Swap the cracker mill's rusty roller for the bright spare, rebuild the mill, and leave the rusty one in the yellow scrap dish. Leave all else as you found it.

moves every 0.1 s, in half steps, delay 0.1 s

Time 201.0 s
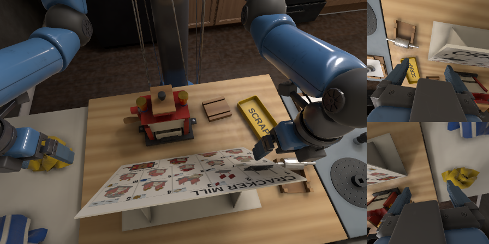C564 R421607278500600500400500491094e432574354 L557607281500600500400500491094e551571358

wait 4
R500494500 L500494500
R500480500e500482500 L500480500e500482500
R500468500e499466502 L500468500e499466502
R499464502e499462502 L499466502e499462502
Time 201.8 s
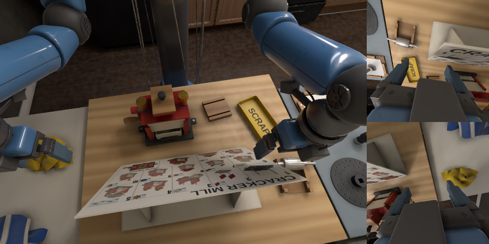C564 R421603278500600500400500491094e432570353 L557603281500600500400500491094e551567358

R499474502e499474502 L499474504e499474502
Re500488500 Le500488500
hold
R500500500 L501500498
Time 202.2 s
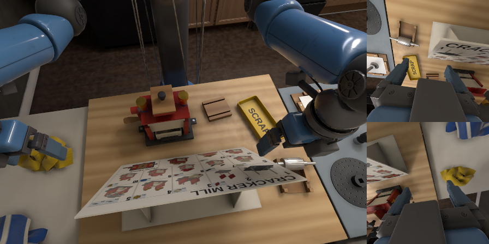C564 R421600278500600500400500491094e432567354 L557600282500600500400500491094e551563358

hold
hold
L498484506486498498500
L495468517471496498500
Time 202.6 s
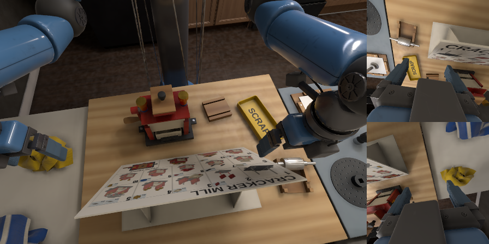C564 R421600278500600500400500491094e432567354 L557599281501600496400500490094e551565360

L486470550470494498500
L478480579474490497500
L473496594482488499500
L472512598492490500500
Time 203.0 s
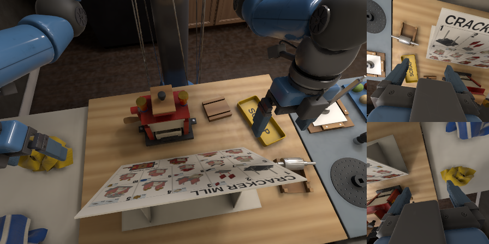C564 R421600279500600500400500491094e432567354 L553594297503597476401499484094e548575381

L473522594504490499500
L477526587513490499500
L485524560
L490518535502496501500
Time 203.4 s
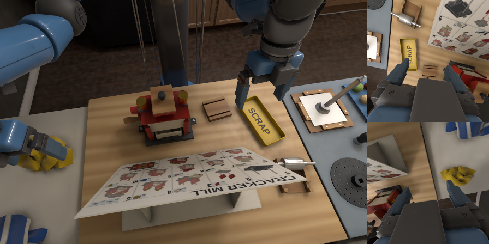C564 R421600279500600500400500491094e432567354 L548599315505598480403501478094e546579397

L496508515
L498502506500500500500
hold
hold
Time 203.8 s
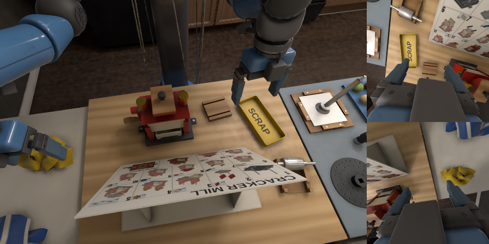C564 R421600278500600500400500491094e432567354 L548600317505598480403500476094e546579400

B499500499
B491500493
B476501483
B460502473
B451503466
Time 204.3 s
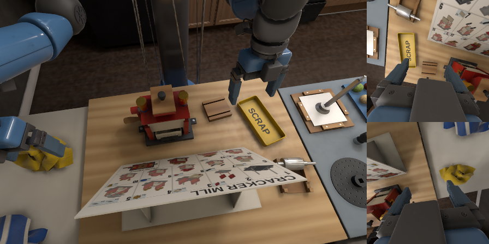C564 R414601289500600501400500496094e428567366 L542602321504598481402500481094e544579406

B449503465
B455502469
B468501477
B485501488
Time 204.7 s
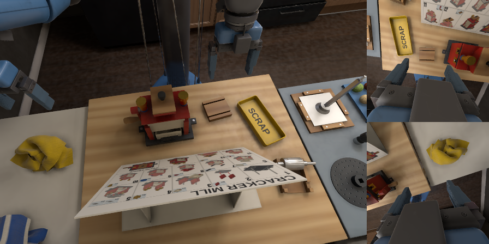C564 R401599320500600499400500504094e422567392 L532599341503598478401500490094e542579422

hold
hold
hold
hold
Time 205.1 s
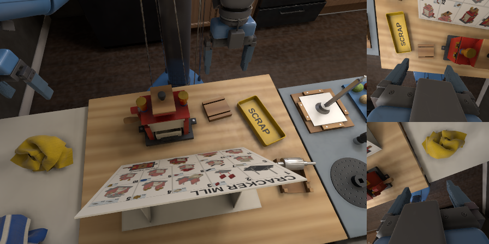C564 R401601319500600500400500506094e422567392 L532601338502598480400500491094e542579421

hold
hold
hold
hold
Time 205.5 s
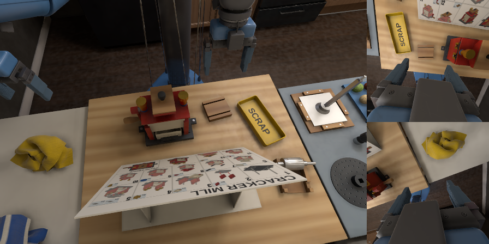C564 R400599321500600500400500506094e422567393 L531600340502598479400500491094e542579422

hold
R503488492490500503500 L499498494500512500500 B500500500
R509468495475498507460 L496490499500526502460
R532454500467496508460 L493488505498532502460
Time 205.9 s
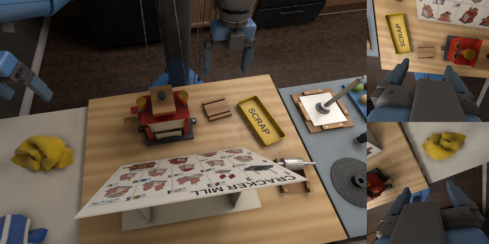C564 R401598319498600494400499505094e424569396 L531600339501598479400500498094e542579421

R558448501465494506460 L491490505498534502460
R579456500471494502500 L490498499498536502500
R587470495480494499460 L489504493498538502500
R591484496488492496466 L489508493500536502462
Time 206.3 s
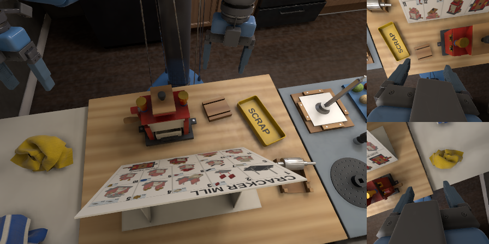C564 R414588320495595471400496502063e430573405 L529599340494597478403499525073e542579421

R593492498493492495500 L487508492500536502500
R593496502497494494500 L486508496498536502500
R592496506499494494500 L490508501498536502500
R594500508501494496500 L492508501500538502500
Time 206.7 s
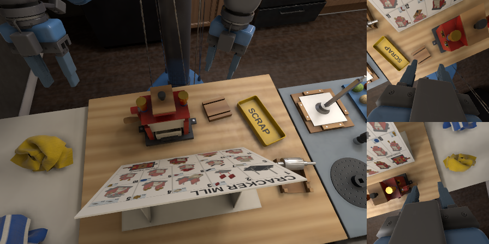C564 R435586319500594466400499497036e436574407 L526601338486597480414498551051e542579421

R594504508502494496500 L490508499498538502500
R594508506504494497500 L490510499498536502500
R592512504504494497500 L492512499500536502500
R590516504504494497500 L492512499500536502500
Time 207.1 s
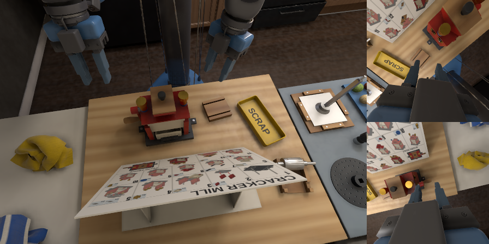C564 R456587321504595468400501493036e443574406 L524603338480597484432498574042e542579419

R590518506504492499500 L492510499498536502500
R590522508506494501500 L492510499498536502500
R586526507508494503500 L492510501498536502500
R572534505508494503500 L492510501498536502500
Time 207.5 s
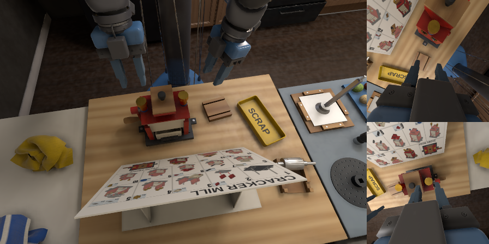C564 R476592322505596472401502488036e450572404 L522605337475596490456498590042e543579417

R556538505508496503500 L494512501500536502500
R532534504504498502500 L494512499500538502500
R510524501500498500500 L494512499498538502500
R500512500 L496512501498536502500
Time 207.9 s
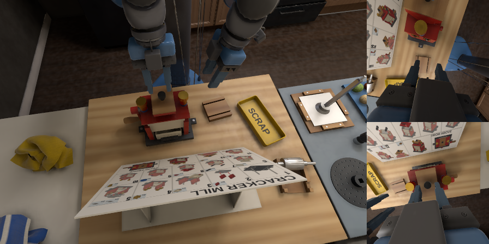C564 R487600323503597476401499486036e452572404 L521608337471596497484498599042e542578414

R498502500 L498510504498534502500
L498510504498530500500
L500508502500526500500
L500504500500514500500
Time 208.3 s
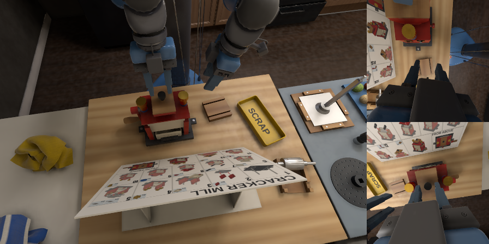C564 R487601323504597476401500485036e452572404 L520611338471596503509500600042e542578412

hold
L500500500500500500500
hold
R500502502
R500518500
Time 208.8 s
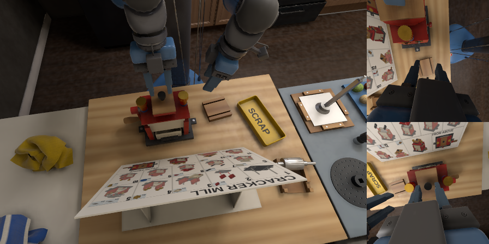C564 R487601323504597476401500485036e452572405 L520611338471596504513500599042e542578412

R502532498498498500500
R500526498
R500514500500500500500
hold
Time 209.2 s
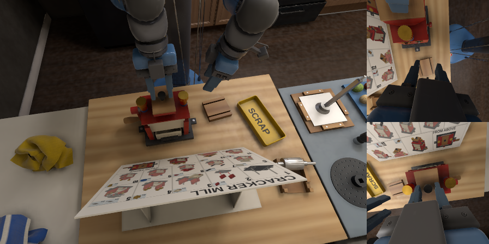C564 R487607323504597476401500485036e452573406 L520611338471596504513500599042e542578412

hold
R500498500500500500475
hold
R500500500
hold
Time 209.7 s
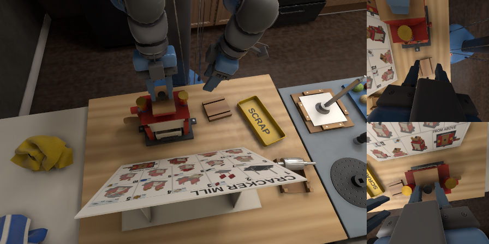C564 R487607323504597476401500485030e452573406 L520611338471596504513500599042e542578412

hold
hold
R500496500500500500490 L500496500498500500500
R500482500500500500490 L495480495490500501500
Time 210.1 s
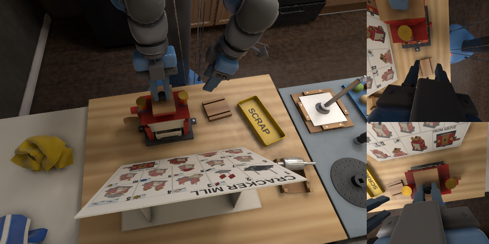C564 R487606322504597476401500485020e452572406 L520611338471596504513500599042e542578412

R496462501500500500490 L485462488482500502500
R473444507 L461450471488500502500
R448438509 L435452455
R422458512500500500500 L426474450510500499500
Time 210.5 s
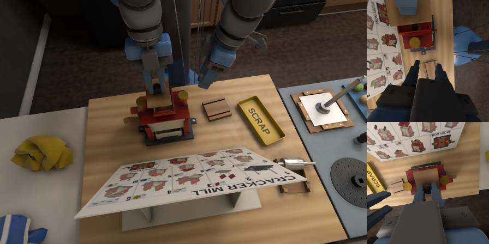C564 R481595324504597475401500485020e450572405 L512601332470595495513509599042e540576407

R403486514 L429502453518500498500
R397510515 L453518470512500500500
R401526516 L481524490
R409540519 L498516500
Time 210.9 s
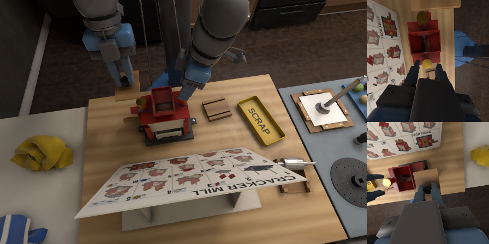C564 R459597326504597476401501484020e442575411 L501604324471595504513500599042e536572397

R417550520
R423560516
R426570511
R434580508
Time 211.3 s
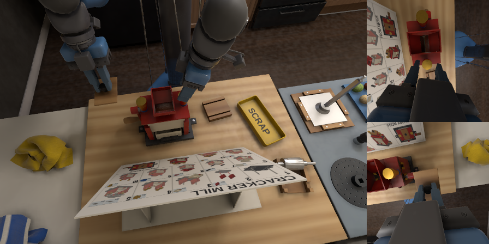C564 R442610330504597476401500484020e437578420 L502605325470595504513500599042e536572397

R445588507
R457594509
R469594508
R481590506
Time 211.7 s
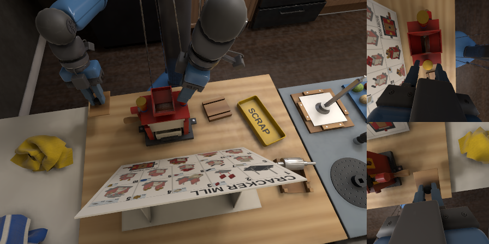C564 R431631332504597476401500484020e435579425 L501605325470595504513500599042e536572397

R490582503
R496562501
R498538500
R500516500
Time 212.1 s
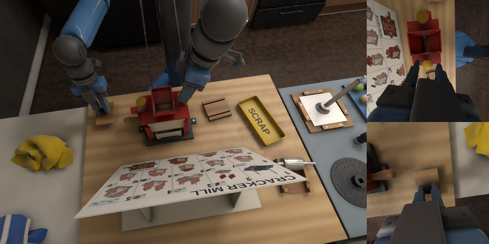C564 R429645332504597476401500484020e435579425 L502605325470595504513500599042e536572397

hold
R502498500
hold
hold
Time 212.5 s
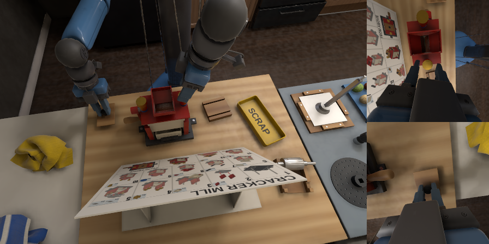C564 R430645332504597476401500485020e435579425 L502605325470595504513500599042e536572397

hold
R498510500
R498518500
R500514500
R500508500500500500516
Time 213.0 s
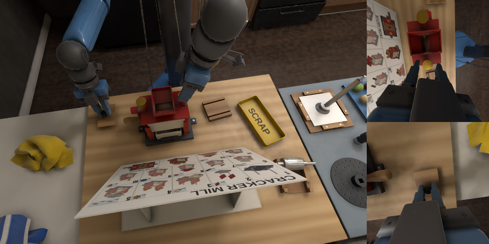C564 R429648332504597476401500484020e435579425 L502605325470595504513500599042e536572397

hold
hold
hold
hold
hold
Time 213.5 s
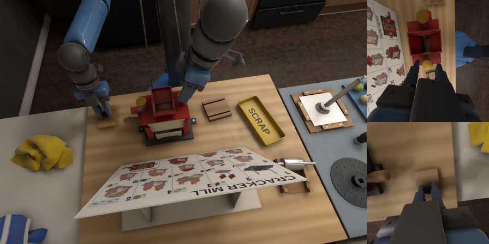C564 R429649332504597476401500484020e435579425 L502605325470595504513500599042e536572397

hold
hold
R500496500
R500480500
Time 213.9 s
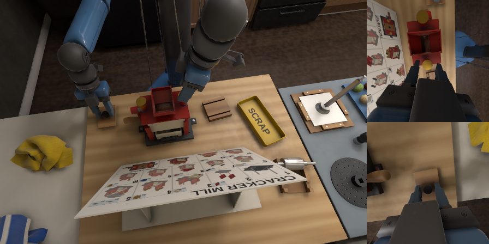C564 R429648332504597476401500484036e435579425 L502605325470595504513500599042e536572397

R502462500500498500500
R506446499498486500500
R512436498498472498506
R519432496500466498500
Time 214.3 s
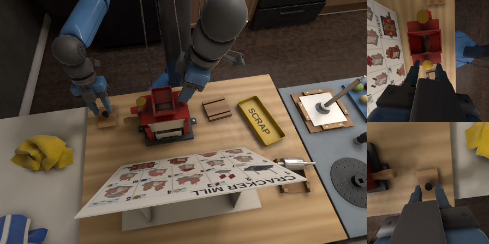C564 R430639331506597475403500477036e435579426 L502605325470595504513500599042e536572397

R525434493500464500500
R532436490498464500500
R536440488498464498500
R538442489500464498500
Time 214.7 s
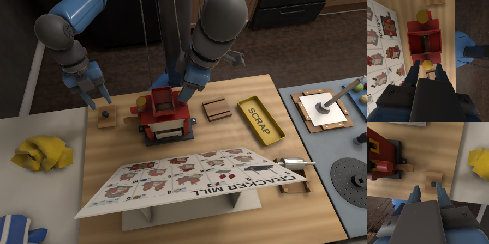C564 R437624330513596477413500451042e435578422 L502605325470595504513500599042e536572397

R542442489500464498500
R544444489500464500500
R546446488498464500500
R548448486498464498500
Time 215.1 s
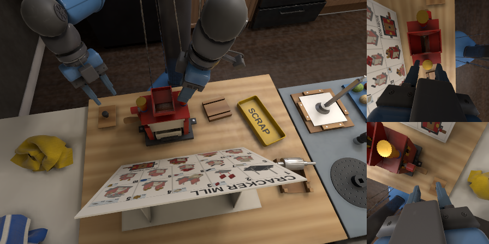C564 R446612327520596481430500429042e436577414 L502605325470595504513500599042e536572397

R550452486500464498500
R554454485500464498500
R555458483500464498500
R559466483498464498500
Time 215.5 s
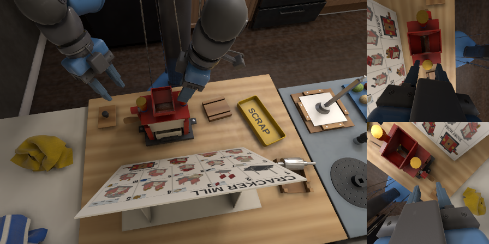C564 R459600323526596488456501410042e438573405 L502605325470595504513500599042e536572397

R561476484498464500500
R554504485500464500500
R544528489500466498500
R523536495498476498500
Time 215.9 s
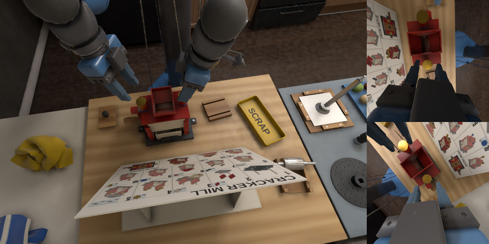C564 R470599320528596495479501402042e442570398 L502605325470595504513500599042e536572397

R506530499498488500500
R500516502
R500504502
R500500500
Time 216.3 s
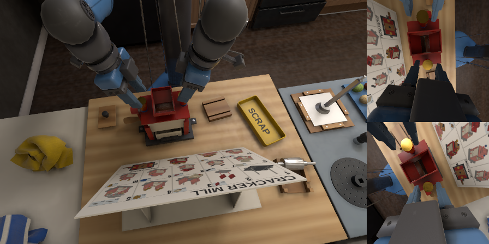C564 R472605320529596496487500401042e443570398 L502605325470595504513500599042e536572397

hold
hold
R500516500500498498500 L500516500
R500532500 L500532502
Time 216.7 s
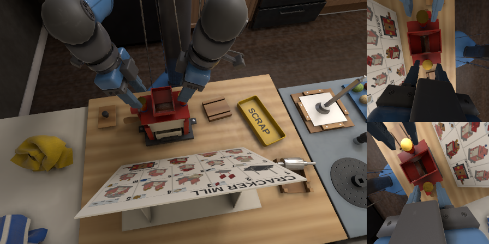C564 R472605320529596496487500401042e442570398 L502605325470595503513500599042e536573397

R500528500 L500526502
R500512500 L500512500
R500504502 L500504500
hold
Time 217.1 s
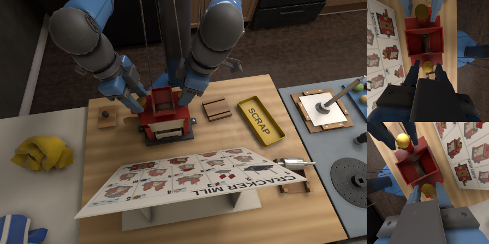C564 R472610320530595497488500401042e442571399 L502610325470595504513500599042e536573398

R500500500500500500460 L500500502500500498460
R500500500500500500460 L500500502500500498460
R500498500500500500460 L500500500500500500460
R500498500500500500461 L500500500500500500460
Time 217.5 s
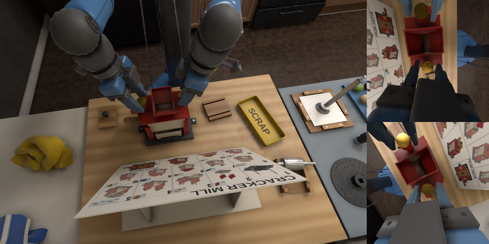C564 R472610320530595497488501401029e442571399 L502610325471596504513500599030e536573398

hold
hold
R500498500500498500500 L500500502500498500500
R500498500500486500500 L500500502500484500500
R500498500500470500500 L500500500500470500500
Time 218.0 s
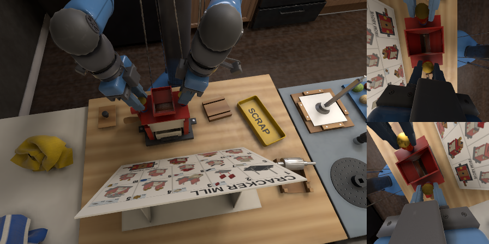C564 R472610320530595498492501400029e442571399 L502610325471596502508500600029e536573399

R500498500500464500500 L500500500500464500500
R500498500500464500500 L500500500500462500500
R500498500498464500500 L500500500500464500500
R500498500498466500500 L500500500500466500500
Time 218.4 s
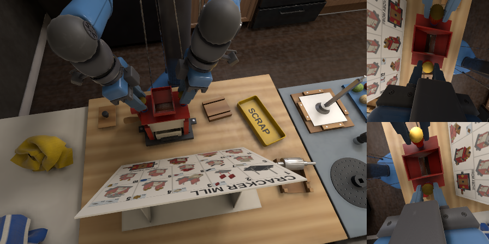C564 R472610320529595506520500402029e443568394 L502610325471596494480500598029e537575403

R500498500500478500500 L500500500500480500500
L500500500500494500500
hold
hold
hold
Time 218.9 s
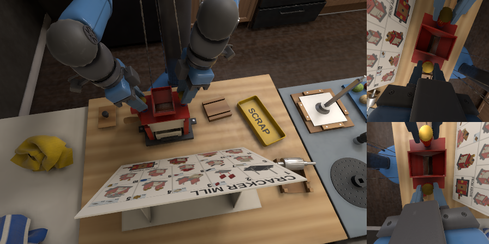C564 R472610320529595509529500404029e443567393 L502610325472596492471500596029e537575405

hold
hold
R500496500
hold
hold
R500496500500500500510 L500500500500500500510
R500496500500500500504 L500500500500500500504
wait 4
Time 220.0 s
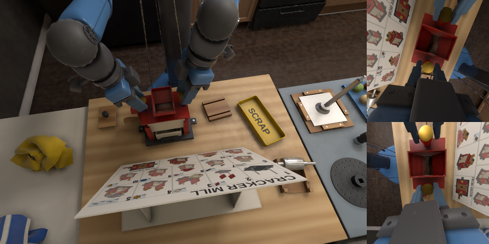C564 R472610320529595509529500404030e443567393 L501610325472596492471500596033e537575404

hold
hold
R500502498500508500500 L499500504500508500500
R501500492500524500500 L499500510500522500500
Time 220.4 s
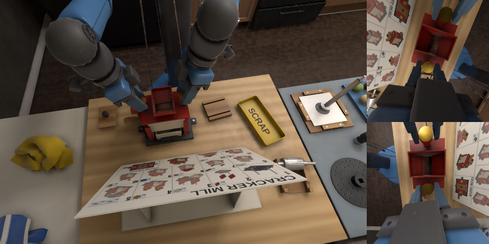C564 R472610320529595509529500404033e443567393 L501610325472596492472500596033e537575404

R493500489500524500500 L507498511500524500500
R477498487498512500500 L523498513502514500500
R472498494 L528500506
R481498508 L517502494
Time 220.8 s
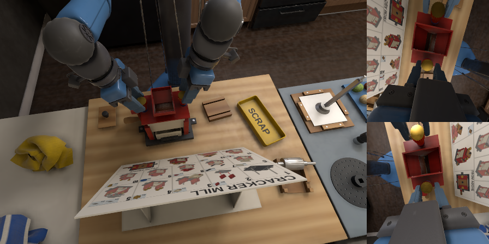C564 R469610319530595506516501401034e441568394 L505610326471596495484501599034e538575404

R510498515 L488500484
R546500518 L454498484
R555500509 L447498491
R531500494 L469496506
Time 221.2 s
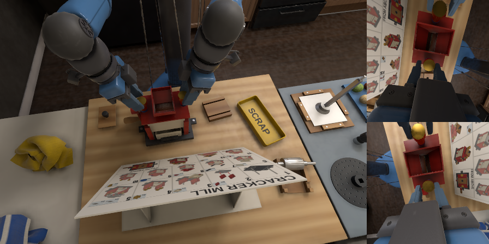C564 R474610321529595504516499401034e444569396 L500610324471596497485499599034e535574401

R494500483 L508498517
R456498484 L546500518
R445498489 L553500511
R467498504 L531500496502500500500
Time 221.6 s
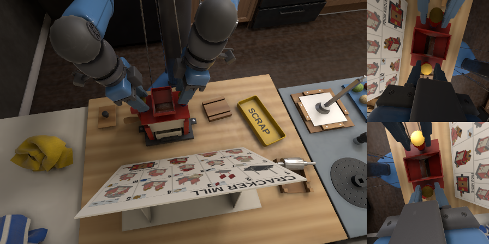C564 R470610319530595506516501401034e442568394 L504610326471596495484501599034e538575404

R506498515 L494502485
R544500518 L454500484
R553500509 L447498491
R533500494 L469498506
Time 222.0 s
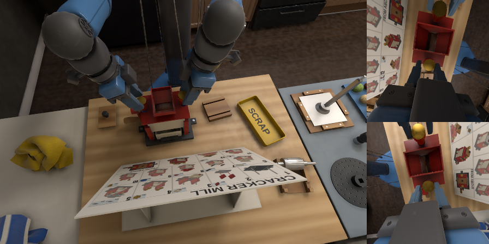C564 R474609321529595504516499401034e444569396 L500610324471596496485499599034e535574401

R494500483 L506498517
R454500484 L546500518
R447498489 L553500511
R469498504 L531500496
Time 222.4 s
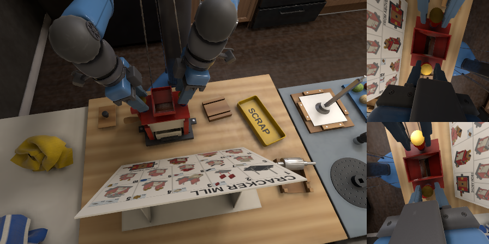C564 R470610319530595506516501401034e442568394 L504610326471595494484501599034e538575404

R506498515 L494500485
R544500518 L454500484
R553500509 L447498491
R531500494 L469498506
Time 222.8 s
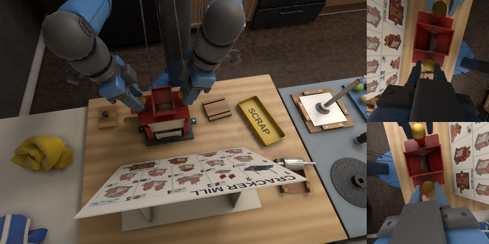C564 R475609321529596504516499401033e444569396 L499610324471596496485499599033e535574401

R494500485 L506498517
R456498484 L546498518
R447498489 L555500511
R467498504 L531500496
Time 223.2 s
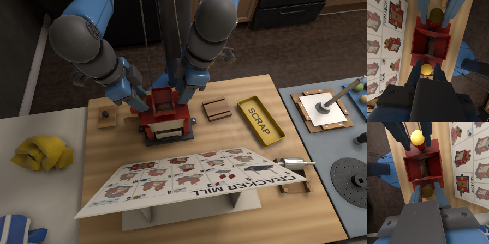C564 R470610319530595506516501401034e442568394 L503610326471595495484501599034e538575404

R504498515 L494500485
R546500518 L454500484
R555500509 L447498491
R531500494 L471498506
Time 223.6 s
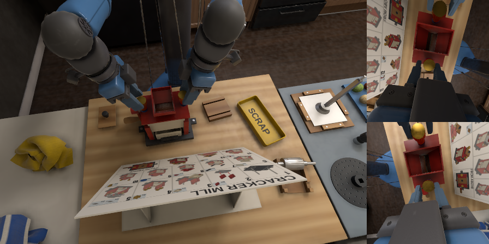C564 R475609321529596504516499401033e444569396 L498610324471596496485499599033e535574401

R494500483 L508498517
R456498484 L546500518
R445498489 L553500511
R467498504 L531500496
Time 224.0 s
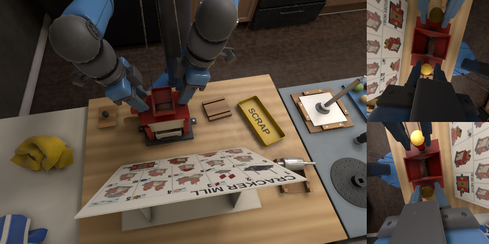C564 R470610319530595506516501401034e442568394 L504610326471595494484501599034e538575404

R506498515 L494502485
R546500518 L454500484
R555500509 L447498491
R531500494 L469498506
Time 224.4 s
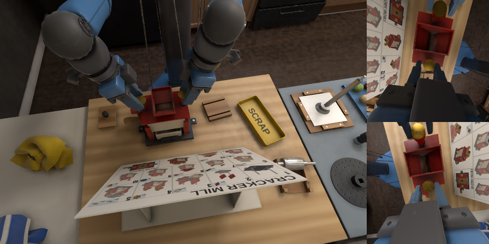C564 R474609321529595504516499401034e444569396 L500610324471596496485499599034e535574401

R492500483 L506498517
R454498484 L546498518
R447498489 L553500511
R469498504 L531500496
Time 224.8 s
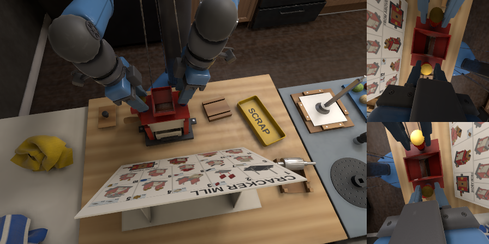C564 R470609319530595506516501401034e442568394 L504609326471595495484501599034e538575404

R504498515 L494500485
R544500518 L454500484
R555500509 L447498491
R533500494 L471498506
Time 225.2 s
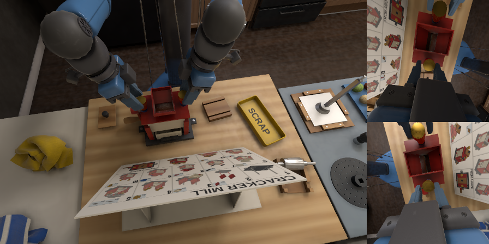C564 R474609321529595504516499401034e444569396 L500610324471596496485499599034e535574401

R494500483 L508498517
R454498484 L546500518
R445498489 L553500511
R467498504 L529500496
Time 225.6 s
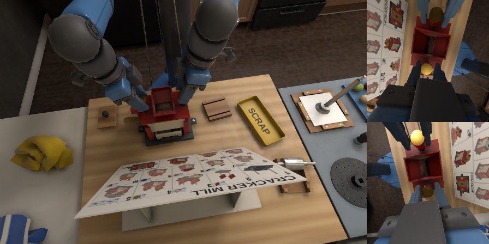C564 R470609319530595506516501401034e442568394 L504609326471595494484501599034e538575404

R506498515 L492500485
R546500518 L454500484
R555500509 L449498491
R531500494 L471498506
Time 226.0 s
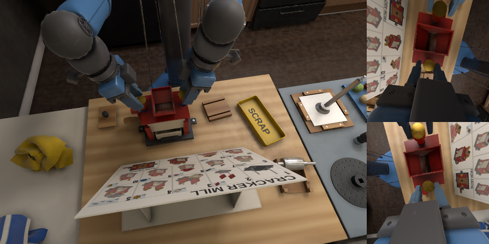C564 R474609321529595504516499401034e444569396 L499610324471596496485499599034e535574401

R494498485 L508498517
R454498484 L546500518
R445498489 L553500511
R469498508 L531500496
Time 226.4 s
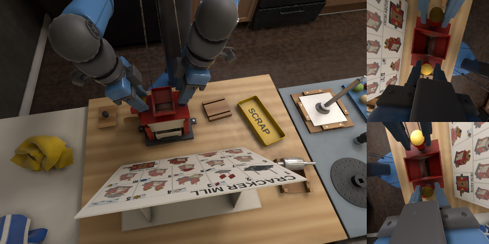C564 R470609319530595505516500401033e442568394 L504609326471595495484500599033e538575404

R508498519 L492500483
R546500518 L454500484
R554500505 L448498495
R530500490 L470498510
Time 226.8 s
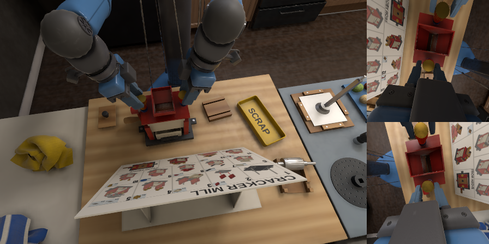C564 R474609321530595504516499401033e444569396 L499609324471596496485500599033e535574401

R500500482 L500500518
R477498487 L522500515
R472498494 L528500506
R484498502 L516502498
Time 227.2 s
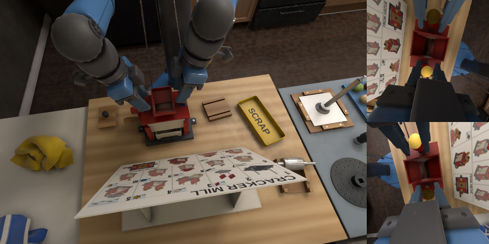C564 R473609319529595505516501401033e443568394 L500609326471596495484501599033e537575403

R495498505 L505502495
R499500506 L501498496
hold
hold
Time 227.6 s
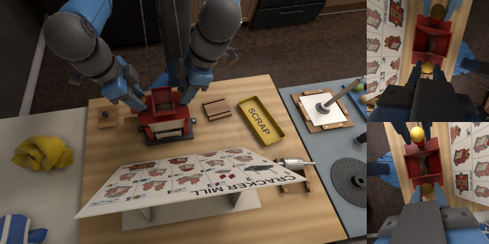C564 R472609320530595505516500401033e443569395 L502609325471596495484500599033e537575402

R500500500500500500467 L500500500500500500467
hold
hold
hold
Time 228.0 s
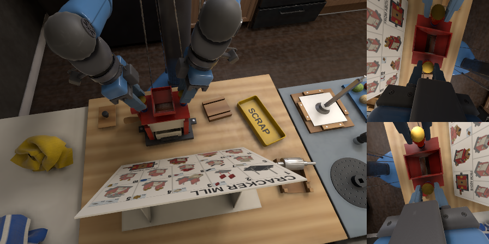C564 R472609320530595505516500401029e443568395 L502609325471596496484500599029e537575402

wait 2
R500496500 L500496500
R500492500 L500492500
R500490500 L500492500
hold
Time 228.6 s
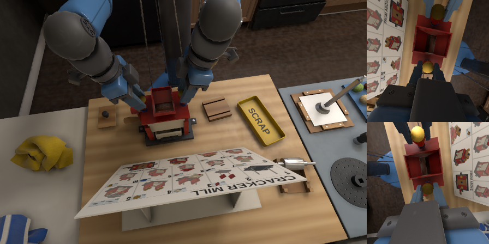C564 R472608320530595505516500401029e443568394 L502608325471596496484500599029e536574402

hold
hold
hold
R498482502 L502480502
R493468505 L503464506
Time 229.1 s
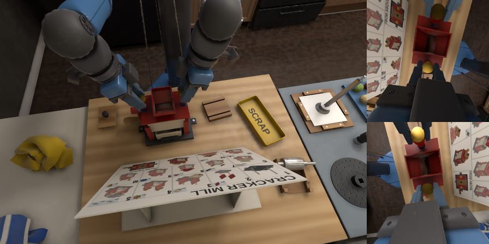C564 R472606320530595505516500401029e443568394 L502607325471596496484500599029e536574402

R477476519 L506456529498500502500
R457498533 L513458554496500501500
R444528543 L519484575
R439552549 L519518585502500498500
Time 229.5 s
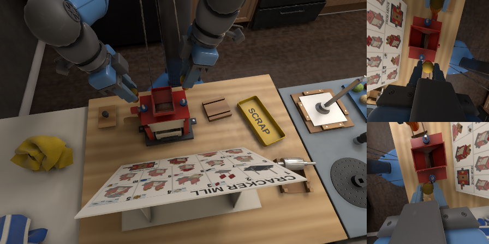C564 R463606326530595505516500401029e439571400 L504600335470595493484502599029e538577410

R442570547 L518548579
R447578539 L516568563504500501500
R453584532 L512582548
R460588527 L510590536
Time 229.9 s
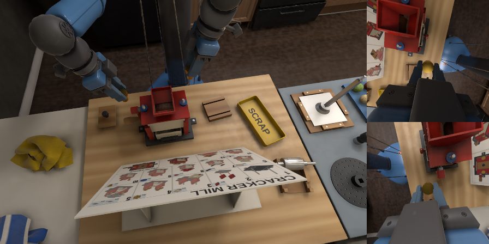C564 R451623335530595505516500401029e435576412 L508614350470595496484499599029e543580427

R471588520 L509594525
R482582516 L506592519
R491558509 L502586512
R498534504 L501576506
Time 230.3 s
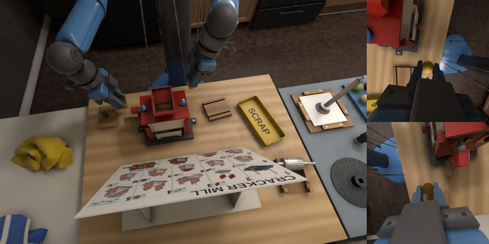C564 R447641339530595505516500401029e435577415 L509635354470595496484499599029e544580435

R500516500 L501554504
L502532502
R500498500 L500514500
L500502500
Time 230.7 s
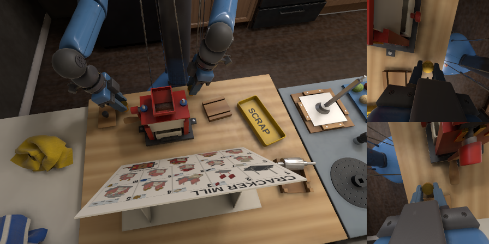C564 R447643338530595505516500401029e435577415 L509643355470595496484500599029e544580435

hold
hold
R500510502500502500500 L500510500
R500520502 L500518500498502498500
R500516500 L500514500
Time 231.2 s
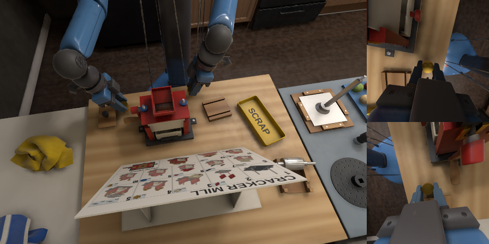C564 R447646339530595505515500401029e435577415 L509646355471596495485500599029e544580435

R500506500500500502513 L500508502500500500513
R500502500
hold
hold
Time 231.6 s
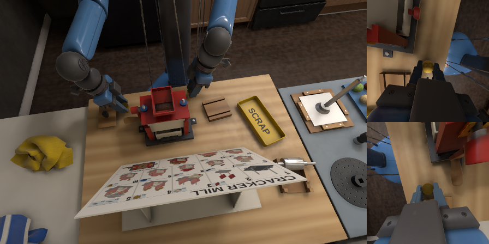C564 R447646339529596504515500401036e435577415 L509647355471596495485500599033e544580435

hold
hold
R500496500 L500496500
R500478502 L500482500
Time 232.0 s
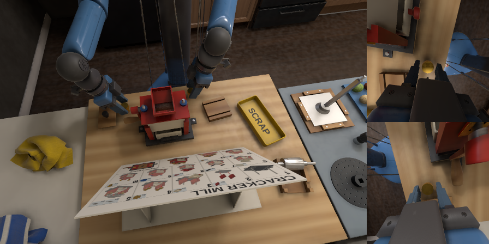C564 R447646338529596505515500401042e435577415 L509646355471596495485500599042e544580435

R502458500500500500491 L500464500500500500491
R504430499 L500438500500500498500
R507408495500500502500 L500414498501500496500
R516400488499500506500 L497404490501500496500
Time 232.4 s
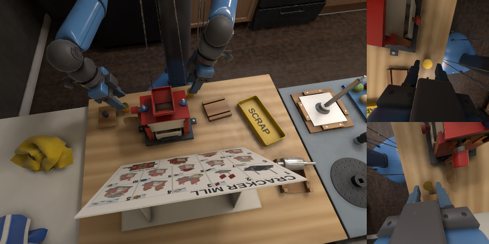C564 R447632338528596504515500401041e435577416 L509633354473596495485501599038e544580435

R529402480501500506500 L494404483502500496500
R542410469501500504500 L493408475502500496500
R553422461499500504500 L491412463501500496500
R567440452499500504500 L485424446501500496500
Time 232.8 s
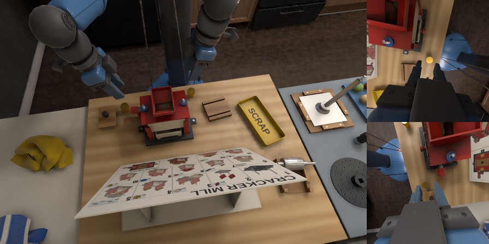C564 R456612332524597503515500401033e438574407 L507612349476597495485501599033e542580425

R575462447501500504500 L478438433501500496500
R573496451499500504500 L474466420501502496500
R560524459499500504500 L475496416502500496500
R533534476 L479526431502500496500
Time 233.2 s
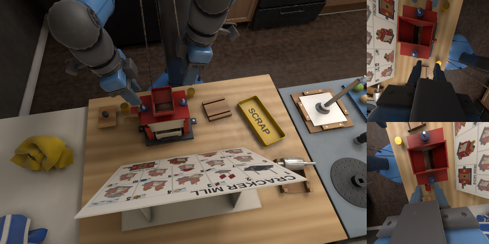C564 R473611320520598504515501401033e445569396 L502605330479598497485500599033e536576406

R511530493498500502500 L484546450501500496500
R500518502 L491544475
L497530494
L500516502
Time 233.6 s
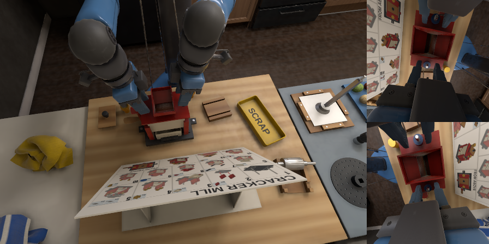C564 R473614320519598503515500401033e445569396 L500613325481598498485499599033e534574401

L502506502498500500500
hold
hold
hold
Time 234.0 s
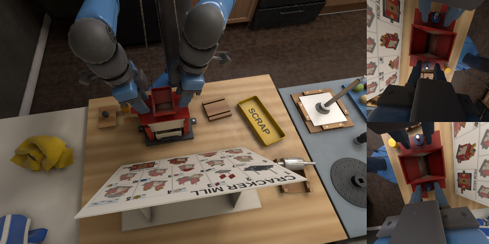C564 R473614320519598503515500401033e445569396 L500614325481598497485500599033e534574401

hold
R500512500 L500512500
R500526500500498498500 L502524498
R500522502 L502522498
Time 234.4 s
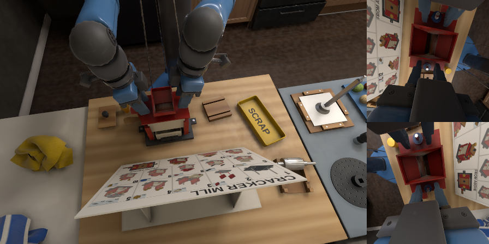C564 R473617320520598503516500401033e445569396 L500617325481598497485500599033e534574401

R500510500 L500512498
hold
R500500500
R500498500500500500478 L500498502500500500478
hold
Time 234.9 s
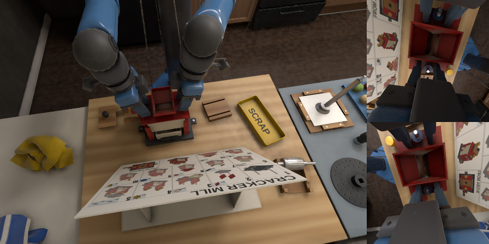C564 R473618320520598504516500401033e445569396 L500618324481598497485500599033e534574402

hold
hold
R500500500
hold
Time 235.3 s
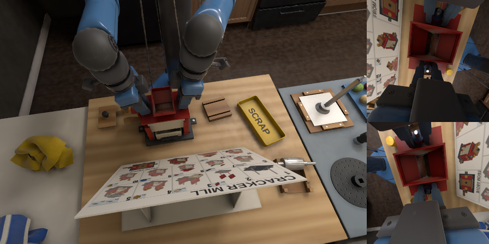C564 R473618320520598504516500401021e445569396 L500618324481598497485500599021e534574402

R500498500500500500490 L500498500500500500490
R500484500 L500484500500500500490
R500464500 L502466500
R500448500500504500500 L502448500500496500500
R497438506498508500500 L506440499500492500500
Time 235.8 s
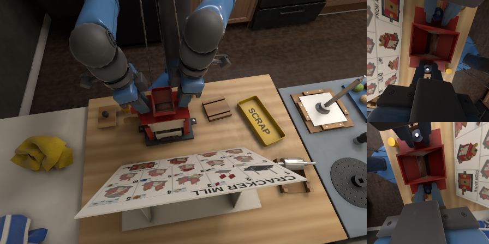C564 R473613320520598503515500401021e445569395 L500613325481598497485500599021e534574401

R491440523496514499500 L525452493500488500500
R482458542496520499500 L546476490500482500500
R474496561500524500500 L562512486500478500500
R470534575506526501500 L575544481500474500500
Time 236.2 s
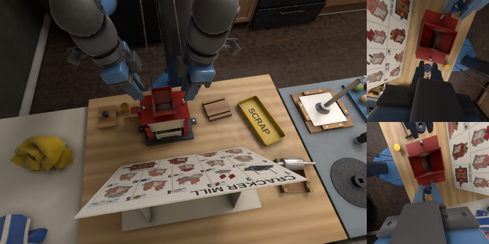C564 R470602326521598498503497400021e443573404 L508605322481598494473500596021e537574400

R470560573506526501500 L577564482500472500500
R474574563502526500500 L571572483500472500500
R477584553500528500500 L567576482500472500500
R480588544500528500500 L563578482498472498500
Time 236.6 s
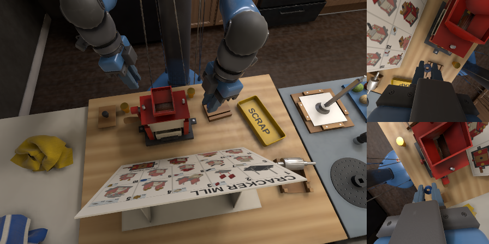C564 R464616342520598497482500402021e439578422 L524620318482598491454499589021e542575402

R485594536500528500500 L561582484498472498500
R488596529500528500500 L556582487498472500500
R491592519500526500500 L546580488500474500500
R495582511500522500500 L534576490500476498500
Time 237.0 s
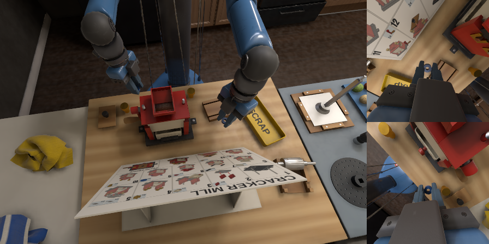C564 R461638349519598493461501408021e437580433 L537638315484598487436499577021e545575402

R497560506500514500500 L519556494498484498500
R498536502498506502500 L506534499498492500500
R500516500 L502516500
R500502500500500500500
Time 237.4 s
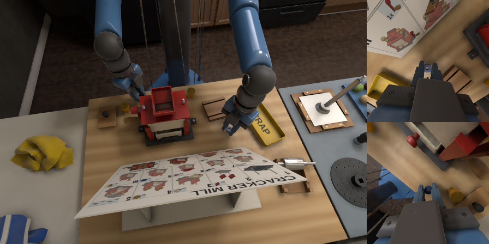C564 R460649350517598491453500412021e437580434 L541649314486598486428500569021e545574400

R500498500
hold
hold
hold
R500508500500502500500 L498510502
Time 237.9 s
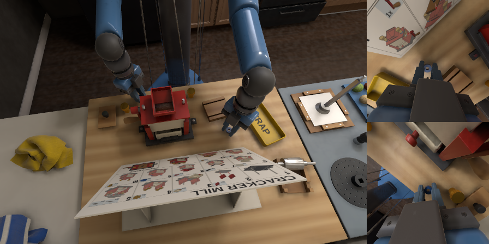C564 R460650350518598491453500412021e437580433 L541649314486598485428500569021e545574400

R500518500 L498518502
R500516500 L500514500
R500508500500500500512 L500508500502500500512
hold
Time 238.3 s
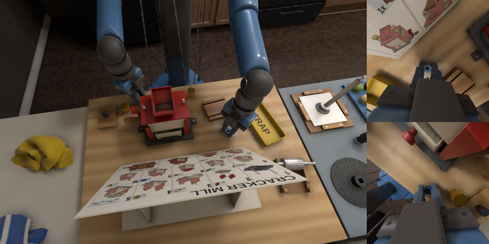C564 R460653350518598491452500412021e437580433 L541652314486598486428500570021e545574399

L500500500
hold
R500496502 L500496500
R500478502500502500500 L500482500
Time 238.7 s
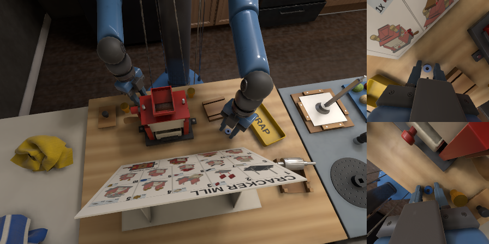C564 R460653350518598491452500412033e437580433 L540653314486598486428499570033e545574399

R500454500500506500540 L500468500500496500497
R502426496498518500540 L500460500500484500500
R505406493498532498528 L500456502500470498500
R512398487500538498500 L497454506502464498500
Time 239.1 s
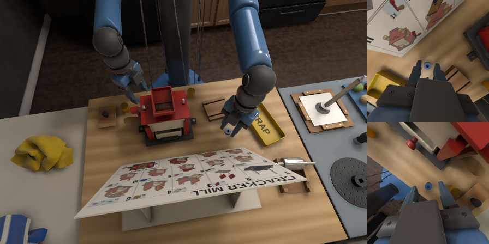C564 R461640349517598488444499417069e437580435 L541645314488598485422500563033e545575402

R517398480500538500500 L495454505502464500500
R526400471498538500500 L495454505502466500500
R533406464498538498500 L491456509502466500500
R542414457498538498500 L489458511502464500500
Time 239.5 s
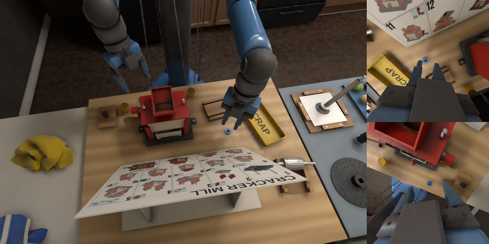C564 R465617344513598482422499438075e439579428 L539635315492598483408499539030e544576405

R549424448498538498500 L486460514502464498500
R558440441500538498500 L484464518502466498500
R565460436500538500500 L481466520502466500500
R565490436498536500500 L477472521504464501500
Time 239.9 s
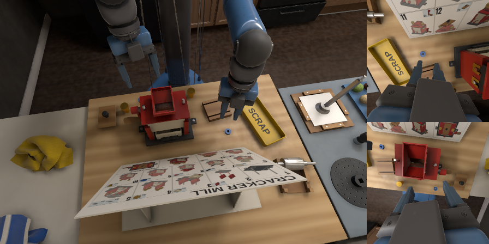C564 R477602332508597478407500463075e447575412 L536626319498599483401500513030e542577408

R556518443498532498500 L475482525504464501500
R535530466498522498500 L479498522502470500500
R511530489498512500500 L486510514500478500500
R500520500 L491508507500488500500
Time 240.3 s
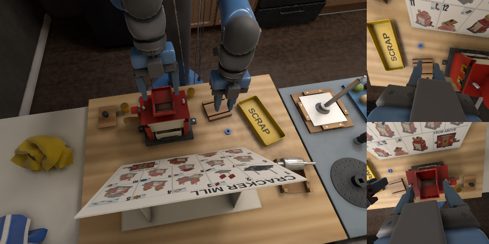C564 R487606322504597476401500484075e452572405 L531624323501599485401500488030e541577411

hold
L500500500
hold
hold
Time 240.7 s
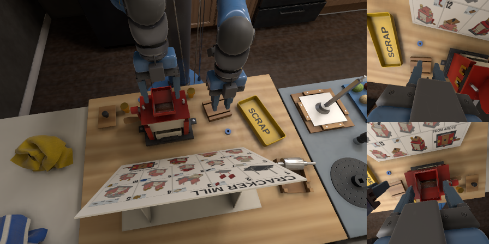C564 R487607322504597476401500485075e452572406 L531625324502599485401500485030e541577411

hold
R500514502
R500528502500500498500
R500530502
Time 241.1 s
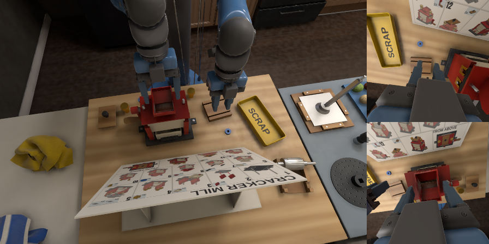C564 R487610322504597476401500484075e451573407 L531625324502599485401500485030e541577411

R500522500
R500514500
R500508502
hold
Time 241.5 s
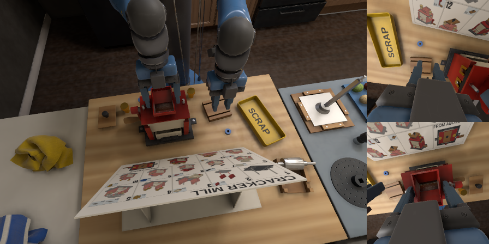C564 R487614322504597476401501485075e451573407 L531625324502599485401500485030e541577411

L500500502
R500500500500500500477
hold
hold
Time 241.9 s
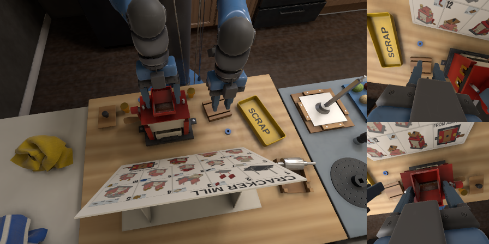C564 R487615322504597476401501485075e451573407 L531625324502599485401500485030e541577411

hold
hold
R500498500
R500496500500500500490 L500496500
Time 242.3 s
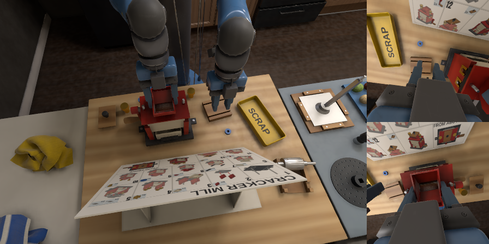C564 R487615322504597476401501485062e451573407 L531625324502599485401500485030e541577411

R500480500498500500490 L498486500
R500462500 L492472501
R500452502 L474452501
R494448499 L455438502
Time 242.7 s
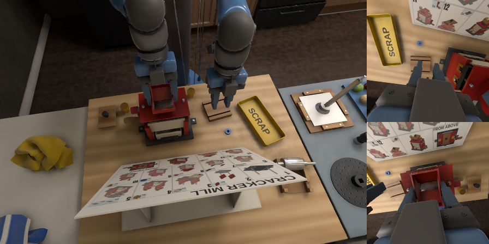C564 R487608322504597475401501484061e451573407 L528619324502599485401500485030e540577410

R469450490 L441440503
R442458482 L429450501
R419466473 L421460500
R407470468 L419474502
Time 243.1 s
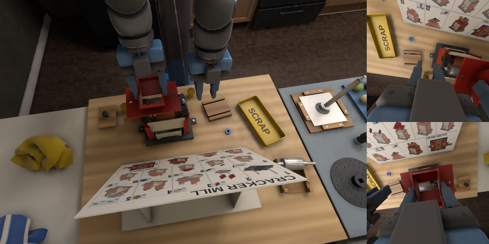C564 R475599319505597475401501484061e448572403 L513607324502599485401500485030e535575405

R404476465 L431500501
R404482463 L451524502
R406500460 L475544503500500500500
R413520459 L494554503
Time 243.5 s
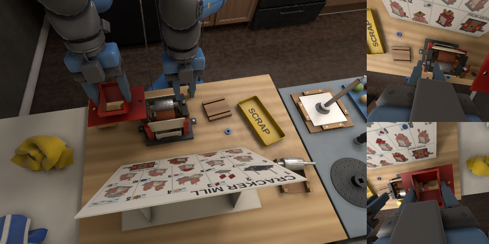C564 R454596310505597476401501484061e441570398 L501611324503599485401500485030e531574404

R428548463 L502546502
R450574469 L502528500
R471592478 L500512500
R486600486
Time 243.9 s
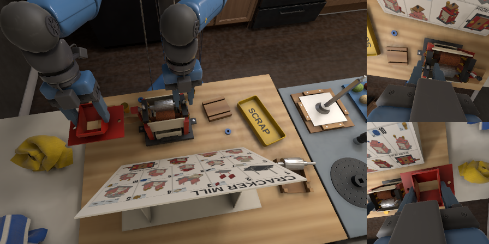C564 R441612303505597476401501484061e437569396 L502619325503599485401500485030e532575405

R495602493
R499602496
R502596498
R504586501
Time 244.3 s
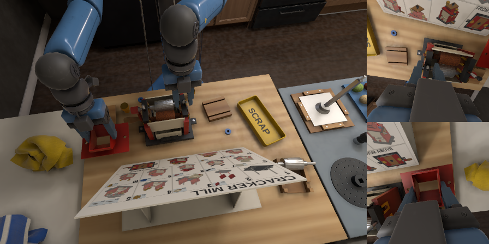C564 R440634301505597476401501485061e437569395 L502618325502599485401500485030e532575405

R504564501
R504538501
R504516502
hold
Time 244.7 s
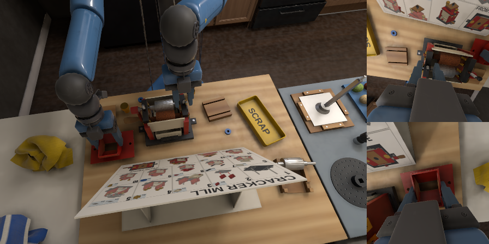C564 R441644301505597475401501485061e437568393 L502619325502599485401500485030e532575405

hold
hold
R500510500502500502500 L500516502
R500520500 L500530502
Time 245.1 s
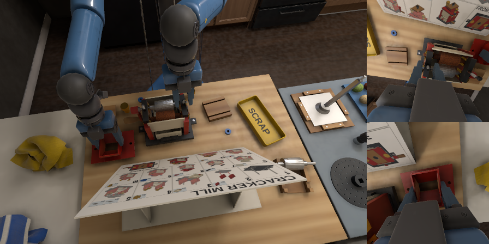C564 R441646301504597476401500484061e437568393 L502621325502599485401500485030e532575406

R500514500 L500526502
R500504500 L500512502
L500504502
R500500502
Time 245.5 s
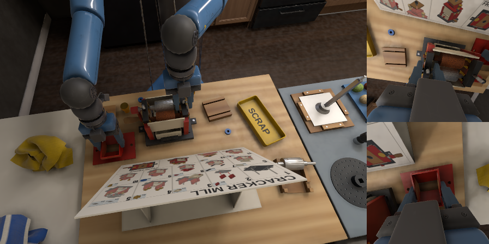C564 R441648301504597476401500485061e437567392 L501624325502599485401500485030e532575406

hold
R500502500500500500514 L502500500500500500478
hold
hold
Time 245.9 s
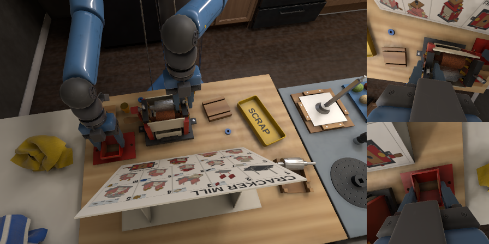C564 R441648301504597476401500485067e437567392 L502624325502599485401500485026e532575406

hold
L500498500
hold
R500496502 L500496500500500500493
R500480502 L500482500
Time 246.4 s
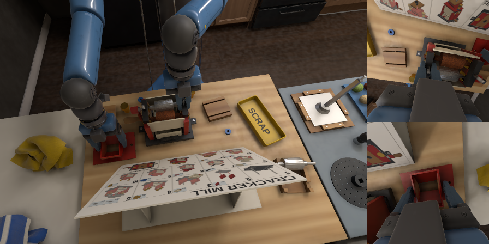C564 R441648301504597476401500485075e437567392 L502624325502599485401500485015e532575406

R500458500 L500464500
R504430502502500500500 L500450500
R509408505502500500460 L500440500
R523400513504500501460 L502438500
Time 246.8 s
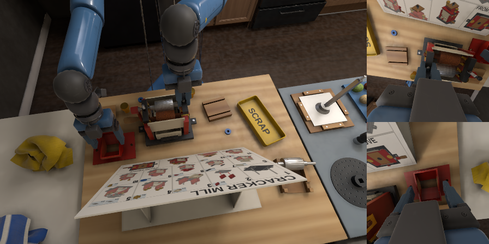C564 R441636301504597476401500485075e437569395 L502615325502599485401500485015e532575405

R537404523506500501460 L508444497
R551412529506500501500 L528472485
R560422534506500501469 L548506474
R569432541506500501500 L558540469
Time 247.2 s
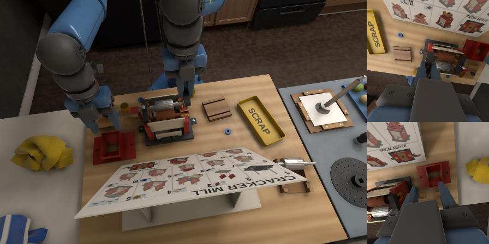C564 R450615307503598479401500485040e441570398 L506606323502599485401500485015e532574402

R577444544506500501500 L563564468
R581468545506500501500 L560578469
R575498544506500501500 L556584473
R552536533506500501500 L547588476
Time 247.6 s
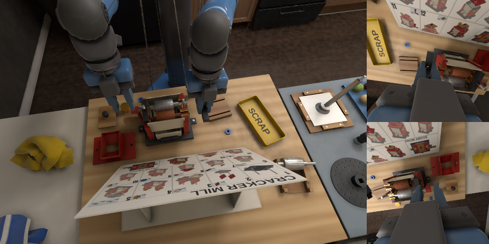C564 R467606316502599483401500485030e446571401 L519621316502599486401500485015e537574401

R528562520 L539590479
R511558507 L528590483
R502538500 L517582490
R500518500 L509562495
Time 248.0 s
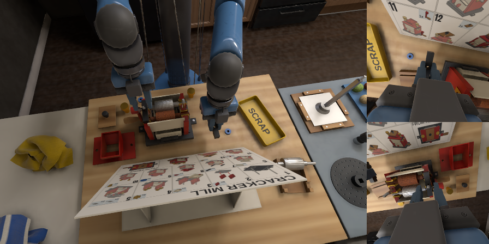C564 R472617320502599485401500485030e447572404 L527641311502599486401500485015e538573398

L502538500
L500516502
hold
hold
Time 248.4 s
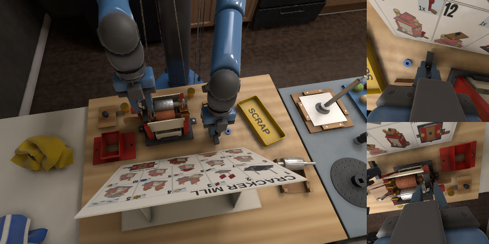C564 R472618320502599485401500485030e447572404 L528649311502599485401500485015e538573397

hold
R498516502 L498510500
R498532502 L498520500
R498526502 L500516502
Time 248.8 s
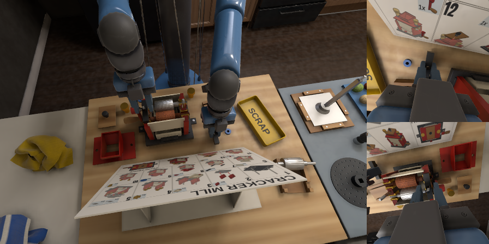C564 R472621320502599485401500485030e447573405 L528650311502599485401500485015e538572396

R500512500 L500508502
hold
hold
R500498500500500500477 L500500500500500500515
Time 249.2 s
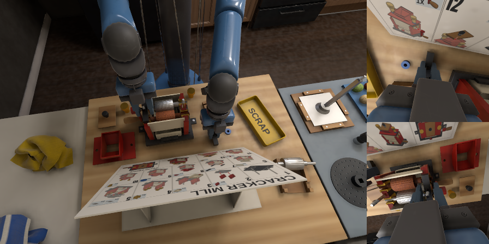C564 R472624320502599485401500485030e447573405 L528652311502599485401500485015e538572396

hold
hold
hold
hold
hold
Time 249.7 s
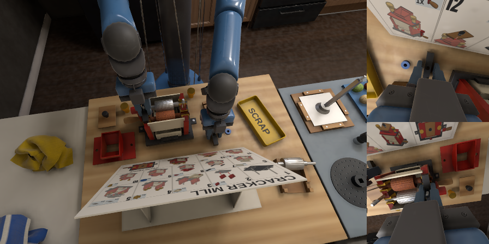C564 R472624320502599485401500485015e447573405 L528652311502599485401500485030e538572396

R500496502500500500493 L502496502
R500482502500500500493 L502482502
R500466500500500500493 L500462500500500500539
R500450500 L496436499
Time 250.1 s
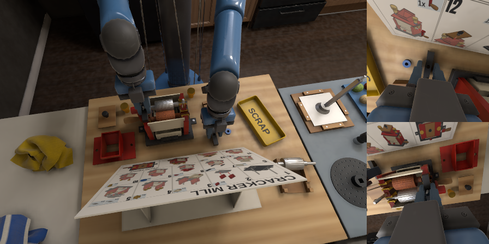C564 R472620320502599485401500485015e447573404 L528648311502599485401500485030e538573397

R500440500 L494414499
R498436500 L488406502498500500500
R490436499 L479404503
R462444495 L467408506498500500500
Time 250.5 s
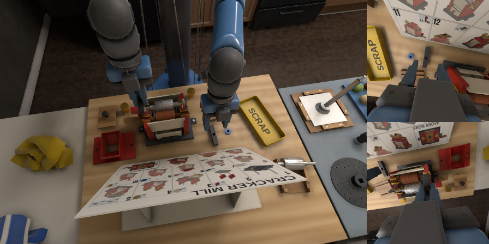C564 R471606320502599485401500485015e447571402 L525628312502599484401500485064e538574400

R433456489 L455412506
R413480487 L440422508
R405506486 L428434511498500500500
R415532487 L416452513
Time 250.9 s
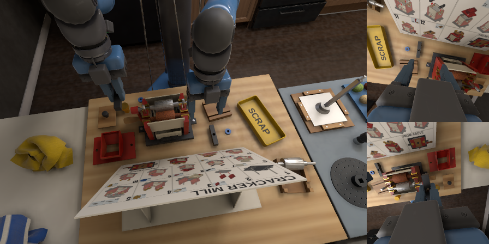C564 R453601317502599485401500485015e441571400 L513610314503598482401500485069e533573398

R433546489 L409470515
R460542495 L407496516498500500500
R486530498 L413518515
R498514500 L438540510
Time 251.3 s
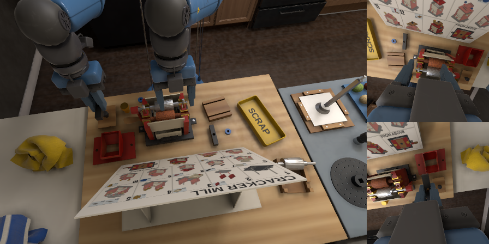C564 R443611316502599486401500485015e438572401 L491610317503598481401500485069e526571397

L463556507
R502500500 L483550504
L498532502
L502516502
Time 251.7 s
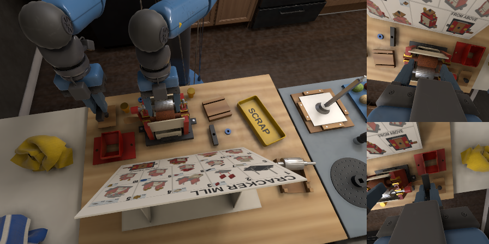C564 R444611315502599485401500485015e438572402 L487619318503598481401500485069e524571398

hold
hold
hold
hold
L500516498498500500500
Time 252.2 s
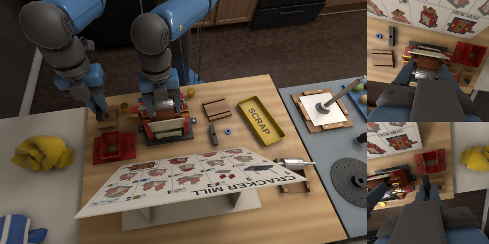C564 R444611316502599485401500485015e438572402 L487619318503598481401500485069e525571398

L500532498
L500526500
L500512500
L500504500
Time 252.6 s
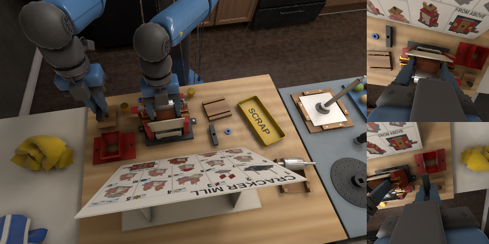C564 R444611316502599485401500485015e438572402 L487625318503598480401500485069e525571399

R500500502
hold
L500498500500500500479
hold
hold
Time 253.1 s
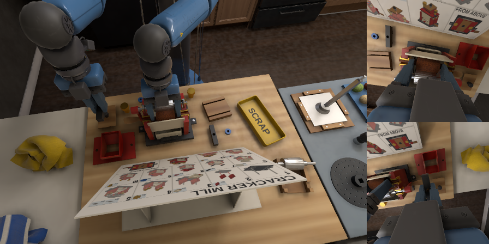C564 R444611316502599485401500485015e438572402 L488625318503598480401500485069e525571399

hold
hold
hold
L500490500498500500490
L500472500
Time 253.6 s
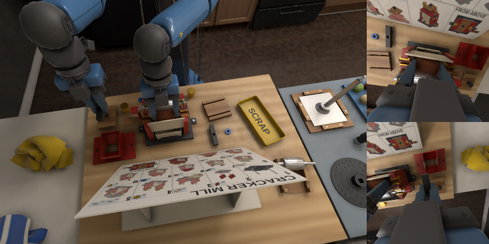C564 R444611316502599485401500485015e438572402 L488624318503598480401500485057e525572399

L500452500500502500500
L500436502500506500500
L512426502500514500500
L534420504500526500500
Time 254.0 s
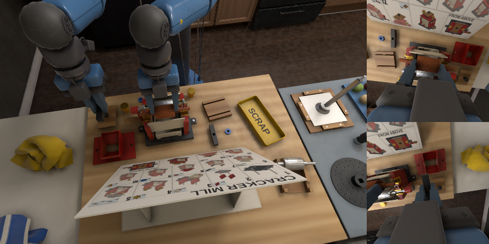C564 R443611316502599485401500485015e438572402 L488611318502598480400500490057e525571398

L560430506500534500500
L584452507500538500500
L596476508500538498500
L602494509500536498500
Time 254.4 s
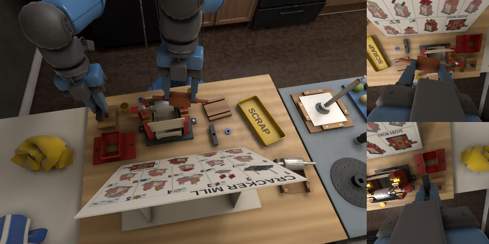C564 R444611316502599485401500485015e438572402 L505600319496598480402500518057e532573400

L602508509500536500500
L600516509500536500500
L600522509500536498500
L598528509498538498500
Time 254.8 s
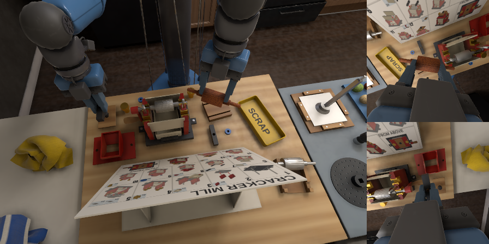C564 R444611316502599485401500485015e438572402 L528604321491598482411500545057e541576405

L596534508498538498500
L593540510500536498500
L592544508500536500500
L590548508500538500500
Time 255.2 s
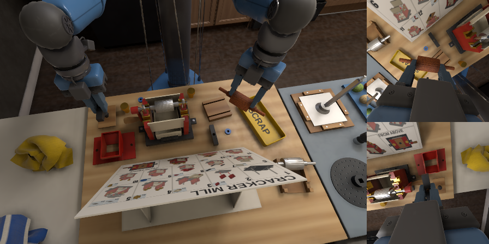C564 R444611316502599485401500485015e438572402 L549613323486598485427500569057e547577408

L584552507500538498500
L580558508500536498500
L570566507498536498500
L556572507498534498500
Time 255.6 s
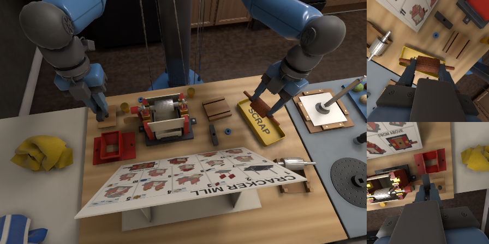C564 R444611316502599485401500485015e438572402 L568629324482598490452500588057e552576406

L538562505500526498500
L516544502500516500500
L502524500500508500500
hold
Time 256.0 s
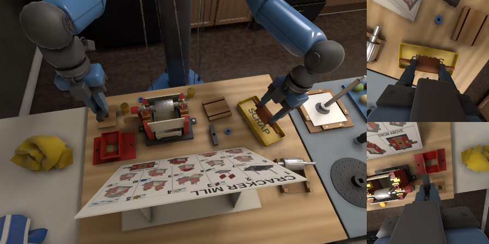C564 R444611316502599485401500485015e438572402 L572638325481598492462500593057e555575404

L498498502
hold
hold
hold
L500514502
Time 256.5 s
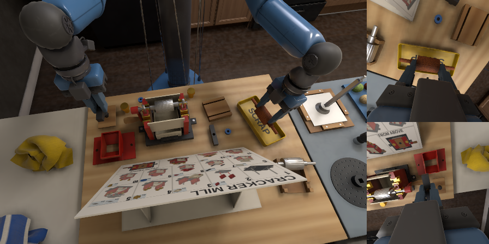C564 R444611316502599485401500485015e438572402 L572638325481598492462500593057e554575404

L499528506500498500500
L499528506
L500520502
L500512500
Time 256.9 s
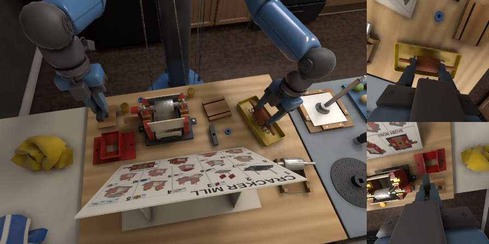C564 R444611316502599485401500485015e438572402 L572644326481598492461500592057e554575404

L500508500498500500512
hold
L500500502
hold
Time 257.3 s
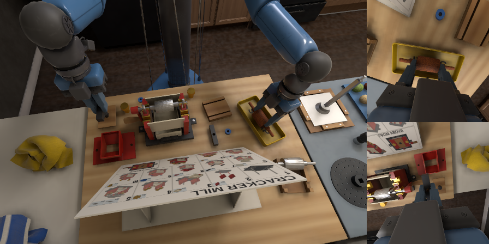C564 R444611316502599485401500485015e438572402 L572645325482598492461501592067e554575404

L500496502
L500480500
L500464500500496500500
L503450494500484502500
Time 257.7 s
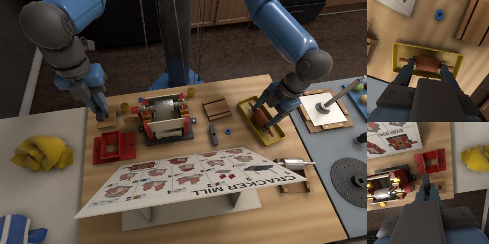C564 R444611316502599485401500485015e438572402 L572642325482598491461501592069e554575405

L504440486498472504500
L507442475496466503500
L513450465494464503500
L516456454494464503500
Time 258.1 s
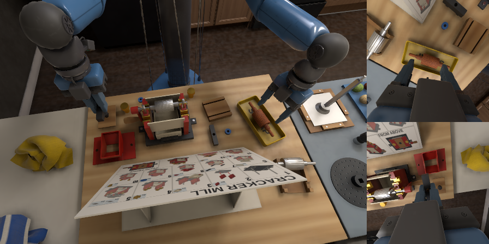C564 R443611316502599485401500485015e438572402 L573630321482597485442502581069e555575404

L519464446496464503500
L520474440495464505500
L522482438493464505500
L524490439494464503500
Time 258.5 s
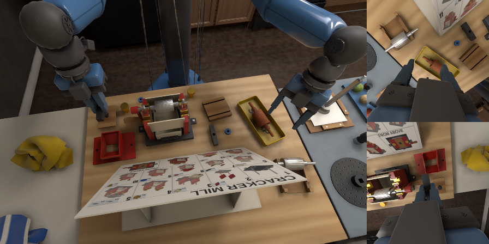C564 R444611316502599485401500485015e438572402 L577623309485596476421503562069e558571396

L524498439494464503500
L522506438494464503500
L522514440494464503500
L519526446494464503500
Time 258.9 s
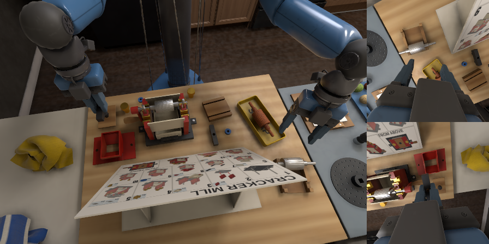C564 R444611316502599485401500485015e438572402 L583623295490594468407502537069e561566387

L518538452494464503500
L515548464494464503500
L511552475494466503500
L508546487496476501500
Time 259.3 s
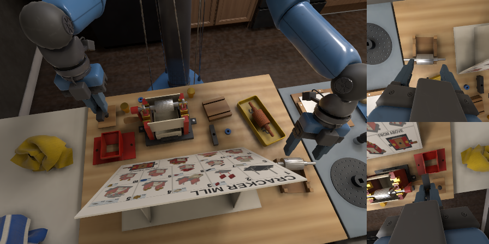C564 R444611316502599485401500485015e438572402 L586633285497593462400500510069e562562381

L502534496498486500500
L500516500
L500504502500498500500
L500500502
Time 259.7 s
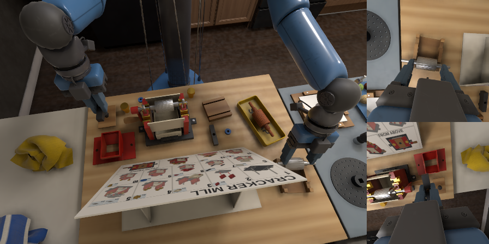C564 R444611316502599485401500485015e438572402 L587639284500592461400500500069e562560379

hold
hold
hold
L501518504
L501534504500498500500
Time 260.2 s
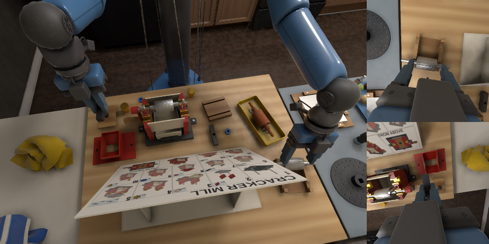C564 R444611316502599485401500485015e438572402 L587641284500592461400500500069e562560379

L502528502
L502512500
L500504500
hold
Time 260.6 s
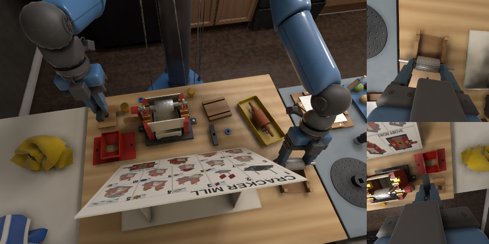C564 R444611316502599485401500485015e438572402 L587645284500592461400500499069e563558377

hold
L500498502500500500478
hold
hold
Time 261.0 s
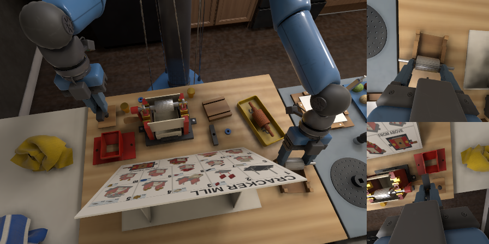C564 R444611316502599485401500485015e438572402 L587645285500592461400500499068e563559377

hold
L500500500
hold
L500498500500500500490
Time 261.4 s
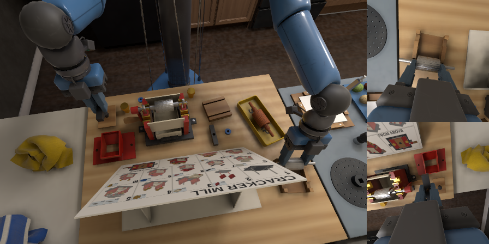C564 R443611316502599485401500485015e438572402 L587645285500592461400500499058e563558377

L500480500
L500458500
L492428503502498500500
L479404509504498501500
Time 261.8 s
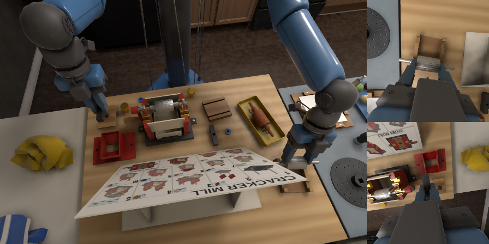C564 R444611315502599486401500485015e438572402 L587636285500593462400500498057e561562381

L462398515504498501500
L445406519504496501500
L431418521504496501500
L420430526504496501500
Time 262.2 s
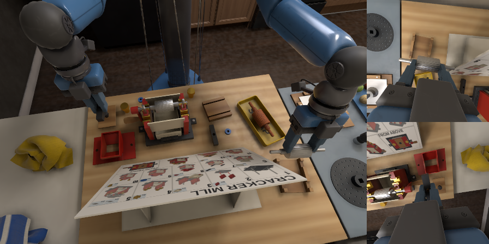C564 R444611316502599485401500485015e438572402 L575616289501594465400500496057e555567387

L412440529506496501500
L405448530506496501500
L401458532504498501500
L399466533504498501500
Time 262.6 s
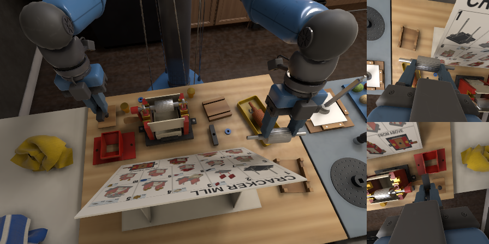C564 R444611316502599485401500485015e438572402 L555604296502595469400500493057e547570391

L397474535506496501500
L395478535506496501500
L393486535504498501500
L395490535504498501500
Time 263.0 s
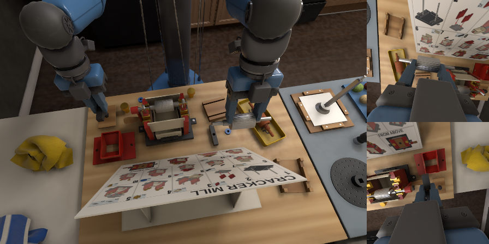C564 R444611316502599485401500485015e438572402 L532600303503596472400500491057e539571394

L395496535506496503500
L395502535506496503500
L397508533504498501500
L401516534504498501500
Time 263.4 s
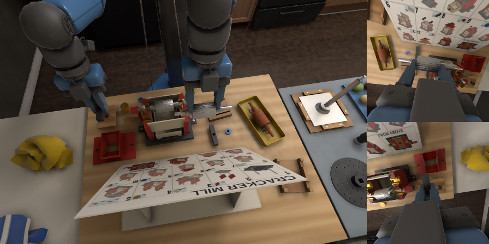C564 R444611316502599485401500485015e438572402 L509601311503597476401500488057e531571396

L411522531504496501500
L424528527504498501500
L441532521504498502500
L456536514
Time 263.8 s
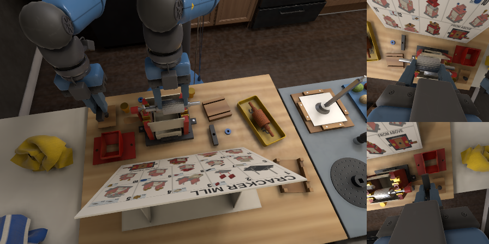C564 R443611316502599485401500485015e438572402 L491607317503598479401500486057e525571397

L475536509502498500500
L487532506
L496522503
L500512502
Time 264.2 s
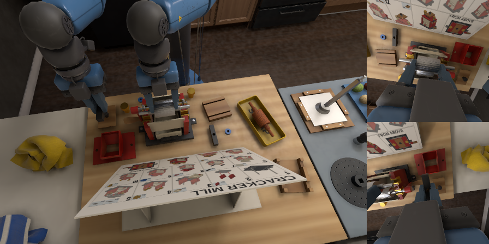C564 R444611316502599485401500485015e438572402 L487615318504598480401501485057e524571398

L500504502
hold
hold
hold
L500516500
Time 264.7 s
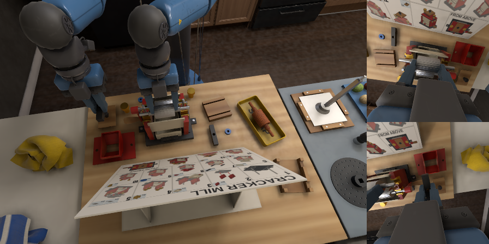C564 R444611316502599485401500485015e438572402 L487616318503598480401500485057e524571398

L500534498500500502500
L502536500
L502526500
L500516500
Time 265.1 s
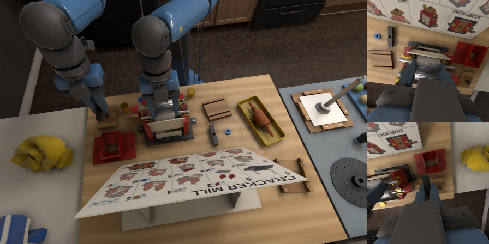C564 R444611316502599485401500485015e438572402 L487623318503598480401500485057e525572399

L500510502500500500512
L500504502
hold
hold
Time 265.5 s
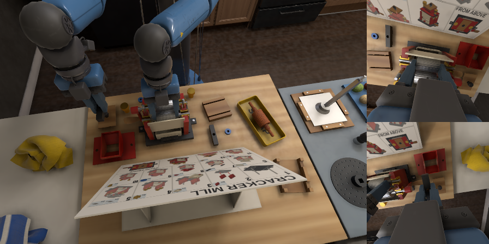C564 R444611316502599485401500485015e438572402 L488625318503598480401500485065e525572399

R500496500 L500496500
R502488500 L500482500
R508476501 L500462500
R528462506 L504438501
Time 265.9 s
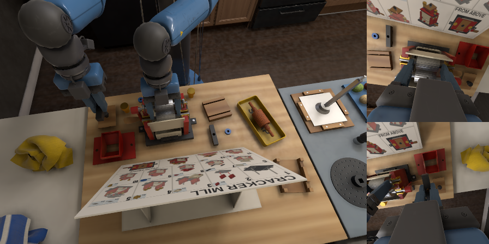C564 R444609316502599485401500485015e438572401 L487622318503598480401500485069e525571399

R549454508 L514426498500500500461
R563464510 L541444493502500500500
R571478511 L568474489
R569494511 L584508487502500500500
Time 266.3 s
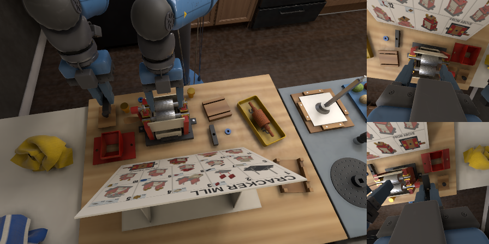C564 R455601318502599485401500485015e443571400 L494609317502598481401499485052e527571398

R563506510 L589534485502500500500
R553514509500498498500 L583554484502500500500
R541520507 L576564488502500500500
R529526506 L568568491502500498500
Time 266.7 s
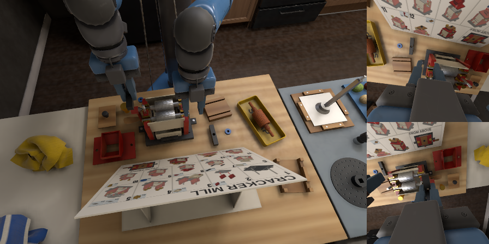C564 R468603320502599485401500484015e447571401 L513618313502598483401499485030e535573399

R518528504 L558570491502500498500
R510524503 L545568492
R504520501 L535562494500500500500
R500514500 L525556495
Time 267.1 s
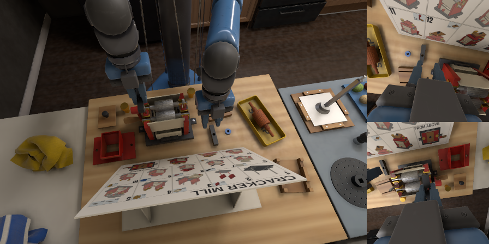C564 R472609320503599485401500484015e447572403 L524633311502599484401500485030e538574399

R498508500 L517550496500500500500
R498504500 L508540499
L504530501
L502520502500500500500
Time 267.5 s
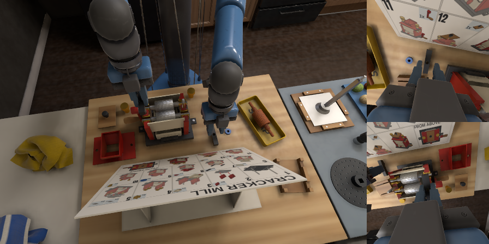C564 R472611320503599485401500484015e447572403 L528644311502599485401499485030e539573398

L500512502
L500506500
hold
hold
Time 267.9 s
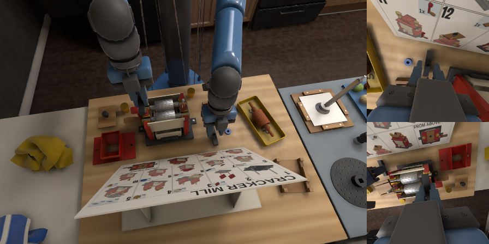C564 R472611320503599485401500484015e447572403 L528647311502599485401499485030e538573397

hold
R502504500 L498514502502498500500
R502508500500502500500 L498530502
R500510500 L498524502
R500512500 L500512502500500498500
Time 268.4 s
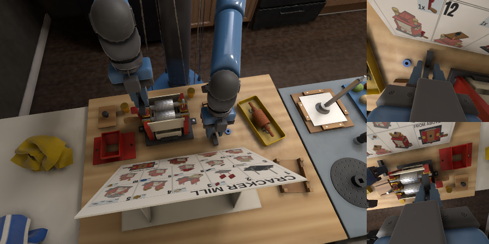C564 R472612320503599485401500485015e447572403 L528651311502599486401500484030e538572396

R500516500
R500520502 L500500500
R500524502
R500522500
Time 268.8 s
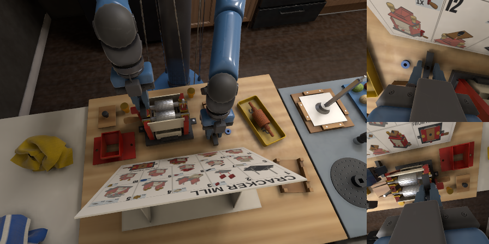C564 R472616320503599485401500485015e447572404 L528652311503599486401500484030e538572396

R500514500
hold
hold
R500498502
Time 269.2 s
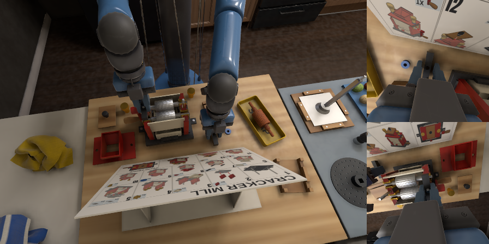C564 R472619320503599485401500485015e447573404 L528652311503599486401500484030e538572396

R500500502
R500516500
R500528500
R500524500
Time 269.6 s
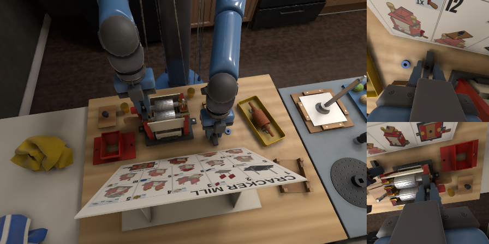C564 R472622320503599485401500485015e447573405 L528652311503599486401500484030e538572396

R500512500
R500504500
hold
R500500502500500500515 L500500500500500500477
hold
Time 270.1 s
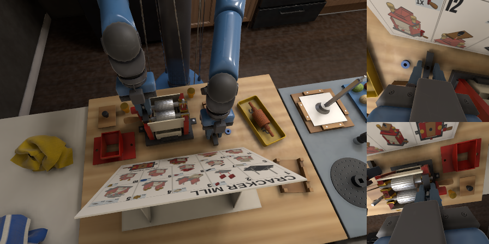C564 R472624320503599485401500485015e447573405 L528652311503599486401500484030e538572396

hold
hold
hold
hold
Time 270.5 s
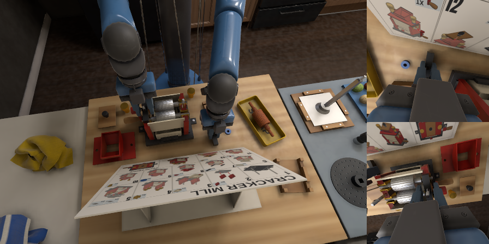C564 R472624320503599485401500485030e447573405 L528652311503599486401500484015e538572395

R500496500 L500494502500500500493
R500480500 L500478502500500500493
R498458498500500500540 L498458502
R491436495498500500540 L491428505
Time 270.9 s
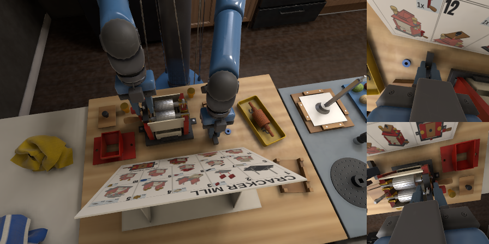C564 R472619320503599485401500485030e447573404 L527647311503599486401500484015e538573397

R477424487496500499540 L481406510
R449446471496500499538 L468400516
R427482458496500499500 L457402521
R417518453496500499500 L451408524
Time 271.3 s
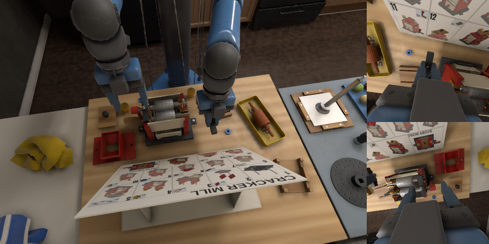C564 R459609313503598482401500485075e444571400 L520623315503599485401500484015e537574401

R419542453496500499500 L444418527
R429558459494500501500 L444430529
R440568464494500501500 L446442529
R455570474494500499500 L450458528
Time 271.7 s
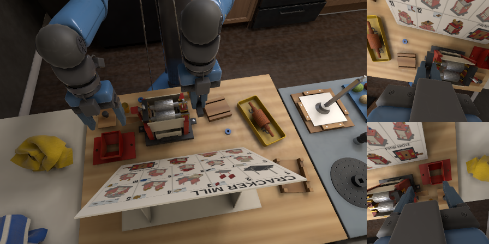C564 R445620305503598479401500485075e439570396 L509610321503599485401501484015e533574402

R470568482 L455474524
R483564490496500499500 L468498516
R491556495 L481518508
R496546498 L491522505
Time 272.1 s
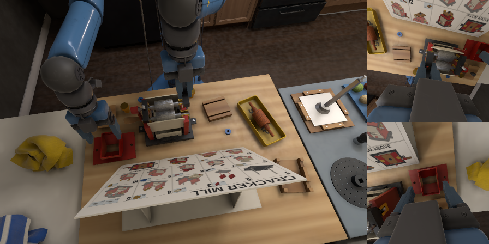C564 R441635302504597477401501485075e437569395 L502608324503599486401501484015e531574403

R500534498498500502500 L500514502
R502524502 L502506500
R502514502
L500500502
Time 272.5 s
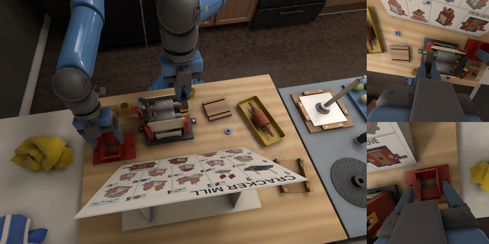C564 R441641302503597476401500485075e437569394 L501610325503599486401500484015e531574403

R500500500
hold
hold
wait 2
R500514500 L500504500500502502500
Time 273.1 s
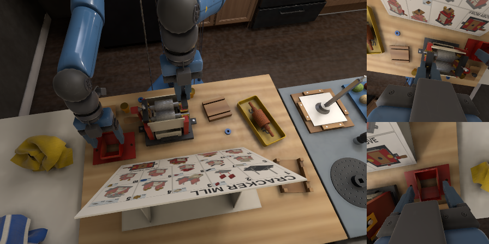C564 R441641302503597476401500485075e437569394 L501611325503599486401500484015e531574403

R500528498498500498500 L500508502498502502500
R500526498 L502510502
R500520500 L500512500
R500514500 L500516500
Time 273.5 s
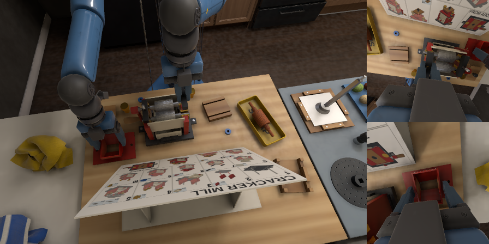C564 R441646301504597475401501485075e437568393 L501613325502599485401500485015e532575405

R500506500 L500520500
R500502500 L500522500
L502522502
L502514502
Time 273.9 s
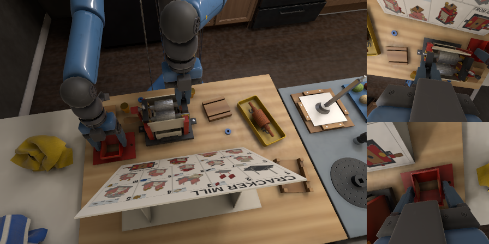C564 R441647301504597475401501485075e437567392 L502618325502599485401500485015e532575406

L500504500
hold
hold
L500516500
L500530500
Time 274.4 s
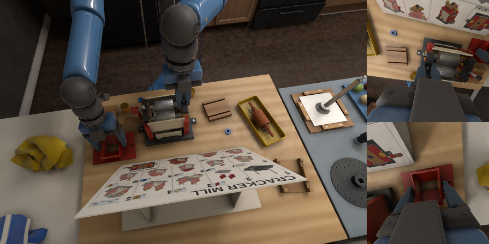C564 R441647301504597475401501485075e437567392 L501619325502599485401499485015e532575406

L500524502
L500512502
L500504500
hold
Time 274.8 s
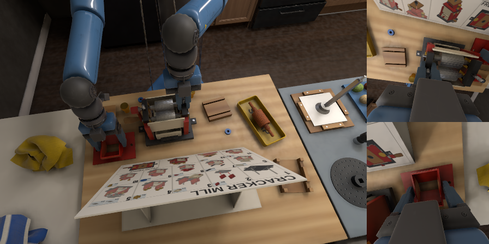C564 R441647301504597475401501485075e437567392 L501624325502599485401499485015e532575406

hold
R500498500500502500477 L500500500500500500515
hold
hold
hold
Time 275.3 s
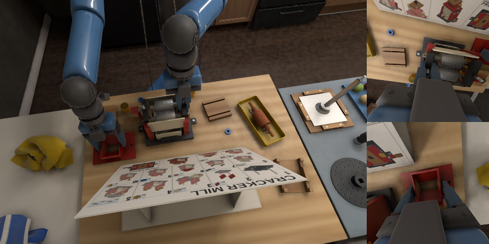C564 R441647301504597475401501485062e437568392 L501624325502599485401499485022e532575406

hold
hold
R500490500500500500490 L500490500
R500474500 L500472500
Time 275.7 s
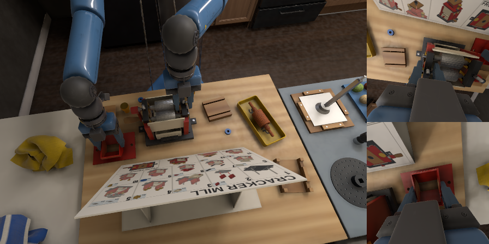C564 R441647301504597475401501485061e437568393 L501623325502599485401500485030e532575406

R500446500 L502444500500506500500
R504418502 L506418501500514500500
R509402505 L519410496498522500503
R513396508 L539420491498528500500
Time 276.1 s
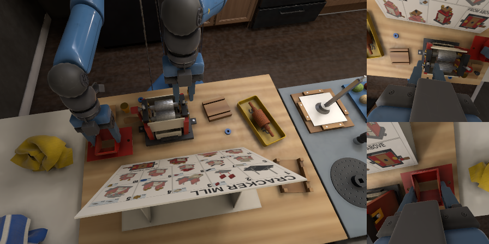C564 R442628302504597475401500486061e437570396 L504605324500599484400499498030e532575404

R521398511 L561452484500532500500
R530404514 L579494478500532500500
R544410518 L586530477498532500500
R555416523 L581554478498534500500
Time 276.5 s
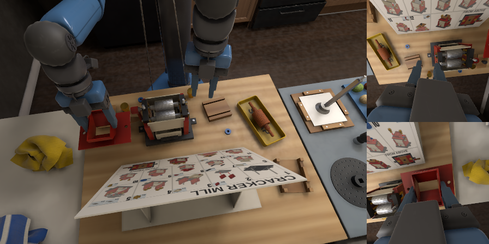C564 R449607305504597475401500486061e439570397 L522606319495599484403499523033e537575402

R567430529 L571568481498534500500
R578448536 L563576484498534500500
R584468539 L554582487496532499500
R586486539 L544584489496532501500
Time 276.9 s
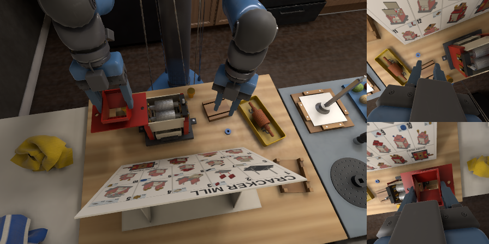C564 R464598312504597475401500486061e445571399 L534621316491598484410499545033e542575404

R580500537 L533582492498530500500
R570512533 L525576493498526500500
R559516528500498500500 L517568496498522500500
R550518523 L508558499498520500500
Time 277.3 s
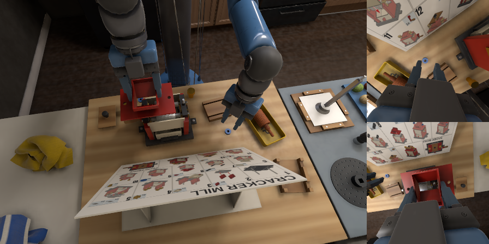C564 R480600320504597475401500485061e450572403 L540638314487598485422499562033e545575403

R538518519 L504546499498516500500
R526518513 L502536500498512500500
R517514508 L500526500498508500500
R507510505 L500516500
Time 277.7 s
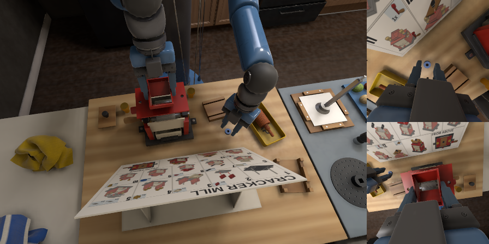C564 R487604322504597475401500485061e452572406 L540647314486598486428500570033e545574401

R500506502 L500508502
R498502500
L500500502
hold
hold
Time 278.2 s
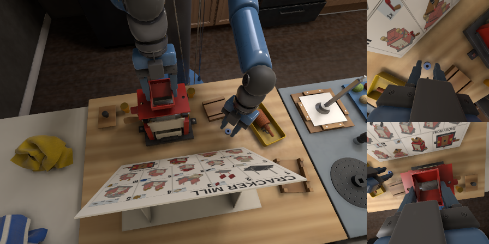C564 R487605322504597475401500485061e452573406 L541648314486598485428500570033e545574401

R502502502
R502506500
R500508500
R500510500
R500514502
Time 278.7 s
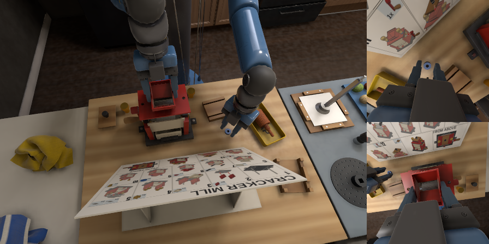C564 R487607322504597475401500485061e451573406 L541648314486598485428500570033e545574401

R500518502
R500522502
R500522502
R500512502
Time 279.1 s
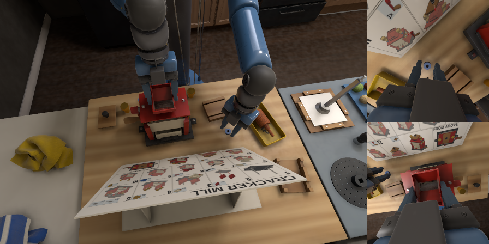C564 R487611322504597475401500485062e451573407 L541648314486598485428500570033e545574401

R500512502502500500500
hold
hold
R502506500
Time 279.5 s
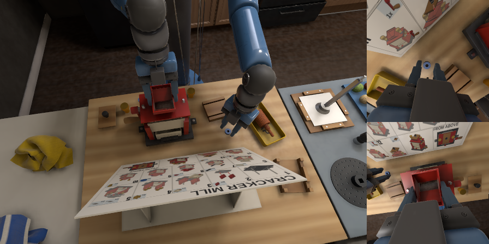C564 R487611322504597475401500485061e451573407 L540648314486598485428500570033e545574401

R502502498
R500500502
R495500505
R499500506
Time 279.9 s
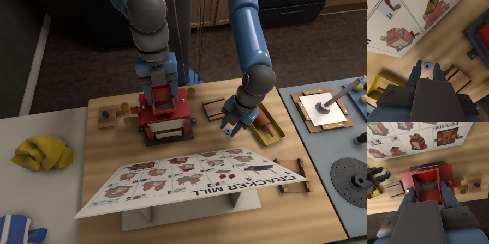C564 R487611323504597475401500485061e451573407 L541648314486598485428500570033e545574401

R503500504
R500498500
R497498496
R498502498
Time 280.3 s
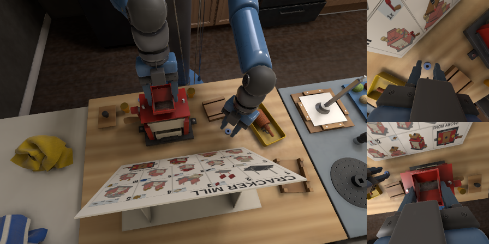C564 R487612322504597476401500485061e451573407 L540648314486598485428500570033e545574401

R502506502 L500500500
hold
hold
R500498500
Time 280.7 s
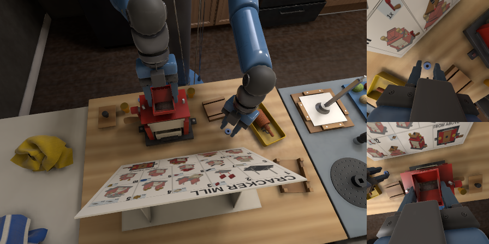C564 R487613323504597476401500485061e451573407 L541648314486598485428500570033e545574401

hold
hold
R500502502
R500508502500500500514
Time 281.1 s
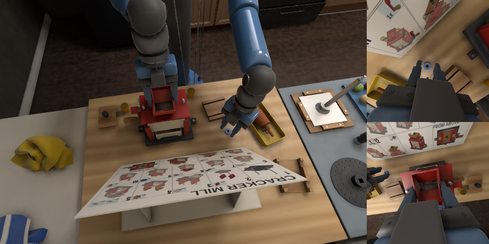C564 R487613322504597476401500485061e451573407 L540648314486598485428500570033e545574401

hold
R500500500
hold
R500498500
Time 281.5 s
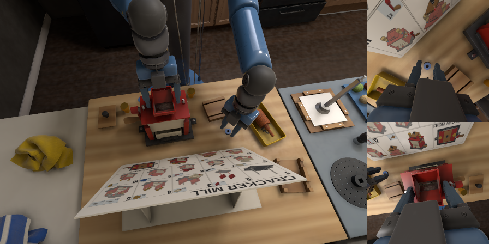C564 R487614322504597476401500485075e451573407 L540648314486598485428500570033e545574401

R500480502
R500458502500498500500
R495432507500490500500
R484418516502480500460
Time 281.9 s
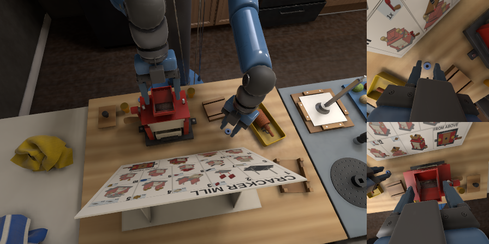C564 R486605323505597476402500481075e451573406 L540648314486598485428500570033e545574401

R463436538502472502460
R442470557502466502460
R435512566502464500500
R435546566502464502470
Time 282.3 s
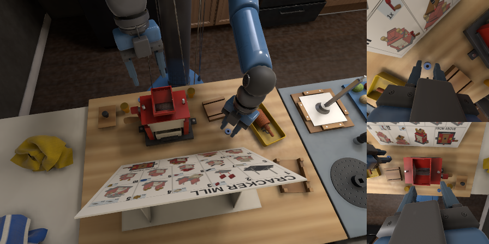C564 R476598334510597478409500458048e445576414 L541648314486598485428500570033e545574401

R442568559502464502500
R451580548502466502500
R463590540502466502500
R470596532502466502500
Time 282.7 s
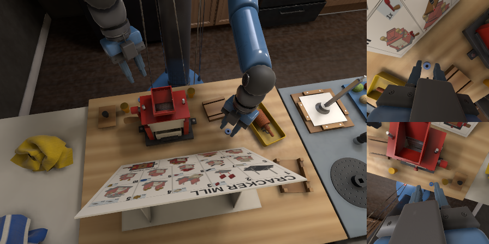C564 R465616345514598483424499435033e438580430 L540648314486598485428500570033e545574401

R476600527502466500500
R483602522502466500500
R488596513502466502500
R493586509502470502500
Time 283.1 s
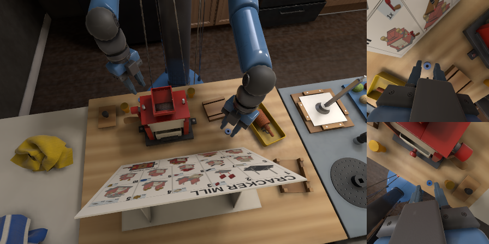C564 R461638350517598489444500417033e437580435 L540648314486598485428500570033e545574401

R498564504500480500500
R500538502500490500500
R500516500
hold
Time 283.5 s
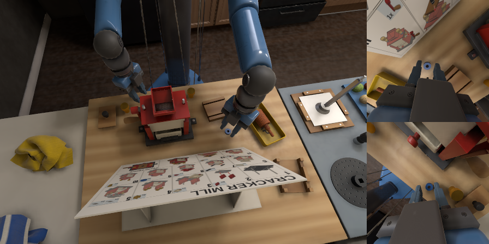C564 R460648350518598491452501412033e437580434 L540648314486598485428500570033e545574401

hold
R498514500 L500514500
R498526498498500502500 L500526500
R498522498 L500522500502500498500
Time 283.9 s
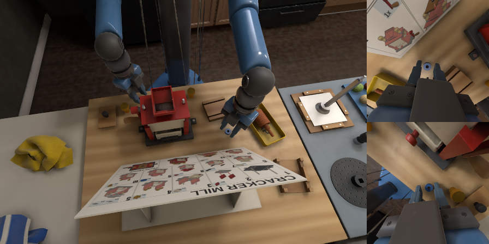C564 R460651350517598490452500412033e437580434 L540651314486598485428500570033e545574400

R500510500 L500510500
R500504500
L500500500
hold
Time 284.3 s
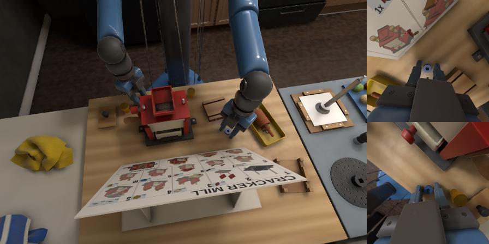C564 R460653350517598490452499412033e437580433 L540653314487598486428500570033e545574399

R500498500500500500479 L500498500500500500479
hold
hold
hold
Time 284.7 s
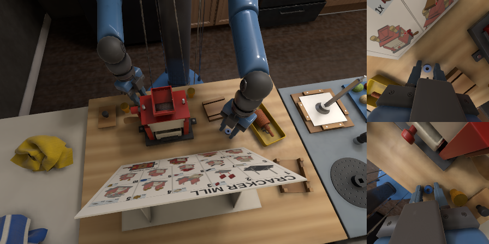C564 R460653350517598490452499412021e437580433 L540653314487598486428500570029e545574399

L500500500
hold
R500496502500500500490 L500498500498500500490
R500480500500498500500 L498482500500502500490
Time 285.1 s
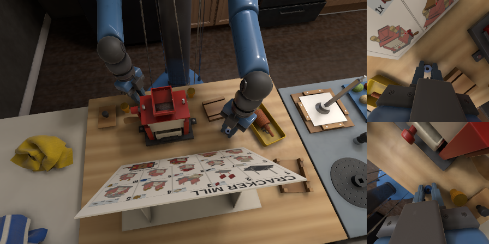C564 R460652350517598490452499412021e437580433 L540653314487598486428500570021e545574399

R500458500500492500500 L494462503500506500500
R502428498500484500500 L479438507500516500500
R505406495502476500500 L460422511500526500500
R508396487502472500500 L448416515500530500500
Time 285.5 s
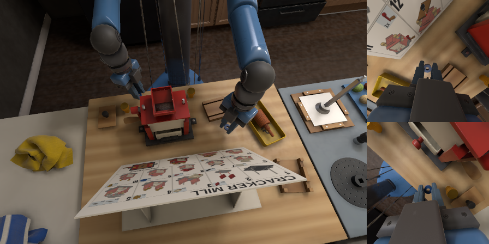C564 R460637349518598492463499407021e437580433 L536640315485598487437501578021e544575402

R511396477500472500500 L439420516502530502500
R514400468500470500500 L435424516502530502500
R520406458502470500500 L433426516502530500500
R525416445502472500500 L433430518502530500500
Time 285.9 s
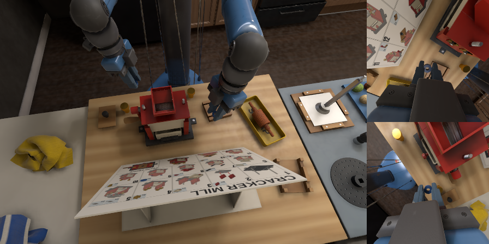C564 R464615343519598496485499401021e439578421 L522622319483598491456500590021e540575403

R529430435500472500500 L433436518502528500500
R529452433500476500500 L437446516500524502500
R529472433500478500500 L444454515500522502500
R526496441500480500500 L448466515502518500500
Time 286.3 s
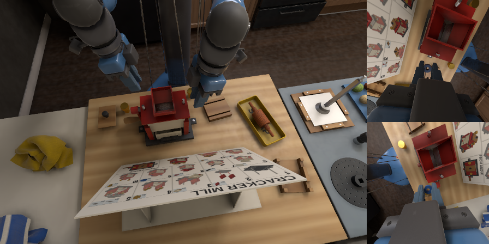C564 R470604328519598501504500400021e444572402 L508610323481598495475500597021e536574401

R520514452498484500500 L454480512500516500500
R512526471498488500500 L469500508500512500500
R506528487500492500500 L481514506500508500500
R502522496500496500500 L492516503500504502500
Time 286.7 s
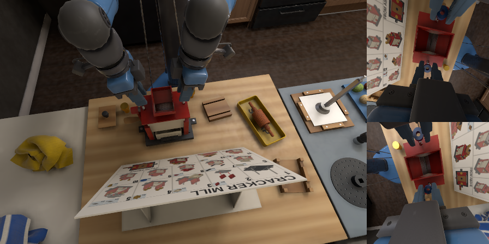C564 R473609321519598503514500401021e445568395 L500609324481598497484500599021e534573400

R500514500 L498512502
R500508502 L502506500
hold
L500500500
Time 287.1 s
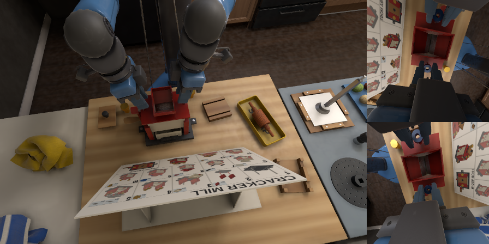C564 R473611320519598503515500401021e445569395 L500611325480598497485500599021e534574400

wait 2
R498502500500498498500 L500504500
R498508500 L498508500
R498510498 L498510500
R500512500 L500510502500502498500
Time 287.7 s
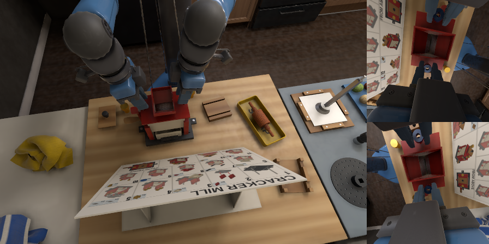C564 R473612320520598503516500401021e445569395 L500612324480598497485500599021e534574400

R500514500 L500514502
R500516502 L500516500
R500508500498500500500
R500502500
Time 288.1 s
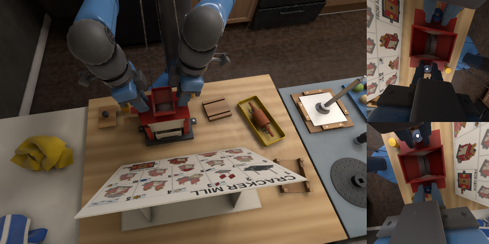C564 R473615320520598503516500401021e445569396 L500615324481598497485500599021e534574401

hold
hold
R500510500 L500510500
R500520500 L500520500
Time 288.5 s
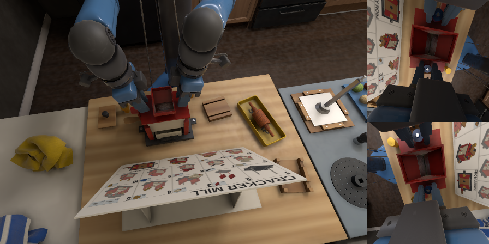C564 R473617320520598503516500401021e445569396 L500617325481598498485500599021e534574401

R500516500 L500518500
R500508500500500500512 L500508500498500500512
hold
hold
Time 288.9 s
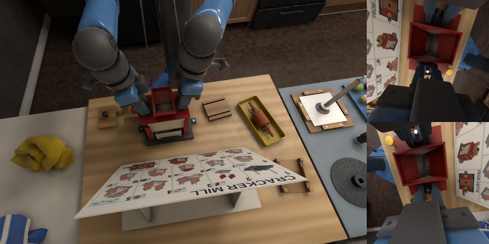C564 R473618320520598503516499401021e445569396 L500618324481598497485500599028e534574402

hold
hold
hold
R500496500 L500496502
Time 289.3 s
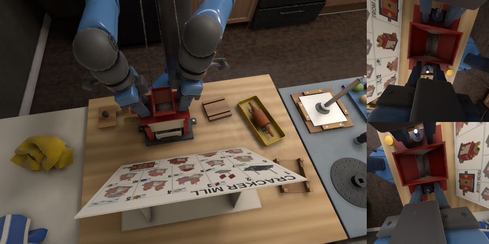C564 R473619320520598503516500401033e445569396 L500619324481598497485500599033e534574402

R500480502 L500482502
R498466504500500500509 L501464506500500502509
R482460514500500498500 L509448527499500504500
R462464527501500496500 L517448553501500504500
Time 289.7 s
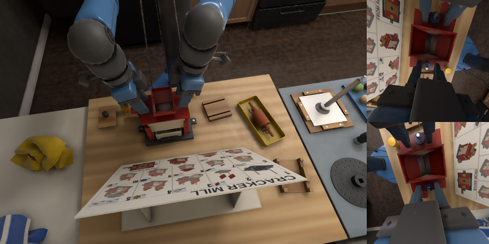C564 R471612321520598503516500401037e444570397 L501611327480598496485501599033e535575403

R442488543501500494500 L522472577501500504500
R429516551501500494500 L526504592499500506500
R429540551503500494500 L527538588499500506500
R436556546503500494500 L523564574499500506500
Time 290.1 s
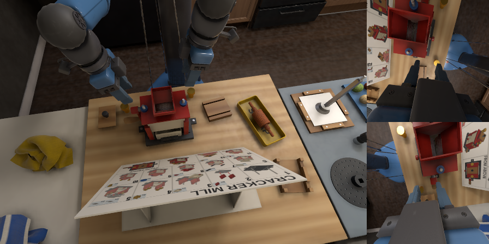C564 R457615332525597503515500401042e438575407 L506612345476597496485500599042e541579421

R447572538501500496500 L517582555499500504500
R460582527501500496500 L514592536499500504500
R474584517501500496500 L508594519499500506500
R487578508501500496500 L503586510
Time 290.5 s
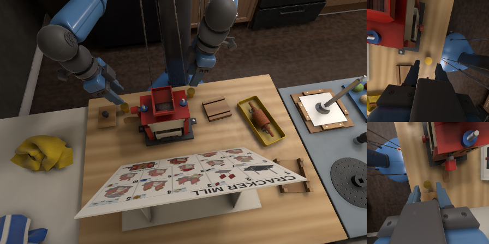C564 R448632338529596504516500401042e435577415 L509631354472596495485500599042e544580434

R496558503 L501564504
R500534502 L500538502500500500500
R500514500 L500516500
hold
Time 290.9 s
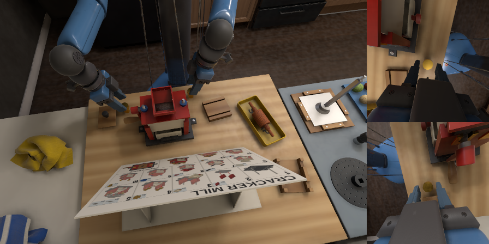C564 R447641339530595504515500401042e435577415 L509641355471596496485500599042e544580435

hold
hold
R500518502 L500516500
R500532502502500502500 L498532500502498502500
R500526502 L498528500
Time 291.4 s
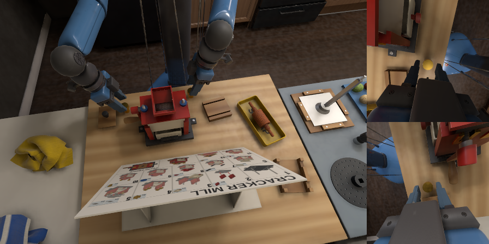C564 R447644339529595505515500401042e435577415 L509644355471596496485500599042e544580434

R500512500 L500514500
R500504500 L500504502
hold
hold
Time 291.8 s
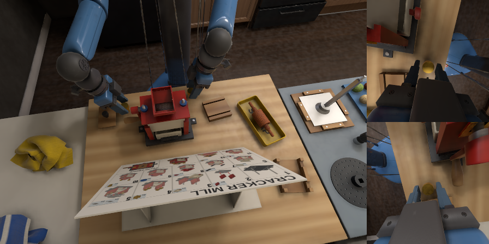C564 R447647339529596505515501401042e435577415 L509647355470595496484499599042e544580434

R500498500500500500478 L500500500498500500478
hold
hold
R500500500
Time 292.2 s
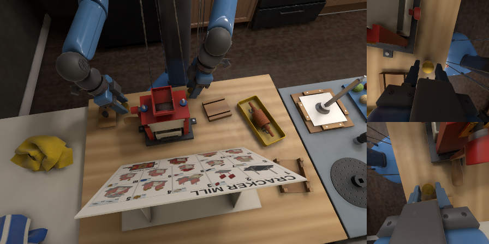C564 R447646339529596505515501401029e435577415 L509647355470595495484500599039e544580435

hold
hold
R500496500500500500490 L500496500502500500490
R500480500 L500480500502500500490
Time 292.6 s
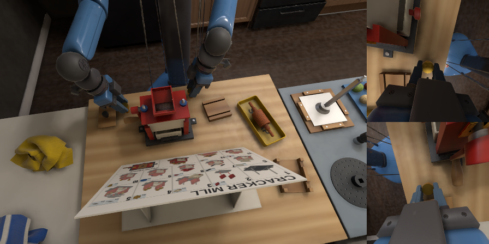C564 R447646339529596505515501401029e435577415 L509647355470595496485500599029e544580434

R502456498 L500460500
R513428492 L500434498
R522406485 L499410494
R531400478 L496400483
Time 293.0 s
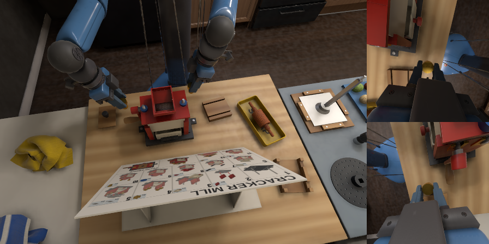C564 R449631337528596505515500401029e435577414 L509632354470595496484500599029e544580434

R540402471 L493402473
R547410466 L491406461
R551418462 L488412452
R551428462498500498500 L485422444500500500500
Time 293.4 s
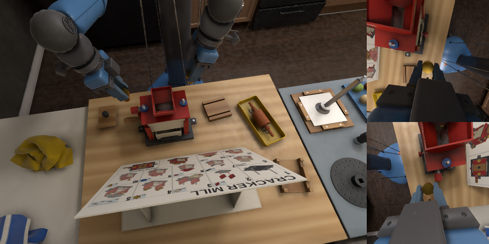C564 R459611330528596505515501401029e438573404 L507612346470595496484499599029e541579423

R549438462 L484432437
R547456466 L484448437
R542472471 L486464440
R529496480502500500500 L487484444
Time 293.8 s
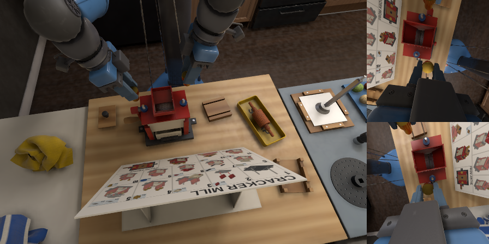C564 R470601322529596504515500401029e442569395 L503600332471595496485499599029e537576406

R518516488 L490504454
R506520497 L494518471
R502512500498500500500 L496522487
R500504502 L498518498
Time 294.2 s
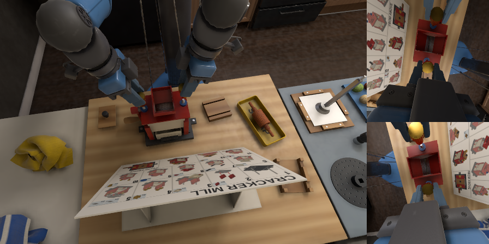C564 R472605320529596505515501401029e443568394 L502603324470595496485499599029e536574400

L500512502
hold
hold
hold
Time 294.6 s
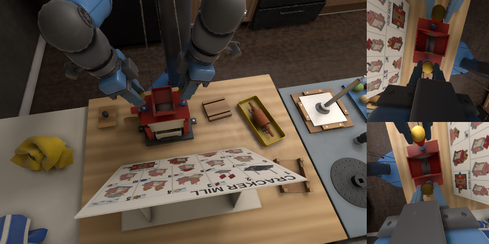C564 R472605320529596505515500401029e443568394 L502605325470595496484500599029e536574401

hold
R500504502 L498504502
R500506502 L498508502
R500508502 L498510502
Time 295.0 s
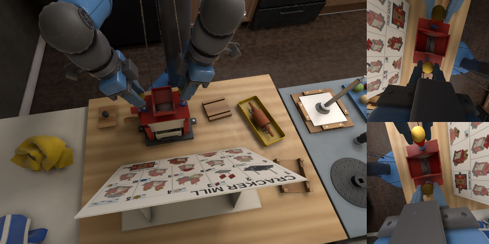C564 R472606320529596505515500401029e443568394 L501606324471595496484500599029e536574401

R500510500 L500510502
R500514500 L500514502
R500514500 L500514500
R500508502 L500508500
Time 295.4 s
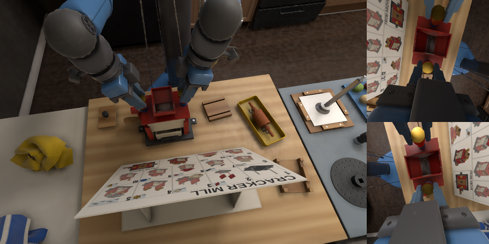C564 R472609320529596505515500401029e443568395 L501609325471595496485500599029e536574402

L500502500498502500500
hold
hold
R500500500500500500510 L500500500498500500510
R500500500500500500504 L500500500500500500504
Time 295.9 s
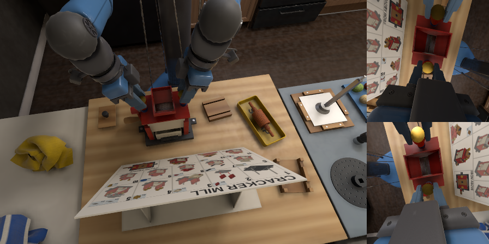C564 R472609320529596505515500401029e443568395 L501609325471595496485500599029e537574402

hold
hold
hold
hold
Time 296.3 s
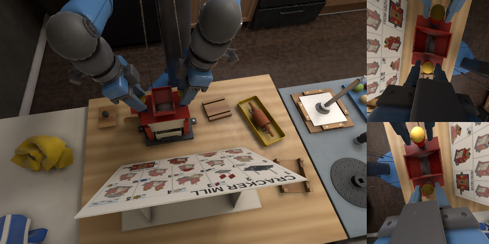C564 R472609320529596505515500401033e443568395 L501609325471595496485499599033e536574402

hold
R501500496 L499498506
R503500490 L496498512
R517500494 L483498506
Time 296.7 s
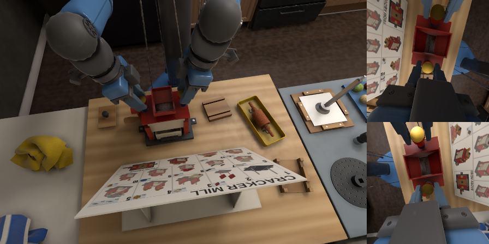C564 R472609320529596505515501401034e443568394 L501609325471596496485500599034e537575403

R530500500 L471500502500500500500
R523498507 L479500493
R502498514 L498500486
R466500510 L531498492
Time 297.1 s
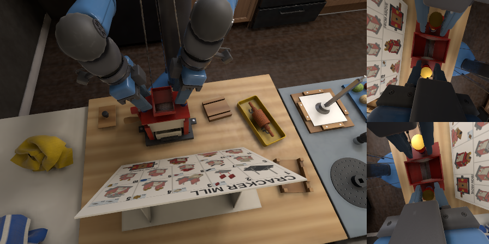C564 R476609321529596505515501401033e444569396 L498609324471596495485500599033e535574401

R442500497 L558498503
R457500490 L543498512
R492500485 L510498515
R531500492500500500500 L471500508
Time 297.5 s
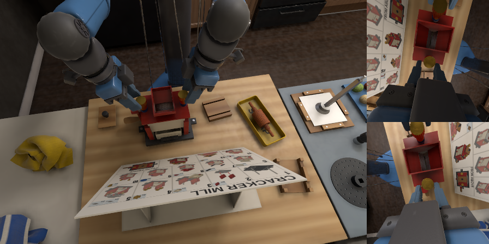C564 R468609319529596505515500401033e442568394 L505609326470595496485500599033e538575404

R556500503 L444500497
R543498512 L457502490
R510498515 L490500485
R468500510 L529498492
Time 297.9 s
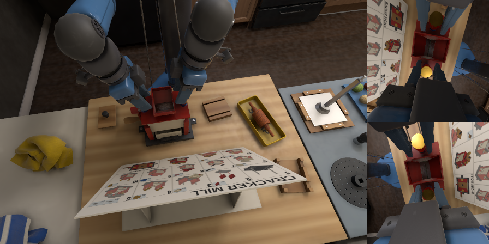C564 R476609321529596505515500401034e444569396 L498610324471596496485500599034e535574401

R442500497 L556498503
R457500490 L545498512
R492500487 L512498516
R532498490 L469500508
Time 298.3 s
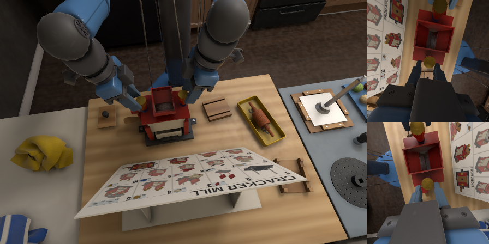C564 R468609319529595505515500401033e442568394 L505609326471595496485500599033e538575404

R556500503 L442500497
R543498512 L455500490
R510498515 L490500485
R468500510 L531500492
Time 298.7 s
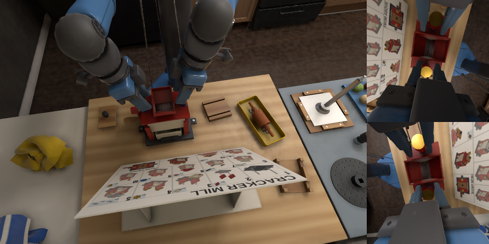C564 R476609321529596505516500401033e444569396 L498609324471596495485500599033e535574401

R442500497 L558500503
R457500490 L543500512
R490500485 L510498515
R531500492 L469500508
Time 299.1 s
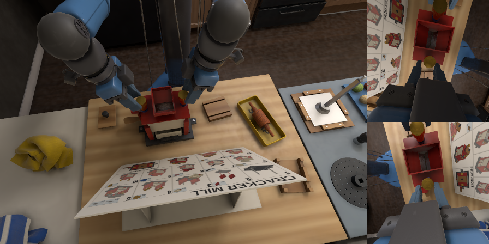C564 R468610319529595505515500401034e442568394 L505609326471595495485500599034e538575404

R558500503 L442500497
R543500512 L457500490
R510498515 L490500485
R468500510 L531500492
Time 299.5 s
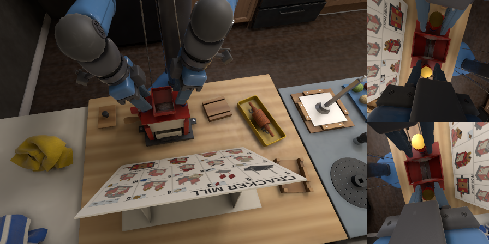C564 R476610321529596505516500401033e444569396 L498610324471596495485500599033e535574401

R444500497 L558498503
R457500490 L543498512
R490500487 L510498515
R531498492 L469500508
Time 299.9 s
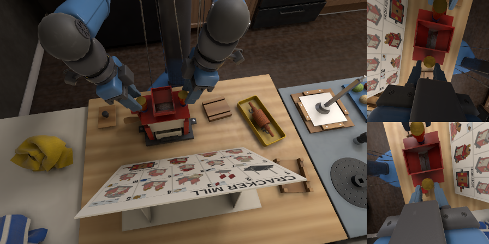C564 R468610319529595505515500401033e442568394 L505610326471595495485500599033e538575404

R556500503 L442500497
R543498512 L455500490
R510498515 L490500485
R469500508 L531500492
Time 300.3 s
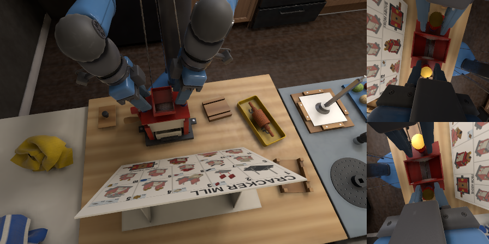C564 R476610321529596505516500401033e444569396 L497610324471596495485500599033e535574401

R442500497 L558500503
R457500490 L543498512
R492500485 L510498515
R531500492 L469500508
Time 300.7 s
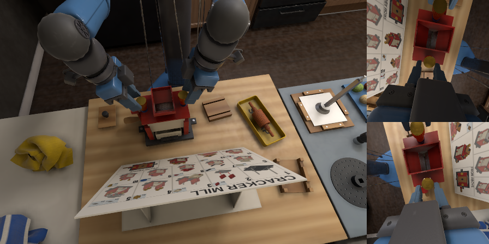C564 R468610319529595505515500401033e442568394 L505610326470595495485500599033e538575404

R556500503 L442502497
R543500512 L455502490
R510498515 L490500487
R468500510 L531498492
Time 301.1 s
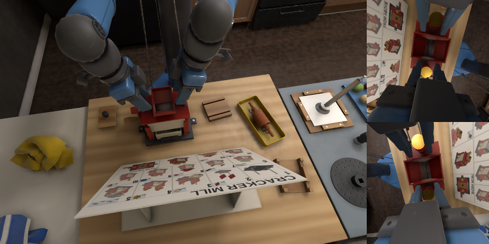C564 R476610321529596505516500401033e444569396 L497610324471596495485500599033e535574401

R444500499 L558498503
R457500490 L545498512
R490500485 L510498515
R531500492 L469500508
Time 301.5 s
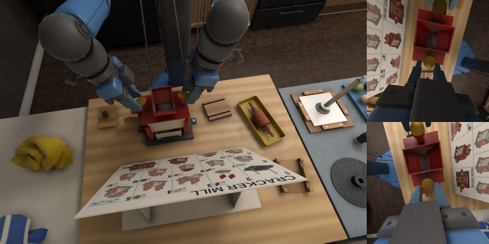C564 R468610319529595504515500401033e442568394 L505610326470595496485500599033e538575404

R558500503 L442500497
R543498512 L457500490
R508498515 L490500487
R468500510 L529500492
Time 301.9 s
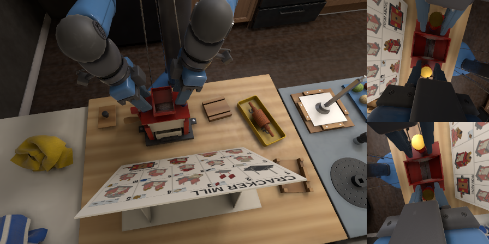C564 R476610321529596505516500401033e444569396 L498610324471596495485500599033e535574401

R444500497 L558500503
R457500490 L545498512
R490500485 L510498515
R531500492 L469500508
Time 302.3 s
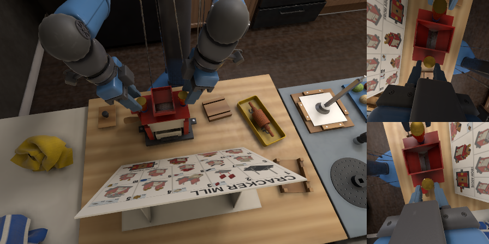C564 R468610319529595505515500401033e442568394 L505610326470595495485500599033e538575404

R558500503 L442502497
R543498512 L455502490
R510498515 L486502484
R468500510 L529500492
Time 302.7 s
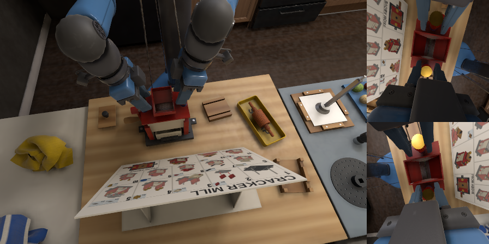C564 R476610321529596505516500401033e444569396 L498610324471596495485500599033e535574401

R444500497 L558498503
R453502488 L547498512
R486502484 L514498516
R513498490 L486500512
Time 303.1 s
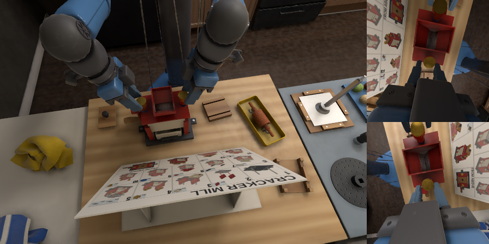C564 R468610319529595505516500401034e441568394 L505610326471595495484501599034e538575404

R529500498500498500500 L471500502502498500500
R526498503498486500500 L474500499502488500500
R511498505496474499466 L488502496502476500466
R501498504498480498500 L496502498502482502500
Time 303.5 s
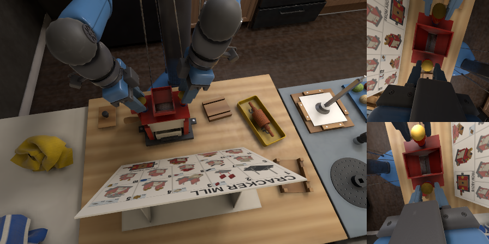C564 R472610320528596507523501403033e443568393 L502610325472596493477501597033e537575404

L498500498500494502500
R500500500500500500500
hold
hold
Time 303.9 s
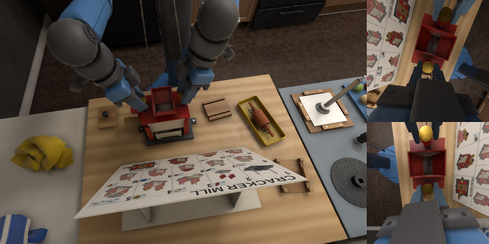C564 R472610320528595509529500404029e443567393 L501610325472596491472500596029e537575405

R500500500500504500500 L500498500500502500500
R500500500500516500500 L500498500500514500500
R500500500500530500500 L500498500500530500500
R500500500500538500500 L500498500500538500500
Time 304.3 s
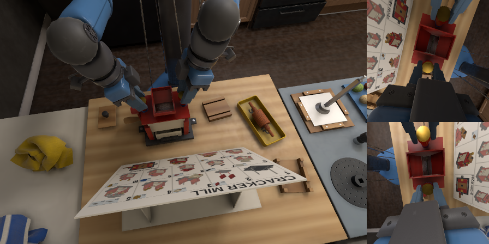C564 R472610320529595506519500402029e443568395 L501610325471596494481500598029e537575403

R500500500500538500500 L500498500500540500500
R500500500500538500500 L500498500500540500500
R500500500500536500500 L500498500500536500500
R500500500500524500500 L500498500500522500500
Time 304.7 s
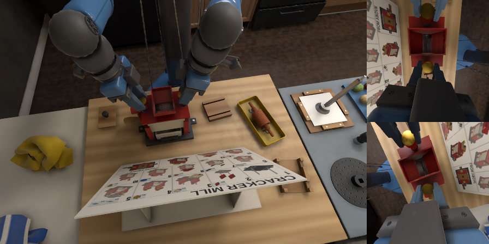C564 R472610320530595498492500400029e442571399 L501610325470595503509500600029e536573399

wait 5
R502502500
hold
hold
R500502500500502500513 L500498500500502500513
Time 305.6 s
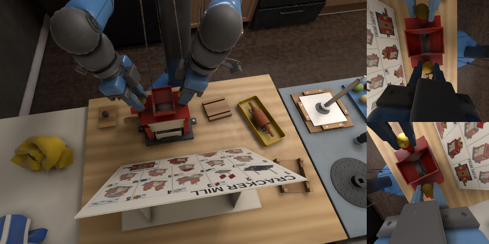C564 R472610320530595496488500401029e442571399 L501610325471596504512500599029e536573398

hold
hold
hold
hold
hold
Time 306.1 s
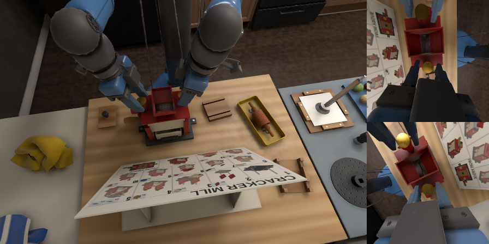C564 R472611320530595496488500401042e442571399 L501610325471596504513500599042e536573398

R502488502 L500496500
R502472502 L500486502
R496456501500508502500 L502470502500496500500
R486444502502522502500 L502454502500490500500
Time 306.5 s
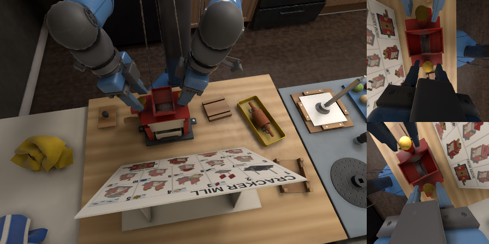C564 R472605320529596495485500401042e442571399 L502607325471596504512500599042e536573398

R469454508502532500494 L508448503494484501540
R450480514502536500500 L515448508488480502540
R439506518502536500500 L522452515481476506540
R439522518500536502500 L530458520479474507540
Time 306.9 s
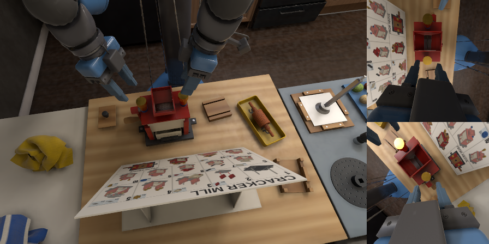C564 R462600323527596489460501408036e439573403 L505595326469594490496509600047e538575403

R443532519500536502500 L537466525481474506540
R447538517502536502500 L543474530485476504532
R450542516502536502500 L546484532489476505500
R450546514502536502500 L549492530493474505500
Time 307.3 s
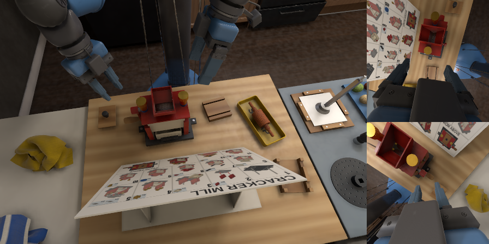C564 R450608327522596483436501423036e436576413 L514589333469591473476520595094e541578416

R452548512502536502500 L546498532498476504500
R454550512500534502500 L546502534500476502500
R458554513500534502500 L546508536504474502500
R460554513500536500500 L546514536508474503500
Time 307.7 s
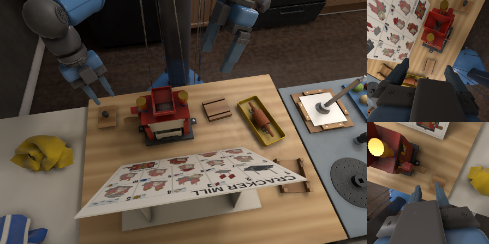C564 R439620329515597479417501444036e435578420 L524590340472590466458520588094e544580427

R462556511502536500500 L546520536512476502500
R466558510502536502500 L544528536518476500500
R473560509500536502500 L538536533522474501500
R479564507500536502500 L535542529524474501500
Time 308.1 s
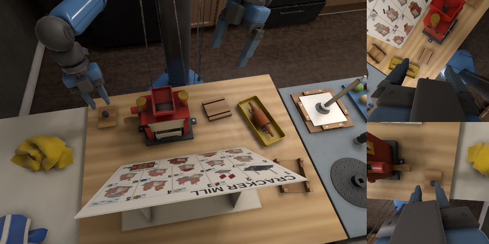C564 R432633332509597476405501469036e435579425 L534596348477593473441509580094e544580434

R485556504502530502500 L527544524520476503500
R494542501500518500500 L518544514512480502500
R498524500500508500500 L509538507504484501500
L504524502500488500500
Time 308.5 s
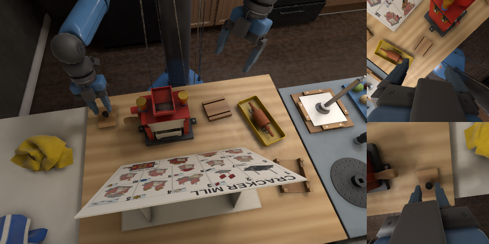C564 R430643332504597476401500484036e435579426 L538605352479595479429500570094e543580438

R500500500 L502512502
hold
hold
hold
R498518500
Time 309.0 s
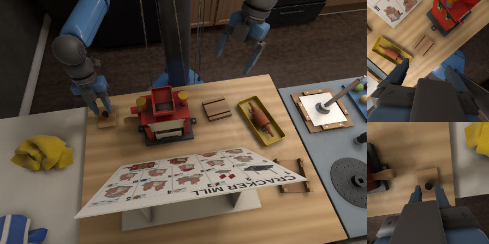C564 R430643332504597476401500484036e435579426 L539607352480595478427500568094e543580439

R496534499498502502500
R498526498
R500512500500500500500
R500504500 L500500500
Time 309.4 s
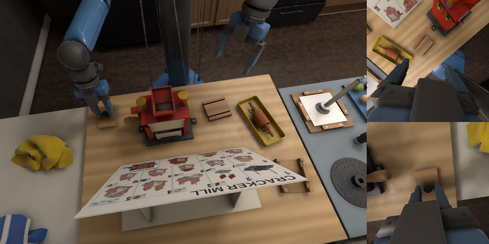C564 R429648332503597475401500485036e435579425 L539607352480595478427500568094e543580439

hold
hold
R500500500500500500475
hold
hold
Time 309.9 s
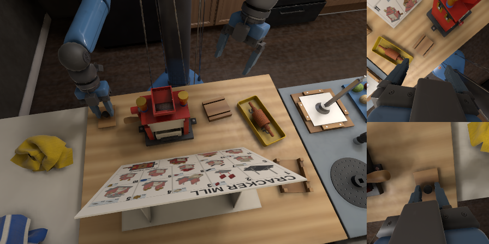C564 R429649332503597475401500485022e435579425 L539607352480595478427500568094e543580439

hold
hold
hold
R500496500500500500490
R500480500
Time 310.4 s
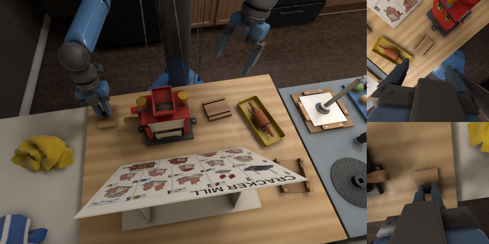C564 R429648332503597475401500485020e435579425 L539607352480595478427500568094e543580439

R502458500
R504428501
R510406499
R520398499
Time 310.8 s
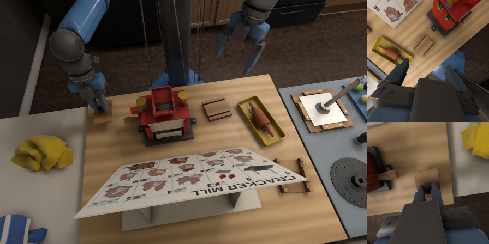C564 R431631332503597475401500485020e435579426 L539607352480595478427500568094e543580439

R531398496
R543404491
R556412489
R568422489
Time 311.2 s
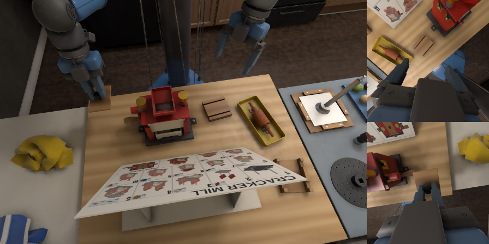C564 R440612330503597475401499485020e436578421 L539607352480595478427500568094e543580439

R578430486
R587442485
R593452486
R595464486
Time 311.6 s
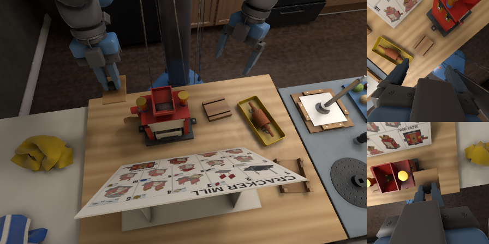C564 R461598327503597475401499485020e442576412 L539607352480595478427500568094e543580439

R595476484
R589488485
R578500488
R566510488
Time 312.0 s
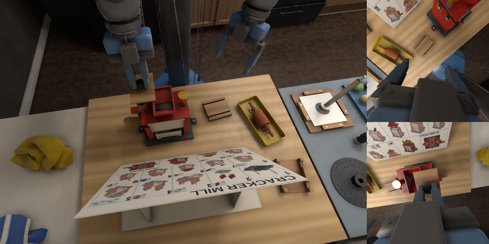C564 R479596324503597476401499485020e449573405 L539607352480595478427500568094e543580439

R552518491
R533524496
R518526498
R508520499
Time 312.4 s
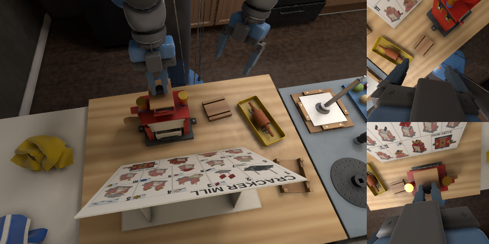C564 R487601322503597476401500485020e452572404 L539607352480595478427500568094e543580439

R500512500
R498506500
hold
hold
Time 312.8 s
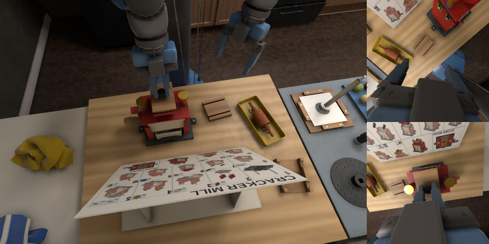C564 R487603322504597475401500485020e452572405 L539607352480595478427500568094e543580439

hold
R500502502
R498508504
R498512504
R498512502
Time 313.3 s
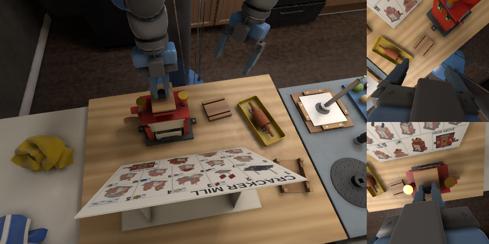C564 R487605323503597475401500485020e452572406 L539607352480595478427500568094e543580439

R500510500
R500510500500500500516
R500506500
hold
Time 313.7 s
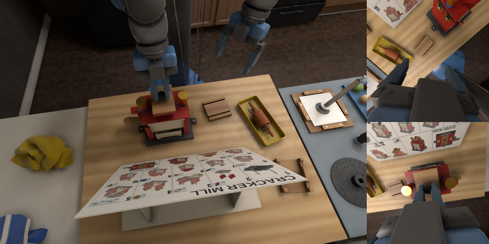C564 R487607323503597475401500485020e452573406 L539607352480595478427500568094e543580439

hold
hold
hold
R500496500
R500480500
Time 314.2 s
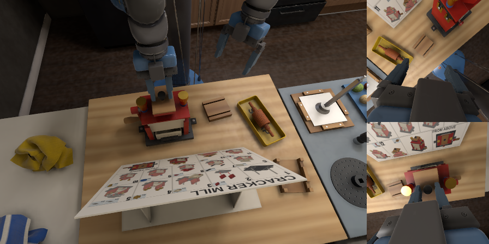C564 R487607323503597476401500485036e451573406 L539607352480595478427500568094e543580439

R498458502500500500540
R479438505500500500540
R457428509498500500540
R430444513498500500540
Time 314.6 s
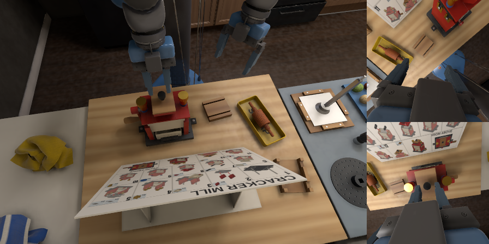C564 R482594323504597474401500485038e451572405 L539607352480595478427500568094e543580439

R407470516498500500540
R397492519498500500540
R394504521500500500527
R397514519500500502500
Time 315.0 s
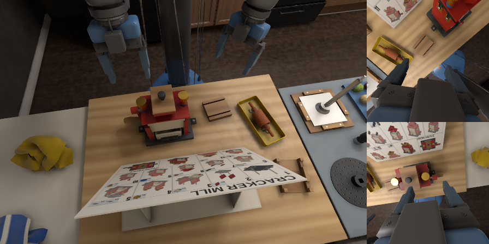C564 R463590327504596473401500485089e442575410 L539607352480595478427500568094e543580439

R399522517498500502500
R401530518
R405536518498500500500
R413544517
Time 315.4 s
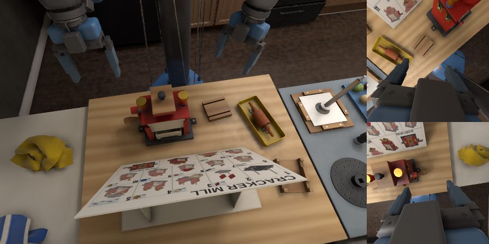C564 R440596331505596472401500485094e436578419 L539607352480595478427500568094e543580439

R428548515498500502500
R455542508
R479532503
R494516501
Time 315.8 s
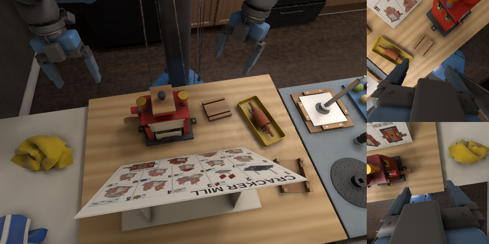C564 R427606334505596471401500484094e434579425 L538607352480595478427500568094e543580439

hold
hold
hold
R500500500
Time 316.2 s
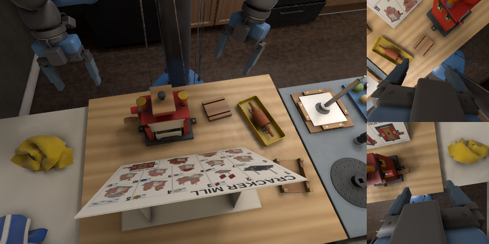C564 R427607334504596471401500484094e434579425 L539607352480595478427500568094e543580439

hold
hold
hold
hold
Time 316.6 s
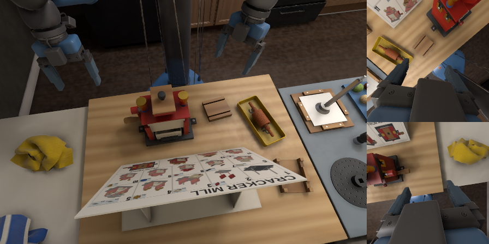C564 R427607334504596471401500484094e434579425 L539607352480595478427500568094e543580439

hold
hold
hold
hold
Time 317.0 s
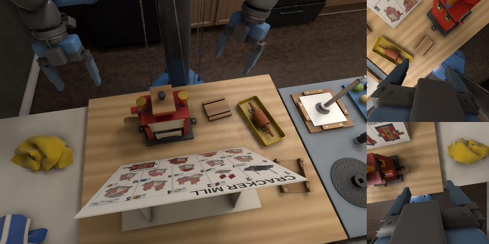C564 R427607334504596471401500484094e434579425 L539607352480595478427500568094e543580439

done
